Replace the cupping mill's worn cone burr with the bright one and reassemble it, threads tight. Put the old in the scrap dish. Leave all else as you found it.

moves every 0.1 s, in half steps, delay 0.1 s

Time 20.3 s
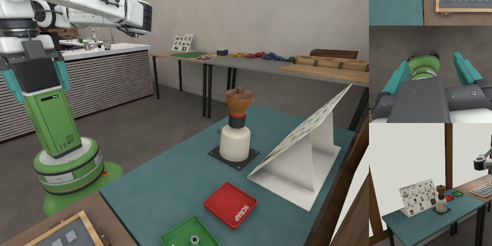C527 R408538367500600500441500419094e458496430

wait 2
Re500496502
R500502500e501490504
Re499488504
Re499488504
R500498500e499486504
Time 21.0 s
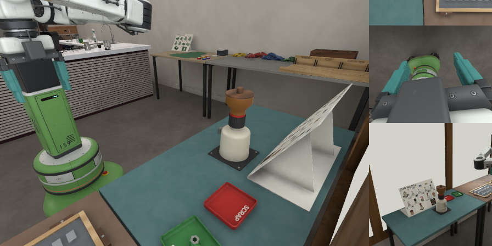C527 R408538367500600500441500419094e458493431

Re499488504
hold
R498500500
hold
hold
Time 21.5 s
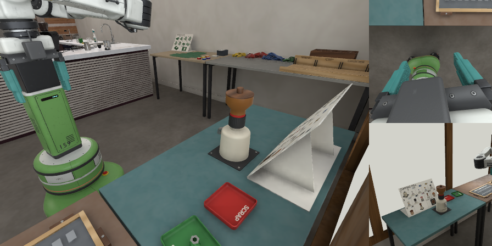C527 R408538367500600500441500419094e458492432

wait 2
B501499502
B505495508
B511489517
B516482527
B522477535
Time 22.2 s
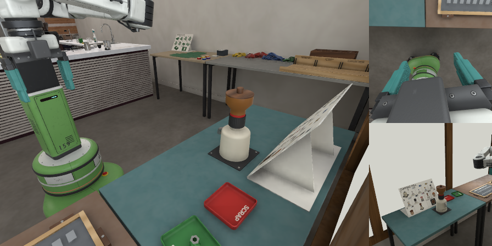C527 R414538366500600500444500417094e463492433

B527473543
B531469550
B534465555
B536463558
B538462559
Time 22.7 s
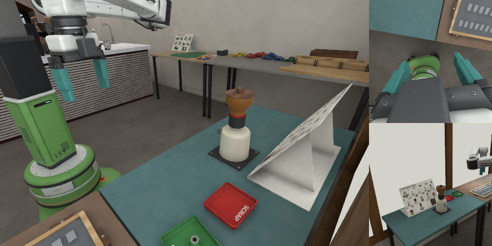C527 R443538366500600500461500408094e480492441

B538462559
B537463558
B534466555
B531469550
B527472543
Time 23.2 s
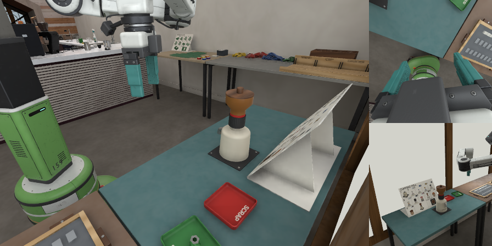C527 R477538372500600500481500402094e496492453

B522477535
B516483526
B510489517
hold
hold
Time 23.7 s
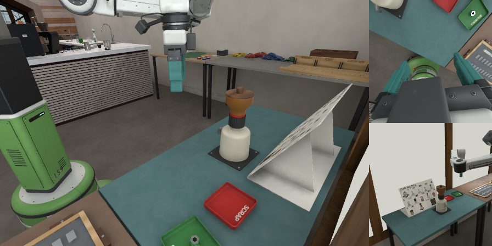C527 R492538377500600500491500400094e502492458

hold
hold
hold
hold
E493500
E473501
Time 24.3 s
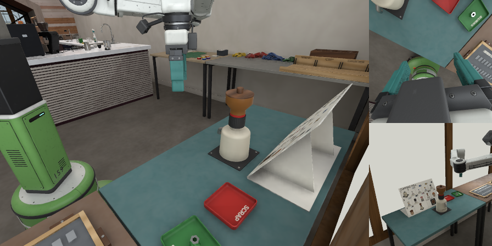C527 R492538377500600500491500400094e502492458

E442503
E409504
E381506
E362506
E354507
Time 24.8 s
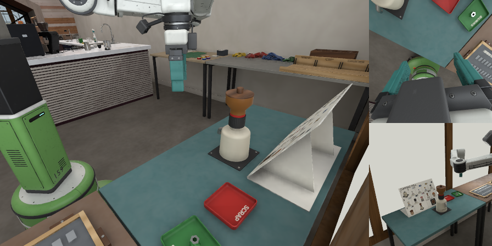C527 R492538377500600500491500400094e502492458

E358507
E373506
E400505
E434503
hold
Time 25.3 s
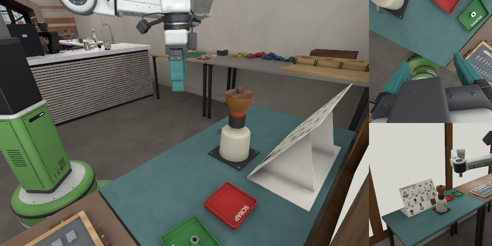C527 R492538377500600500491500400094e502492458

hold
hold
hold
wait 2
R503500503500500500460
R522498514500506500460
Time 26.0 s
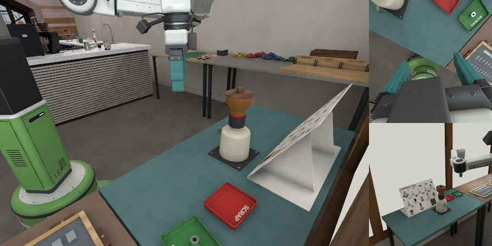C527 R492538377500600500491500400094e502492458

R546498529500514500460
R570496545500526500500
R587496555500538500460
R596496560500546500467e487482552
R598496561500548500500e486480549
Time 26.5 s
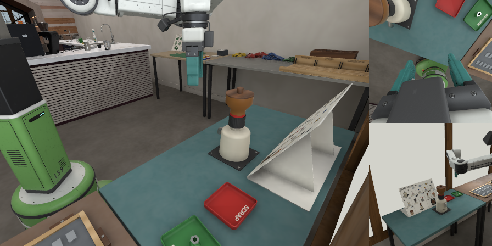C527 R508537387499600500470500405062e499490470

R597496563500548497500e488482538
R595498561500548497500e489490531
R594502560501546498500e493490520
R589504556500540500500e495488515
R570506545500526500500
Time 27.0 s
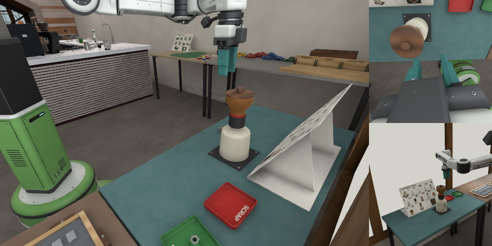C527 R533537403500600500434500425042e497486477

R548508531
R524506515500504497500
hold
hold
hold
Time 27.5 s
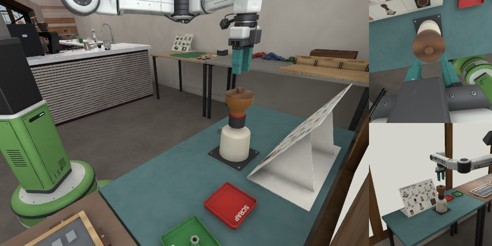C527 R542538409500600500427500431042e497487478

hold
R503524500500500500497
R506548500
R504566501
R503564500
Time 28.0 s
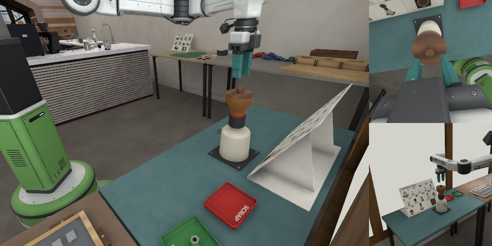C527 R543545409500600500427500431039e496491477

R502552501
R500534500e498510499
R500516500
hold
hold
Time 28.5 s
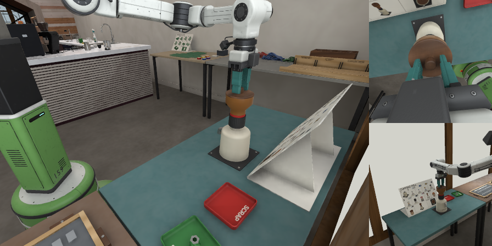C527 R543555409500600500427500431039e496495477

hold
hold
hold
R500498500
hold
hold
R500498500
hold
hold
R500500500500500500461
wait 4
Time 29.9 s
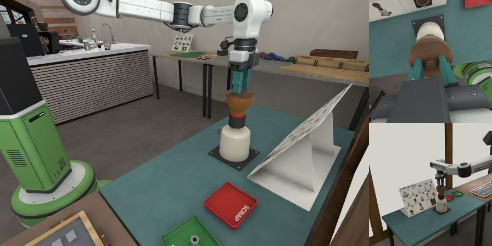C527 R543555409500600500427500431027e496495477

hold
hold
hold
R499496502
R499482502
R494468498
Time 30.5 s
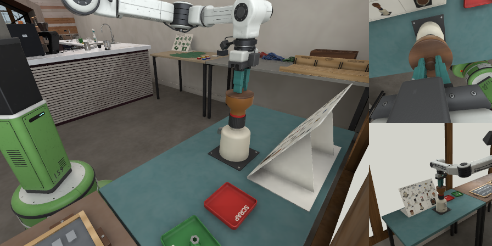C527 R543553409500600499427500431022e496494477

R474462490
R448464484
R422474474
R404490467e495504509
R395510465e495514506
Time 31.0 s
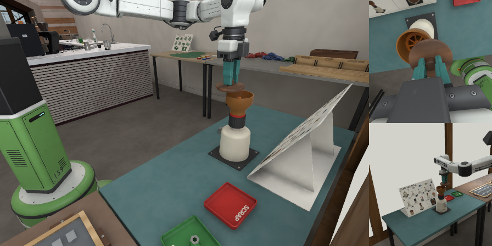C527 R528546404501600500427500431022e495493480

R397526466e497522497
R401542467e497534492
R406554468e496540486
R413566472e494546482
R422576474
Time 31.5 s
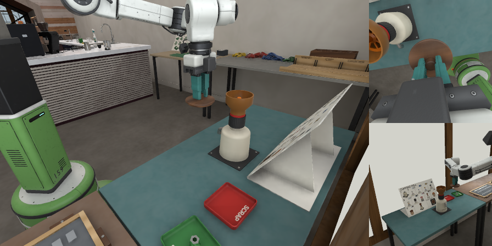C527 R503558396501600500427500431022e494501478

R433586476
R443594480
R452598485e485556481
R459602486e482554484
R469606489e479554484
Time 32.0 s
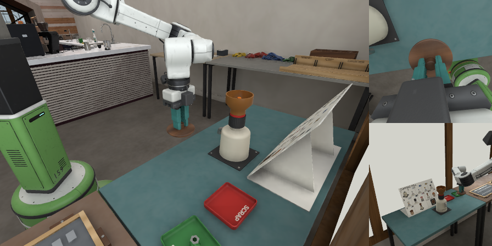C527 R489583391500600500427500431022e490516473

R475608492e476554485
R483608496e475552486
R487604497e475548486
R493588499
R497566500
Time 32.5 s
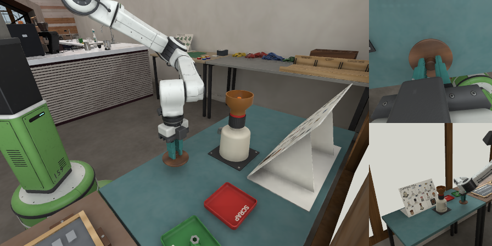C527 R485610389500600500427500431022e484529469

R500544500
R500526500
R500512500
hold
hold
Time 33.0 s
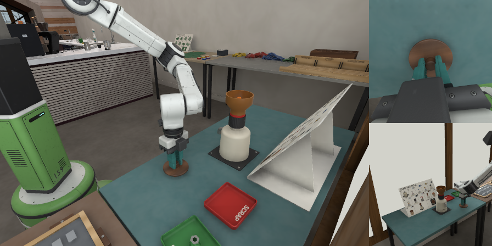C527 R485617389500600500427500431022e482532468

R500500500
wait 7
R500500500500500500516
hold
hold
hold
hold
hold
R500494500
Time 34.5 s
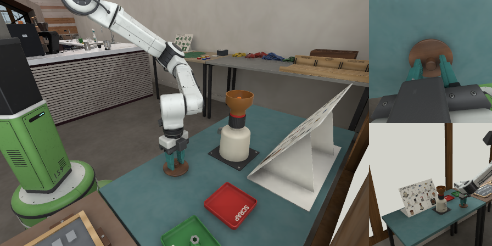C527 R485617389500600500427500431038e482532468

R500472500
R503446500
R511418502
R520402504
R532396509e528446514
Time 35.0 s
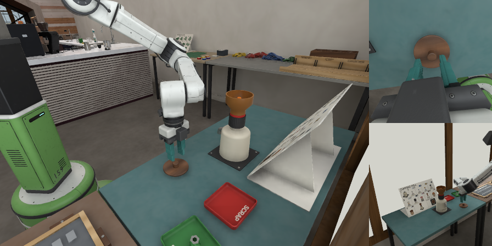C527 R487601390500600499427500431038e485526471

R539398510e529440515
R549402511
R555406513
R561410516
R565412517
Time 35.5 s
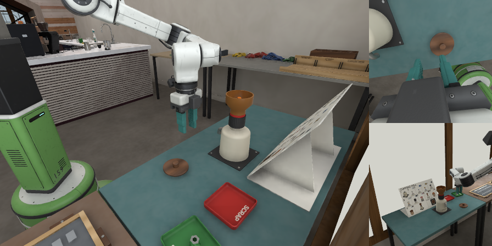C527 R500576393500600499427500431038e491512475

R571416516e518442507
R573418516e517442504
R578424517e515446505
R581430520
R585442521
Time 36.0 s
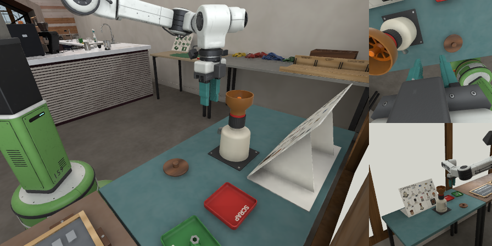C527 R519555398500600500427500431038e495498477

R584458520
R568488517
R548518512
R524546505
R511558502e498522493
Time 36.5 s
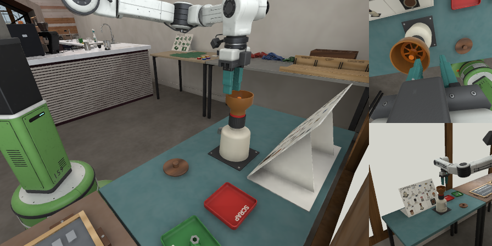C527 R535555401500600500427499431038e496497475

R503550500
R500532500
hold
hold
hold
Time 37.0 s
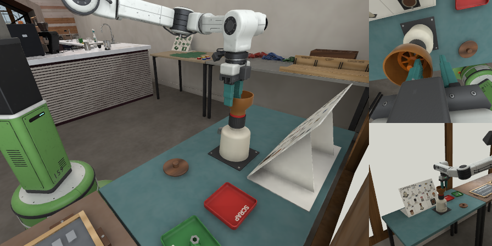C527 R535562401500600500427500431038e496500474

R500500500
hold
hold
R498500499
hold
hold
R500500500500500500462
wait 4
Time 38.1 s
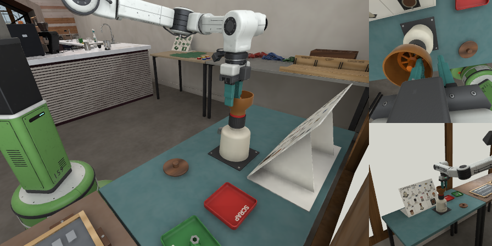C527 R535563401500600500427500431022e496500474

hold
hold
hold
hold
R500488500
R500470500
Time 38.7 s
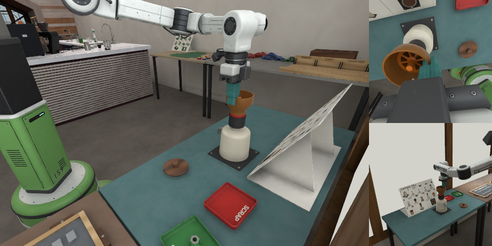C527 R535563401500600500427500431004e496500474

R493456496
R484450488
R465458470
R441470449e511486478
R426494436e512498468
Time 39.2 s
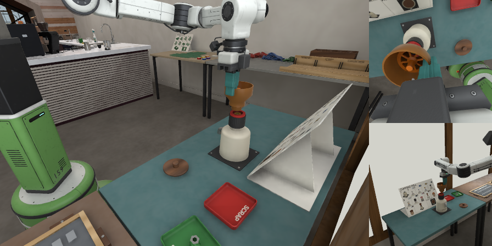C527 R530552397500600499427500431004e498495472

R420520433
R425546437
R434564442
R444580451
R455590461e493550465
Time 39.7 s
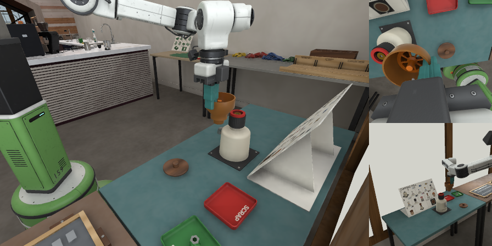C527 R511562381500600500427500431004e499504462

R464598471e489550470
R472604478e485552474
R479606484e483554477
R486606488e482552479
R492594493
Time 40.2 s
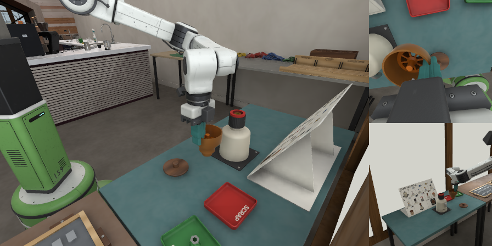C527 R504589374500600500427500431004e495518455

R497574497
R497550500
R500532500
R500516500
hold
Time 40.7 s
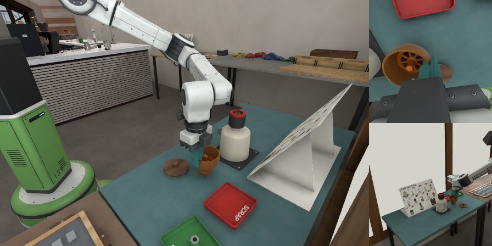C527 R503604374500600500427500431004e492524453

hold
R500500500500500500526
R500502500
hold
hold
hold
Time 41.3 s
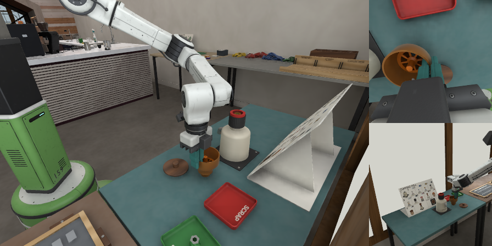C527 R503605374500600500427500431016e492524453

hold
hold
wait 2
R500488500
R500470500
R500460500
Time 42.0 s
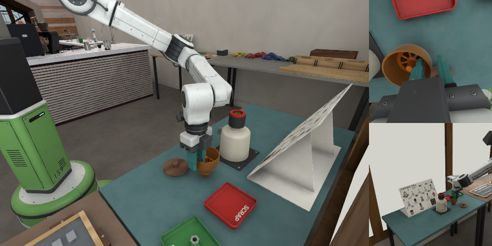C527 R503603374500600500427500431030e492523453

R499462502e510478504
R500474500
R500488500
hold
hold
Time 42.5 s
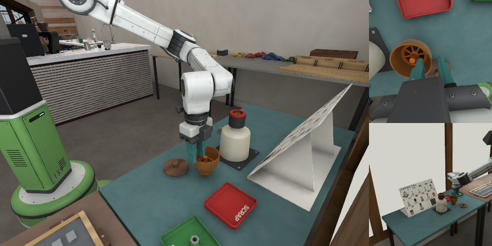C527 R503597374500600500427500431030e493520454

R502474501500510500540
R506448505500524500540
R518426516500556500540
R529422528500586500539e525430527
R542426540502604501500e522426532
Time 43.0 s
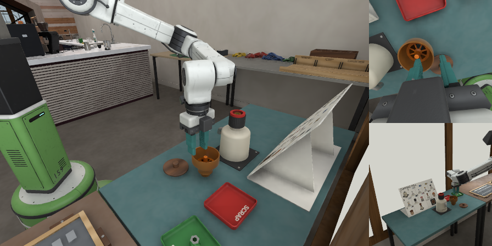C527 R505586376500600500411500454047e497511458

R551438547502608501500e514434536
R559452551500606500500e506446539
R563462555500604500500e500454543
R565474556500602500500e498464536
R565480556500602500500e497472531
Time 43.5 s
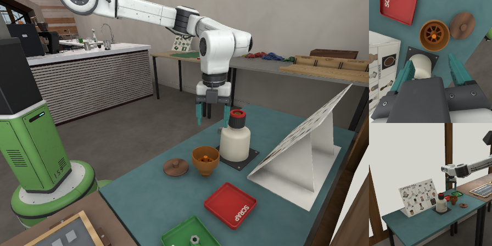C527 R520572389500600500411500545072e499497468

R563488555500600500500e494478532
R565492556500600500500e495482524
R564500558500600500500e494486522
R564506558498600499500
R553516546498588499500
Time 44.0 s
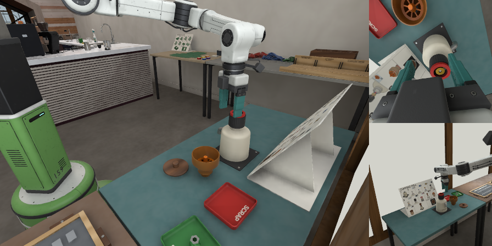C527 R537570403499600500479500598072e497493474

R533526529501566498500
R515538513501548498500
R505552504500536500500
R500552500500524500500e498524490
R498540499e499516492
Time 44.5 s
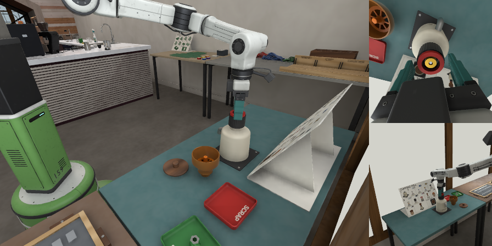C527 R543580409499600500529500596072e497499473

R500522500
R500510500
hold
hold
hold
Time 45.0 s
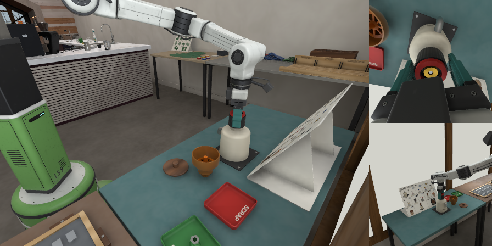C527 R543584409500600500531500595072e497500472

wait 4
R500498500500502500460
R500498500500502500460
R500498500500500500460
hold
hold
R497498500500500500460
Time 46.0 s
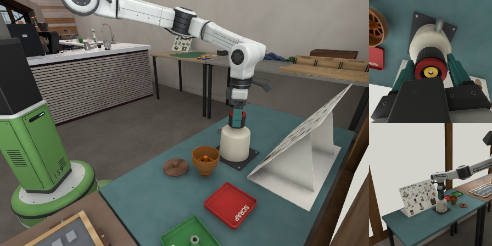C527 R543584409500600500532500595060e497500472

R497498500500500500490
R497498500500500500490
R498498499500486500490
R498498499500462500500
R498498499500434500500
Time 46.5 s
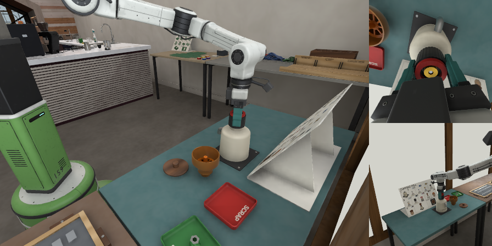C527 R543584409500600500526500597059e496500472

R497498500500408500500e497502503
R497498500500392500500
R498498499500388500500
R498498499500390500500e497504503
R498498499500390500500
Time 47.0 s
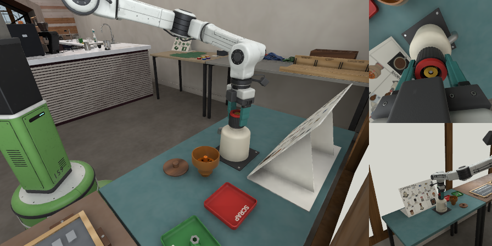C527 R543584409500600500444500583059e496502473

R498498499500390500500
R498498499500390500500e496508502
R498498499500390500500
R498498499500388500500
R498496499500388500500e499506502
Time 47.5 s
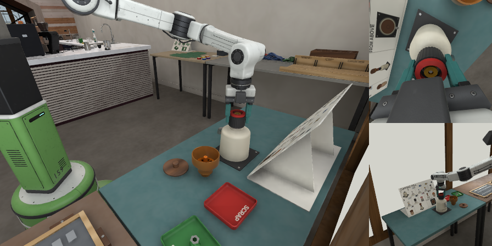C527 R543584409500600500400500499059e495505473

R498496499500390500500
R500496500500390500500
R500496500500390500500e496512499
R500496500500390500500
R500496500500390500500e496508502
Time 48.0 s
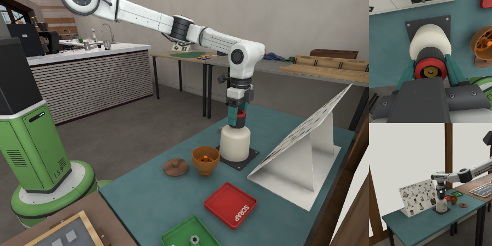C527 R543584409500600500446500416059e494508473

R500496500500390500500
R500496500500390500500
R500496500500388500500e496512499
R500496500500388500500
R500496500500390500500
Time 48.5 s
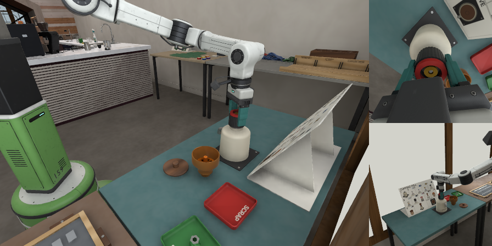C527 R543584409500600500541500409059e492511473

R500496500500390500500e496512499
R500496500500390500500
R500496500500390500500
R500496500500398500500e493516499
R500496500500412500500
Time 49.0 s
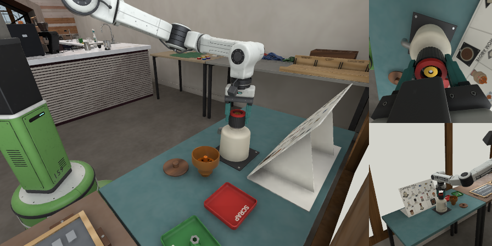C527 R543584409500600500599500484059e491516472

R500496500500438500500
R499496502500470500500
hold
hold
R500498500500500500500
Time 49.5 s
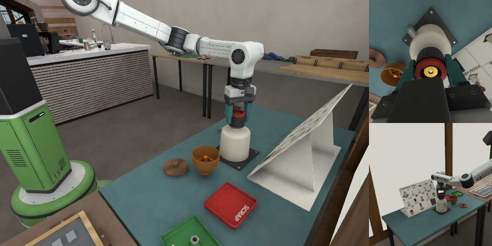C527 R543584409500600500598500520059e490517472

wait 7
R500500500500500500510
R500500500500500500509
hold
hold
hold
R498498499500516500500
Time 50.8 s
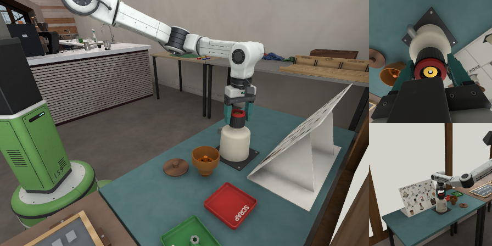C527 R543584409500600500598500520068e490517472

R497496500500542500500
R499496502500568500500
R500498500500590500500e506482505
R500500500500602500500
R500498500500606500500e507478504
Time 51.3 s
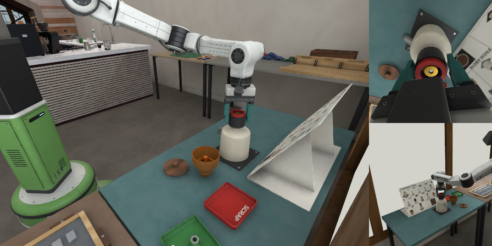C527 R543583409500600500594500467068e491514473

R500500500500608500500
R500498500500608500500
R498500499500606500500e508484499
R498500499500606500500
R500498500500606500500
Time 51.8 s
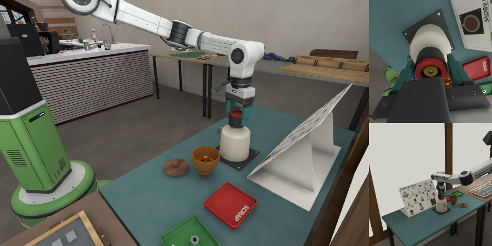C527 R543584409500600500527500404068e493510473

R499498502500608500500e507482501
R500500500500608500500
R500500500500606500500
R500500500500606500500e505490497
R500500500500606500500
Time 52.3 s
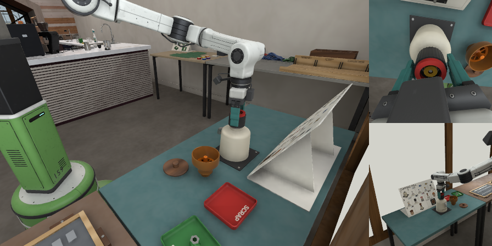C527 R543584409500600500437500422068e494507473

R500500500500608500500e507484498
R500498500500608500500
R499498502501606498500
R499500502501606498500e503488500
R500500500500606500500
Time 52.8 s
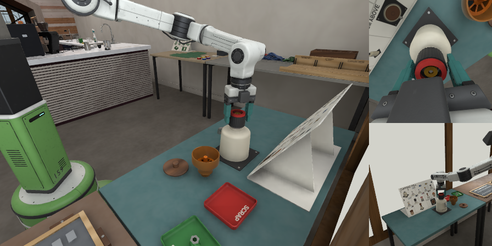C527 R543584409500600500400500507068e495504473

R500498500500606500500
R500500500500606500500e503490500
R500500500500608500500
R500500500500600500500
R500500500500586500500
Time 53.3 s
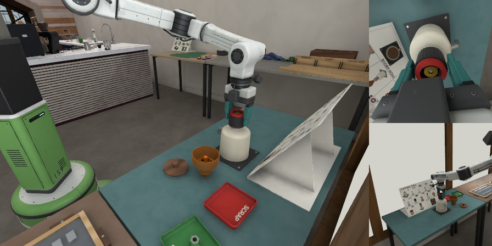C527 R543584409500600500448500586068e496502473

R500498500500558500500e503492500
R500498500500526500500
hold
hold
R498500499500500500460
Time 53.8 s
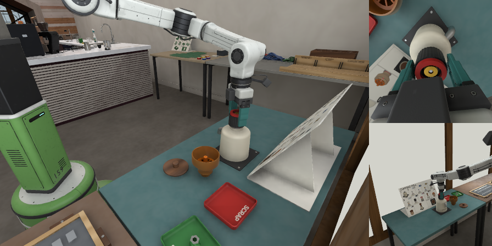C527 R543584409500600500480500598068e496501473

R498500499500500500460
R500500500500500500460
R500500500500500500460
R500500500500500500460
R500500500500500500490
R500500500500494500490
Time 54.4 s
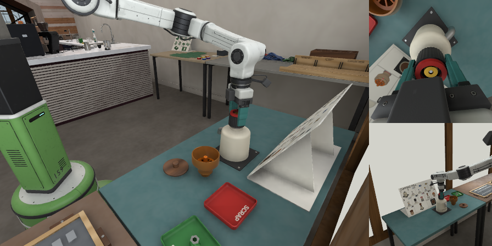C527 R543584409500600500480500598059e496501473

R500498500500472500490
R500498500500446500500
R500498500500420500500e497502503
R500498500500402500500
R500498500500394500500
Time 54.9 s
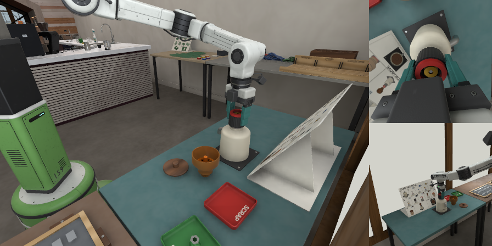C527 R543584409500600500433500574059e496502473

R500498500500392500500e497508500
R500498500500392500500
R500498500500394500500e497508500
R500498500500394500500
R500498500500392500500e496504505
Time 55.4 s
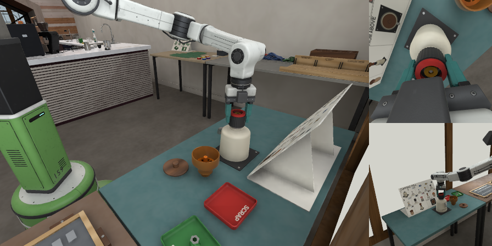C527 R543584409500600500401500488059e495505473

R500498500500392500500
R500498500500394500500
R500498500500394500500e495510503
R499498502500392500500
R497496500500392500500
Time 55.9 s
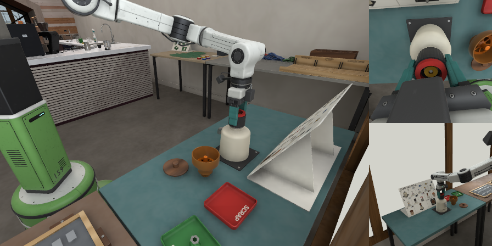C527 R543583409500600500453500412059e494507473

R498496499500394500500e494514500
R498496499500394500500
R498496499500392500500e496512499
R498496499500392500500
R498496499500394500500e494512500
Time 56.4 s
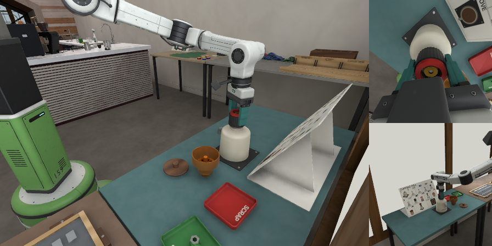C527 R543583409500600500546500411059e492511473

R498496499500394500500
R498496499500394500500e496512499
R498496499500392500500
R498496499500396500500e494514498
R498496499500408500500
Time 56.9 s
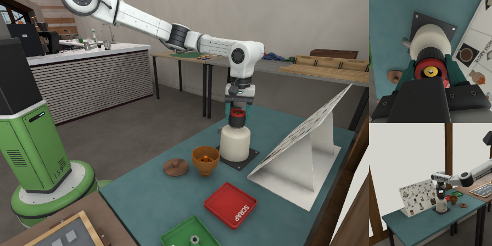C527 R543583409500600500599500486059e491516473

R498496499500426500500
R498496499500458500500
hold
R498496499500498500500
hold
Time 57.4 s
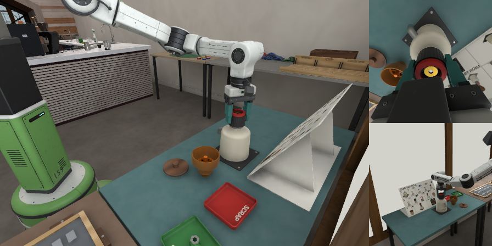C527 R543583409500600500598500520058e490518472

R500498500
hold
hold
hold
hold
R500498500500500500510
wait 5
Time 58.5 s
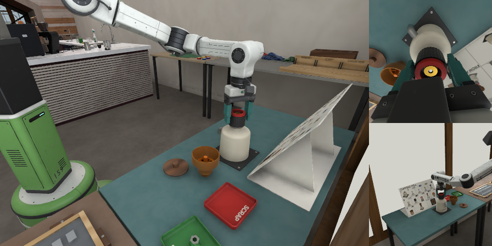C527 R543583409500600500598500520068e490518472

R498500499500512500500
R498498499500536500500
R498498499500562500500
R500498500500586500500e507482504
R499500502500600500500
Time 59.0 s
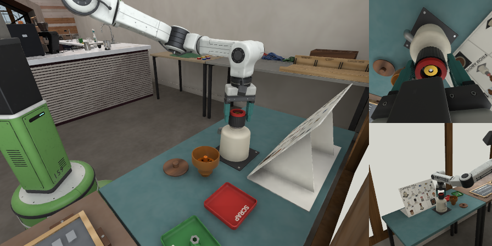C527 R543583409500600500598500480068e491516473

R500498500500606500500
R500500500500608500500e509480502
R500500500500608500500
R499498502500606500500
R498498499500606500500e507480501
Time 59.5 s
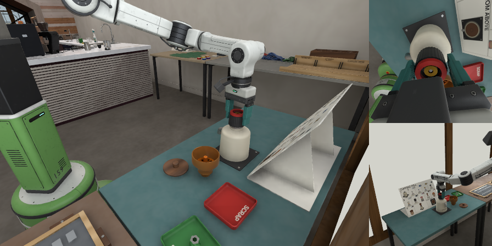C527 R543583409500600500540500408068e492512473

R500500500500606500500
R500500500500608500500
R500500500500608500500
R500498500500606500500e507484498
R500500500500606500500
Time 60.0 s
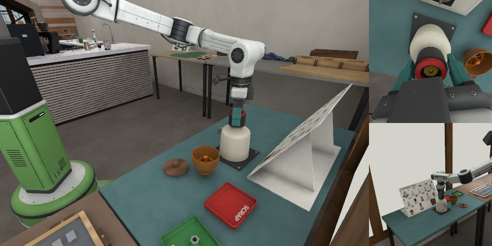C527 R543583409500600500448500415068e494508473

R500500500500606500500
R500500500500608500500e504484501
R500498500500608500500
R499498502501606498500
R497500500500606500500e503490500
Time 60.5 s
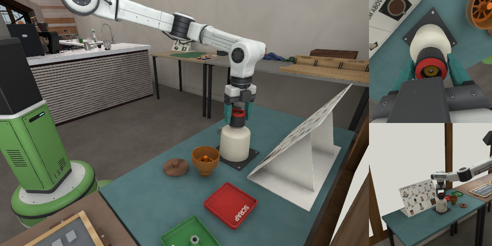C527 R543583409500600500400500494068e495505473

R500500500500606500500
R502500501500606500500
R500500500500608500500e503490500
R500498500500608500500
R500498500500600500500
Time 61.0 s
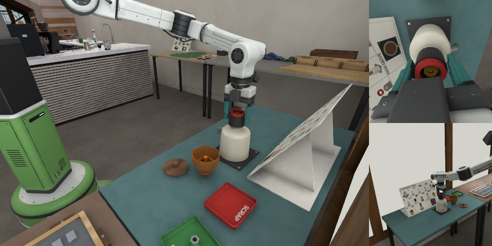C527 R543583409500600500438500578068e496502473

R500500500500588500500e503492500
R500500500500564500500
R498500499500532500500
hold
hold
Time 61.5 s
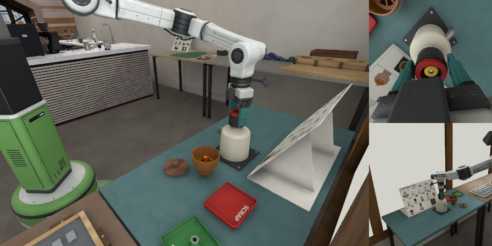C527 R543583409500600500480500598068e496501473

hold
R500498500500500500460
R500498500500500500460
R500498500500500500460
hold
R500500500500500500460
R500500500500500500490
R500500500500488500490
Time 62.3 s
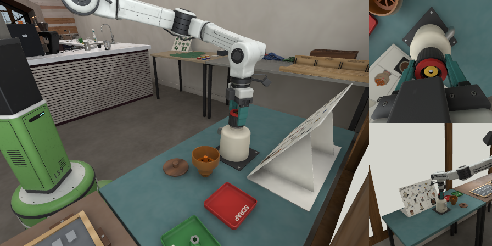C527 R543583409500600500480500598059e496501473

R500500500500466500490
R500500500500438500500e497500503
R500500500500414500500
R500498500500400500500
R500498500500394500500e496506505
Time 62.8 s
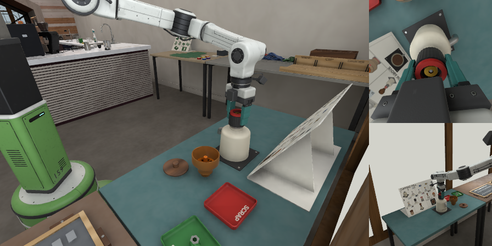C527 R543583409500600500436500577059e496502473

R500498500500392500500
R500498500500392500500
R500498500500392500500e496508502
R500498500500394500500
R499498502500394500500
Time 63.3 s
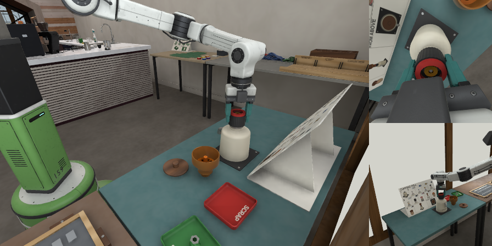C527 R543583409500600500400500491059e495505473

R499498502500392500500e496512502
R499498502500392500500
R499498502500394500500e497510500
R497498500500394500500
R497498500500392500500e497510500
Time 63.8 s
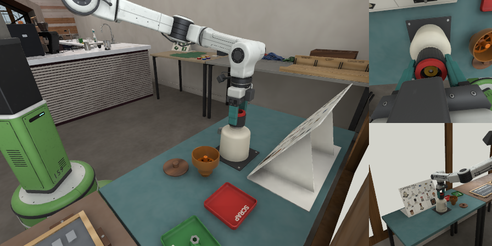C527 R543583409500600500450500414059e494508473

R497498500500392500500
R497498500500394500500
R497496500500394500500e496512499
R498496499500394500500
R498496499500392500500
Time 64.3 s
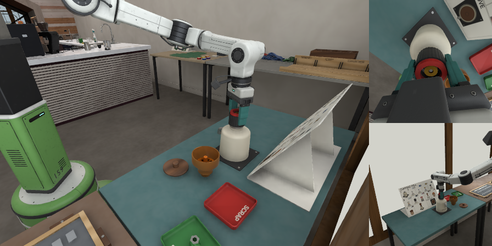C527 R543583409500600500542500409059e492511473

R498496499500392500500e496514499
R498496499500394500500
R498496499500394500500
R498496499500400500500e494514498
R498496499500412500500
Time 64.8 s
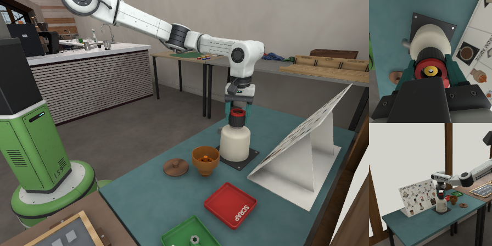C527 R543583409500600500598500482059e490516473

R498496499500436500500
R498496499500466500500
hold
hold
R500498500500500500500
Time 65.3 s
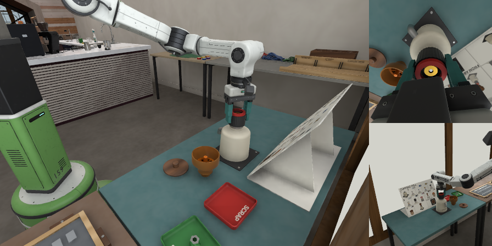C527 R543583409500600500598500521059e490518472

hold
hold
hold
R500498500500500500510
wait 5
R498500499500502500500
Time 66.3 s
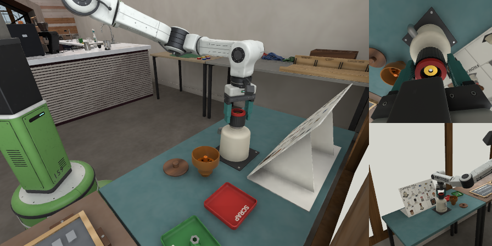C527 R543583409500600500598500521069e490518472

R498500499500520500500
R498498499500544500500
R500498500500570500500
R500498500500592500500e507480504
R499500502500604500500
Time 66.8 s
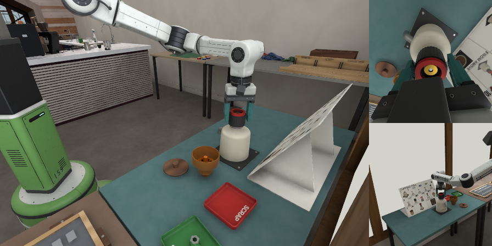C527 R543583409500600500597500474069e491516473

R500498500500606500500
R500500500500606500500e509482502
R500500500500606500500
R499500502500608500500
R498498499500608500500e507480501
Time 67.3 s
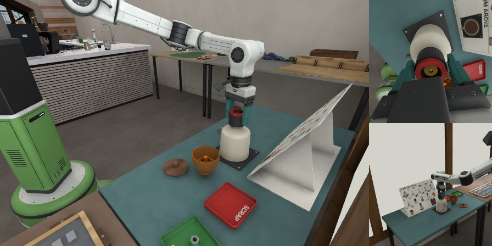C527 R543583409500600500535500406069e492512474

R500498500500606500500
R500498500500606500500
R500500500500606500500e506486500
R500500500500608500500
R500500500501608498500
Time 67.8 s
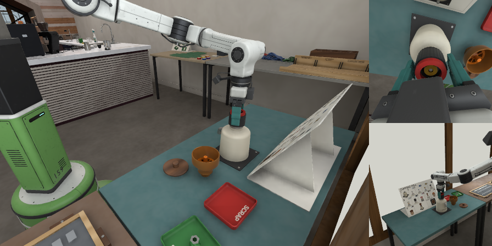C527 R543583409500600500443500418069e494507474

R498500499500606500500e505488497
R500500500500606500500
R500500500500606500500
R499500502500606500500e504486501
R500498500500608500500
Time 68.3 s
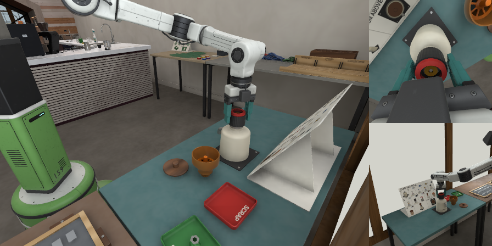C527 R543583409500600500400500499069e495504473

R500498500500608500500
R500500500500606500500e502488501
R499500502500606500500
R500500500500606500500
R500500500500598500500e502490501
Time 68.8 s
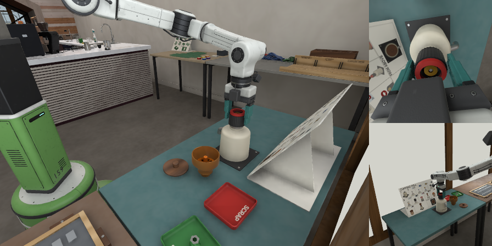C527 R543583409500600500442500582069e496502473

R500500500498584499500
R500498500498554499500
R498500499500524500500
R500498500
hold
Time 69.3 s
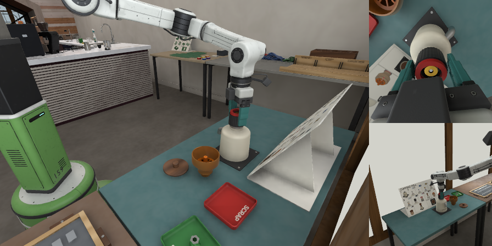C527 R543583409500600500481500598069e496501473

hold
R500500500500498500460
R500500500500500500460
R498500499500500500460
hold
R500498500500500500460
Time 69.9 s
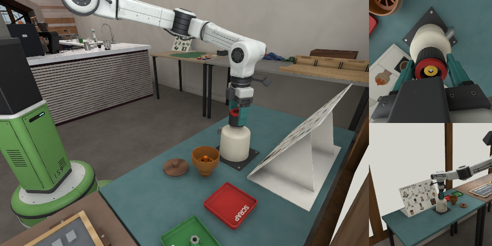C527 R543583409500600500480500598059e496501473

R500498500500500500490
R500498500500492500490
R500498500500470500490
R500498500500444500500
R500498500500418500500e499502502
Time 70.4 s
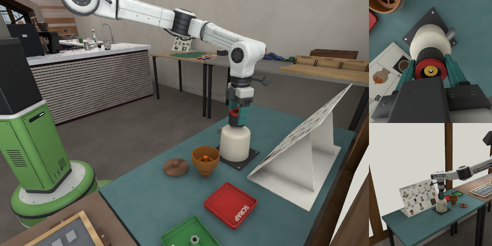C527 R543583409500600500467500594059e496502473

R500498500500400500500
R500498500500394500500
R500498500500394500500e498508499
R500498500500394500500
R500498500500392500500e497502503
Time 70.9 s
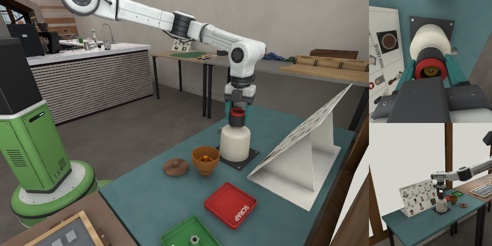C527 R543583409500600500406500533059e495504473

R500498500500392500500
R500498500500392500500
R500498500500394500500
R500496500500394500500e497508500
R500496500500392500500
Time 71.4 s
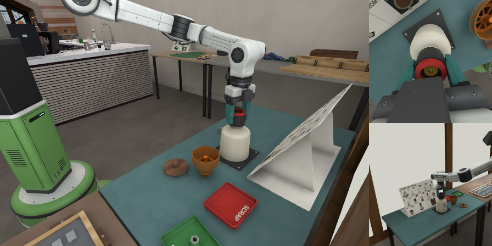C527 R543583409500600500419500442059e494507473

R498496499500392500500
R498496499500394500500e496510502
R498496499500394500500
R498496499500392500500e496512499
R498496499500392500500
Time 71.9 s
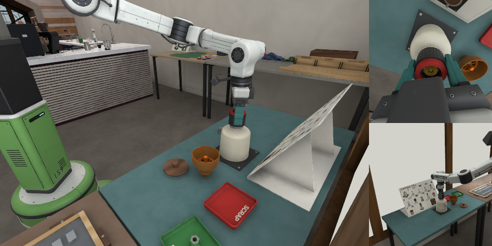C527 R543583409500600500501500400059e493510473

R498496499500394500500e494510500
R498496499500394500500
R498496499500394500500
R498496499500392500500e494514500
R498496499500392500500
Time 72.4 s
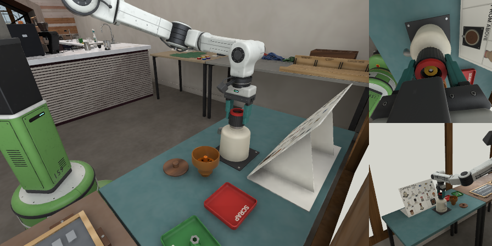C527 R543583409500600500583500444059e491514473

R498496499500398500500
R498496499500410500500e494512498
R500498500500430500500
R500498500500462500500
R500500500500486500500
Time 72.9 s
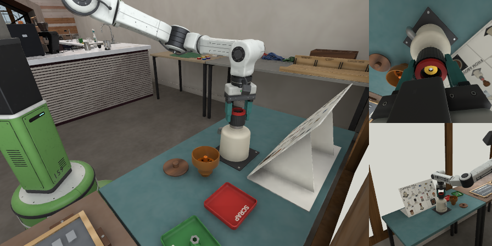C527 R543582409500600500598500518059e490517472

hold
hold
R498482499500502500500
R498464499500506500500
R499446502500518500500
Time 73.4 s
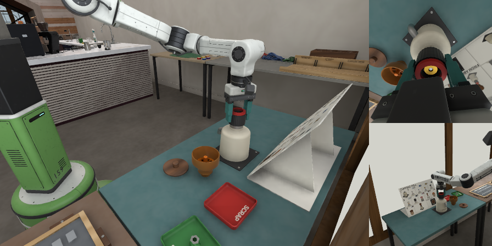C527 R543580409500600500598500519059e491516473

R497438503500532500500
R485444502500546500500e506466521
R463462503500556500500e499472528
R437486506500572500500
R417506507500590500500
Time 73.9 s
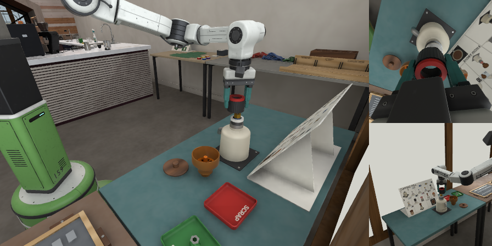C527 R538568409501600500598499482059e490510479

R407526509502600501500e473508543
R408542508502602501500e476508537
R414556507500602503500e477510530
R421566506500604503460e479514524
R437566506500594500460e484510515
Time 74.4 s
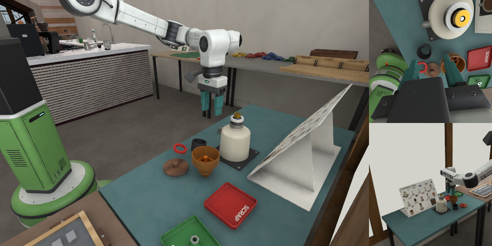C527 R515578411500600500547500412049e484512489

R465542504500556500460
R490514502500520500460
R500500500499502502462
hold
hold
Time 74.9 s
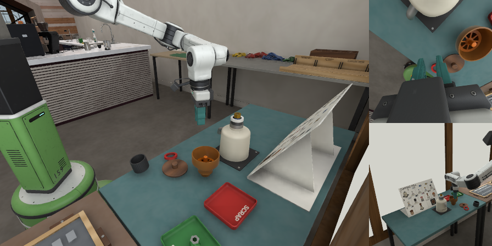C527 R509585412500600499514499401016e483513490

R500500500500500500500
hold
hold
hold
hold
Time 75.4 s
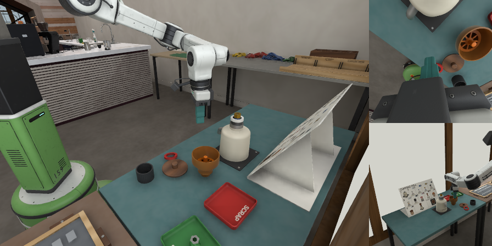C527 R509585412500600499514499401000e483513490

R494500498501500498540
R473512485502500491540
R450524469502500483540
R436530460503500479540
R433530461503500479540
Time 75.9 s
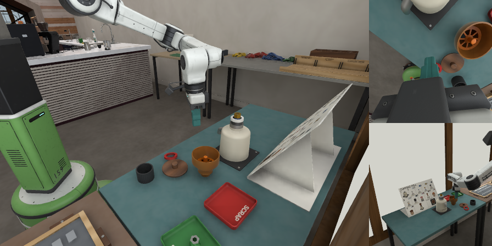C527 R502588408508600500514499401000e482517487

R435530462503498479540e507530461
R435530462504498480540
R435530462504500480540
R433530461503500479540
R433528461503500479540
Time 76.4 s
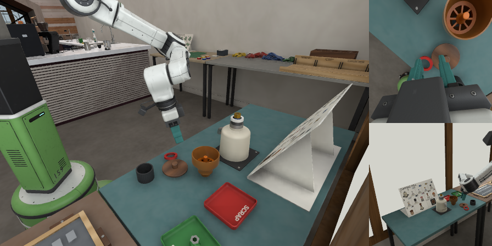C527 R485597398527596504515500401043e483527475

R435528462504500477500
R435528462506498478500e490550420
R433528461504498480500e486548416
R433528461503500479500
R435530462503500479500
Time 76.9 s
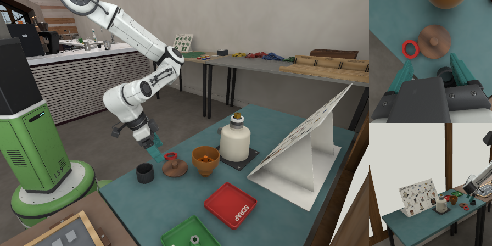C527 R468604388545589507516500401079e480540455

R435530462503500479500
R438526465504500480500
R459516477503500487500
hold
hold
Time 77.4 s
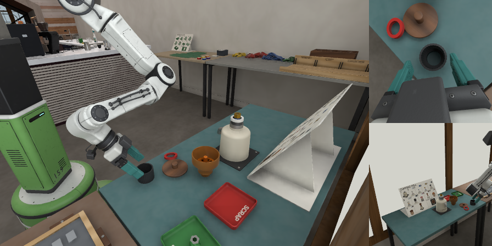C527 R455610380558581510516500401079e471550440

hold
hold
R503508497
R507516495
R510520495
R513518498
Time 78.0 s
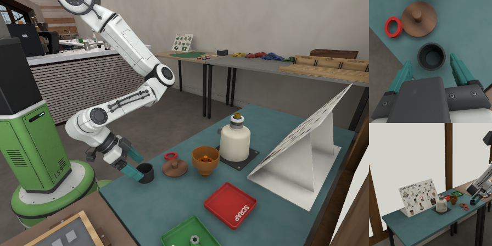C527 R456612379558581510516500401079e471550440

R513520501e504496501
R514520502e506496502
R514520502e505498504
R514518502e503498505
R509512502
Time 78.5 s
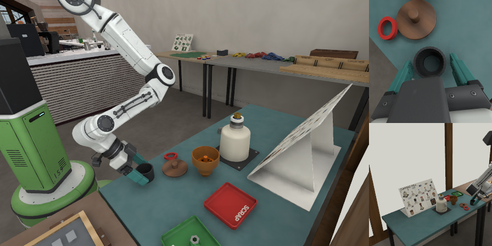C527 R459618380558581510516500401079e472549441

hold
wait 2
R498500499500500500460
R498500499500500500460
R500500500500500500460
hold
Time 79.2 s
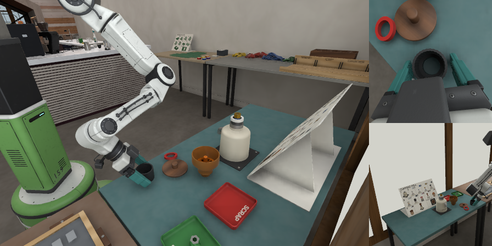C527 R460619380558581510516500401079e472549441

R500498500
R500498500500500500460
R500498500500500500460
R500500500500500500490
R494490500500500500490
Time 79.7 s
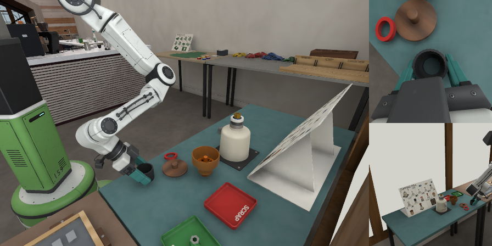C527 R460619380558581510516500401061e472549441

R486470501500500500490
R480460499498500506500
R480464493497500516500
R484476488495500533500
R487490481494500550500
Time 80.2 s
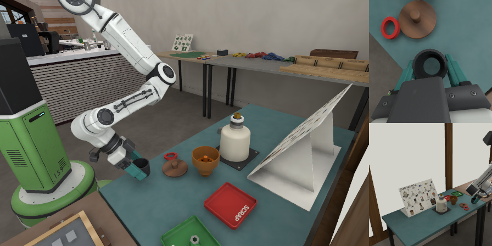C527 R456612379551585508516500401061e472549444

R490498478490500560500e502494549
R493502475489500565500e497496546
R494502473489500567500e490502539
R492500472489498567500e484508528
R492498472488498566500
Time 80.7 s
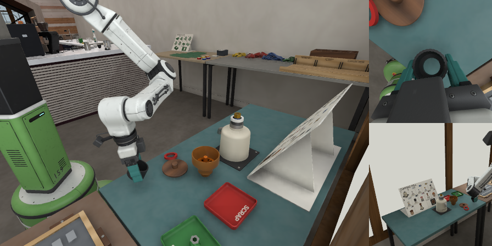C527 R454611373499600501515501401061e471549454

R494496471488500566500
R494494471488500566500
R492492472489500565500
R494494473489498565500
R494496476489498565500
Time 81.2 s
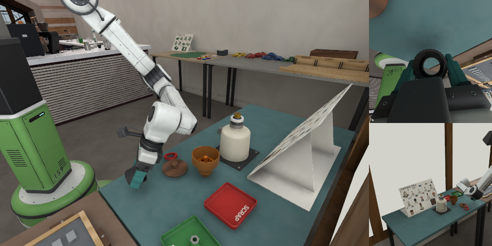C527 R452610366444582492515500401061e466553450

R496506480491500553500
R498522487495500533500
R499526492498500514500
hold
hold
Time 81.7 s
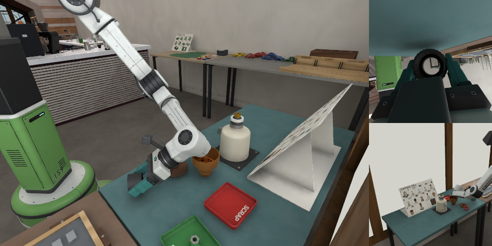C527 R451613362420559488516500401061e464555441

hold
hold
R500502500
R500504500
R500506500
R500506500
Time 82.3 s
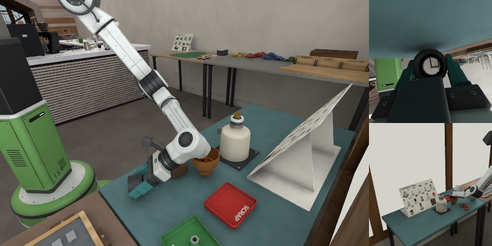C527 R451614362420559487516500401061e464555440

R500508500
R499508502
R499506502
R500506500
R500508500
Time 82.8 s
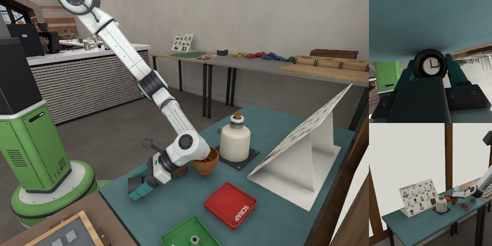C527 R451616362420559487516500401061e464555440

R500500500
hold
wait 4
R500500500500500500518
hold
hold
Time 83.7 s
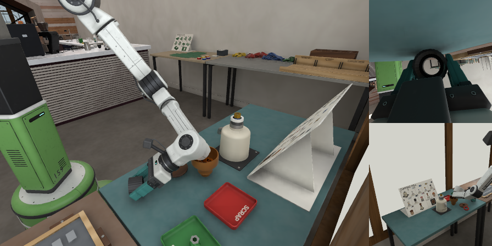C527 R452616362420559487516500401061e464555440

hold
hold
hold
R504494501
R519480503
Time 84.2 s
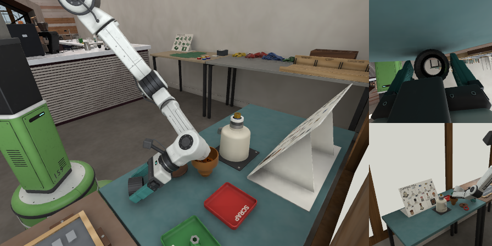C527 R452616362420559487516500401079e464555440

R534466506
R540460509
R534464506499500502500
R521478503
hold
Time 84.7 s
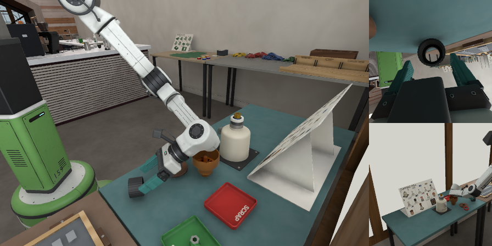C527 R460608363420559487516500401079e468552441

hold
R491506498505500473500
R484512497509500447500
R483510496510500434500e504494541
R487508497509500431500e515486529
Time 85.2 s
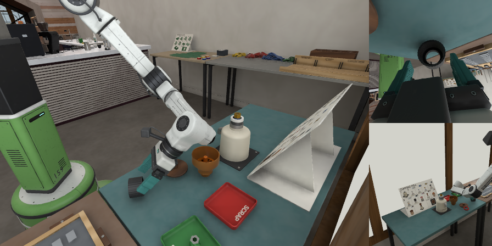C527 R457609363441580491516500401079e468552447

R487506497509500431500e519484511
R487506497511500433500
R487504497512500434500
R489502498511500433500
R490500496511500433500
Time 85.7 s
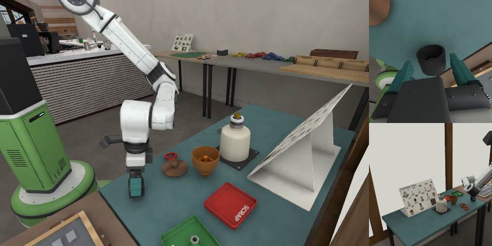C527 R454611362498600500516500401079e473548444

R488496495511500433500e506492423
R488494495511500433500e497496410
R487492497510500434500e485500407
R489492498509500447500
R490494499507500458500e481498433
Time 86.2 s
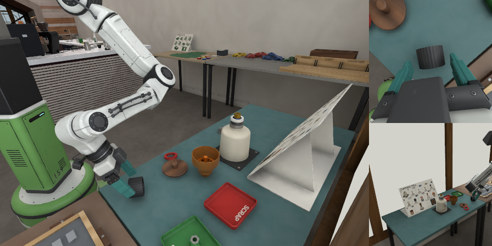C527 R451610361552585507515499401079e471548423

R492498501508500467500e507458400
R493496499506500468500e519424365
R498494496504500477500e508436393
R498496499
hold
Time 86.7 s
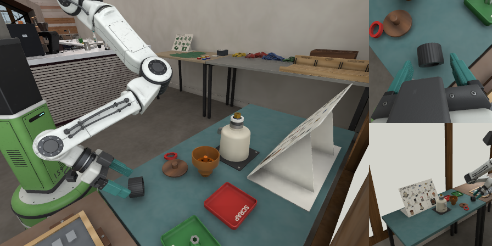C527 R450609361570571510515500401079e472537401

hold
R507506501
R511512502
R516516503
R516518503
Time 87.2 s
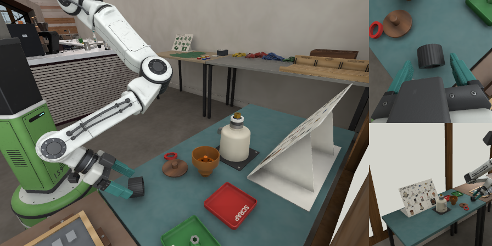C527 R452611361569571511515500401079e473537402

R516518503
R516518503e505498504
R517518502e506496502
R517516502
R511510502
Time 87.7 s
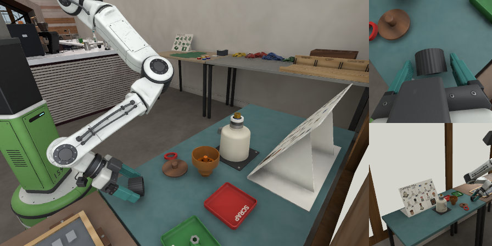C527 R456616362569571511515500401079e474537403

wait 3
R500500500500500500460
R500500500500500500460
R499500502500500500460
hold
R500498500
R500498500500500500460
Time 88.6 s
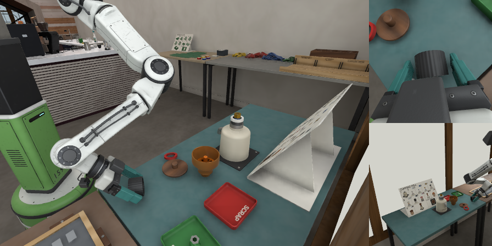C527 R457616362569572511515500401070e474537404

R500498500500500500460
R500500500500500500490
R493490499500500500490
R481474497500500500490
R477466496499500507500
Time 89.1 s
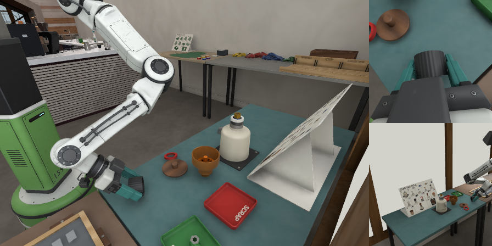C527 R456615362569572511515500401062e474537403

R479470497497500519500
R487482499494498534500e536486544
R495496503492498552500e548484576
R500502506490500563500
R503504505489500567500e543490615
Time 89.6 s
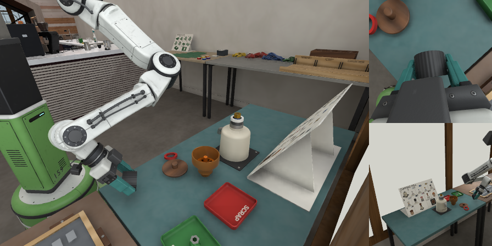C527 R452610362546589508516500401061e482534417

R503504505489500567500
R503504505489500567500
R503502505488500569500e503508598
R505498504488498569500
R507496504489498567500
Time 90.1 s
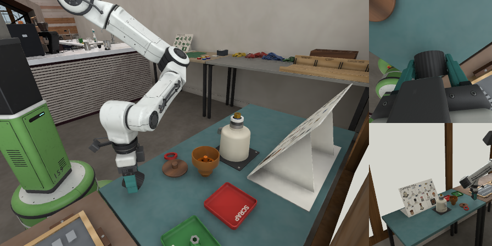C527 R453611363488599499515500401061e486535443

R506494505489500567500
R505496504488500566500
R505498504488498566500
R503514503491498550500
R503536503496500526500
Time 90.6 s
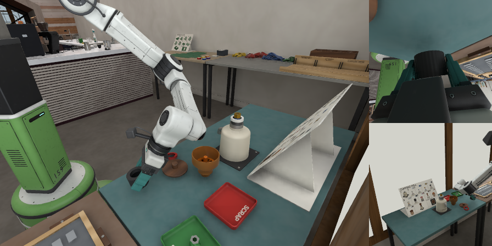C527 R455610365435575489516500401061e477545448

R500540503e490510484
R499522502
hold
R500500500
hold
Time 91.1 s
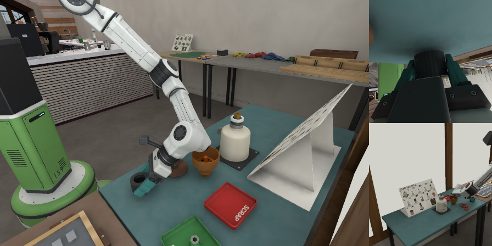C527 R455616365430571489516500401061e475546446

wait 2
R500500500
R501504498499500502500
R501508498
R500508500
R500508500
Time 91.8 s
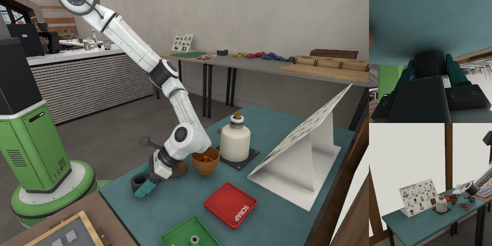C527 R455617365430570488516500401061e475547445

R500510500
R500508500
R500500500
hold
hold
hold
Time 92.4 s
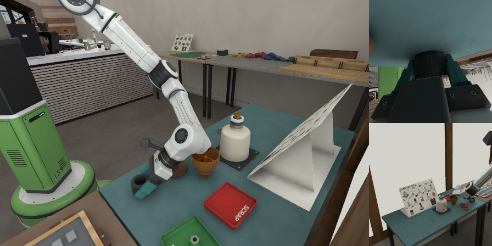C527 R455618365430570488516500401061e474547445

hold
hold
R499500502500500500518
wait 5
R501496498
R511482502
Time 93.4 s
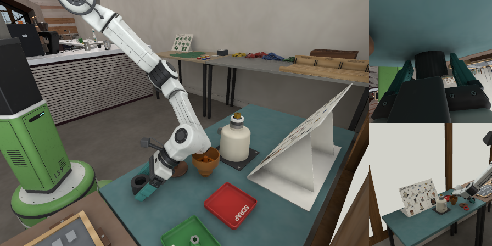C527 R455618365430570488516500401079e474547445

R526466504501500498500
R534456506
R532456506
R520472504
R509488502
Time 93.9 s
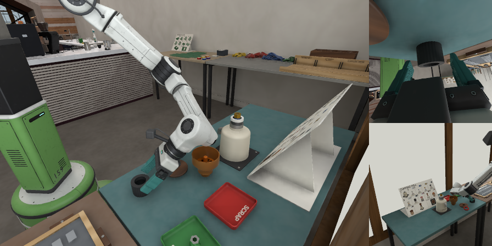C527 R461609366430571489516500401079e478543448

hold
hold
hold
R498466499500500500495
R498434499e518476519
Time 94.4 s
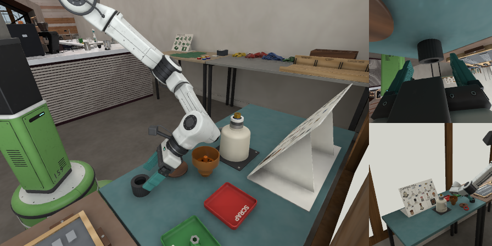C527 R462607366430571489516500401079e479542448

R502422504e523470525
R504432511498504496500
R509454529492522485500
R515474547482540471500
R518490558478550465500
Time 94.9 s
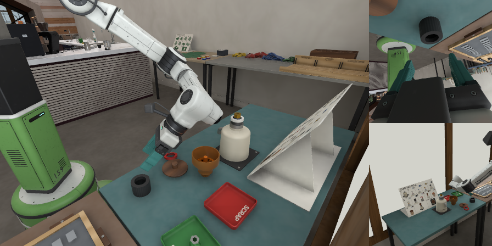C527 R464592372437578494501493400074e485534455

R520496562476552463500
R523500562479552463500e515458553
R523500562479552463500e512454556
R523498562478552462500
R524496561477552462500
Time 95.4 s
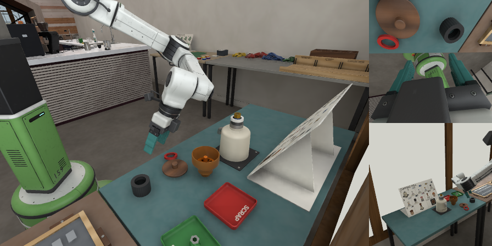C527 R469592388465594499452481414074e487524470

R524496558478552462500
R524496558479552463500
R521496558479552463500e483452578
R521496555478552462500e474450578
R519504548478548465500e466458576
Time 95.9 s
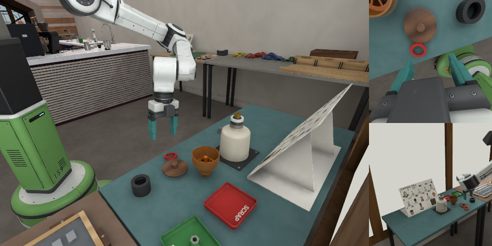C527 R475591403496599488414491450074e483512490

R517514539481542470500
R510538525489526482500
R508558512
R503574503
R501574498
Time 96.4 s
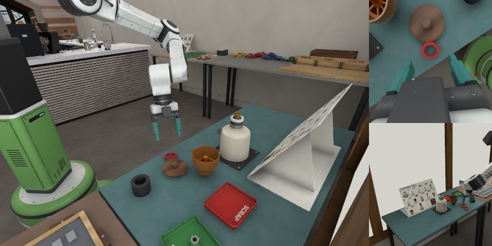C527 R478602408507597478405500469074e476513498

R498548499
R500518500
hold
hold
R500508497
R501518496
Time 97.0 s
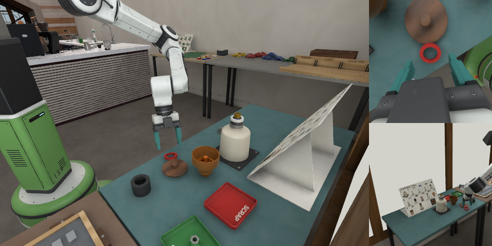C527 R478609408507597478405500469074e475517496

R501524496
R500524494
R500524494
R501524493
R502524494
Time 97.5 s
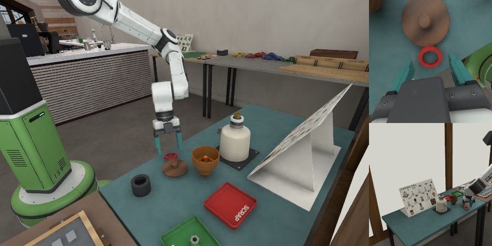C527 R478615407507597478405500469074e475521494

R501522496
R501514498
hold
hold
hold
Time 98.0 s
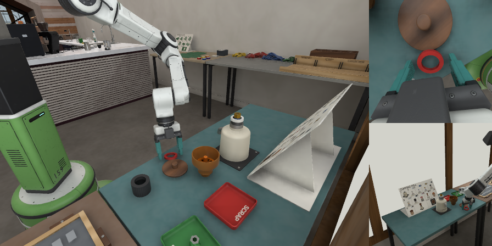C527 R479619406507597478405500469074e475523492

R500500500498500499497
hold
R498500499500500500500
hold
hold
R500498500500500500497
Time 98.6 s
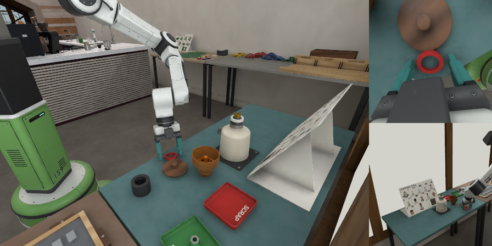C527 R479619406507597478405500469071e474523492

hold
R500500500500500500497
R500500500
R500500500500500500497
hold
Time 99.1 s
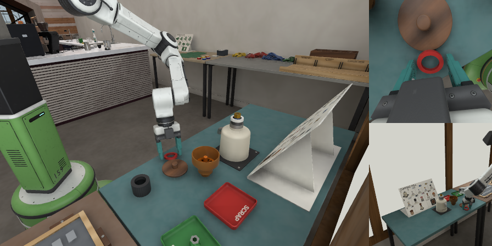C527 R479619406507597478405500469062e475523492

R500498500500500500497
hold
R500500500500500500497
R500500500
R500500500500500500497
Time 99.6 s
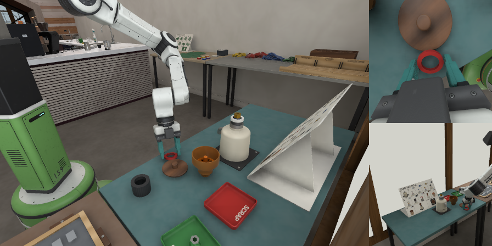C527 R479619406507597478405500469056e475523492

hold
R500500500501500498497
hold
R498500499500500500500
R499486502499500502497
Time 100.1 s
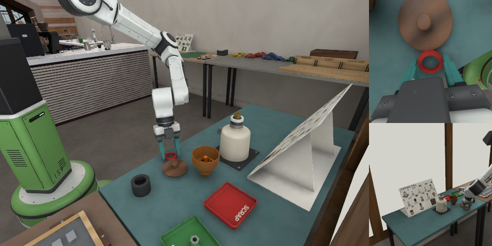C527 R479619406508597479405501469051e475524492

R499462504e509474511
R496446505
R494442500
R486452485503498500497
R479468463507498501496
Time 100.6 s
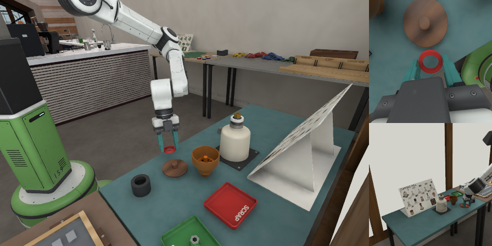C527 R478608406507597478405500468047e477518494

R469486441510496504500
R465496430512494505500
R464500426512494505500
R462500425510494504500
R461500426510496504500e519536402
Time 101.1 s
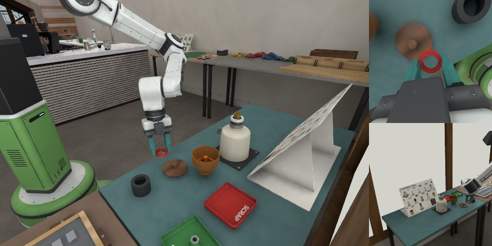C527 R470606390505599488406500465045e483528474

R461500426510496504500e514532401
R462500427510494504500e507530400
R464502429510494504500
R469506436510496504500
R474512448507496504500
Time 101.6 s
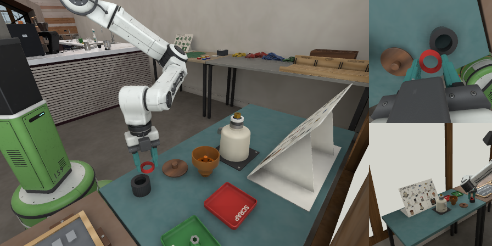C527 R460606372502600497408500460045e484536449

R482510463
R492506482
hold
R500500500500500500500
hold
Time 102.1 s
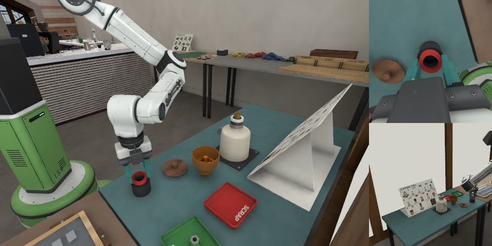C527 R457608365500600500409500459045e483538443

hold
R502502501
R502506501
R500510500
R500510500
R500510500
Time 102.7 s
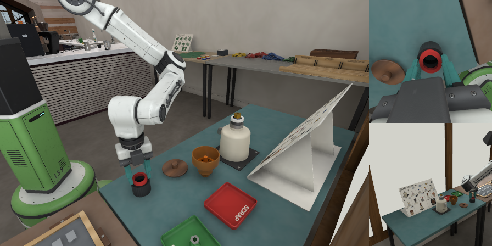C527 R457609365500600500409500459045e483539443

R500510500
R500500500
hold
hold
hold
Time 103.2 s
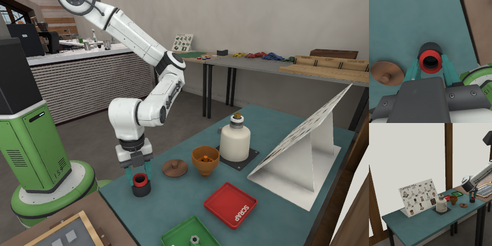C527 R457610365500600500409500459045e482539443

hold
hold
R499498502500500500528
hold
hold
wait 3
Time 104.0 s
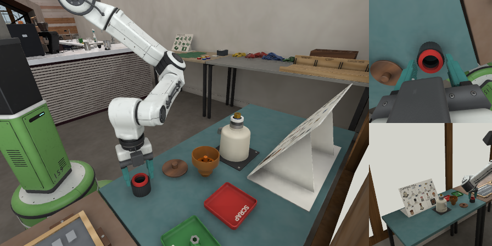C527 R457610365500600500409500459071e482539443

R500498500
R500478500
R500454500
R501442498
R501442498
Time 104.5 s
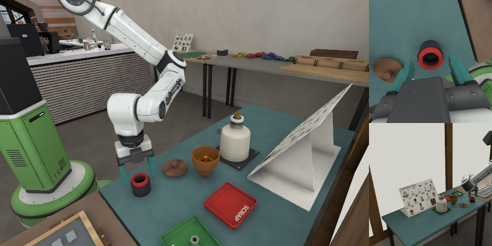C527 R457604365500600500409500459073e484536444

R498462499502502501500
hold
hold
hold
R510478506500498500486
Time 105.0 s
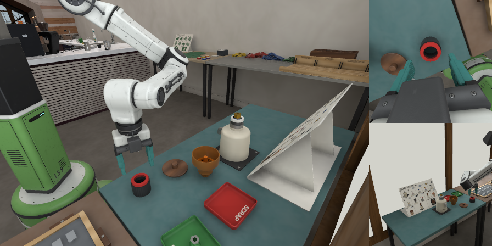C527 R457598365500600500409500460073e485535443

R525458514
R550446525498496499500e524464534
R569448536500492500500
R585452542500490500500
R590458546500490500500
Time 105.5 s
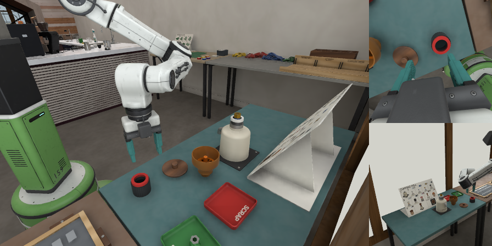C527 R469587371500600500410500456061e490527453

R593462546500488500500
R594466547500488500500
R594472547502488501500e506464551
R594474550500490500500e505462546
R596476549501490498500
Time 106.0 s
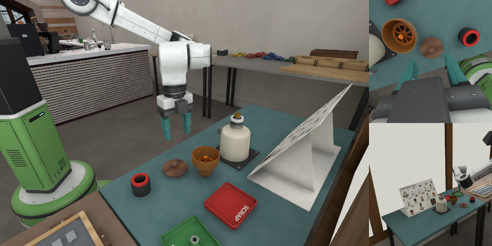C527 R493578383499600500415500447059e491518467

R596476549501488498500
R596480549500488500500
R596482549500488500500
R596486549500488500500
R597488550501490498500e505474512
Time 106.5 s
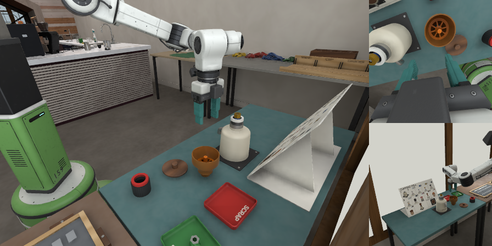C527 R518573396499600500421500438059e491513474

R597492550500490497500e506476508
R593498546498490499500e507480501
R575508539500492500500
R554518529501494498500
R528532514
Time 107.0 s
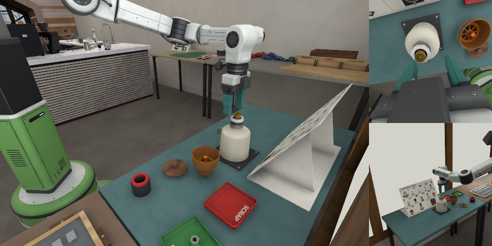C527 R540572408499600500427500432059e493509474

R509542505
R500540500
R498528499
R498514499
hold
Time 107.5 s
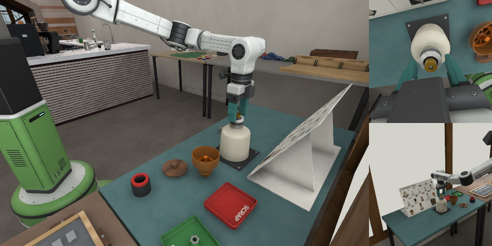C527 R543581409500600500427500431059e492513473

hold
R500500500500498500460
R500500500500498500460
R500498500500500500460
hold
R500498500500500500460
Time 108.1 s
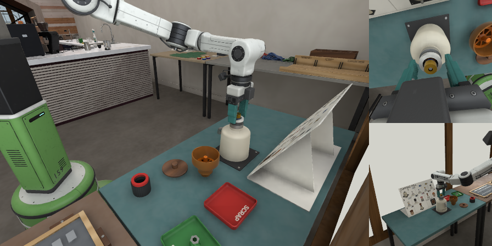C527 R543581409500600500428500431051e492513473

R500500500500500500460
R500498500500500500490
R500484500500500500490
R500466500500500500490
R500450503
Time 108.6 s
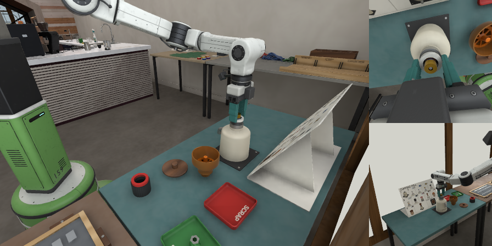C527 R543579409500600500428500431046e492511473

R499448510e504468520
R498460533
R500480558
R500506579
R501526594
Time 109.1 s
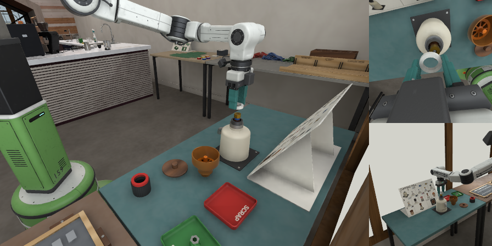C527 R543570417500600500428501431046e489508483

R501540596
R501548594e459518550
R499558589e462518541
R500562588e463522534
R501568581e465528525
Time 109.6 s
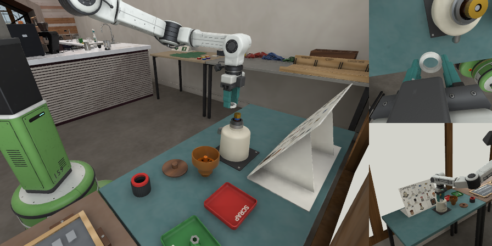C527 R543582441500600500427500431046e479513494

R501574575e469532518
R501580569e474532509
R499586562e477534502
R501590551e484538488
R500590540e490538481
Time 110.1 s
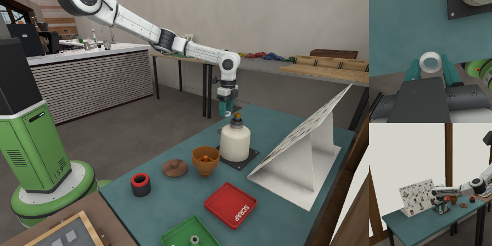C527 R543603460500600500427500431046e473522496

R499576523
R499560510
R500538503
R502524501
R500510500
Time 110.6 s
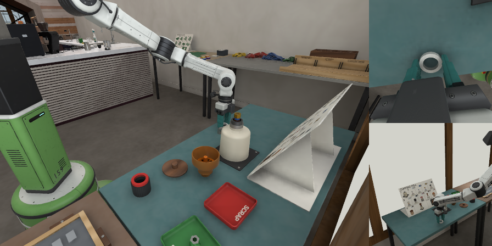C527 R543620464500600500428500431046e472528491

hold
hold
R500500500500500500512
hold
hold
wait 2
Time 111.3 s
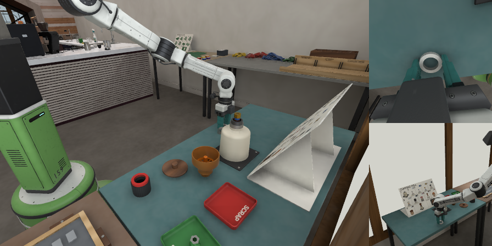C527 R543620464500600501428501431051e472528490

hold
hold
hold
R498486499
R498460499
R499430492
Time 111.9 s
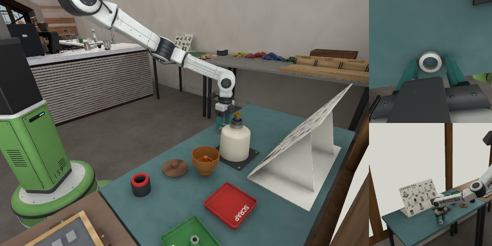C527 R543617464500600501427501431058e472527492

R501406480e505456531
R500396460499500502500e513452525
R501398448e518456513
R500406433e524462500
R499412425e530464489
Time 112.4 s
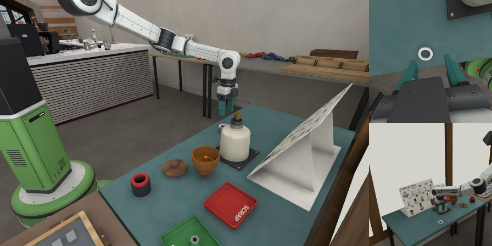C527 R543592453500600500428500431058e475516497

R498420414e535470478
R498428408e540470469
R499434404
R499442398
R498454395
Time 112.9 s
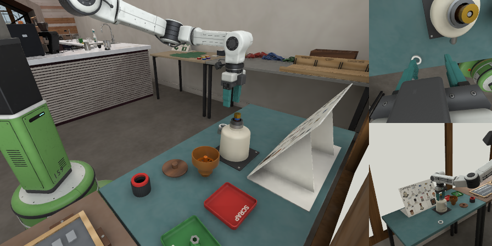C527 R543574429500600500428500431058e486509488

R497470394e542484436
R499492409
R500518433
R500542463
R499560486
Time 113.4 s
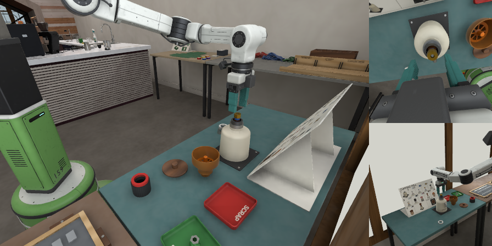C527 R543574409500600500428500431058e493509474

R500560497
R500546500
R500526500
hold
hold
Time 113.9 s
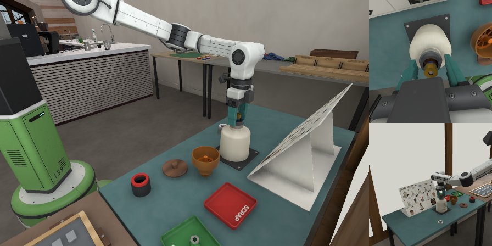C527 R543584409500600500428500431058e491515472

hold
R500500500500500500460
R500500500500500500460
R498498499500500500460
R498498499500500500460
R500498500500500500460
R500500500500500500490
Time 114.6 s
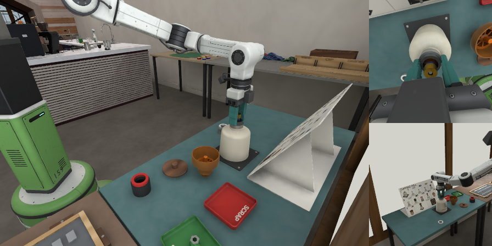C527 R543584409500600500428500431042e491515472

R500490500500500500490
R500472500500500500490
R500450500e509472508
R500432500e511462512
R493432508e504468520
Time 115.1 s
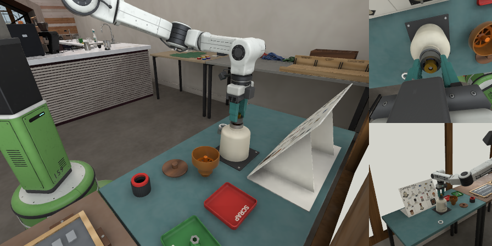C527 R543578409500600500428500431041e493510474

R480448523e494476534
R463476542e477494554
R445502563e457514571
R433528574e443526578
R434548575500500500500e436532574
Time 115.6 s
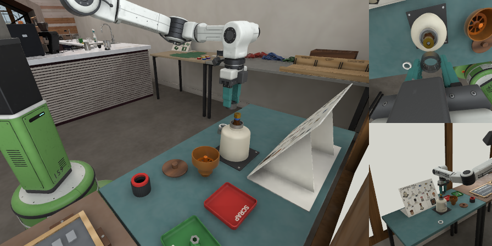C527 R534570419500600500428500431041e485510489

R438568568e436538561
R445580561e437540548
R454588550e441544534
R463596542e449544522
R471604533e458546509
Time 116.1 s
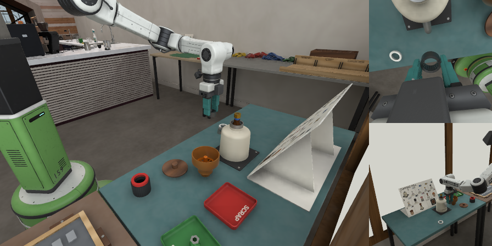C527 R520590435500600500427500431041e469521500

R478606526e466546497
R486598517e475542489
R492582509
R497558503
R500536500
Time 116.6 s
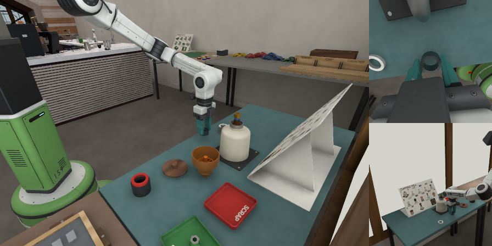C527 R516615440500600500427500431041e463531498

R500518500
R500506500
hold
hold
R500502500500500500511
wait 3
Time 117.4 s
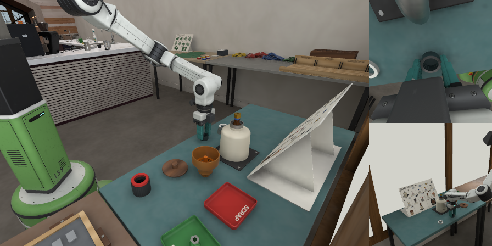C527 R516618440500600500427500431045e463532497

hold
hold
R500486500500502500500
R500462500500506500500
R500436500500528500500
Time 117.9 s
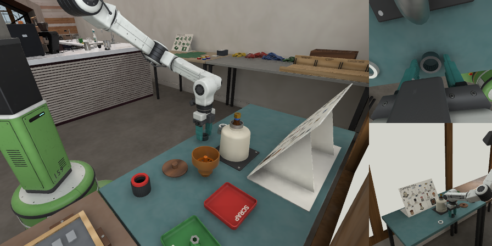C527 R516617440500600500427500432052e463531498

R503416497500562500500
R507406492500588500500e538422523
R511404488500600500500e545414515
R516406482502604501500
R519410475502604501500
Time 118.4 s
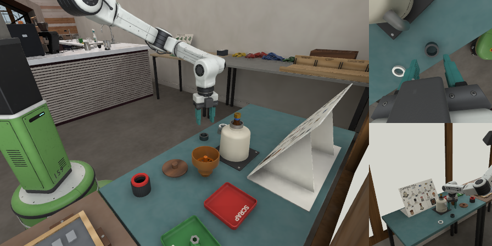C527 R518595438501600500400501491052e472512503

R526416467499604502500
R535424459499606502500
R543434450500606500500e555444458
R551448441500606500500e556450448
R556464435500606500500
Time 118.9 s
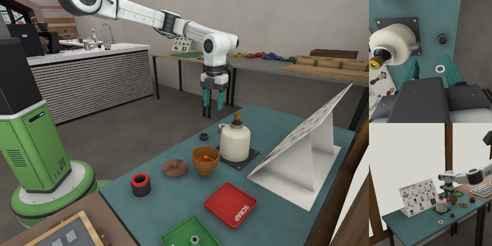C527 R526575428500600500435500576052e486497494

R560480431500604500500
R559494432500596500500
R553508440500580500500
R539518455500556500500e524504444
R522526474498530499500
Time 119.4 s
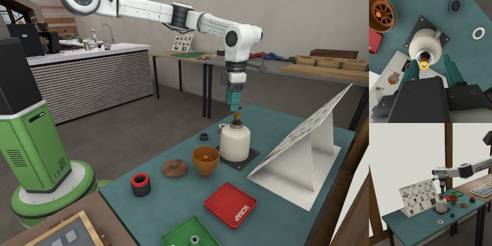C527 R541573411499600501511500599052e496496476

R509528492498512499500
R501528498
R500520500
hold
hold
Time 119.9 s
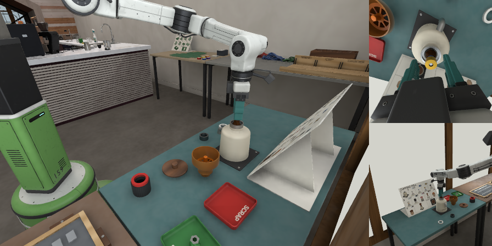C527 R543579409500600500520500598052e496499474

hold
R499498502500500500460
R499500502500500500460
R500500500500500500460
hold
hold
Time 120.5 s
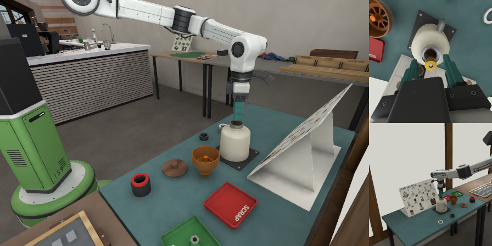C527 R543579409500600500520500598049e496499474

R500498500500500500460
R500498500500500500464
hold
hold
hold
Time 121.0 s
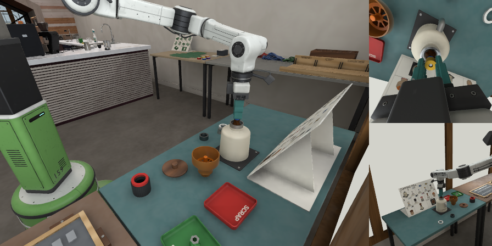C527 R543579409500600500520500598023e496499474

R500498500500488500500
R500498500500464500500
R500498500500434500500e500500500
R500498500501408498500
R500498500501394498500
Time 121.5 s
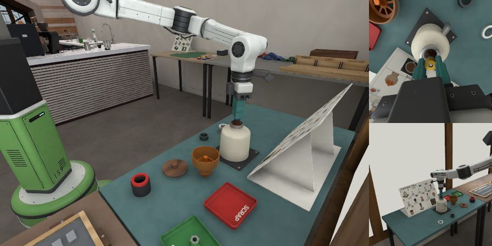C527 R543579409500600500478500598023e496499474

R500498500500390500500e498510499
R500498500500390500500
R500498500500390500500e499502502
R500498500500390500500
R500498500500390500500
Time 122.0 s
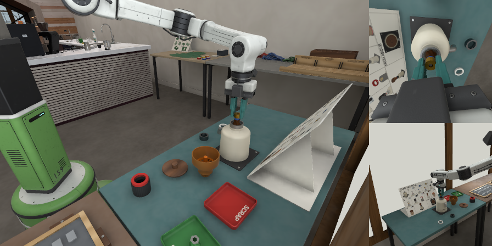C527 R543579409500600500406500535023e495501474

R500498500500390500500
R500498500500390500500e497508500
R500498500500390500500
R500498500500390500500
R500496500500388500500e497510500
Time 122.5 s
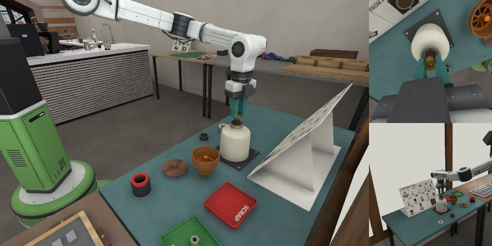C527 R543579409500600500419500442023e494505474

R500496500500388500500
R500496500500390500500
R500496500500390500500e498512496
R500496500500390500500
R500496500500390500500e497510497
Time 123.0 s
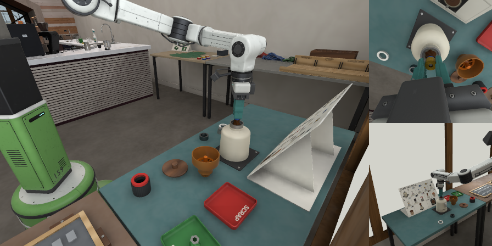C527 R543579409500600500505500400023e493508474

R500496500500390500500
R500496500500390500500
R500496500500390500500e497514497
R500496500500390500500
R500496500500390500500
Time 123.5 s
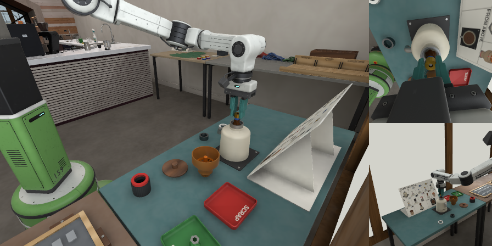C527 R543579409500600500586500449023e492513474

R500496500500388500500e494516495
R500496500500396500500
R500496500500412500500
R500496500500440500500
R500496500500470500500
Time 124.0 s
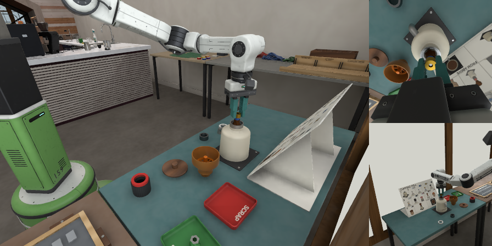C527 R543578409500600500596500528023e490517472

hold
hold
R500500500
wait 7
R500500500500500500510
hold
hold
hold
hold
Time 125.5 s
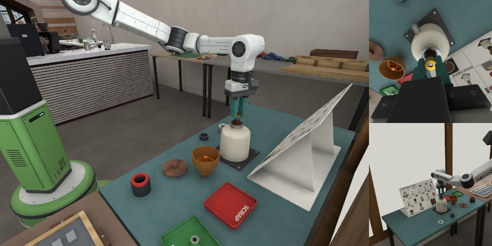C527 R543578409500600500595500532023e490518472

hold
hold
R498498499500516500500
R498496499500540500500
R500496500500568500500
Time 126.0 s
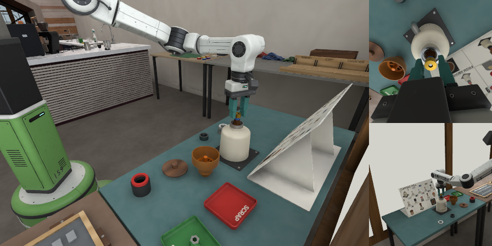C527 R543578409500600500597500524033e490517472

R500498500500590500500e509478505
R499498502500602500500
R499498502500606500500
R500500500500608500500e507480504
R500500500500608500500
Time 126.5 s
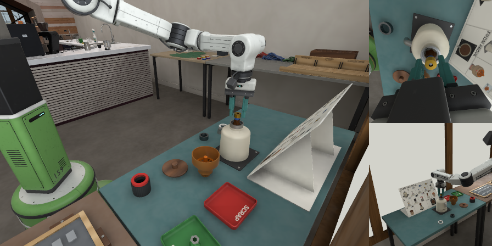C527 R543578409500600500583500444033e492512474

R500498500500608500500
R500500500500606500500e507482501
R500500500502606501500
R500500500502606501500
R498500499500608500500e504486501
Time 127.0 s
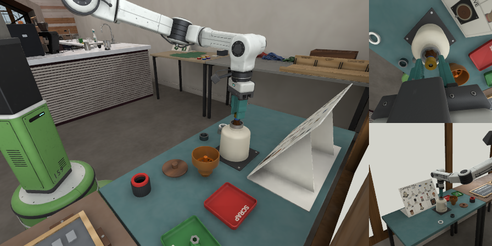C527 R543578409500600500501500400033e493508474

R500498500500608500500
R499498502500606500500
R500500500500606500500e504486501
R500500500500608500500
R500498500500608500500
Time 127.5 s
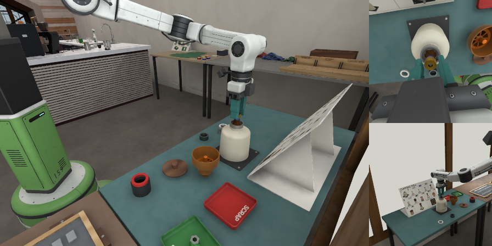C527 R543578409500600500419501442033e494504474

R498500499500606500500e506484500
R500500500500606500500
R500500500502606501500
R500500500500608500500
R500500500500608500500e503488500
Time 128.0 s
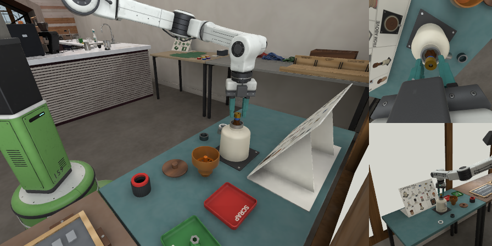C527 R543578409500600501406500533033e495502474

R499500502500606500500
R500498500500598500500
R500498500500586500500e503492500
R500498500500558500500
R498500499500526500500
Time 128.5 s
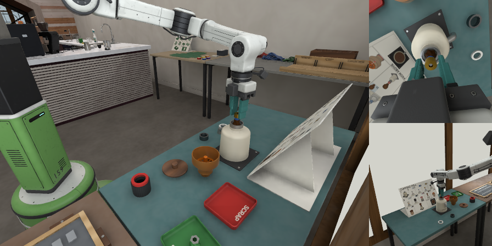C527 R543578409500600500463500593033e496499474

hold
R499500502
hold
R500498500500500500467
hold
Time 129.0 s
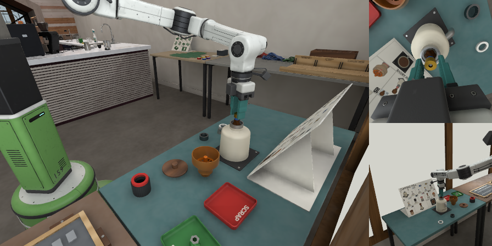C527 R543578409500600500469500595033e496500474

hold
hold
hold
R500500500
R500500500500494500500
R500500500500472500500
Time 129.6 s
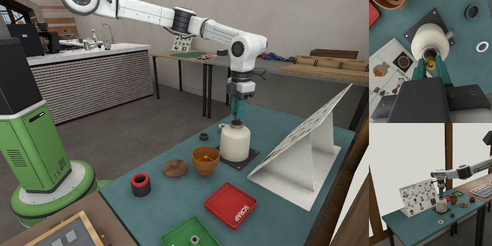C527 R543578409500600500468500595023e496500474

R500500500500446500500
R500500500500420500500e499500502
R500500500500402500500
R500500500500394500500
R500500500500394500500
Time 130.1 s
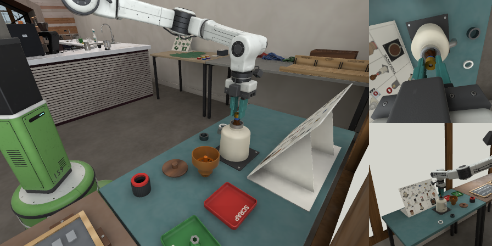C527 R543578409500600500418500558023e495501474

R500498500500394500500e496508502
R500498500500394500500
R500498500500392500500e497508500
R500498500500392500500
R500498500500392500500e496510502
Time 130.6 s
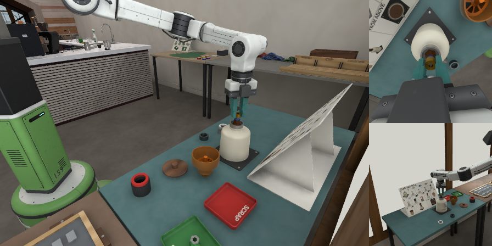C527 R543578409500600500406500467023e495504474

R500498500501394498500
R500498500501394498500
R500498500500392500500e496510502
R500498500500392500500
R500498500500394500500
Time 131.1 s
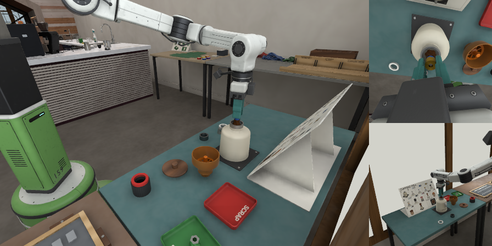C527 R543578409500600500473500404023e494507474

R500498500501394498500e494514500
R500498500501392498500
R500498500500392500500e496512499
R500498500500394500500
R500498500500394500500
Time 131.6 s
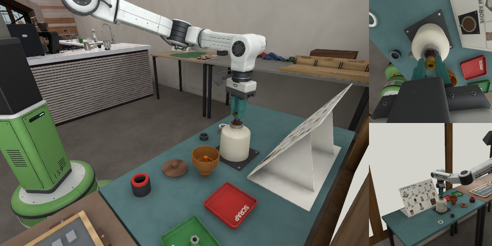C527 R543578409500600500564500423023e492511474

R500496500500392500500e494516498
R500496500500392500500
R500496500500396500500
R500496500500408500500e494514498
R500496500500426500500
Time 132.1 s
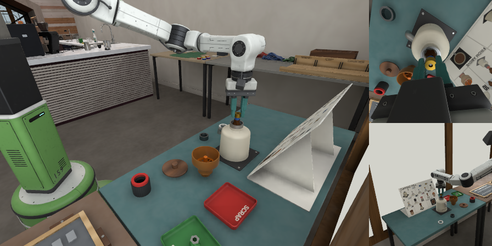C527 R543578409500600500600500506023e490516473

R500496500500458500500
hold
hold
R500500500
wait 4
R500500500500500500510
hold
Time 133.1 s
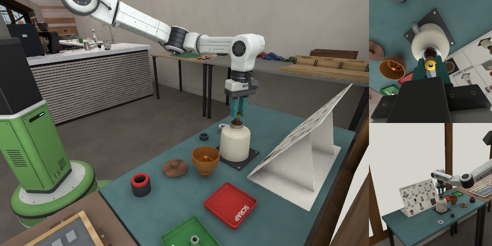C527 R543578409500600500595500531023e490517472

hold
hold
hold
hold
R498498499500510500500
R500496500500534500500
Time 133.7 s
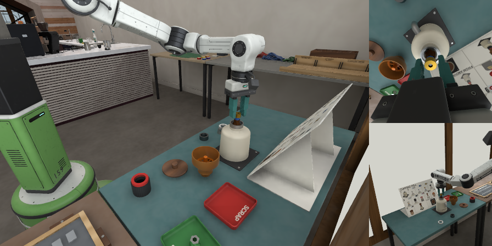C527 R543578409500600500595500531033e490517472

R500496500500562500500
R499498502500588500500e508478507
R497500500500602500500
R500500500500606500500
R500500500500606500500e507480504
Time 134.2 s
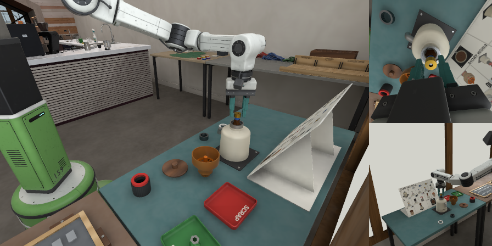C527 R543578409500600500593500464033e491513473

R500500500500606500500
R500498500500606500500
R498500499500608500500
R500498500500608500500e507480501
R499500502500606500500
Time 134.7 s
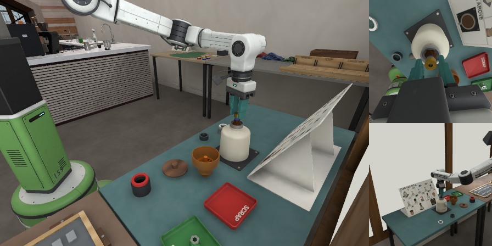C527 R543578409500600500524500403033e493509474

R500500500500606500500
R500500500502606501500e506484500
R500498500500608500500
R500500500500608500500
R500500500500606500500e506484500
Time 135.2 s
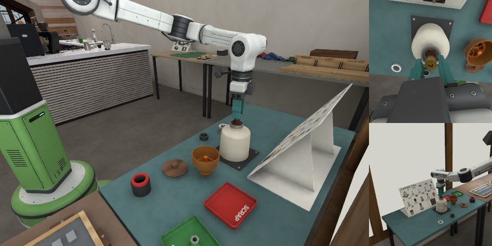C527 R543578409500600500434500425033e494506474

R500498500500606500500
R500498500500608500500
R500500500500608500500e504488498
R498500499500606500500
R500500500500606500500
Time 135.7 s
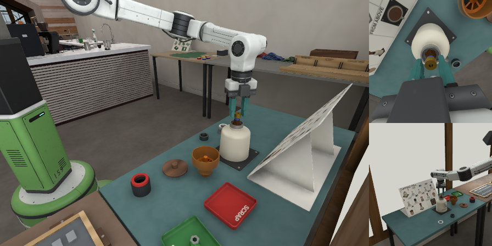C527 R543578409500600500401500511033e495502474

R499500502500608500500e505492497
R500500500500608500500
R498498499500600500500
R500498500500588500500e504488498
R500500500500564500500
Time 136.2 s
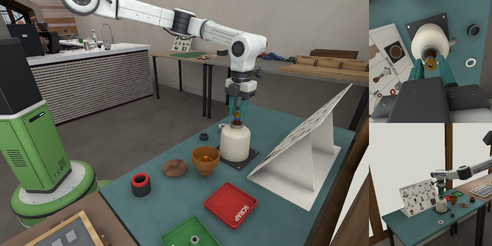C527 R543578409500600500449500586033e496500474

R500500500500532500500
hold
hold
R499498502500500500467
hold
hold
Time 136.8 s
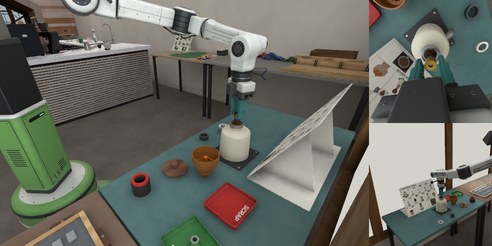C527 R543578409500600500469500595033e496499474

hold
hold
R500500500
R500500500500496500500
R500500500500476500500
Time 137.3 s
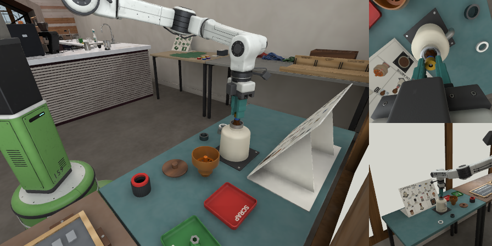C527 R543578409500600500469500595023e496499474

R500500500500452500500
R500500500500426500500
R500500500500406500500e499502502
R500500500500396500500
R500498500500392500500
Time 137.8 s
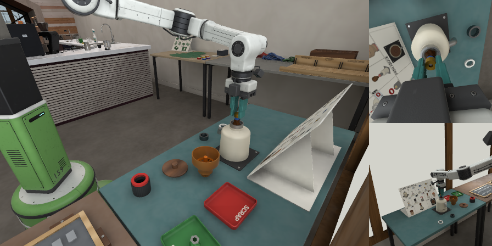C527 R543578409500600500421500562023e496501474

R500498500500392500500
R500498500500392500500e497508500
R500498500500394500500
R500498500500394500500
R499498502500392500500e497510500
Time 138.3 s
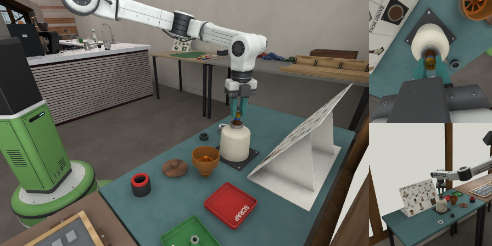C527 R543578409500600500404500471023e494504474

R499498502500392500500
R499498502500394500500
R500498500500394500500e497510500
R500498500500392500500
R500498500500392500500
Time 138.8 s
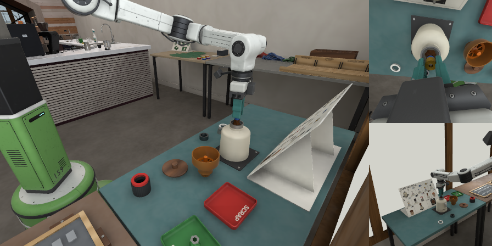C527 R543578409500600500469500405023e494507474

R499498502500392500500e496512499
R499498502500394500500
R500498500500394500500
R500496500500392500500e495516496
R500496500500392500500
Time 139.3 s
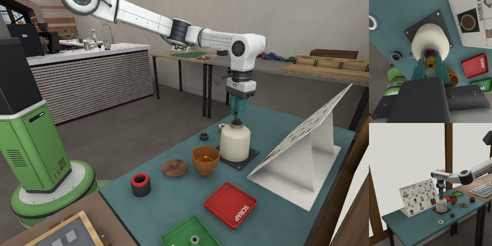C527 R543578409500600500560500420023e492511474

R500496500500394500500e495514496
R500496500500394500500
R500496500500394500500e495516496
R500496500500404500500
R500496500500422500500
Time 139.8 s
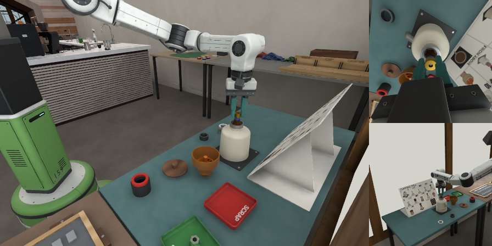C527 R543578409500600500600500503023e490516473

R500496500500452500500
R500496500500480500500
hold
hold
R500496500500500500510
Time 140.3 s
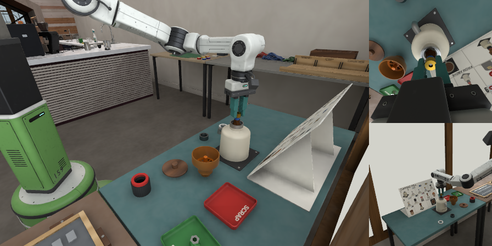C527 R543578409500600500595500532023e490518473

hold
hold
hold
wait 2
R498500499500504500500
R498500499500524500500e504490501
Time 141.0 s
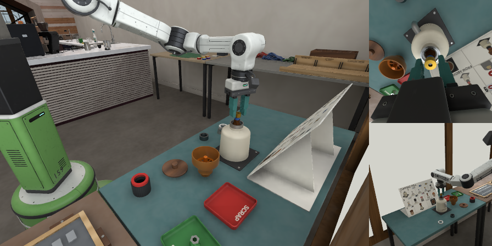C527 R543577409500600500595500532033e490518473

R500500500500548500500
R499500502500576500500
R497500500500594500500e507482504
R500500500500604500500
R502500501500606500500
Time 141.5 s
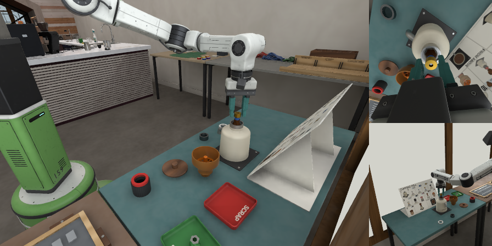C527 R543578409500600500596500473033e491513473

R500500500500608500500e509480502
R500498500500608500500
R499498502500606500500
R498500499500606500500e507482501
R500500500500608500500
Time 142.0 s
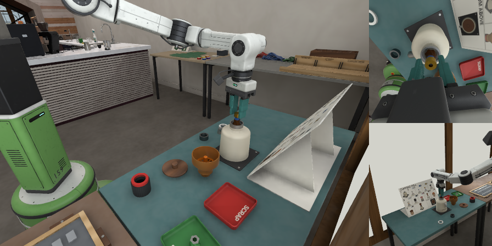C527 R543578409500600500533500406033e493509474

R500500500500608500500
R499500502502606501500e506484500
R500498500502606501500
R500498500500606500500
R500500500500606500500e503484503
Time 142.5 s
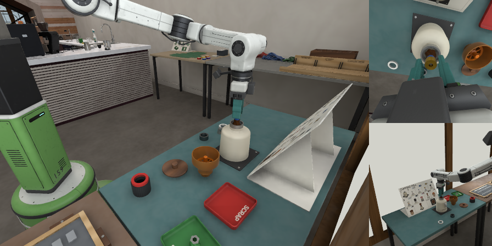C527 R543578409500600500442500419033e494505474

R498500499500608500500
R498500499500608500500
R500500500500606500500e503490500
R500498500500606500500
R500498500500608500500e505488497
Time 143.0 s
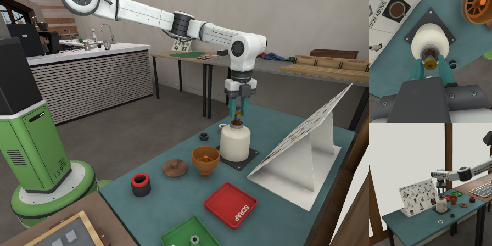C527 R543578409500600500400500501033e495502474

R500500500500608500500
R500500500500606500500e504488498
R500500500500604500500
R500498500500594500500
R499500502500580500500
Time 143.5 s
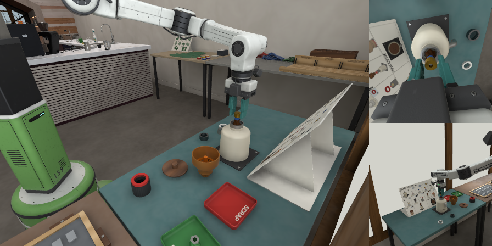C527 R543578409500600500442500582033e496500474

R499500502500550500500e503492500
R500500500
hold
hold
hold
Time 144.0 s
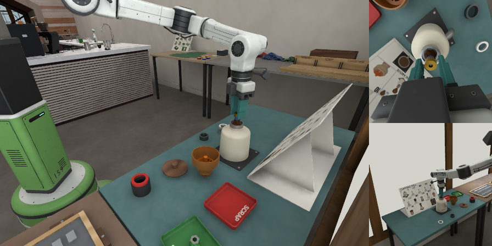C527 R543578409500600500469500595033e496499474

R500498500500500500467
hold
hold
hold
hold
hold
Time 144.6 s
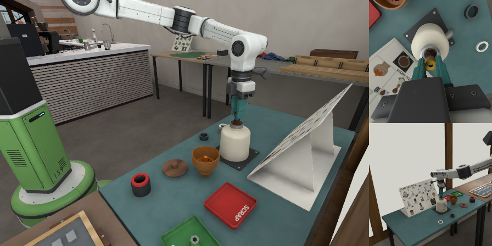C527 R543578409500600500469500595023e496499474

R500500500500488500500
R500500500500464500500
R500500500500438500500
R500500500500414500500e497508500
R500500500500400500500
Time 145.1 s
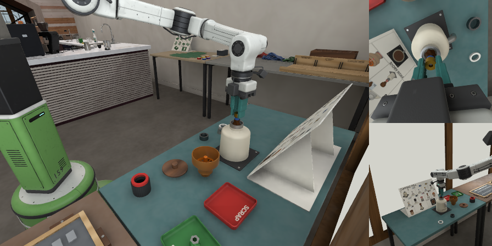C527 R543578409500600500434500575023e496500474

R500498500500394500500e497504503
R500498500500392500500
R500498500500392500500
R500498500500394500500e497508500
R500498500500394500500
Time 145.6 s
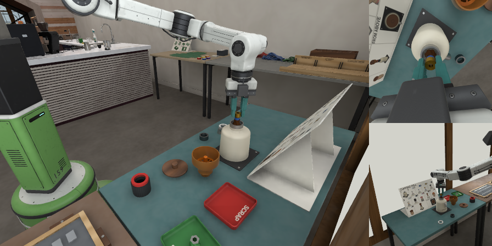C527 R543578409500600500401500489023e495503474

R500498500500392500500
R500498500500392500500e497510500
R500498500500394500500
R500498500501394498500
R500498500501392498500e496512499
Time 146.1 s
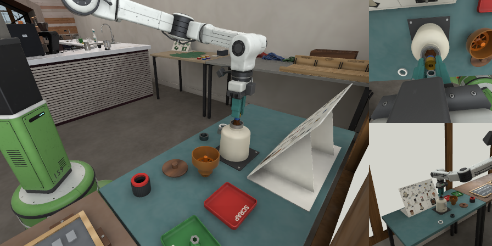C527 R543578409500600500452500413023e494506474

R500498500500392500500
R500498500500392500500e496508502
R500498500500394500500
R500498500500394500500
R500496500500392500500
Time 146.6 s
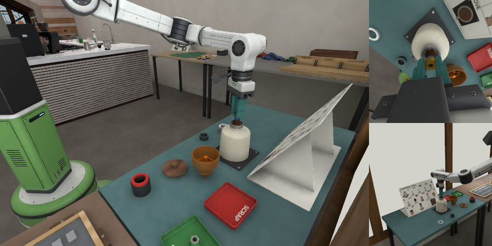C527 R543578409500600500544500410023e493510474

R500496500500392500500e496512499
R500496500500394500500
R500496500501394498500
R500496500501392498500e494516498
R500496500500398500500
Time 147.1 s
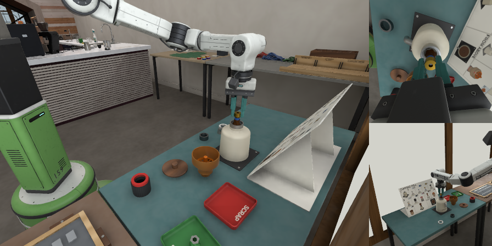C527 R543578409500600500599500485023e491514473

R500496500500412500500
R500500500500436500500
R499500502500468500500
hold
hold
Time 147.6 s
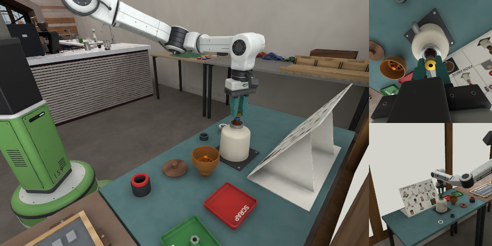C527 R543577409500600500595500531023e490517473

R500482500e505484504
R499466504500506500500
R494462519500522500500
R488474538500542500500
R486498559500572500500
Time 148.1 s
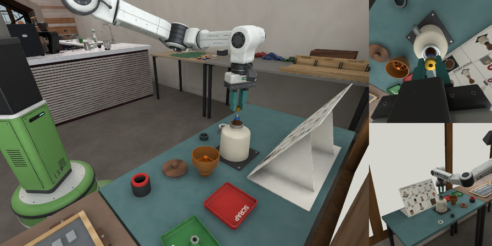C527 R542571413500600500599500517023e490513477

R482522572502596501500e472492560
R483542575502608501500e470494559
R484550571500612500500e468498552
R483558568499612502500e466506545
R485562563500612500500e470506538
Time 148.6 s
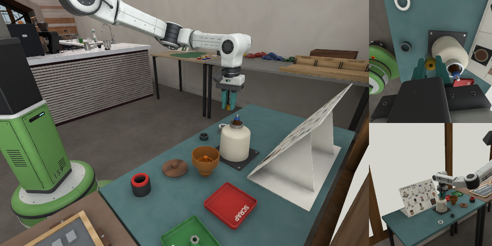C527 R538582431500600500572500430023e482513491

R486568559500612500500e474508530
R488570553500614500500e477508523
R489574549500614500500e481512515
R490578542500612500500e485514508
R491582535500612500500e491518498
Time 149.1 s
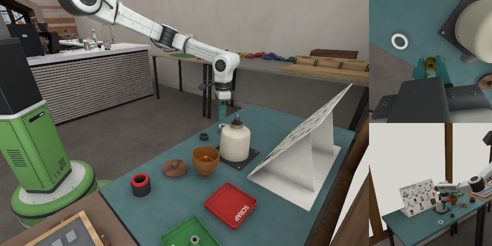C527 R535601445500600500479500402023e476516497

R494582529501606498500
R494576519501578498500
R496564510500546500500
R499546504500522500500
R500528500
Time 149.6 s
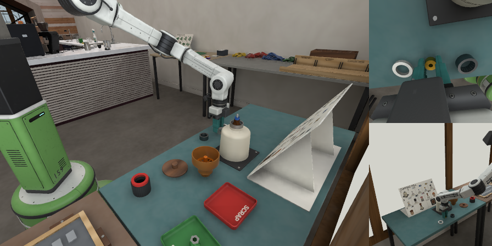C527 R534619449500600500428500431023e475523493

R498512499
hold
R500502500
hold
hold
R500500500
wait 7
R500500500500500500510
hold
hold
hold
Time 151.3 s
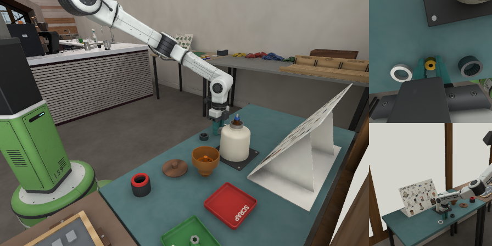C527 R534620449500600500427500431023e474523492

hold
hold
R500492500
R498472499
R501446496
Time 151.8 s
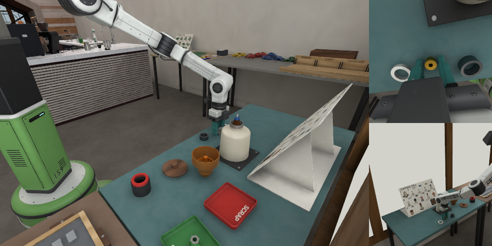C527 R534618449500600500427500431033e474522493

R502420489
R504402480e514448520
R506396466e523444510
R512398452e530450497
R513406440e536456483
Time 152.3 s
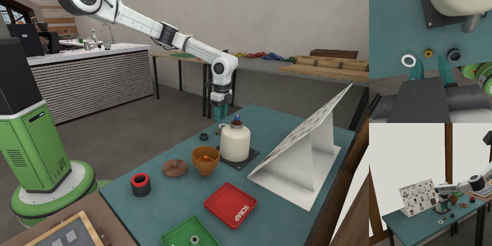C527 R535594442500600500427500431033e478510497

R515412431e541458472
R516420424e544460461
R520426419
R521436412
R521452409
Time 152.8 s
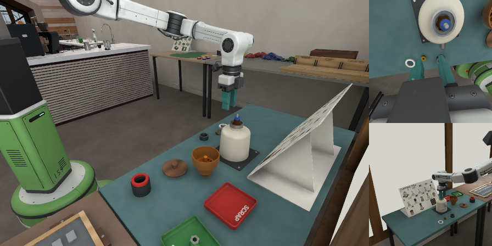C527 R540574422500600500427500431033e490501486

R517478422
R514504441e525500447
R507532464e512512465
R503548484e501522480
R500546497
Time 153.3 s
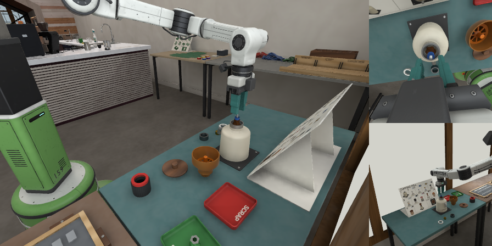C527 R543577409500600500427500431033e495502474

R500532500
hold
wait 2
R500500500500500500467
hold
hold
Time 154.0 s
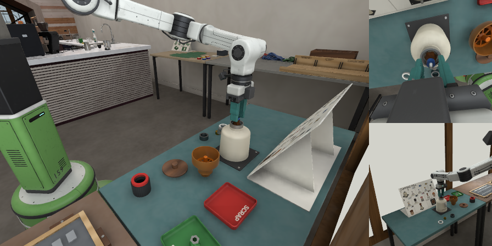C527 R543581409500600500427500431033e495505473

hold
hold
hold
hold
hold
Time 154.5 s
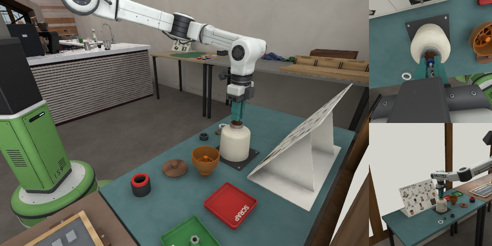C527 R543581409500600500427500431017e495505473

R500496500
R500482500
R499466502
R499452504
R501450514
R505466534e495478527
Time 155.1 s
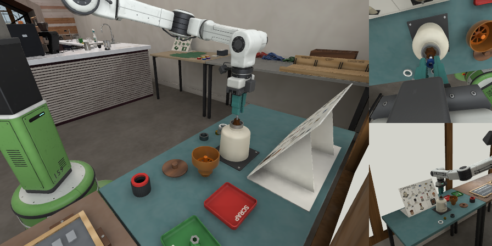C527 R543573410500600500427500431017e495501476

R507494553e487488536
R509524572
R511546581
R511564581
R509572574
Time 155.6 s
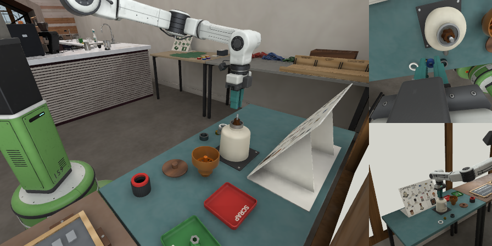C527 R546579428499600500427500431017e489503486

R509578566e476534519
R507582562e482534508
R508588555
R506594548
R505594536
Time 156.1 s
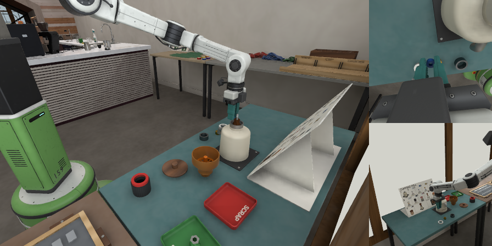C527 R548602443499600500427499431017e484514487

R503590527
R501574514
R502556507
R502536501e502512483
R500522500
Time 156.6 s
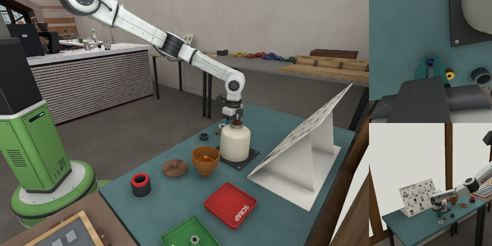C527 R548620447499600500427500431017e483523480

R500508500
hold
hold
R500500500500500500519
hold
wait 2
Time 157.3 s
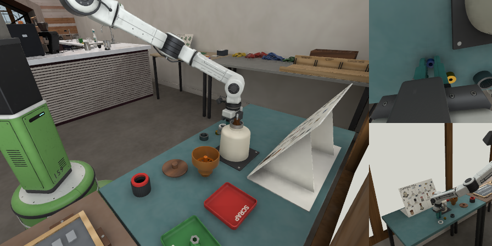C527 R548621447500600500427500431026e483524480

hold
hold
R498494499
R498470499
R500442500500504500500
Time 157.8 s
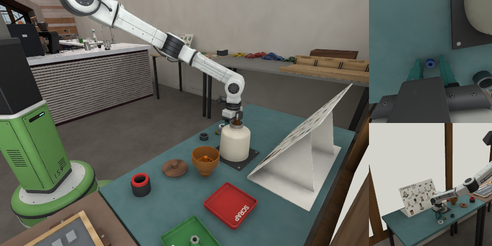C527 R548619447500600500427500431036e483523481

R500414494500512500500
R498398485500518500500e507444538
R495390475500522500500e511438530
R495392464500526500500e515440519
R492398451499526502500e519446506
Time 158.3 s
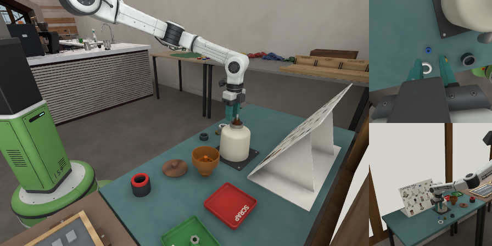C527 R548593442501600500417501444036e485509490

R490406438500526503500
R489416424500526503500
R487430412500526500500
R486446403500524500500e534472455
R486466400500524500500e534480445
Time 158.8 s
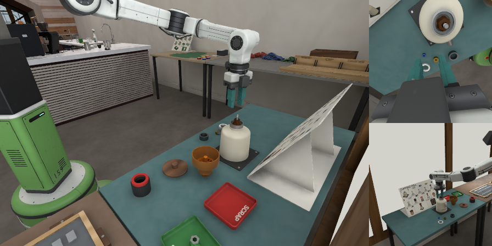C527 R545573422500600500407501464036e492499484

R487496417500520500500e528496447
R492520442500514500500
R495544472499510502500
R498554490
R498548499500504500500
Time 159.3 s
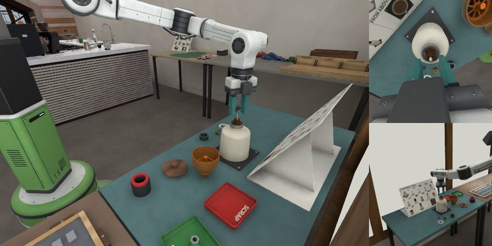C527 R543579409500600500403500476036e495502474

R500530500
R500514500
hold
hold
R500498500500500500464
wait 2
R500500500
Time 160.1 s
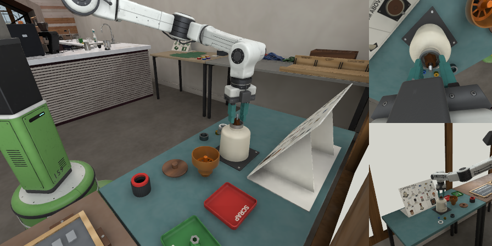C527 R543583409500600501403500477036e495505473

hold
hold
hold
R500490500
R500476500
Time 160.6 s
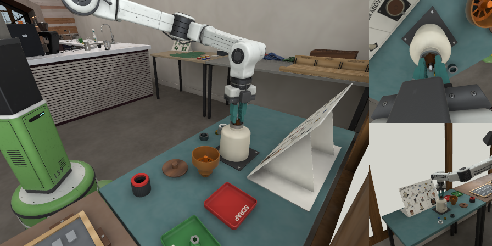C527 R543583409500600501403500477020e495504473

R500454500498496499500e504472511
R500436500500494500500e505460512
R497434492500492500500
R491450477500490500500
R481478452500488500500
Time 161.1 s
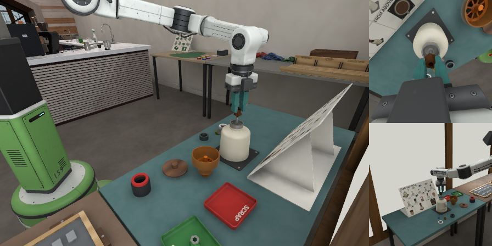C527 R542571408500600500404500473020e496497474

R473504424500484500500
R468528406500480500500e518520431
R468540403500478500500e516522424
R466550405500478500500e510530421
R466556405500478500500e504536419
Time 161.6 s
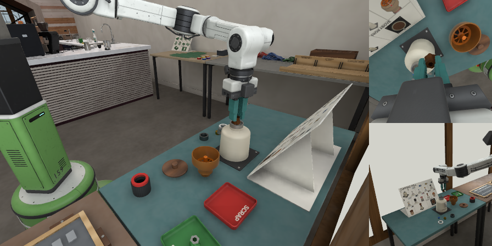C527 R535575387500600501410500457020e500502458

R468560406500478500500e500536418
R470564410498478499500e496538417
R470568413498478499500e490540414
R471572414498478499500e484540412
R473576421500480500500
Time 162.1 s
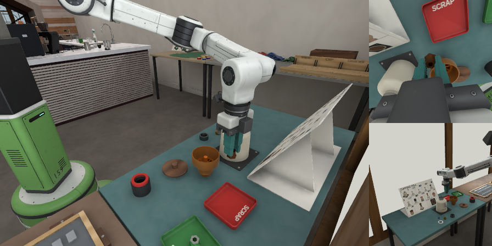C527 R527592363500600500420500440020e498512435

R477580429500482500500
R482574447498488499500
R489560467498494499500
R496538486
R498516496
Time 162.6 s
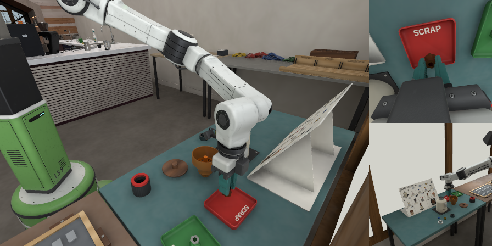C527 R523610349499600501427500431020e492521419

hold
hold
hold
R500502500
R500508500
R500510500
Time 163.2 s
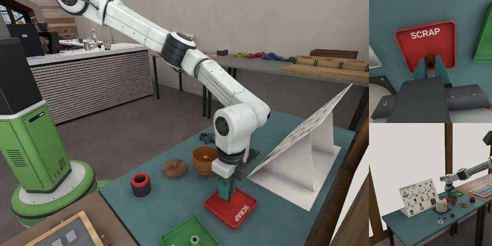C527 R523612349500600500427500431020e491521418

R500510500
R500510500
R500510500
R500508500
R498510499
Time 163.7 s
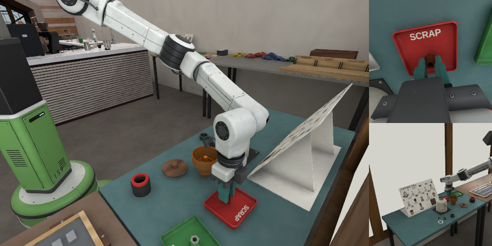C527 R523615349500600500427500431020e490523417

R498510499
R500510500
hold
R500498500
hold
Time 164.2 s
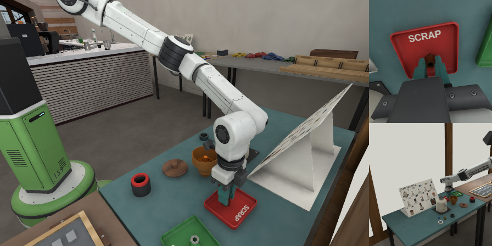C527 R523616349500600500427500431020e489523416

hold
hold
hold
hold
R499500502500500500516
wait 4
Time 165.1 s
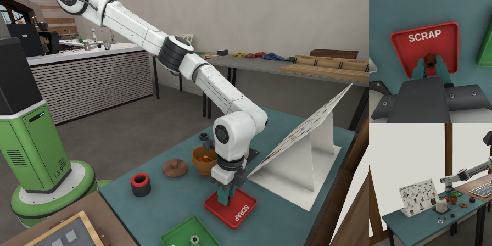C527 R522616349500600500427500431033e489524417

hold
R500496500
R500484500
R500472497
R489472485500502500500
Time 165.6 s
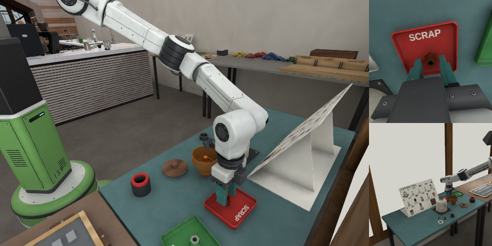C527 R523614349500600500427500431036e490522418

R474478469500506500500
R457486449500510500500
R444490433500512500500
R438496425500514500500
R437500424500516500500
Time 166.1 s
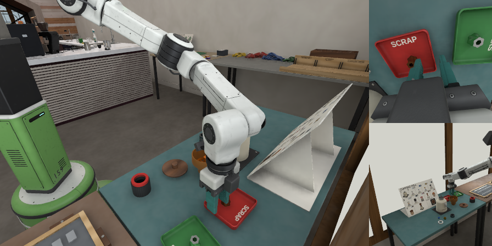C527 R511610335500600500422500438036e488521409

R438502428500514500500e471494433
R443502432500512500500
R457502446
R468504464
R485502481
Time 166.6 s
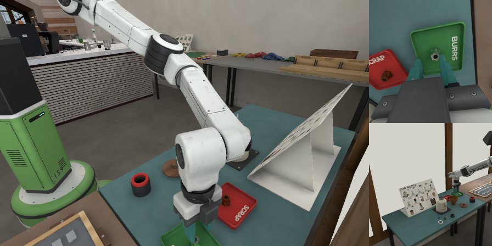C527 R499611320500600501417500445036e480521394

hold
hold
hold
hold
R499512502500502500500
R497524503
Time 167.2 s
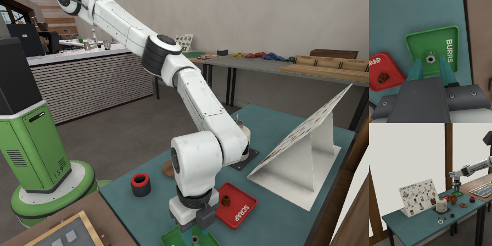C527 R498611319500600500417500445036e479521393

R497526503500502500500
R499520502
R500512500
hold
hold
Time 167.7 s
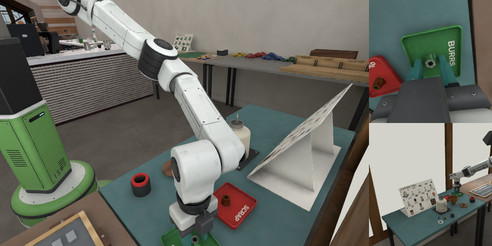C527 R498617320500600500416500446036e477523392

hold
R500500500500500500464
hold
hold
hold
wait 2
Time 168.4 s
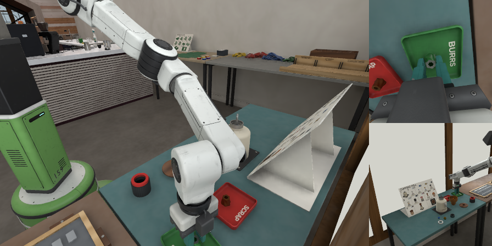C527 R498617320500600500416500446021e477523391

hold
hold
R500486500
R500464500
R506444511500496500500
R513432530500492500500e552470553
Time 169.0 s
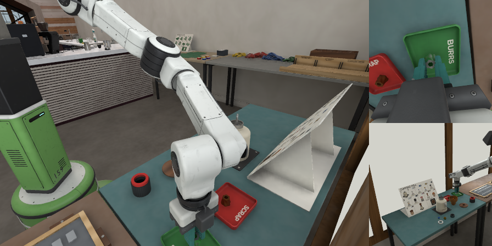C527 R498610320500600500417500445020e481521395

R526428552500488500500
R533432569500482500500
R538438578502478501500
R541444584502478501500
R544450586502478501500e535478588
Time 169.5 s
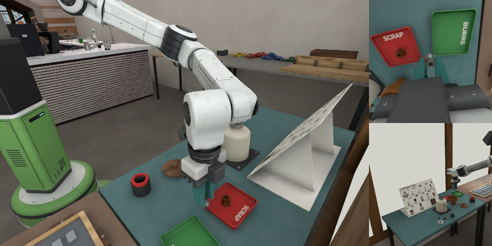C527 R507594337500600500426500433020e494515417

R544454589500478500500e529478589
R544454589500478500500e523478586
R544456589502478501500e516480585
R546460590502478501500e510482586
R546462590500478500500e507482583
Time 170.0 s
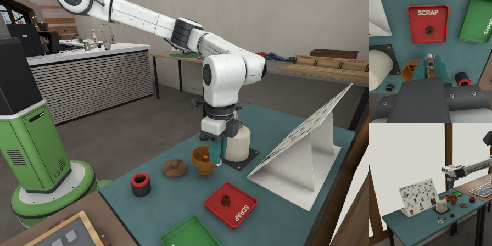C527 R518582360500600500441500419020e499509440

R545464592500478500500e503480582
R545466592502478501500
R546468590502478501500
R547470592500478500500
R548472594500480500500e489482570
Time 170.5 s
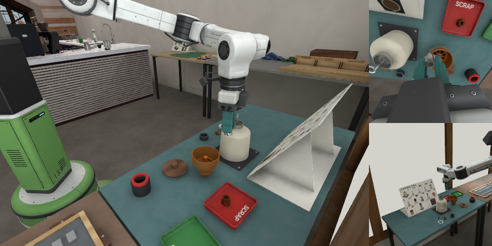C527 R530574384500600500458500409020e499505460

R548476594500480500500e488482566
R546480590500482500500e487484558
R541488584500488500500
R532496567501494498500
R521508542
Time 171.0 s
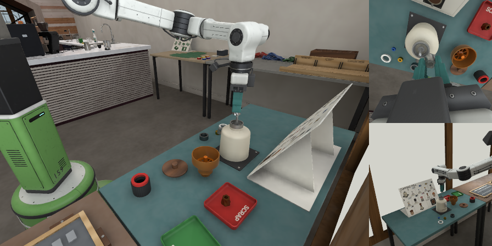C527 R541570406500600500470500405020e495502474

R511512520
hold
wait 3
R500500500
R500502500500498500500
R497506500
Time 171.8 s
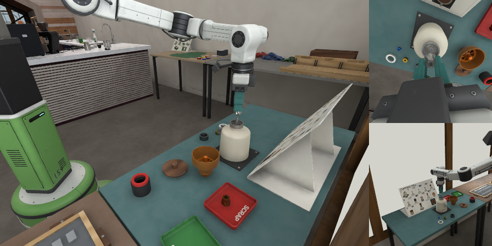C527 R543572409500600500470500405020e494503475

R497508500
R500510500
R500512500
R500512500
R500510500
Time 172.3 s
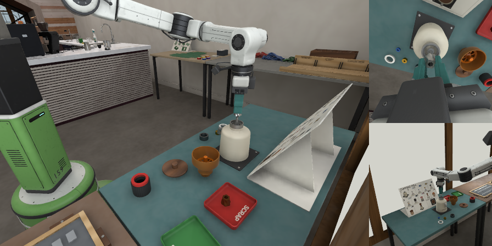C527 R543574409500600500471500404020e494505475

R500510500
R498510499
R500510500
R500510500
R499510502
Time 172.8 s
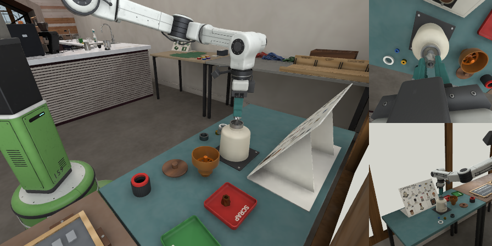C527 R543577409500600500471500404020e494507474

R498510499
R500512500
R500512500
R500510500
R500510500
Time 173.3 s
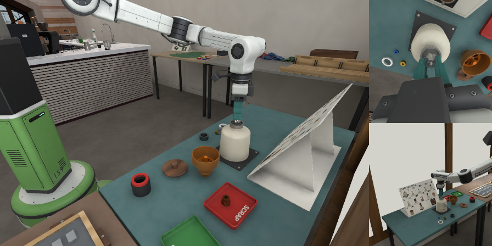C527 R543581409500600500471500404020e493508474

R500510500e501498498
R500510500
R500510500
R500510500
R500506500
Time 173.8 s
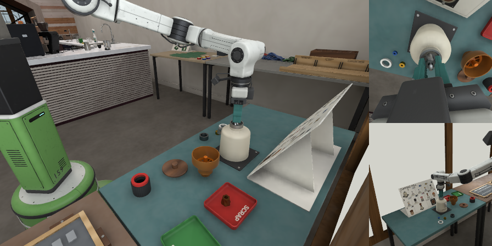C527 R543584409500600500471500404020e493509473

hold
hold
R500500500
hold
hold
hold
R500500500500500500514
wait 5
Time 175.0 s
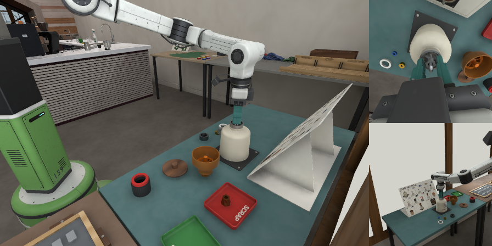C527 R543584409500600500471500404034e493509473

R500490500
R500470500
R499454502500504500500
R499448504500508500500
R501454517500510500500
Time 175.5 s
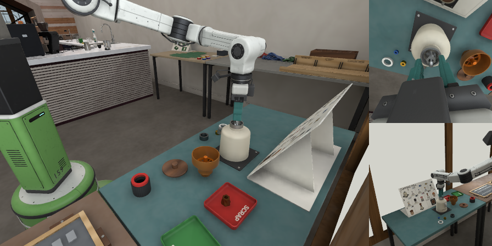C527 R543577409500600500469500405034e494506475

R506468539500512500500
R509490563499516502500e485486542
R513512580499520502500
R515532590500524500500
R512550587500524500500
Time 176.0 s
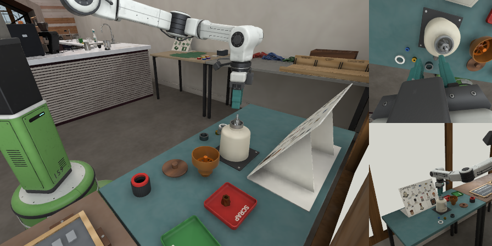C527 R545574423500600500456500410034e489504485

R510564580500524500500
R509574569500524500500e476530519
R508582560501524498500e483530507
R508590549501524498500e487536497
R506592539500522500500e491540486
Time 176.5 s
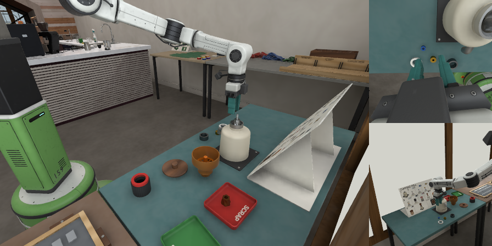C527 R548593442500600500437500422034e483512489

R503594527500520500500
R501584517501516498500
R499568507
R500542503
R502520501
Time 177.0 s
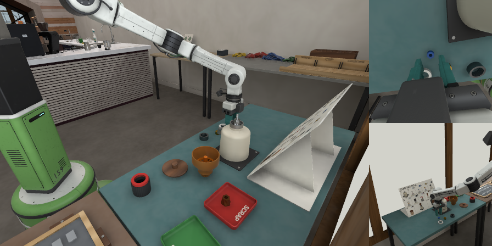C527 R548614447500600500428500431034e482522483

R500504500500500500500
hold
hold
R500512500
R500524500
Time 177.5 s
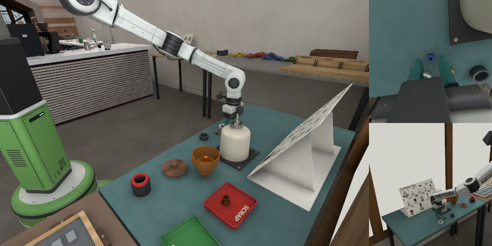C527 R548616447500600500428500431034e482522482

R500528497
R501520498
R500512500
hold
hold
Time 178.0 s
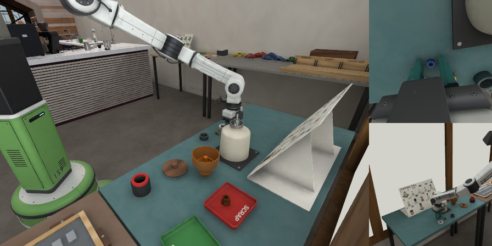C527 R548621447500600500428500431034e482525480

hold
R500498500500500500466
hold
hold
hold
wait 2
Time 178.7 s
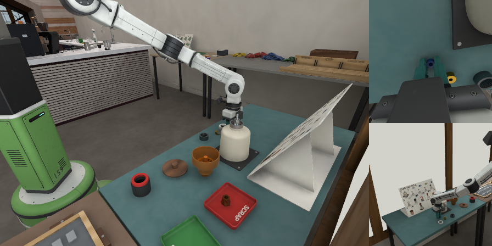C527 R548621447500600500428500431017e482525480

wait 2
R500488500
R498466499
R498438496e502466531
R498416490e505454536
R497402479e509450532
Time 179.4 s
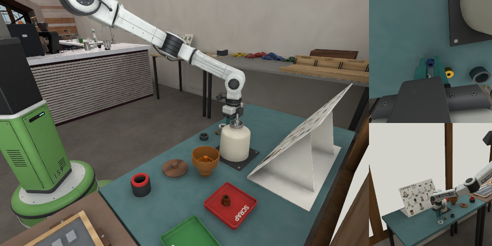C527 R548612446500600500428500431017e483519485

R495400469e512452523
R493404457e514454512
R492410448e517456502
R493416438e522460490
R489422430e526462483
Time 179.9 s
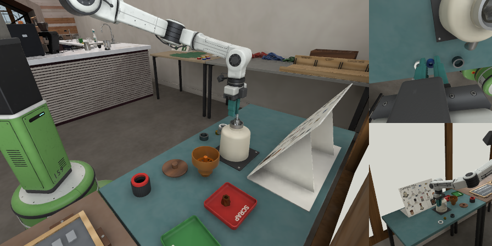C527 R547587436500600500428500431017e486507488

R487432420
R487442414
R487458414
R489476421
R492498440e519498460
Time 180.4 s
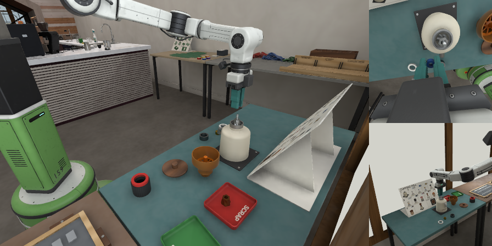C527 R544572416500600500428500431017e494502478

R495514466e511506472
R499518486e502506489
R498512496
hold
hold
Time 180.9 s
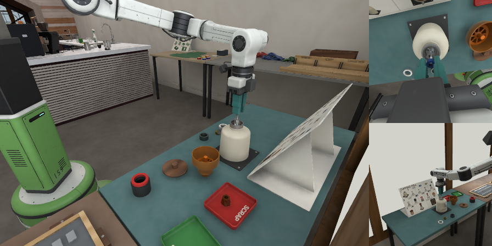C527 R543575409500600500428500431017e495503475

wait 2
R500500500
R501504498
R501508498
R500510500
R499510502
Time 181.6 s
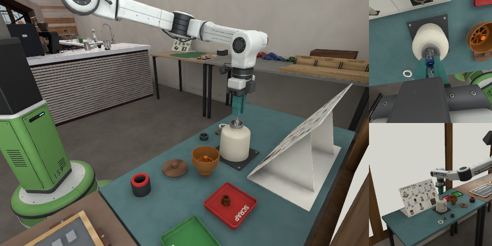C527 R543576409500600500428500431017e495503474

R500510500
R500508500
R500508500
R500510500
R500510500
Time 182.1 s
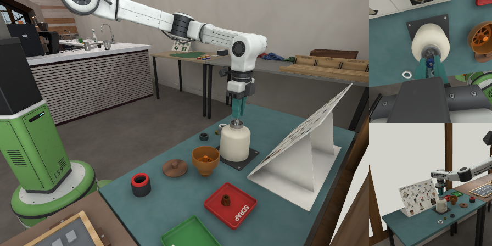C527 R543579409500600500428500431017e494505474

R500510500
R500508500
R500510500
hold
R500504500
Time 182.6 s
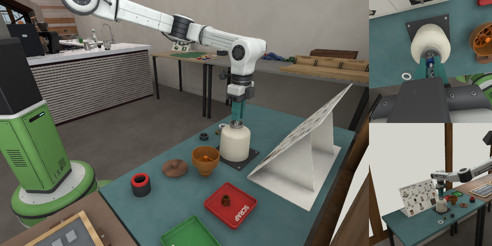C527 R543581409500600500428500431017e494506473

hold
R500500500
hold
hold
hold
hold
hold
R500500500500500500519
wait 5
R498494499
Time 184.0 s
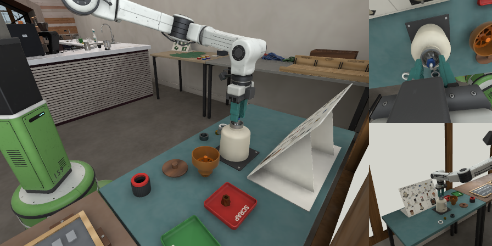C527 R543581409500600500428500431036e494506473

R498474499
R500452503
R497446513
R492458527
R487484555
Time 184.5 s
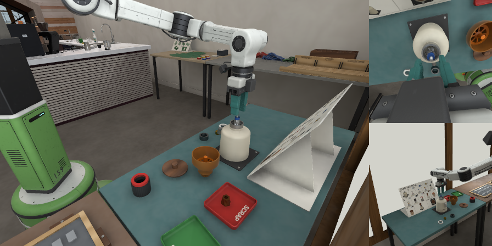C527 R543573410500600500428500431036e494502477

R483512578e466504563
R478540589e458514567
R478558589e455522561
R479570585
R481578579
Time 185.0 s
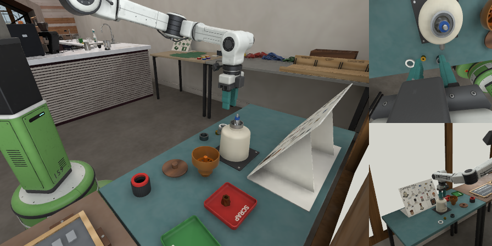C527 R538580431500600500428500431036e483506493

R482584572
R485590563
R488596550e471542506
R491596537e480540496
R494578522
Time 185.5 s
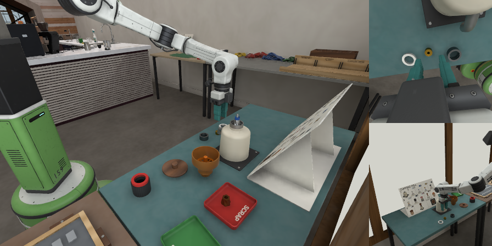C527 R534603447500600500428500431036e474518497

R496556510
R499530504
hold
hold
hold
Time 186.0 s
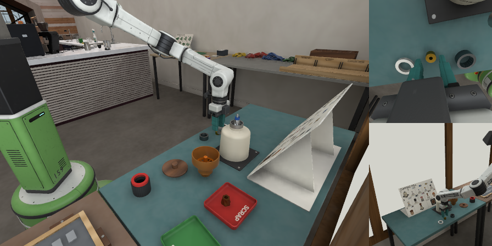C527 R534614450500600500428500431036e473522495

R498514499
R498530499
R498534499
R500524500
R500512500
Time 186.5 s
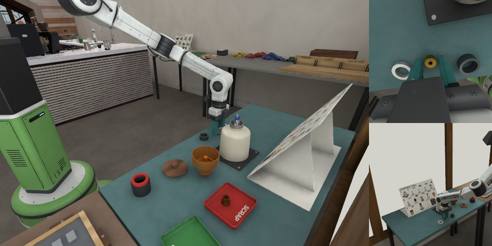C527 R533620449500600500428500431036e473525493

R500504500
hold
hold
R500500500500500500464
hold
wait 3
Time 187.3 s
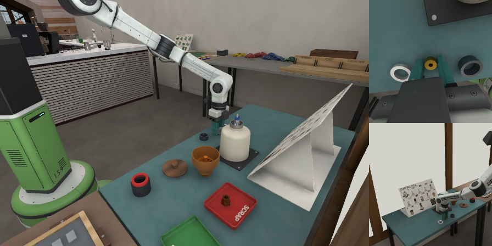C527 R533620449500600500428500431024e473525492

hold
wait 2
R500486500500498500500
R500464500500494500500
R501438496500472500500e503470521
R502420489500438500500e503468521
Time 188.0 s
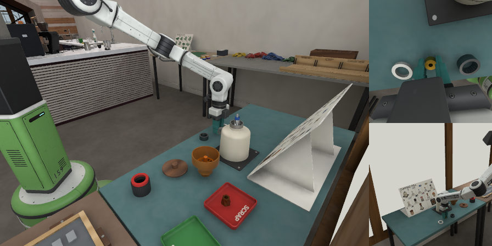C527 R533616449500600500430500428023e473522495

R506412481500410500500e505472515
R507414474500400500500e506480508
R508418467500396500500e513486498
R508422457500396500500e519488487
R511426451500396500500e523492480
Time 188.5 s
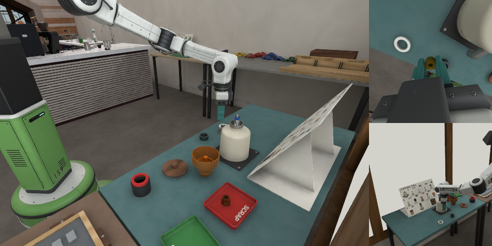C527 R535594443500600500505500400023e475517496

R512430444500396500500e526494473
R513436440500394500500e529498464
R514442435500394500500e532498457
R516450429500396500500e535498451
R517456425500396500500e536500444
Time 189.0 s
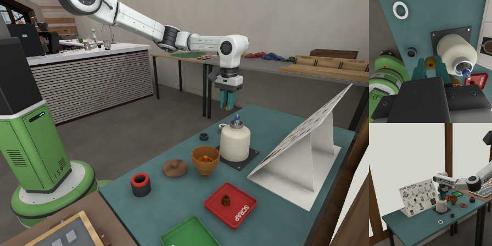C527 R538577428500600501584500445023e483516486

R517468422498406499500e533504438
R516484424498426499500e530504438
R513500440500454500500
R507512464501480498500
R503516484
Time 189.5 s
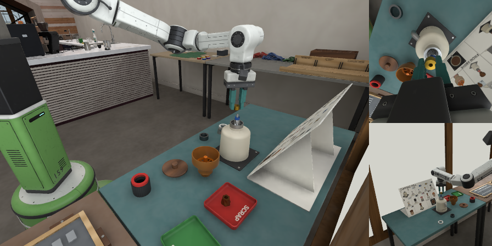C527 R542572410499600500600501506023e490517473

hold
hold
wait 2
R500500500
R500502500
R500506500
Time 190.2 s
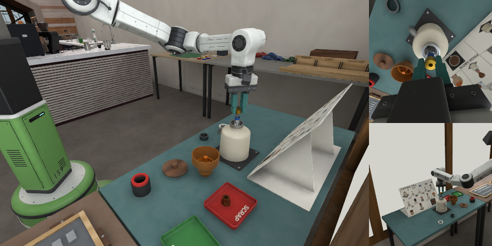C527 R543574409500600501600500506023e490518472

R498510499
R498510499
R500510500
R500510500
R500508500
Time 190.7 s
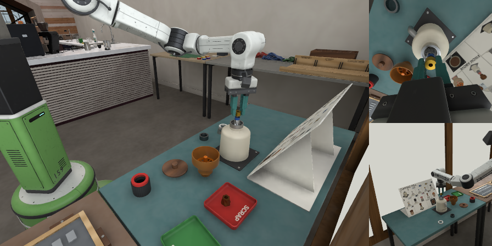C527 R543577409500600501600500506023e489519472

R500504500
hold
hold
R497502500500524500500
R497502500500552500500
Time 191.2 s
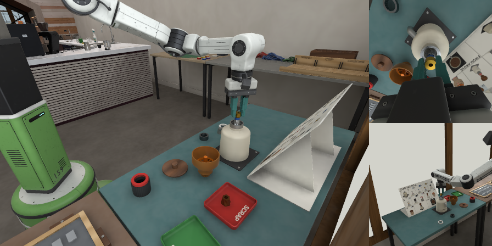C527 R543578409500600500600500501023e489519472

R499502502499580502500e507484504
R499502502499598502500
R499502502500606500500e510474506
R500502500500608500500
R500502500500608500500
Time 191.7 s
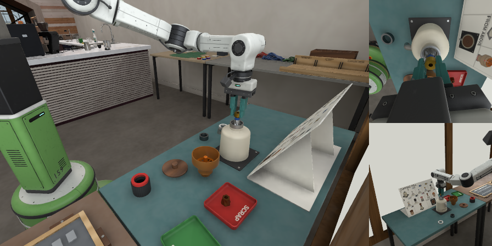C527 R543578409500600500567500426023e491514473

R500502500500606500500
R500502500500606500500e509480502
R500502500500608500500
R500502500500608500500
R500502500500608500500e506484500
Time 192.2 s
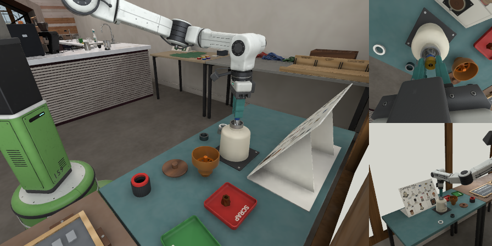C527 R543578409500600500478500402023e493510474

R500502500500608500500
R500502500500606500500
R500502500500606500500e507486498
R500502500500608500500
R498502499500608500500
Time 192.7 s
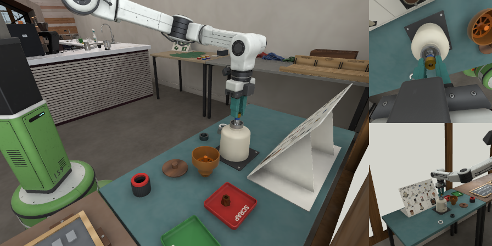C527 R543578409500600500408500462023e494506474

R498502499500608500500e506484500
R498502499500606500500
R498502499500606500500
R498502499500608500500e504490498
R498502499500608500500
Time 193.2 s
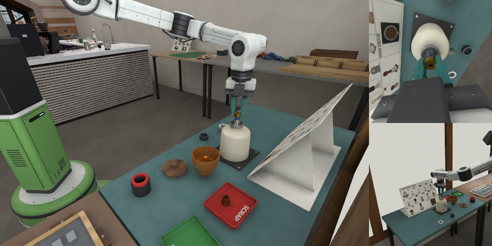C527 R543578409500600500416500554023e495502474

R498502499500608500500
R498502499500604500500e503488500
R497502500500594500500
R497502500500576500500
R497502500500546500500
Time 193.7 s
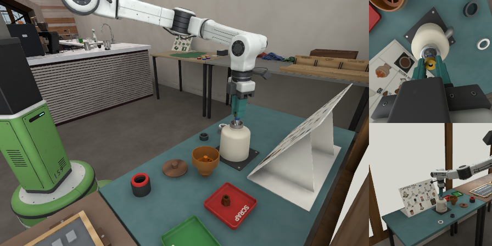C527 R543578409500600500485500599023e496500474

hold
hold
hold
R500498500500500500500
hold
hold
hold
R500500500500500500510
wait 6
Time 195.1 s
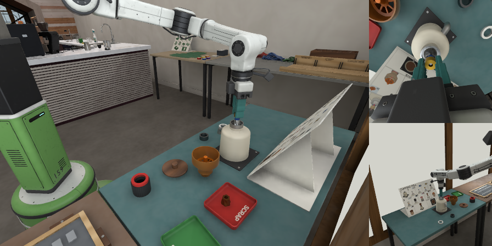C527 R543578409500600500494500600023e496500474

hold
hold
hold
R497498500500490500500
R497500500500466500500
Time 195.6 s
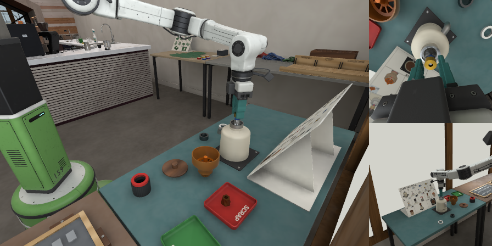C527 R543578409500600500491500600033e496500474

R497502500500440500500
R500502500500416500500e498506499
R500500500500400500500
R500498500500394500500
R497500500500394500500e497512500
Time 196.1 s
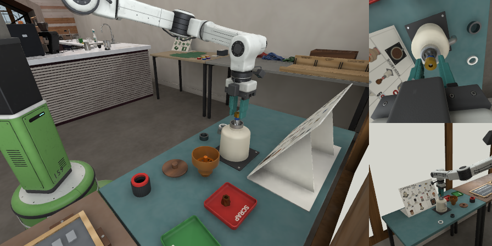C527 R543578409500600500426500567033e495503474

R500498500500394500500
R500498500500392500500e498508499
R500500500500392500500
R500500500500394500500
R498500499500394500500e496514499
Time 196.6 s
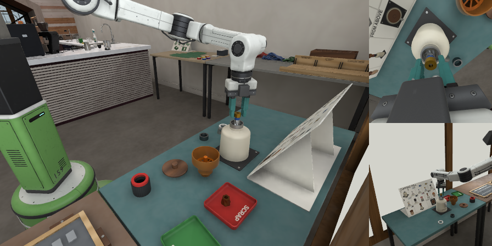C527 R543578409500600500402500478033e494506474

R500498500500392500500
R500498500500392500500e497508500
R499500502500394500500
R500498500500394500500
R500500500500392500500
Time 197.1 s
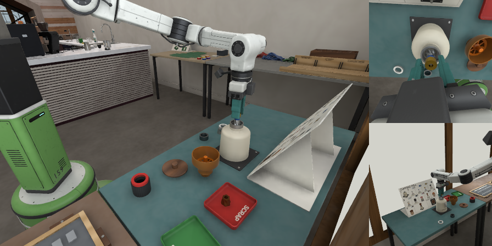C527 R543578409500600500462500408033e493510474

R500500500500392500500e495514496
R498500499500394500500
R500498500500394500500
R497500500500394500500e494518498
R500498500500392500500
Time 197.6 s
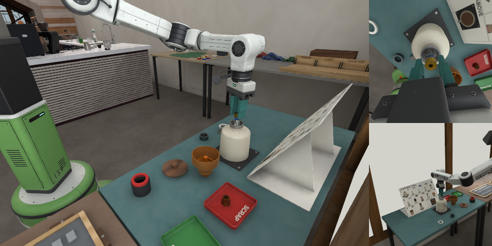C527 R543578409500600500554500416033e491514473

R500498500500392500500
R500500500500394500500e494518495
R498500499500400500500
R500498500501410498500
R500498500500432500500
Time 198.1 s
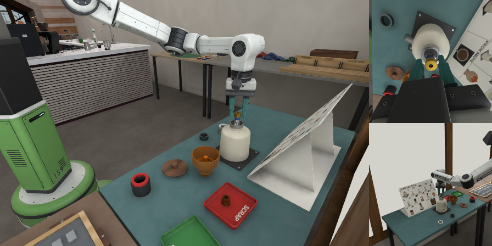C527 R543578409500600500600500491033e489519472

R498500499500464500500
R500500500
hold
hold
R500500500500500500467
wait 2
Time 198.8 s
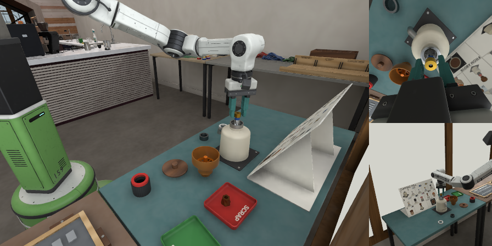C527 R543578409500600500600500507033e489521471

hold
hold
hold
R500498500500510500500
R500498500500534500500e505486504
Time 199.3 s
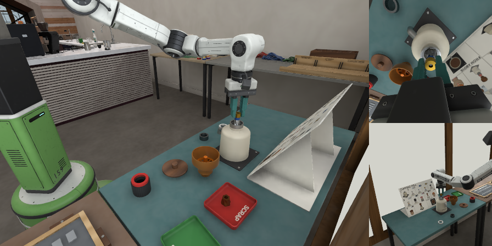C527 R543578409500600500600500505022e489520471

R500498500500560500500
R500498500500584500500
R498498499500600500500e509478508
R498498499500606500500
R497498500500606500500
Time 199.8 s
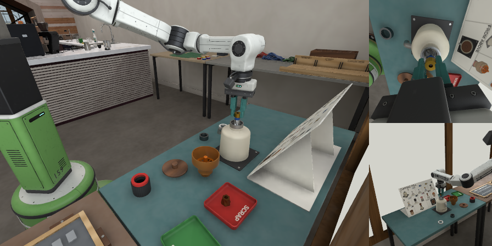C527 R543578409500600500577500436022e491515473

R497498500500606500500e507480504
R497498500500608500500
R497498500500608500500
R497498500502606501500e507478504
R497498500502606501500
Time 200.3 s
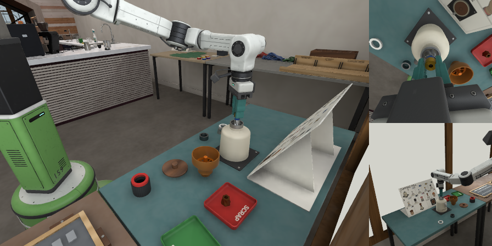C527 R543578409500600500492500400022e492511474

R497498500502608501500
R499498502502608501500e506480502
R499498502502606501500
R499498502502606501500
R499498502500608500500e504486501
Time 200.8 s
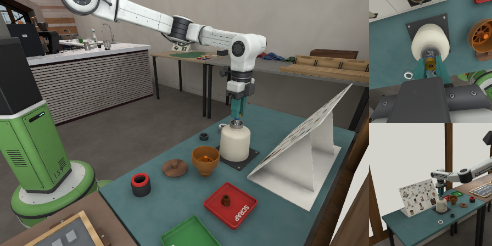C527 R543578409500600500414500450022e494507474

R499498502500608500500
R499498502500606500500
R499498502500606500500e506484500
R499498502500608500500
R499498502501608498500
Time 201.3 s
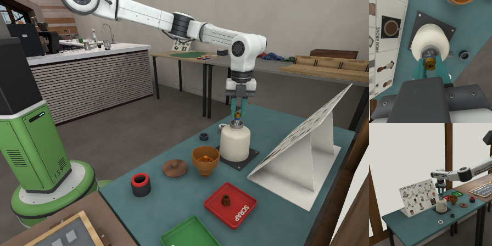C527 R543578409500600500409500542022e495503474

R499498502501606498500e506486500
R499498502500606500500
R499498502500602500500
R499498502500590500500
R499498502500568500500e504490498
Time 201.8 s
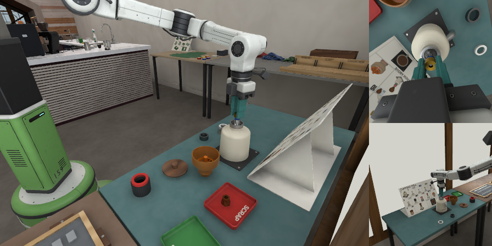C527 R543578409500600500477500597022e495501474

R500498500500536500500
hold
hold
R499498502500500500510
hold
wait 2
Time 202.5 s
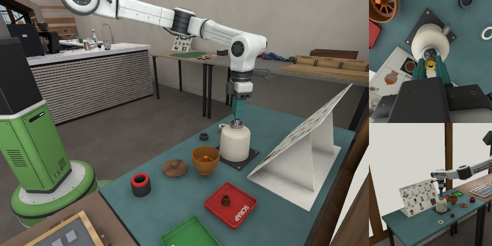C527 R543578409500600500493500600024e496500474

R500498500
hold
R500500500500498500500
R500500500500480500500
R500500500500454500500
R500500500500426500500
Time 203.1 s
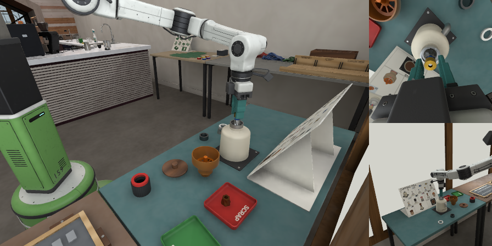C527 R543578409500600500484500599032e495501474

R500498500500406500500e500506497
R498498499500396500500
R498500499500394500500
R499500502500394500500e497510500
R500498500500394500500
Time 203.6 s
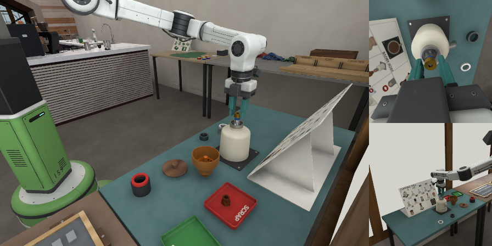C527 R543578409500600500414500552032e495504474

R500498500502394501500
R500500500502392501500e497508500
R500500500501392498500
R500500500501394498500
R498500499500394500500
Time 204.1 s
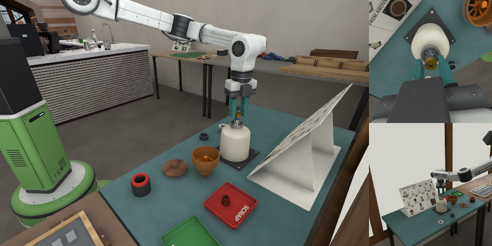C527 R543578409500600500408500460032e494507474

R500498500500392500500e494512500
R499500502500392500500
R500498500500394500500
R498500499500394500500e496514499
R500500500500394500500
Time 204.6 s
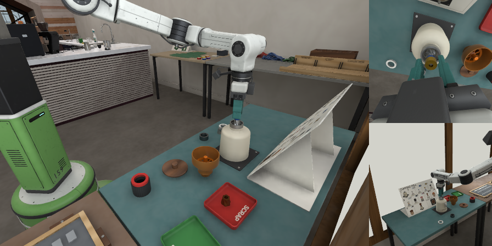C527 R543578409500600500480500402032e492511474

R500500500500392500500
R500500500500392500500e493516499
R500498500501394498500
R500498500501394498500
R498500499500394500500e491520495
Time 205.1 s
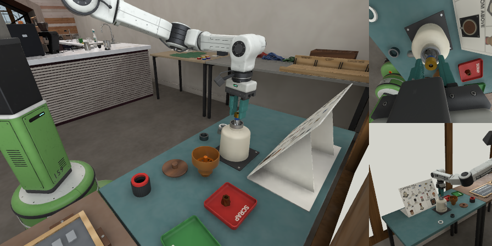C527 R543578409500600501569500428032e491515473

R500500500500394500500
R500498500500404500500
R498500499500418500500e494514498
R497500500501448498500
hold
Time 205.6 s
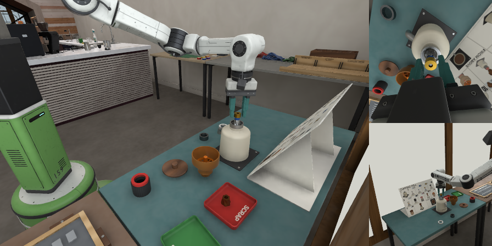C527 R543578409500600500600500503032e489519472

R500498500500496500500
hold
hold
R500500500500500500467
hold
hold
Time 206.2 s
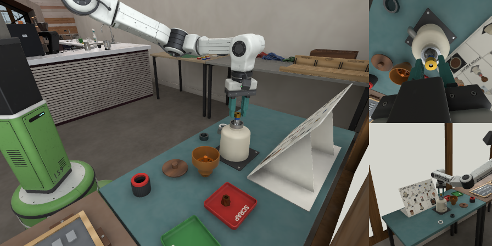C527 R543578409500600501600500507032e489519472

hold
hold
hold
R498498499498510499500
R498498499500534500500
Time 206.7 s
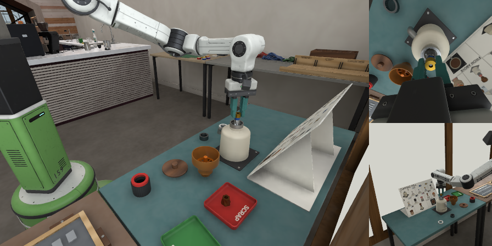C527 R543578409500600500600500507022e489519472

R500498500500560500500
R500498500500584500500
R500500500500600500500e508478507
R498500499500606500500
R498500499500608500500
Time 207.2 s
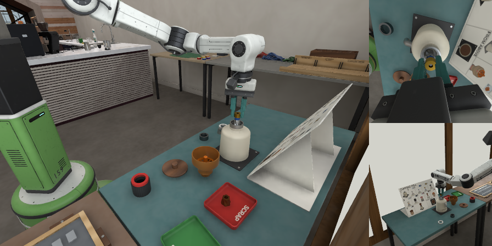C527 R543578409500600500582500443022e491515473

R497500500500608500500e509478505
R497500500500606500500
R497500500500606500500
R497500500502608501500
R497500500502608501500e507480501
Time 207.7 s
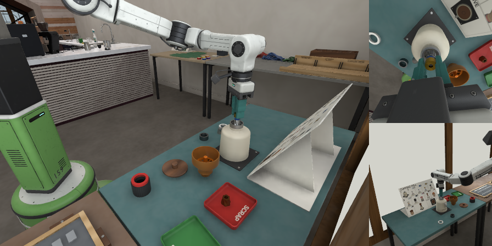C527 R543578409501600500501500400022e492511474

R497500500502606501500
R499500502502606501500
R499500502502608501500e507482501
R499500502502608501500
R499500502502606501500
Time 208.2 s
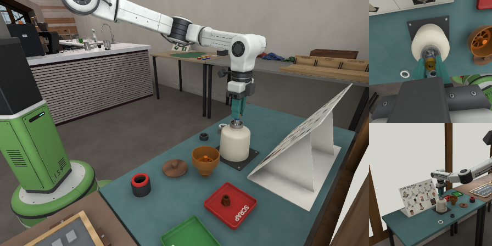C527 R543578409500600500418500442022e494507474

R499500502500606500500e504484501
R499500502500606500500
R499500502500608500500
R499498502500608500500e506484500
R499500502500608500500
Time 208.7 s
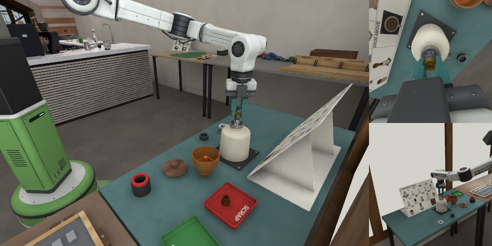C527 R543578409500600500406500533022e495503474

R499500502501606498500
R499500502501606498500
R499500502500602500500e504488498
R500498503500590500500
R500498503500568500500
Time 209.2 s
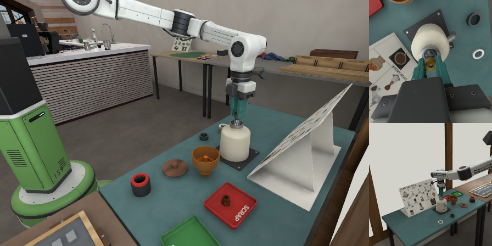C527 R543579409500600500471500596022e496500474

R500498500500536500500
hold
hold
R500498500500500500510
hold
hold
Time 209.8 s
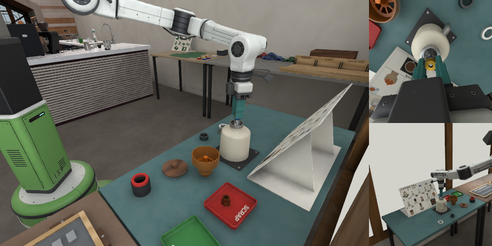C527 R543579409500600500493500600022e496500474

hold
hold
R500500500
R499500502500498500500
R499500502500480500500
R500500500500454500500
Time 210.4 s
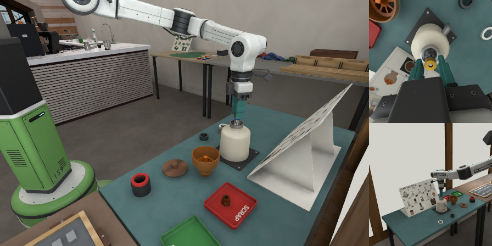C527 R543578409500600500488500599032e495501474

R500500500500426500500e501500498
R500498500500406500500
R500498500500396500500
R500500500500394500500
R498500499500394500500e498510499
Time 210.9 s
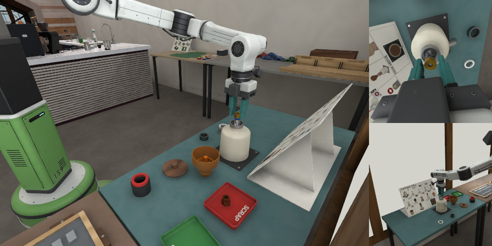C527 R543578409500600500420500560032e495503474

R498500499500394500500
R500498500500392500500
R500498500500392500500e497510497
R500500500500394500500
R500500500500394500500
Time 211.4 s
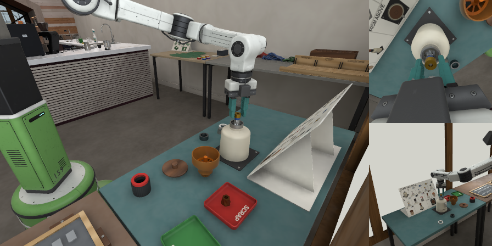C527 R543578409500600500405500469032e494506474

R499500502500392500500e497516497
R498498499500392500500
R500500500500394500500e498512496
R500500500500394500500
R499500502500394500500
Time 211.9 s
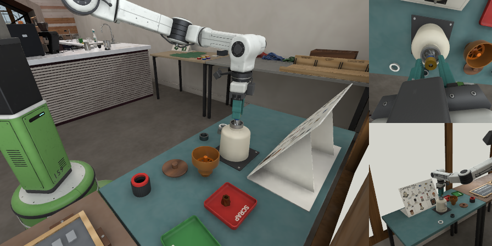C527 R543578409500600500471500404032e493510474

R498500499500392500500e496512499
R500498500500392500500
R500498500500394500500
R500500500500394500500
R500500500500392500500e493518496
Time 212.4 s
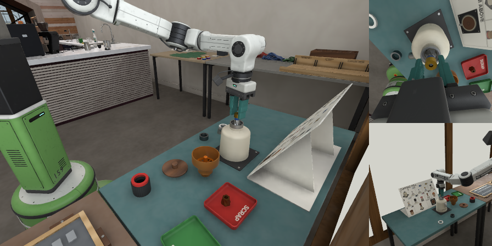C527 R543578409500600500562500421032e491514473

R498500499500392500500
R500498500500394500500
R498500499500404500500e493516496
R500500500501420498500
R500500500501450498500
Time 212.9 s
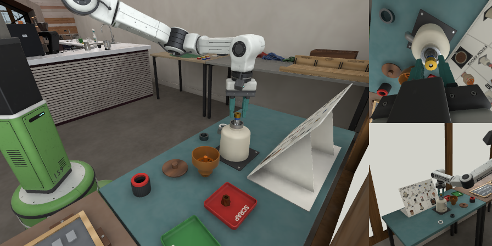C527 R543578409500600500600500498032e489519472

R498500499500478500500
hold
hold
R500498500500502500467
hold
hold
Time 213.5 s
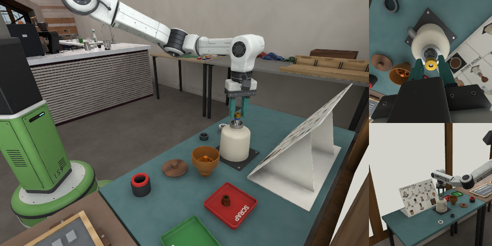C527 R543578409500600500600500507032e489519472

hold
hold
hold
hold
R499500502500520500500
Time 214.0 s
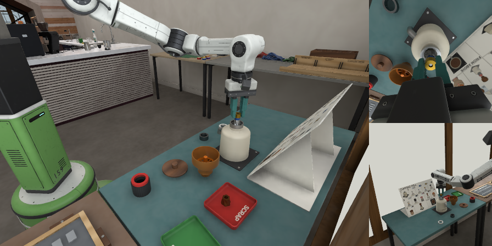C527 R543578409500600500600500507022e489519472

R499500502500546500500
R499500502500574500500e508484507
R499500502500592500500
R499500502500602500500
R499500502500604500500e509478505
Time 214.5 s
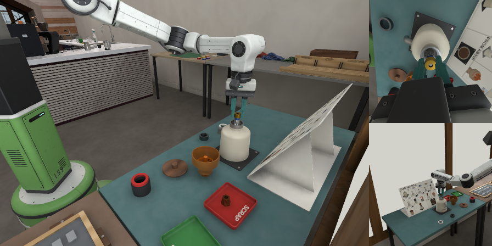C527 R543578409500600500588500453022e490516473

R499500502500606500500
R499500502500606500500
R499500502500606500500e507478504
R499500502500606500500
R499500502500606500500
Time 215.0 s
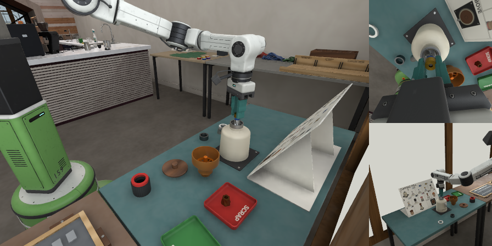C527 R543579409500600500513500401022e492511474

R499500502500604500500
R499500502502604501500e507482501
R499500502502606501500
R499500502500606500500
R499500502500604500500e504484501
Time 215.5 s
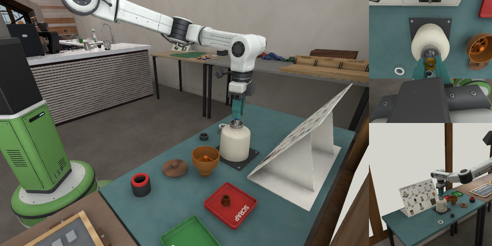C527 R543579409500600500428500431022e493507474

R499500502500604500500
R499500502500604500500
R499500502500606500500e506484500
R499500502500606500500
R499500502501604498500
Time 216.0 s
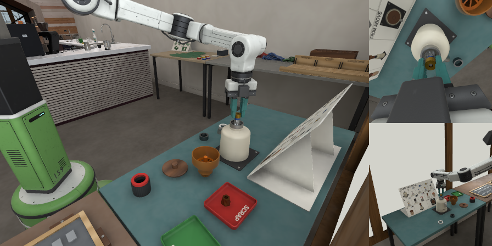C527 R543579409500600500402500518022e495503474

R499500502501604498500
R499500502500604500500e506484500
R499500502500604500500
R499500502500598500500
R499500502500590500500
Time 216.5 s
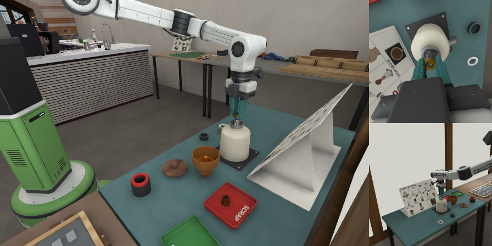C527 R543579409500600500455500589022e495501474

R499500502500574500500
R499500502500558500500
R499500502500544500500e504490498
R499500502500532500500
R499500502500518500500
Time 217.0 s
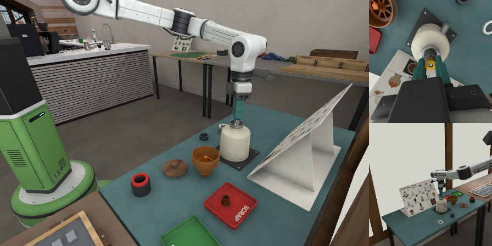C527 R543579409500600500509500600022e496499474

hold
hold
R499500502500502500531
hold
hold
hold
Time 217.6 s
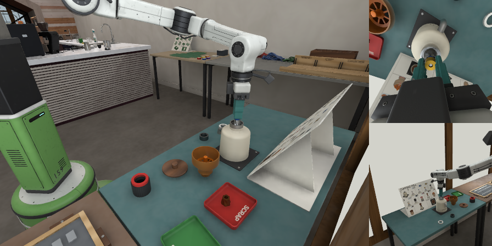C527 R543579409500600500514500599022e496499474

hold
hold
hold
hold
R500498500
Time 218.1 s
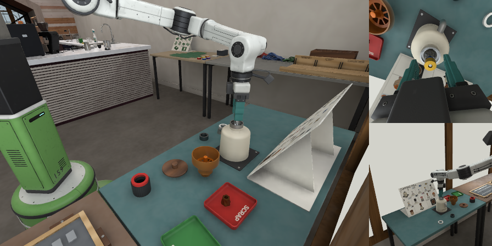C527 R543579409500600500514500599053e496500474

R500482500501498498500
R499462502501492498500
R489456512500476500500
R475466529500456500500
R459484547500430500500e474494557
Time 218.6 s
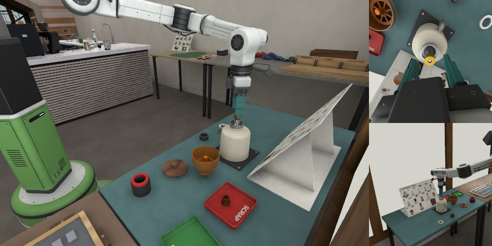C527 R541572411500600500502500600053e495496479

R447500558500408500500e463506566
R443518562499398502500e455516570
R445532561499394502500
R449544559500394500500
R453552554502394501500
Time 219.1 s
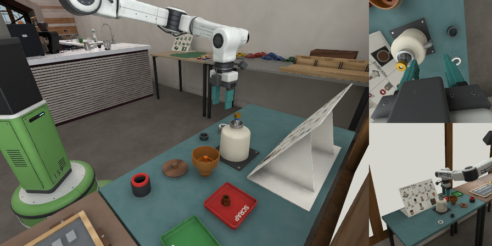C527 R528576426501600500427501568053e483502496

R458562548502394501500e450550536
R463568542500394500500e449554528
R469574536500394500500e449562519
R472578529500394500500e450568509
R480584520500400500500e454570497
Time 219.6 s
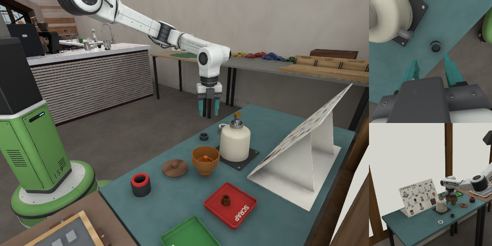C527 R518593437500600500402500480053e470517502

R487586515500408500500
R491576511500438500500
R495558506500472500500
R499532502
R500512500
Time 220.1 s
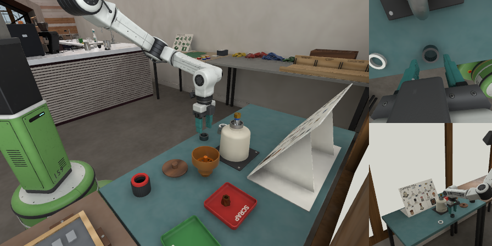C527 R516612440500600500428500431053e463529499

hold
hold
R500514500
R500528500
R498530499
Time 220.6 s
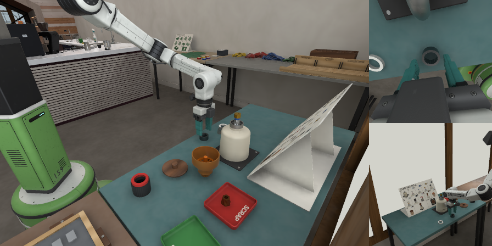C527 R516614440500600500427500431053e462531498

R500522500
R500512500
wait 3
R500500500500500500460
R500500500500500500460
R500498500500500500460
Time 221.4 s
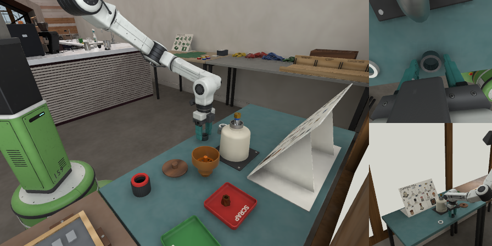C527 R516618440500600500427500431053e462532497

hold
R500498500500500500460
R500500500500500500460
R500500500500500500490
R500500500500500500490
R500486500500500500490
R500460500
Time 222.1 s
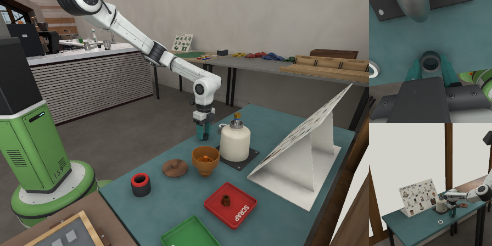C527 R516618440500600500427500431041e462532497

R504428495e514466517
R508402491e523454520
R513390482e532450512
R521390473
R532396464
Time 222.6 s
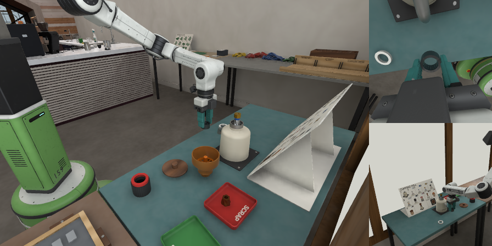C527 R518596437500600500427500431041e468521501

R539402455
R549410444
R556422435
R562436429e571456434
R567452423
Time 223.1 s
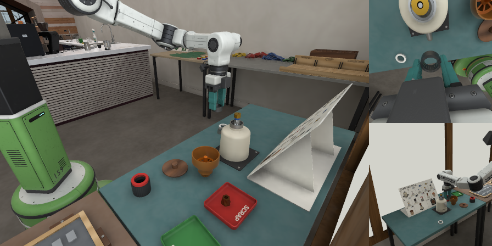C527 R530573424500600500427500431041e484511489

R563470428
R550492443
R532514464
R514532483
R503540497
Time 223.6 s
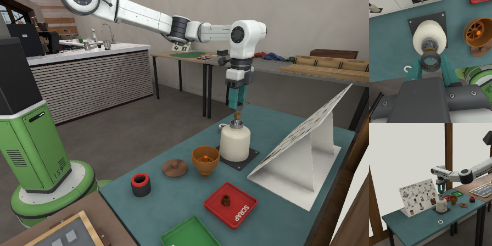C527 R542570409500600500427500431041e493509475

R500540503
R500536503
R500534500
R498526499
R500512500
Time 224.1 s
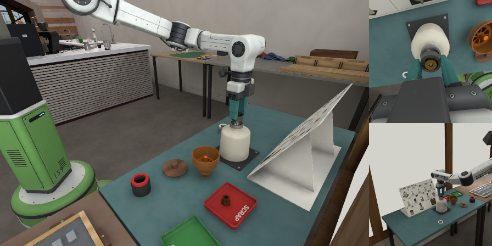C527 R543580409500600500427500431041e491514473

hold
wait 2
R498500499
R498502499
hold
R500502500
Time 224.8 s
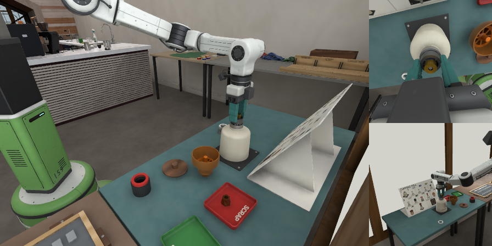C527 R543582409500600500427500431041e491514473

R500504500
R500504500
R499504502
R499504502
R500506500
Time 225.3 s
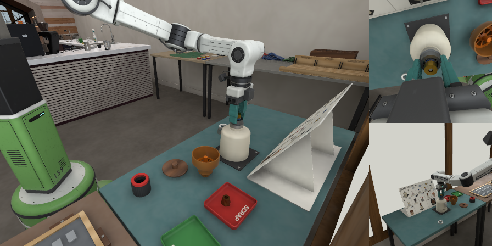C527 R543583409500600500427500431041e491515473

R500508500e503496497
R500506500
R500502500
hold
hold
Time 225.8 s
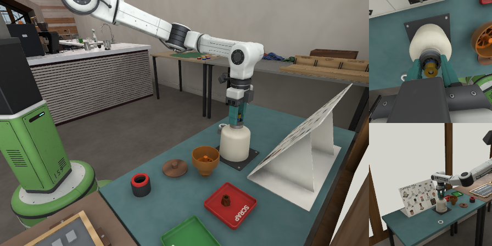C527 R543584409500600500427500431041e491514473

R500498500
hold
hold
hold
R500500500500500500519
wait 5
R498490499
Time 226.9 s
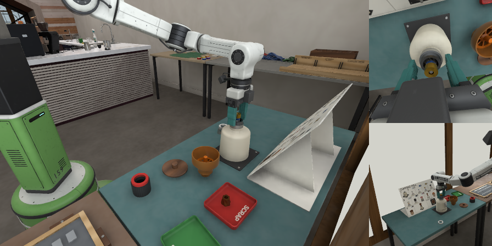C527 R543584409500600500427500431060e491514473

R498470499
R499448502
R499432504
R500432516
R500452534
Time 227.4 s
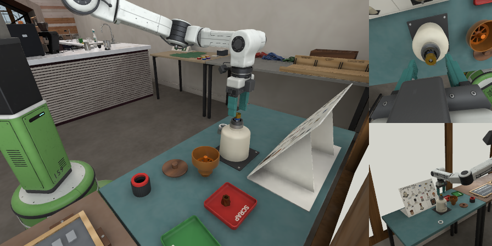C527 R543572410500600500427500431060e492509476

R501480554e486486541
R501512575e475498550
R500534588e467510553
R501548591
R500558588
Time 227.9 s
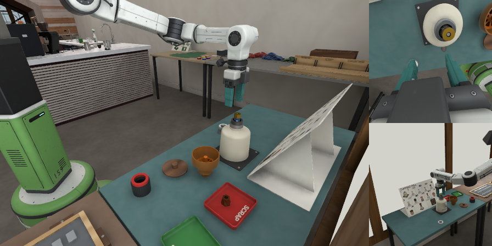C527 R543575429500600500427500431060e485510488

R500564585
R500566582
R501568578
R501572575e471524518
R501578572e475524510
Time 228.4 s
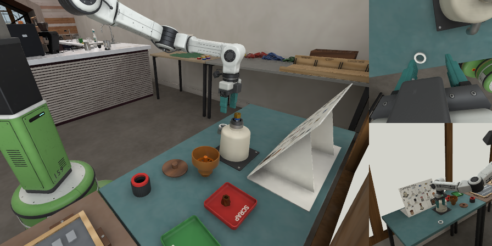C527 R543593450500600500427500432060e476517495

R500580567e479528503
R500582558
R500576545
R501560530
R501540514
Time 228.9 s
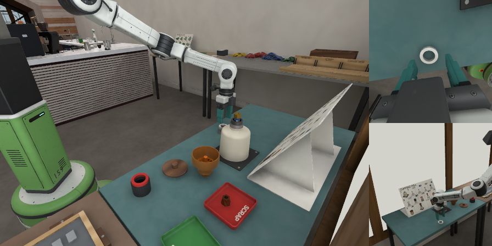C527 R543612464500600500427499431060e472525494

R500518503
R500506500
hold
hold
R498512499
R500524500
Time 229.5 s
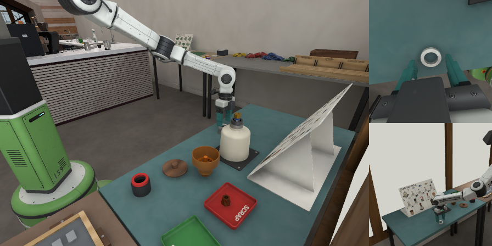C527 R543615464500600500427500431060e472527492

R498526499
R500520500
hold
R500504500
hold
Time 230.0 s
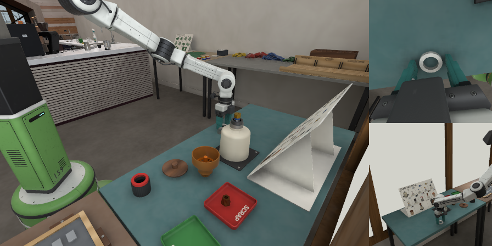C527 R543621464500600500427500431060e472529490

hold
R500498500500500500460
R500498500500500500460
R500498500500500500460
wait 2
R500500500500500500460
R500500500500500500490
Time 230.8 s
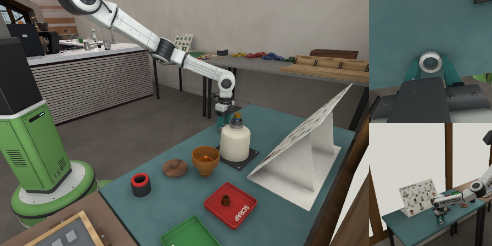C527 R543620464500600500427500431046e472529490

R500500500500500500490
R498488499500500500490
R498464499
R499436492e502470528
R500416482e505460531
R499406467e510458525
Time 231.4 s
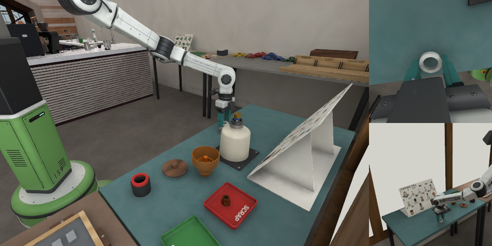C527 R543611463500600500427500431046e472523495

R498404456
R499410443
R500416433
R499424425
R499430419e537468476
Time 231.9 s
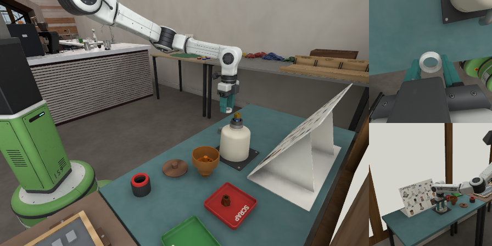C527 R543588450500600500427500431046e477515496

R498436414
R499442409
R499450406
R499458404
R499468404e541480443
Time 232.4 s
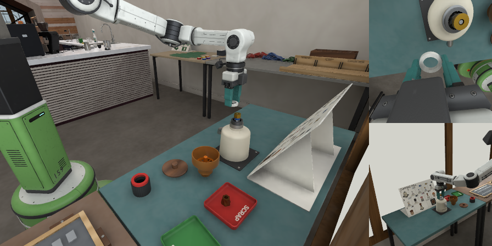C527 R543573427500600500427500431046e487509485

R498482411e537486442
R498498432
R499516462
R500528484
R500534494
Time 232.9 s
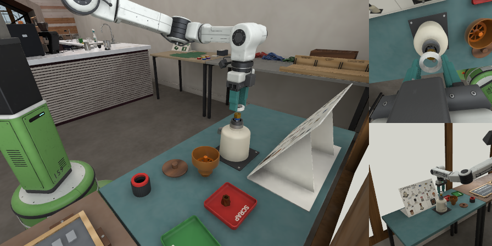C527 R543572409500600500427500431046e493509475

R498534499
R500532500
R500524500
R500512500
hold
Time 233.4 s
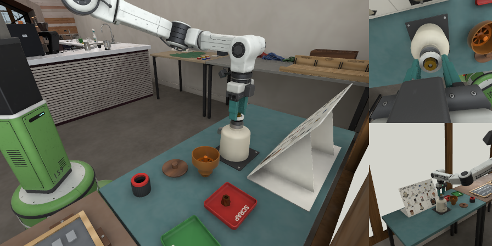C527 R543580409500600500427500431046e492513473

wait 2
R500500500
R500502500
R499504502
R499506502
R500506500
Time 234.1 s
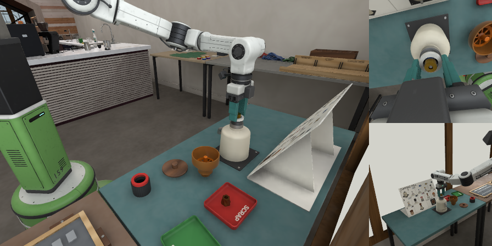C527 R543581409500600500427500431046e491513473

R500506500
hold
hold
R500502500500500500526
hold
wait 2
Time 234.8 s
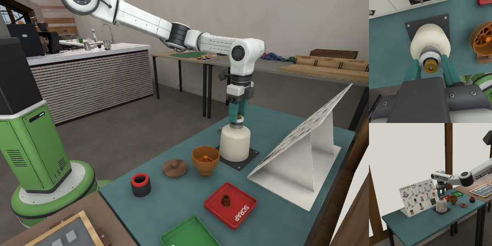C527 R543582409500600500427500431050e491514473

hold
R498498499
hold
hold
R500486500
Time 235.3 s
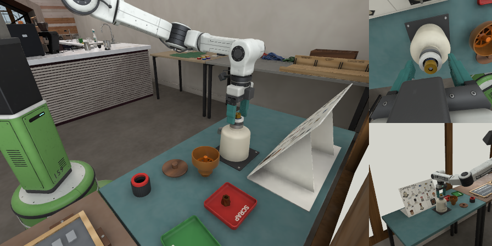C527 R543582409500600500427500431072e491514473

R500462500
R494448498e508472509
R481450491
R457466479
R428484464
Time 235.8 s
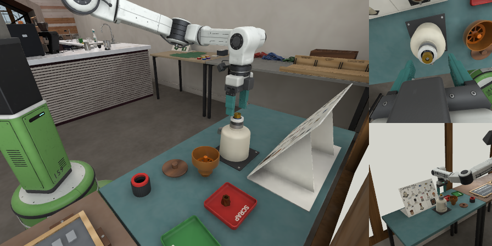C527 R539571407500600500427500431072e492509475

R407502454
R400514450e492522493
R399522449e496524483
R398524446e496528480
R400530447
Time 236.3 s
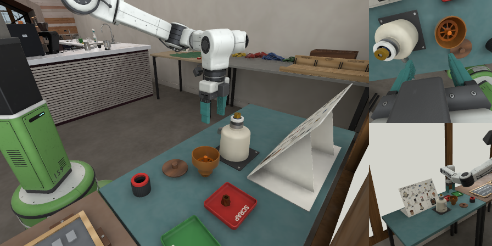C527 R514575394500600500427500431072e490516474

R400532450
R400534450
R401536449
R403540450e493538454
R403542450e491538450
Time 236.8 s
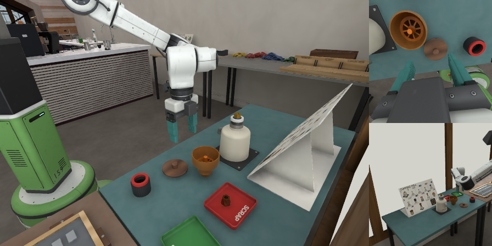C527 R488584381500600500427500431072e488526464

R404546451e486540446
R406548453500500500500
R407552454
R412556455
R428554464
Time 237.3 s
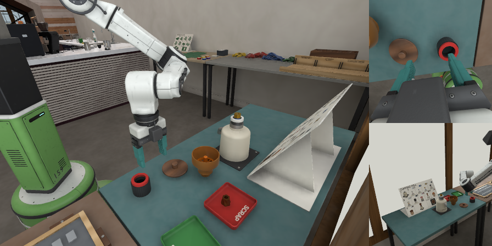C527 R464598369500600500427500431072e482538449

R452548476
R475534489
R491516495
hold
hold
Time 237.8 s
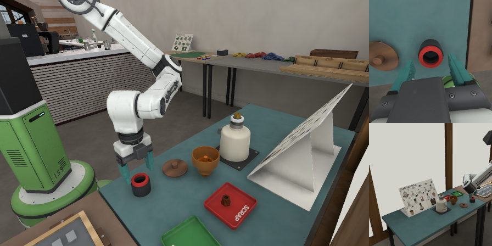C527 R457605365500600500427500431072e479542445

hold
R500518500
R500536500e494506500
R499550502e490510499
R500552500e489512498
R499544502
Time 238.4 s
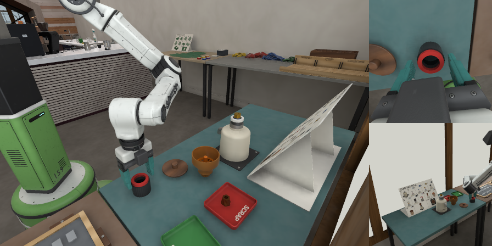C527 R457613365500600500427500431072e477544445

R500528500
R500514500
hold
hold
hold
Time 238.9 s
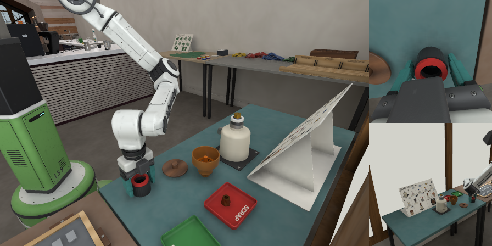C527 R457618366500600500427500431072e476545445

R500498500500500500460
R500498500500500500460
R500498500500500500460
R500500500500500500460
R500500500500500500460
R499500502500500500490
R502488501500498500490
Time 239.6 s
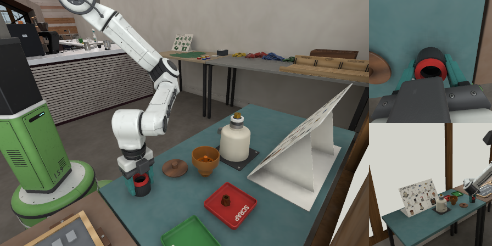C527 R457618365500600500427500431058e476545445

R506464502500496500490
R523440510500486500500
R544426522500466500500
R562424533500446500500e510482543
R573430537500434500500
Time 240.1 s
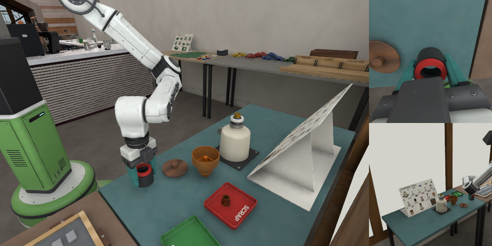C527 R463605369500600500440500420058e478542452

R579436540502426501500
R584440541503424500500
R584444541501424498500
R584448544501424498500e507482535
R585452545500424500500e522464535
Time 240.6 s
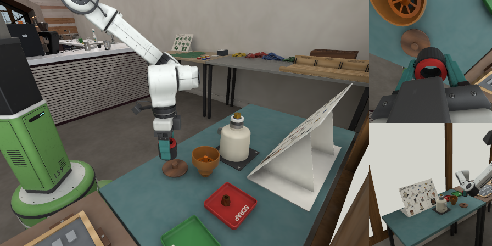C527 R484590379500600500503500400058e477540462

R591454545500424500500e532450536
R591456545500424500500e526456531
R591456545501424498500e525454529
R590458546501424498500e519462524
R593460546498424499500e511474518
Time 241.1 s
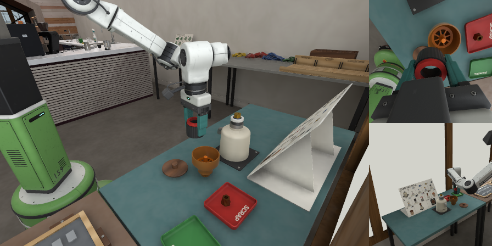C527 R508578391500600501566501425058e484529470

R593464546498424499500e514470515
R591466548500424500500e521460513
R591470548501428498500e520464507
R591476545501432498500e516474500
R578486539501446498500e512482495
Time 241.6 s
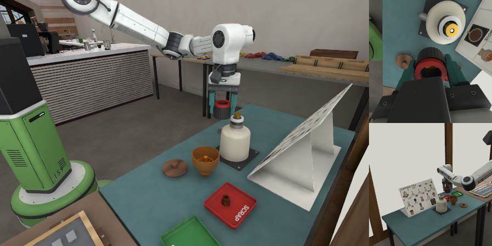C527 R532569403500600500598501482058e488521472

R559496530498466499500e508488497
R535510517498482499500
R518522507501490498500
R504530501
R500532500
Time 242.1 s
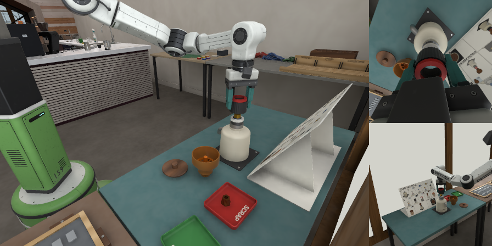C527 R543571409500600500600500507058e489521471

R499524502
hold
R500502500
hold
hold
hold
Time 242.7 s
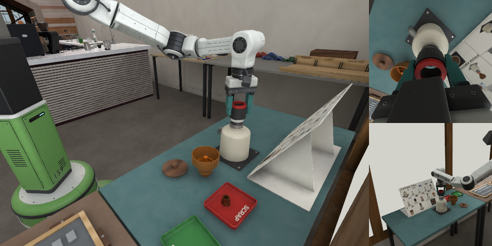C527 R543576409500600501600500506058e488522470

R499500502
R499502502
R499506502
R500508500
R500510500
R500510500
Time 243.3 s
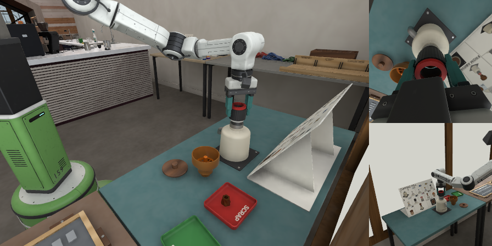C527 R543577409500600501600500507058e487523470

R499510502
R499510502
R500510500
R500510500
R498510499
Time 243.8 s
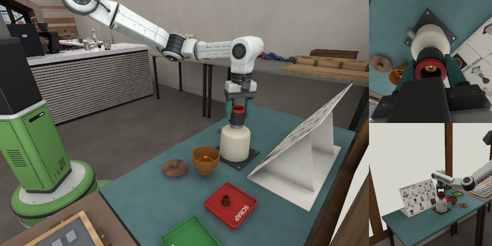C527 R543580409500600501600500506058e487524470

R500510500
R500510500
R500510500
hold
hold
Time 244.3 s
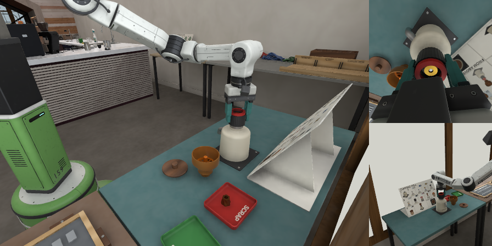C527 R543583409500600500600500506058e486526469

R500502500500524500500e503490505
R500502500500552500500
R500502500500580500500
R500502500500598500500
R500502500500606500500e511476509
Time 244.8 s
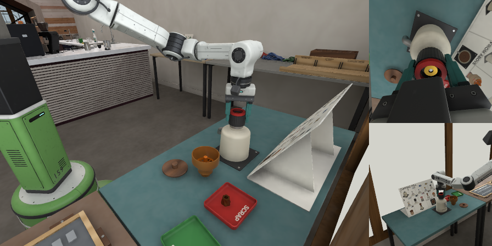C527 R543583409500600500590500457058e488522471

R500502500500608500500
R500502500500608500500
R500502500500608500500e509478505
R500502500502608501500
R499502502502608501500
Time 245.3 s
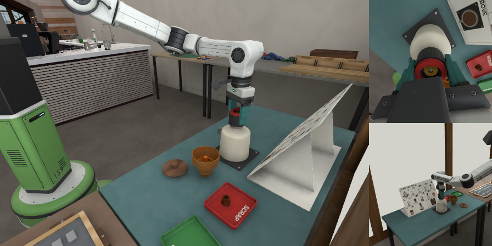C527 R543583409500600500516500401058e490516472

R499502502502606501500e509482502
R499502502502606501500
R499502502502608501500
R499502502502608501500e508480499
R499502502502606501500
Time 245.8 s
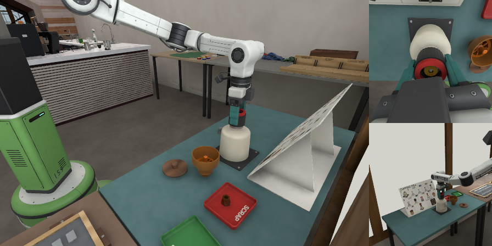C527 R543583409500600500428500430058e492512473

R499502502502606501500
R499502502503608500500e508482499
R499502502501608498500
R499502502501606498500
R499502502501606498500e507484498
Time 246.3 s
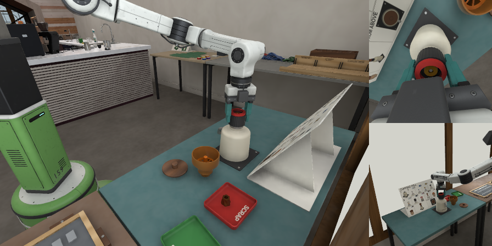C527 R543583409500600500402500518058e493508473

R500502500501608498500
R500502500501608498500
R500502500501606498500
R500502500501604498500e504484501
R500502500500594500500
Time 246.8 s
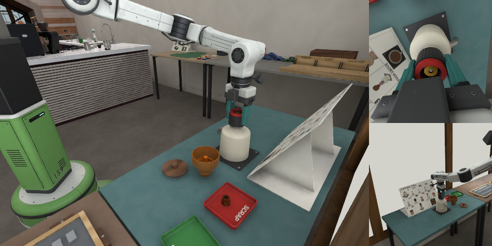C527 R543583409500600500458500591058e495505473

R500502500500578500500
R500502500501546498500
hold
hold
hold
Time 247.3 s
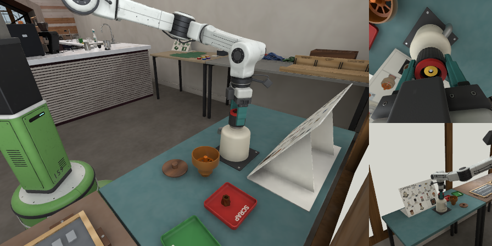C527 R543583409500600500494500600058e495504473

R500498500500500500500
hold
hold
hold
R500500500500500500510
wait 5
R498500499500490500500
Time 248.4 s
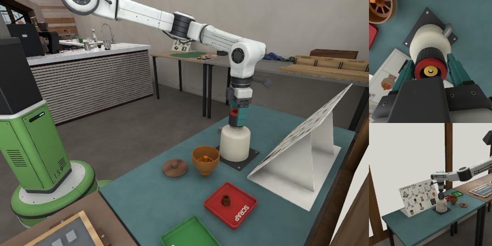C527 R543583409500600500494500600068e495504473

R500500500500466500500
R500500500500440500500
R500500500501416498500e497506500
R497500500501400498500
R500500500500394500500
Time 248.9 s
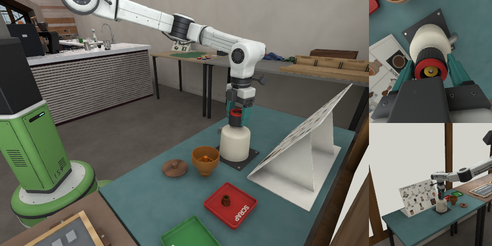C527 R543583409500600500440500580068e494506473

R500500500500394500500e495510503
R500500500500394500500
R498498499500394500500
R500498500500392500500e494512500
R500498500500392500500
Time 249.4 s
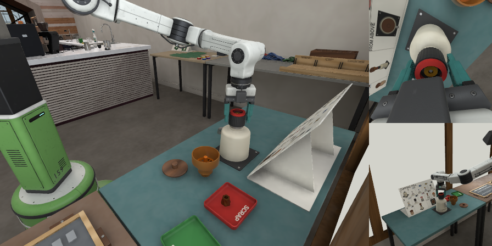C527 R543583409500600500400500497068e493509473

R500500500500394500500
R497500500500394500500e496514499
R500498500501394498500
R500498500500392500500
R498500499500392500500e493518496
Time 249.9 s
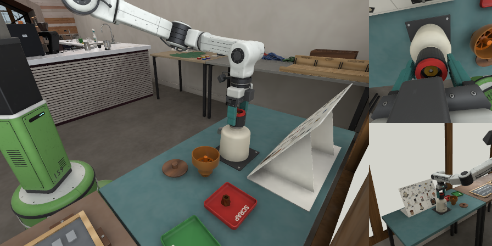C527 R543583409500600500445500416068e491514473

R500500500500394500500
R500500500500394500500
R500500500500394500500e494516498
R498498499500394500500
R500498500500394500500
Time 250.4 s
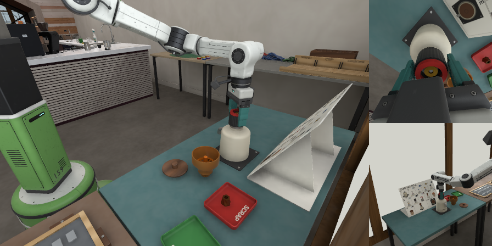C527 R543583409500600500537500407068e490518472

R498500499500392500500e491520495
R500500500500392500500
R500498500500394500500
R497500500500398500500
R498498499501410498500e492516493
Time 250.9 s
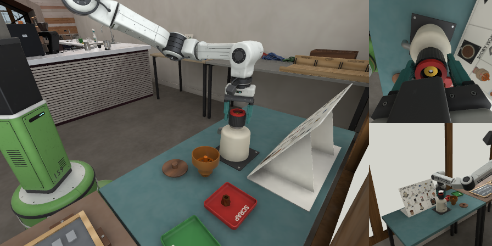C527 R543583409500600500597500476068e487524470

R500500500501432498500
R500500500500466500500
R500500500500490500500
hold
hold
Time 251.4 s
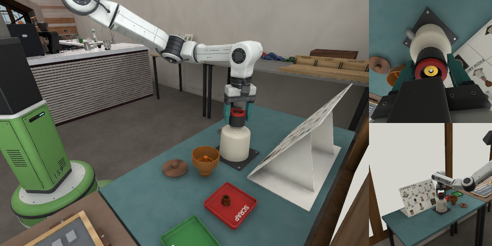C527 R543583409500600500600500507068e486526469

R499500502500500500460
R499500502500500500460
R500500500500500500460
R500498500500500500460
R498498499500500500490
R498498499500500500490
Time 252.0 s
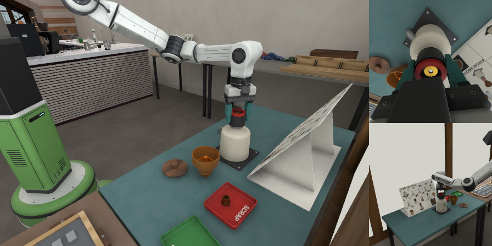C527 R543583409500600500600500507058e486526469

R498498499500502500490
R500498500500520500500
R500498500500546500500
R500498500500574500500e509480508
R498498499500594500500
R498500499500604500500
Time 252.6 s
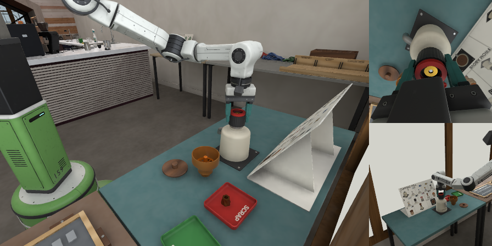C527 R543583409500600500595500469058e487523471

R498498499500606500500e510476506
R498498499502608501500
R500498500502608501500
R500498500502606501500e512476505
R500500500502606501500
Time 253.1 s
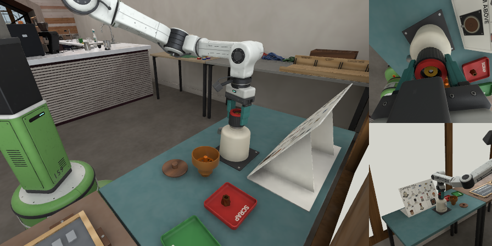C527 R543583409500600500529500404058e490517472

R497500500502608501500
R498500499502608501500e507482501
R499500502502606501500
R499500502502606501500e510476501
R499498502502606501500
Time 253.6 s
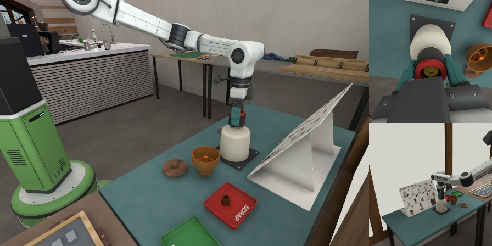C527 R543583409500600500439500421058e492513473

R500498500500608500500
R500498500501608498500
R500498500501608498500e508480499
R500498500501606498500
R500500500501606498500
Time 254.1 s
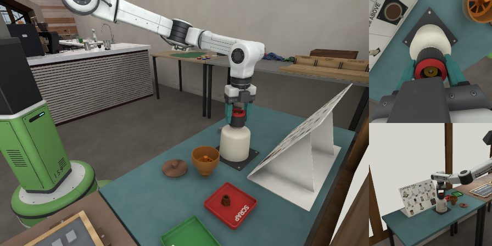C527 R543583409500600500400500505058e493509473

R500500500501608498500
R500500500500608500500e506482500
R500500500500606500500
R500500500500606500500
R500498500500596500500
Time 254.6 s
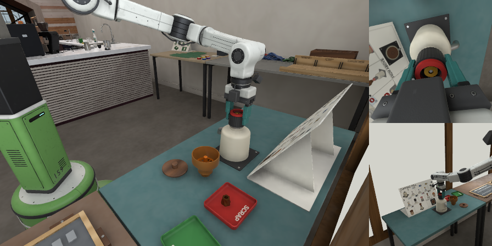C527 R543584409500600500447500585058e494505473

R500498500500582500500e504488501
R500498500500552500500
hold
hold
hold
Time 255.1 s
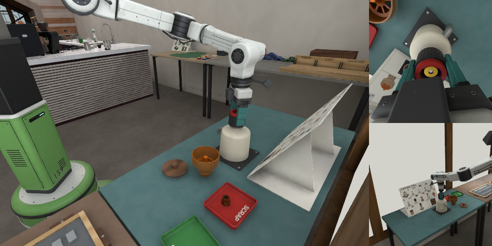C527 R543584409500600500493500600058e495504473

R500498500500500500510
hold
hold
hold
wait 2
R500500500500490500500
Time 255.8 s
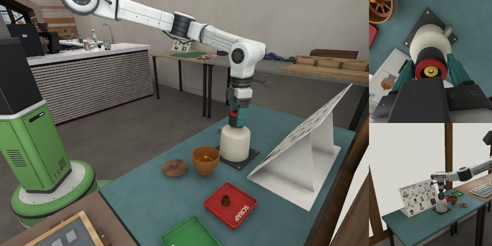C527 R543583409500600500493500600068e495504473

R500500500500468500500
R499500502500442500500
R499500502501416498500e496506502
R498500499501400498500
R498500499500394500500
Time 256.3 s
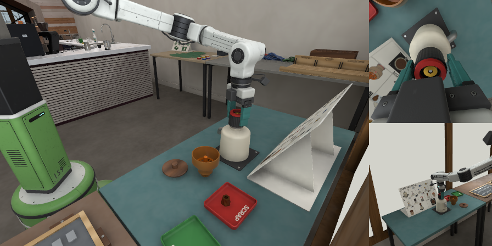C527 R543583409500600500448500585068e494506473

R500500500500392500500e496510502
R500498500500392500500
R498498499500394500500
R498500499500394500500e494514500
R500500500500394500500
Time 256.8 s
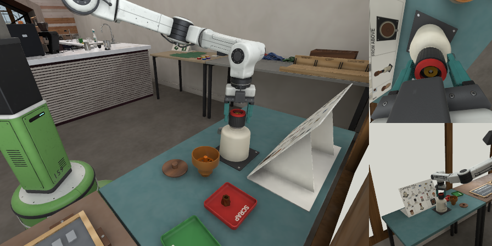C527 R543583409500600500400500506068e493509473

R500500500500394500500
R500500500500392500500e496512499
R500498500501392498500
R500498500500394500500
R498500499500394500500
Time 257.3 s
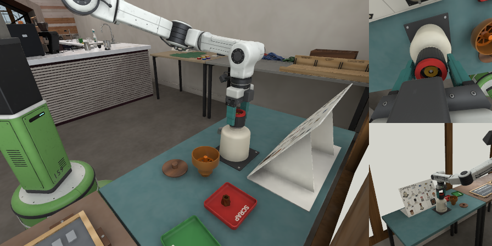C527 R543583409500600500438500422068e491513473

R500500500500394500500e494514498
R498500499500394500500
R500498500500392500500
R500500500500392500500e491520495
R500500500500394500500
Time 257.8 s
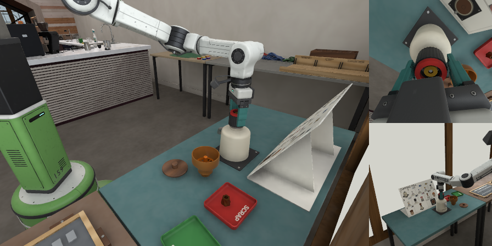C527 R543583409500600500528500404068e489518472

R500498500500394500500
R498500499500394500500e491520495
R500500500500394500500
R500500500501398498500
R500498500501410498500e492516493
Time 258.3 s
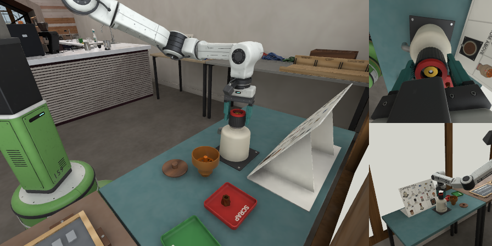C527 R543584409500600500595500467068e487524470

R498498499500432500500
R500498500500464500500
hold
hold
R499500502500500500460
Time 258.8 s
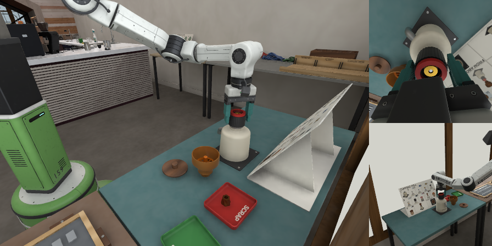C527 R543583409500600500600500507068e486525469

R499500502500500500460
R500500500500500500460
hold
R500498500500500500460
R500498500500500500490
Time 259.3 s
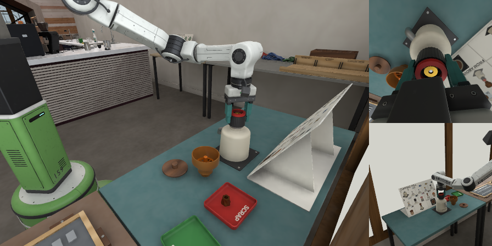C527 R543584409500600500600500507058e486526469

R500498500500502500490
R500498500500522500490
R500498500500546500500
R500498500500574500500e509482508
R500500500500594500500
R500500500500604500500
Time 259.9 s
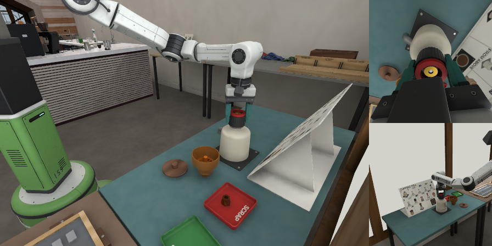C527 R543584409500600500595500468058e488523471

R500500500500606500500e510476506
R500498500500606500500
R500500500500606500500
R500500500500608500500e510480504
R500500500502608501500
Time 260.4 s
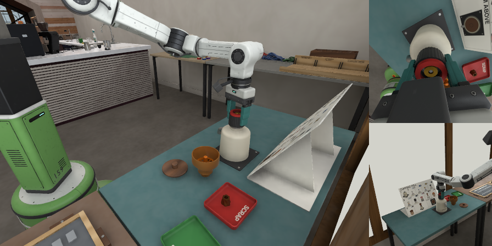C527 R543584409500600500530500404058e490517472

R500500500502606501500
R500500500502606501500e509478502
R500500500502608501500
R500500500502608501500
R500500500502606501500e508480499
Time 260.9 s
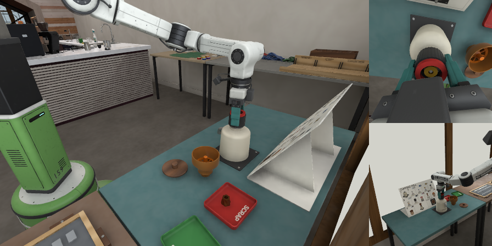C527 R543584409500600500438500421058e492513473

R500500500502606501500
R500500500502606501500
R500498500500608500500e507482501
R500500500500608500500
R500500500500608500500
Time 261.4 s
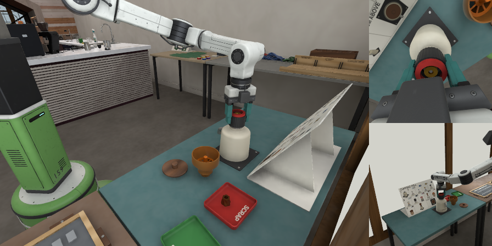C527 R543584409500600500400500505058e493508473

R500500500500606500500
R500500500501606498500e507484498
R500500500501606498500
R500500500500606500500
R500500500500596500500e504488498
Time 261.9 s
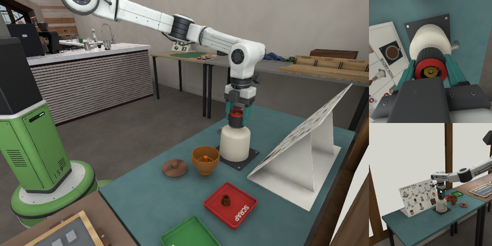C527 R543584409500600500446500584058e494506473

R500498500500582500500
R500498500500552500500
R500498500500522500500
hold
hold
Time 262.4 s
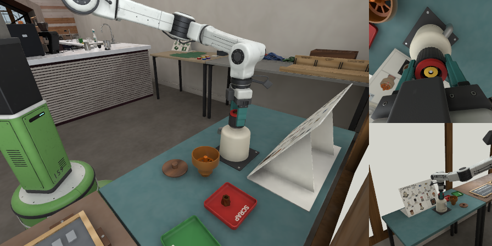C527 R543584409500600500493500600058e495504473

R500498500500500500510
hold
hold
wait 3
R497500500500498500500
R497500500501480498500
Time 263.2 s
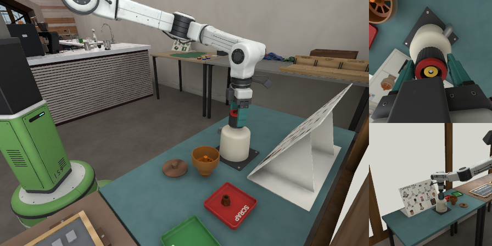C527 R543584409500600500493500600068e495504473

R500500500501454498500
R500500500500426500500e499502502
R500500500500406500500
R500498500500396500500
R498498499500394500500
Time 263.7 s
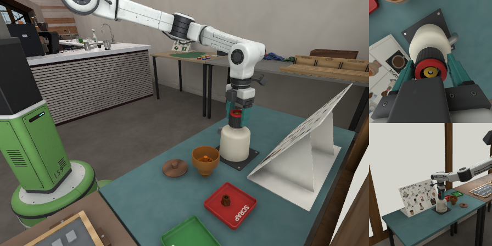C527 R543584409500600500440500580068e494506473

R500500500500394500500e494514500
R500500500500394500500
R500500500500394500500e496508502
R500498500500392500500
R500500500501392498500
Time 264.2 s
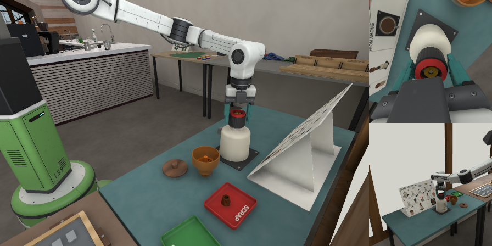C527 R543584409500600500400500497068e493509473

R498500499500394500500e496512499
R498500499500394500500
R500498500500394500500
R500500500500392500500
R499500502500392500500e494516498
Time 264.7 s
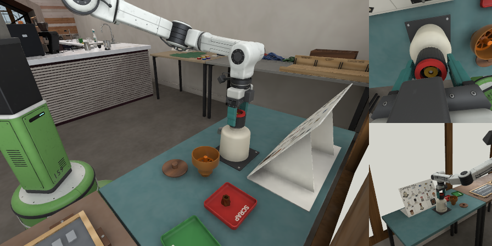C527 R543584409500600500445500416068e491514473

R500500500500394500500
R500498500500394500500
R498500499500394500500e493518496
R500500500501394498500
R500498500500392500500
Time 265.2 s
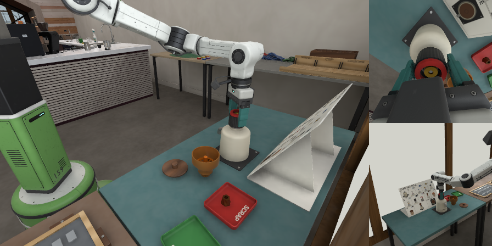C527 R543584409500600500537500407068e489518472

R498498499500392500500e491520495
R500500500500394500500
R500500500500396500500
R497500500500404500500e491518495
R498498499501418498500
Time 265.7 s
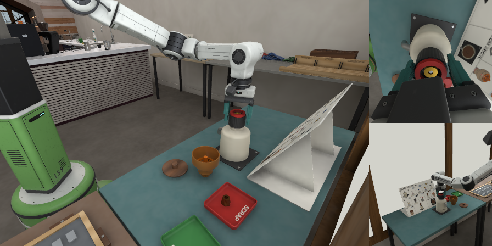C527 R543584409500600500597500476068e487524470

R500498500501448498500
hold
R500500500500496500500
hold
hold
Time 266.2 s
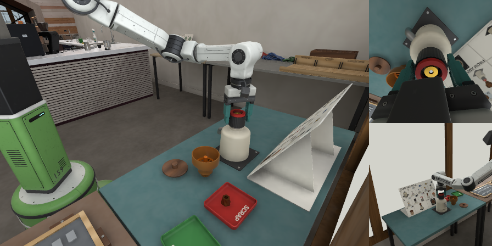C527 R543584409500600501600500507068e486525469

R500500500500502500460
R500500500500500500460
R500498500500500500460
hold
hold
R500500500500500500460
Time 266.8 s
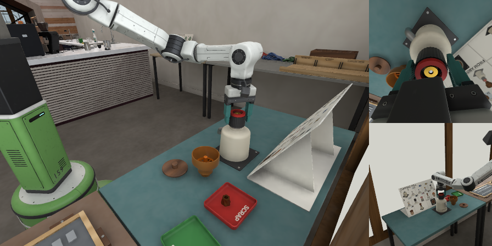C527 R543584409500600501600500507059e486525469

R500500500500500500490
R500500500500500500490
R500500500500510500490
R500500500500532500500
R500500500500560500500
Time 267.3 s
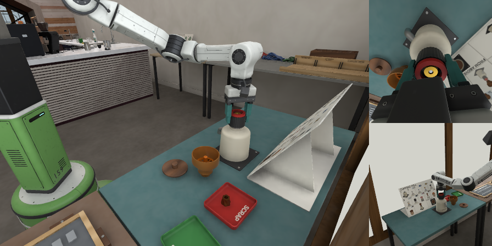C527 R543584409500600500600500497058e487525470

R500500500500586500500e509480508
R500500500500604500500
R500500500500610500500
R500500500500612500500e510476506
R500500500500612500500
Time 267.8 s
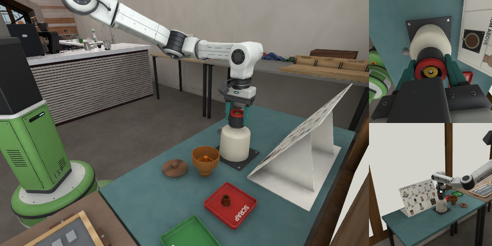C527 R543584409500600500561500420058e489520472

R500500500500612500500
R500500500502610501500e510478504
R500500500502610501500
R500500500502612501500
R500500500502612501500e510478501
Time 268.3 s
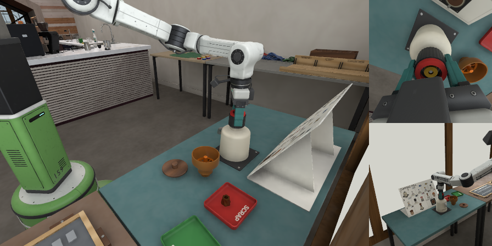C527 R543584409500600500466500406058e491515473

R500500500502612501500
R500500500502612501500
R500500500502610501500e507478501
R500500500502610501500
R500500500502612501500
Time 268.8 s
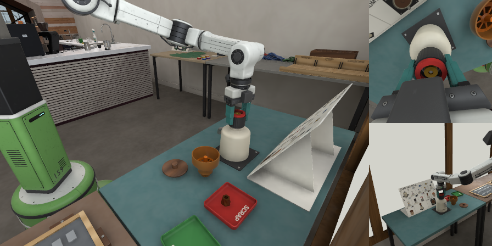C527 R543584409500600500403500477058e493510473

R500500500500612500500
R500500500501612498500e508484497
R500500500501612498500
R500500500500612500500
R500500500500606500500e507484498
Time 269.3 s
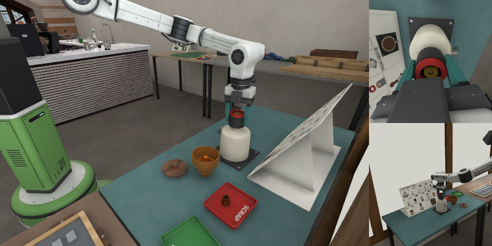C527 R543584409500600500429500570058e494507473

R500500500501596498500
R500500500500582500500
R500500500500566500500
R500500500501552498500
R500500500500538500500
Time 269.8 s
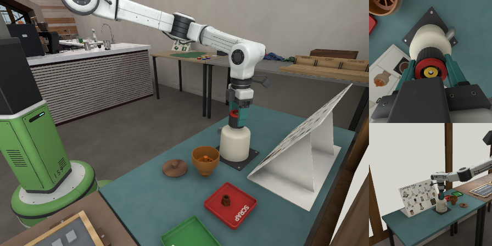C527 R543584409500600500488500599058e495505473

R500500500500526500500
hold
R500500500500510500500
hold
hold
R500500500500510500510
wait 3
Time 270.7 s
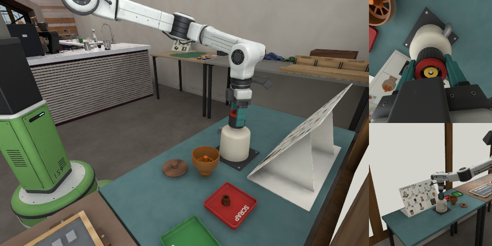C527 R543584409500600500496500600058e495505473

hold
hold
R497490500
R497466500e505476507
R500448500e505462512
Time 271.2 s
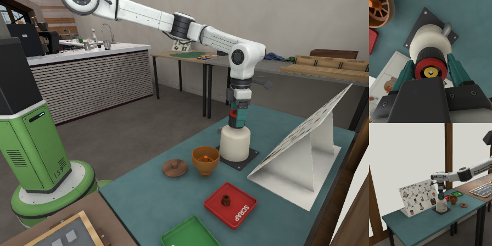C527 R543583409500600500500500600068e495503473

R502444501e505466510
R500456500
R498476499
hold
hold
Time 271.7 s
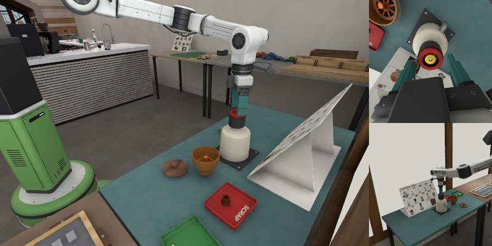C527 R543573409500600500501500600068e496498475

R492484493500490500464
R482470484500478500500
R462474467501448498500
R446492453500420500500e504504490
R437510445500402500500
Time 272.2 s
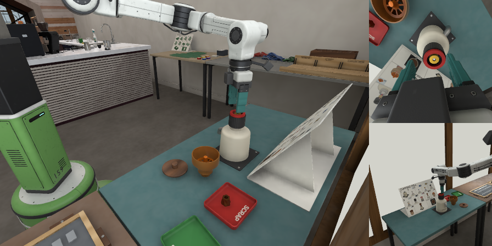C527 R537569404500600500474500597065e496497474

R438520446500398500500
R438526446500396500500
R438532446500394500500e499538470
R440538447500392500500e498542466
R441540449500390500500e493550465
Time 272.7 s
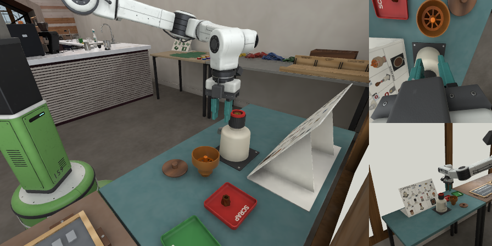C527 R521575390501600500407500538032e496506467

R443544450500390500500e489556464
R444546451500392500500e486558461
R446552453500398500500e482560463
R450558457500408500500
R462556467500438500500
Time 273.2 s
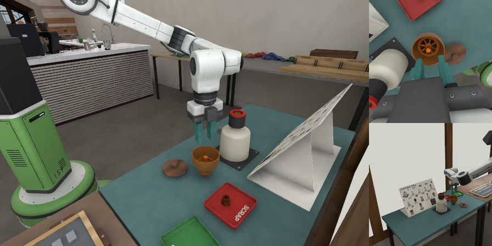C527 R507588378500600500415500447032e492522457

R476546482500472500500
R490526494
R497510497
hold
hold
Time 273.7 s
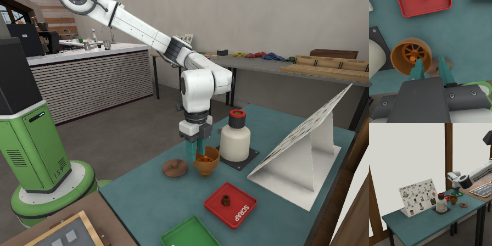C527 R503596374500600501427500431032e490526455

R500520500
R500540500
R500546500
R500534500
R500518500
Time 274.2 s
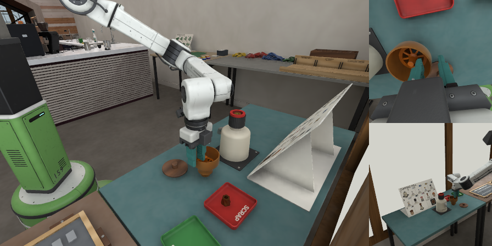C527 R503603374500600501427500432032e488530454

hold
R500500500
hold
hold
R499500502500498500468
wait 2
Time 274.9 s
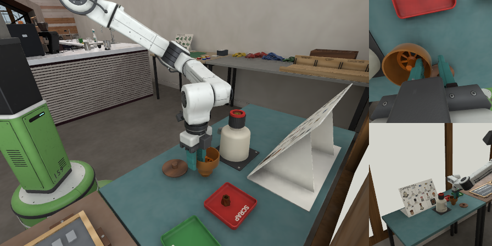C527 R503605374500600501428500431032e487530454

hold
hold
hold
hold
hold
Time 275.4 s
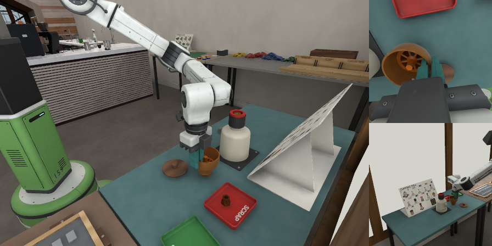C527 R503605374500600501428500431005e487530454

hold
hold
R500486500e506490502
R500464500e512480505
R502438501e518470510
R505414504e521464513
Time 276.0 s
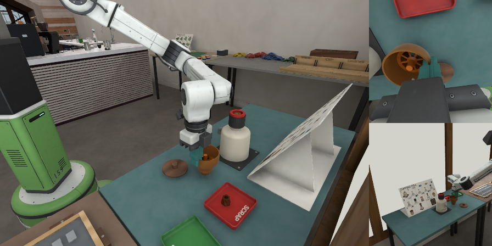C527 R503600374500600500428500431004e489527455

R509402505e522458514
R513398509e524452515
R518398516e522450517
R524400521e520450520
R532406528e516450524
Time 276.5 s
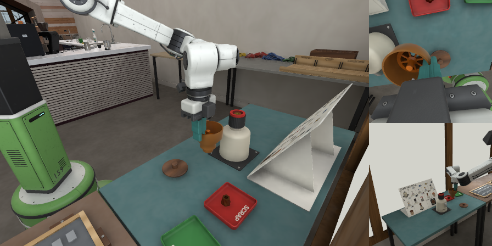C527 R506575377500600500428500431004e495515459

R542412534e513452527
R550420543e509454532
R557432550500500500500e505456536
R566448555
R574466561
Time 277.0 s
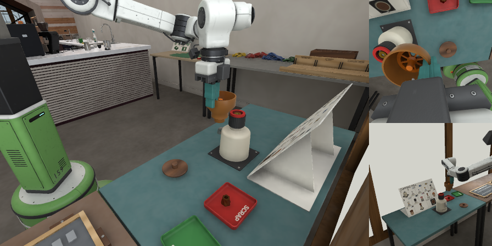C527 R518554387500600500428500431004e497504468

R571488562
R563508555
R547524541
R526528522
R511520509
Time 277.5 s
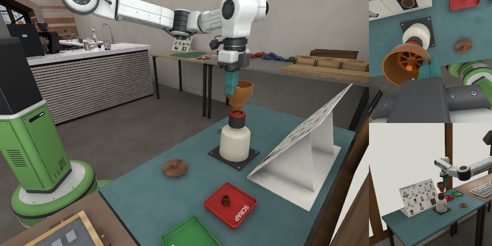C527 R534555401500600500428500431004e495503473

R503508503
hold
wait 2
R499500502
hold
R500504500
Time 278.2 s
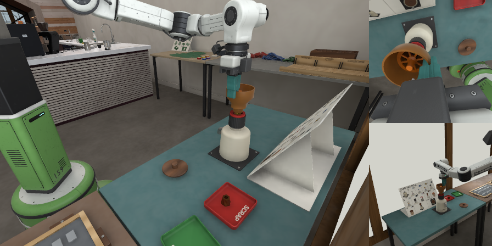C527 R535557401500600500428500431004e495504473

R500506500
R500510500
R500508500
R498508499
R498508499
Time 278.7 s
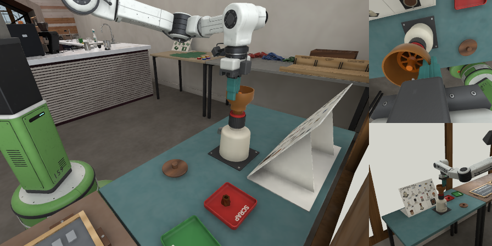C527 R535559401500600500428500431004e494505473

R500508500
R500508500
R500508500e500496503
R500508500
R500506500
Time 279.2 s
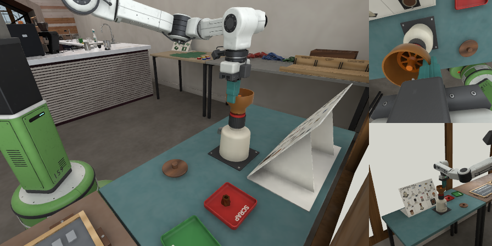C527 R535561401500600500428500431004e494505473

R498508499
hold
R500502500
R500498500
hold
hold
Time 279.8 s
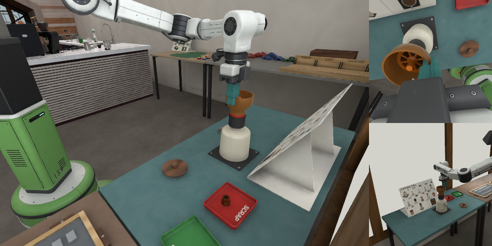C527 R535563401500600500428500431004e494506473

hold
hold
hold
R500500500500500500536
hold
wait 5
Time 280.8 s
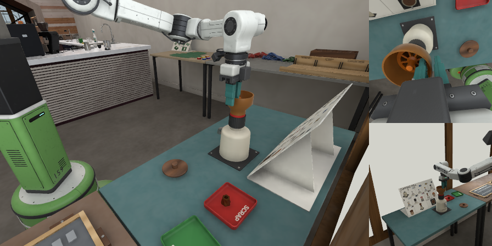C527 R535563401500600500428500431027e494506473

hold
hold
hold
R499492502
R499470502
R497448500
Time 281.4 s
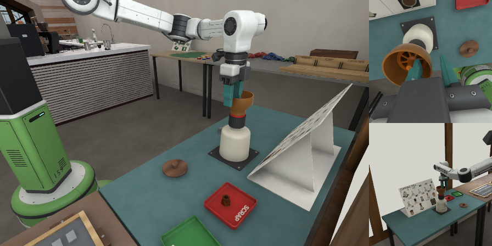C527 R535562401500600500428500431040e494505473

R490440496
R476450495
R452478488
R434510485e492514509
R421540481e486530509
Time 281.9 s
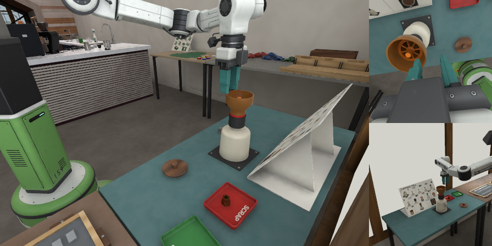C527 R528552400500600500428500431040e494503475

R417558483e482542508
R418570482
R422574483
R425578483
R429582484
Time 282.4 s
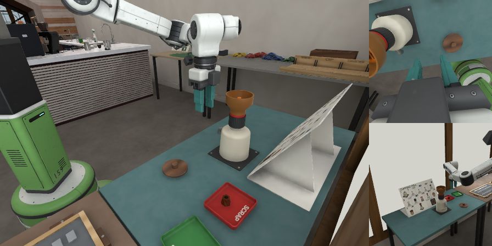C527 R507568395500600500428500431040e489516476

R434586485e477550493
R438588486e475548492
R441590489e473548492
R447592488
R455594490
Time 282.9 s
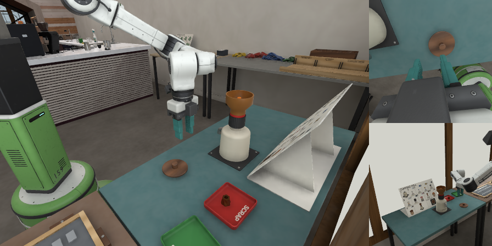C527 R491591391500600500428500431040e482529473

R465590491
R478572494
R490548499
R497524500
hold
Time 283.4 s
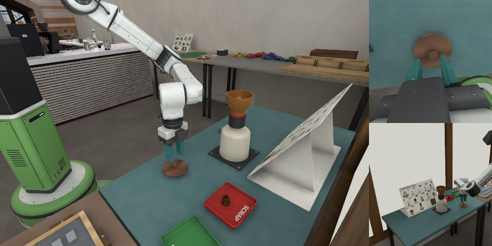C527 R484610390500600500428500431040e477537471

hold
hold
R497512497
R495526493
R495532493
R497530497e498506493
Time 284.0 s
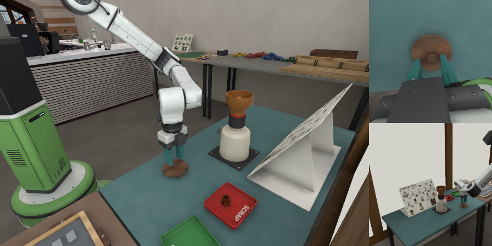C527 R484614389500600500428500431040e476539470

R498520499
R500506500
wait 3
R500500500500500500460
hold
hold
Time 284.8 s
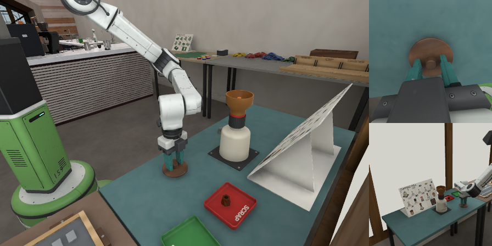C527 R484617389500600500428500431040e476539469

hold
hold
hold
hold
hold
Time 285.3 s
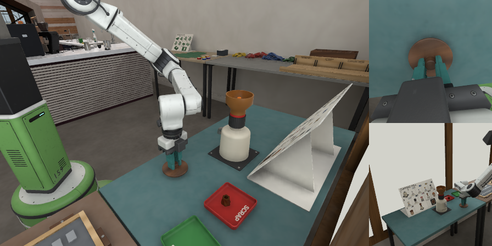C527 R484617389500600500428500431022e476539469

R500486500
R500462500
R502432501
R506408502
R510394504
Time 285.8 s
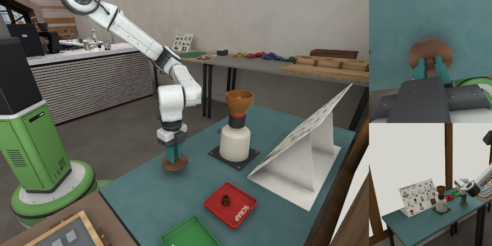C527 R484604389500600500428500431022e478535471

R515390505e532454509
R520392507e533450508
R529394509e532448509
R535396512
R544400514
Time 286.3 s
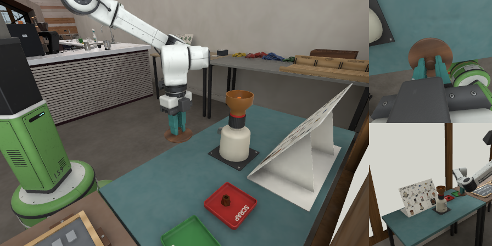C527 R490576391500600500428500431022e486522474

R552406519
R561412521e530424518
R570420524e530410521
R580428527e521422518
R587438531e511446515
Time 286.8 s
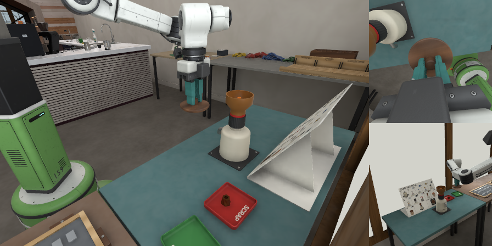C527 R507554397500600500428500431022e493504478

R593450533e508460509
R599466533e507466504
R602480535e506472502
R599496536
R589510532
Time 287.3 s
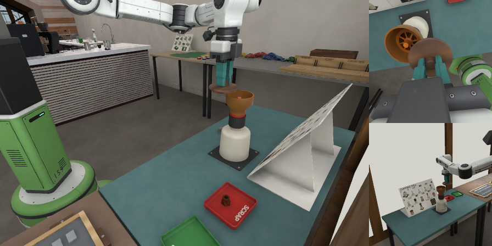C527 R532547406499600500428499431022e495496478

R570522523
R542526513
R519522506
hold
hold
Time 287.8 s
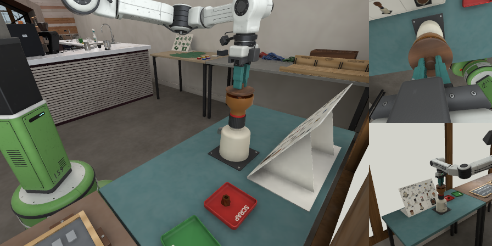C527 R543551409500600500428500431022e495497477

hold
R500500500
R500502500
R500504500
R498506499
R500508500
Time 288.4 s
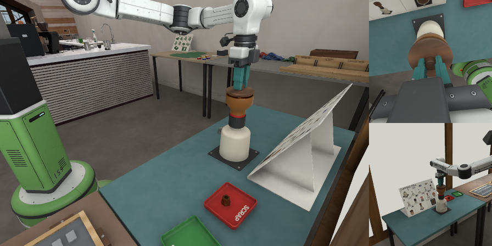C527 R543552409500600500428500431022e495498477

R500510500
R500510500
R498510499
R498508499
hold
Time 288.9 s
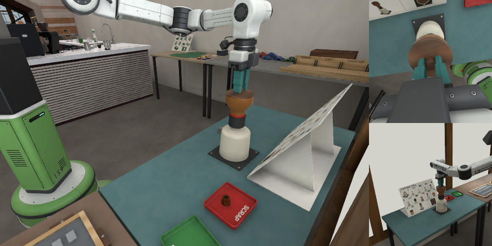C527 R543555409500600500428500431022e495499476

R500498500
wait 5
R499500502500500500538
hold
hold
hold
hold
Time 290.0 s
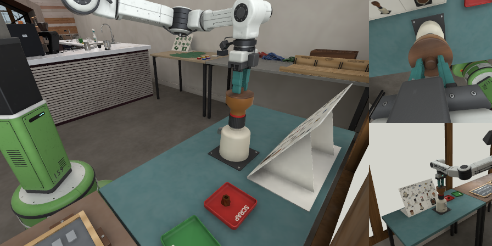C527 R543555409500600500428500431040e495499476

hold
hold
hold
R500494500
R498478499
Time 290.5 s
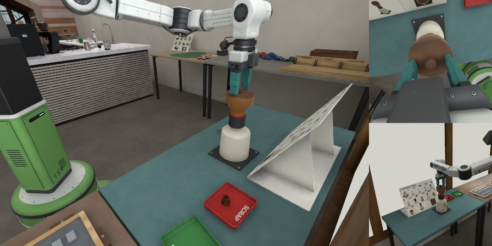C527 R543555409500600500428500431060e495499476

R497464497
R485462493
R468468485
R440472474
R417472465e499496504
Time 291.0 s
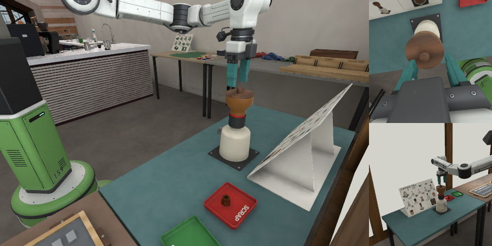C527 R536546406500600500428500431060e495497477

R406474458e501496498
R409478461e504486498
R427484468e507472498
R450488478e507476495
R475494489
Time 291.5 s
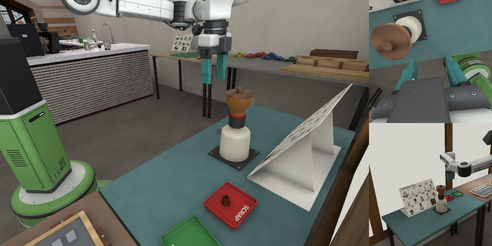C527 R516541398500600500428501431060e496492477

hold
hold
hold
hold
hold
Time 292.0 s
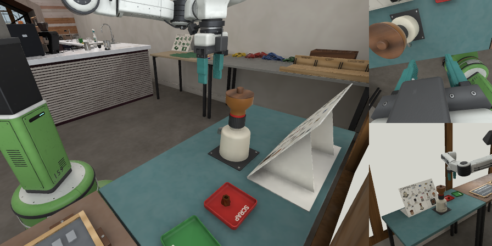C527 R515541397500600500428500431060e496492477

hold
hold
hold
hold
hold
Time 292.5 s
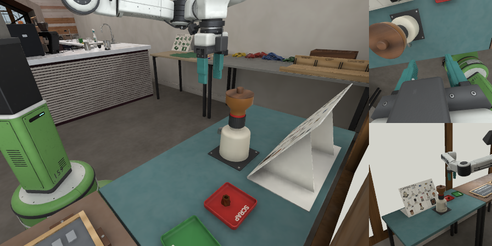C527 R515541397500600500428500431060e496492477

done
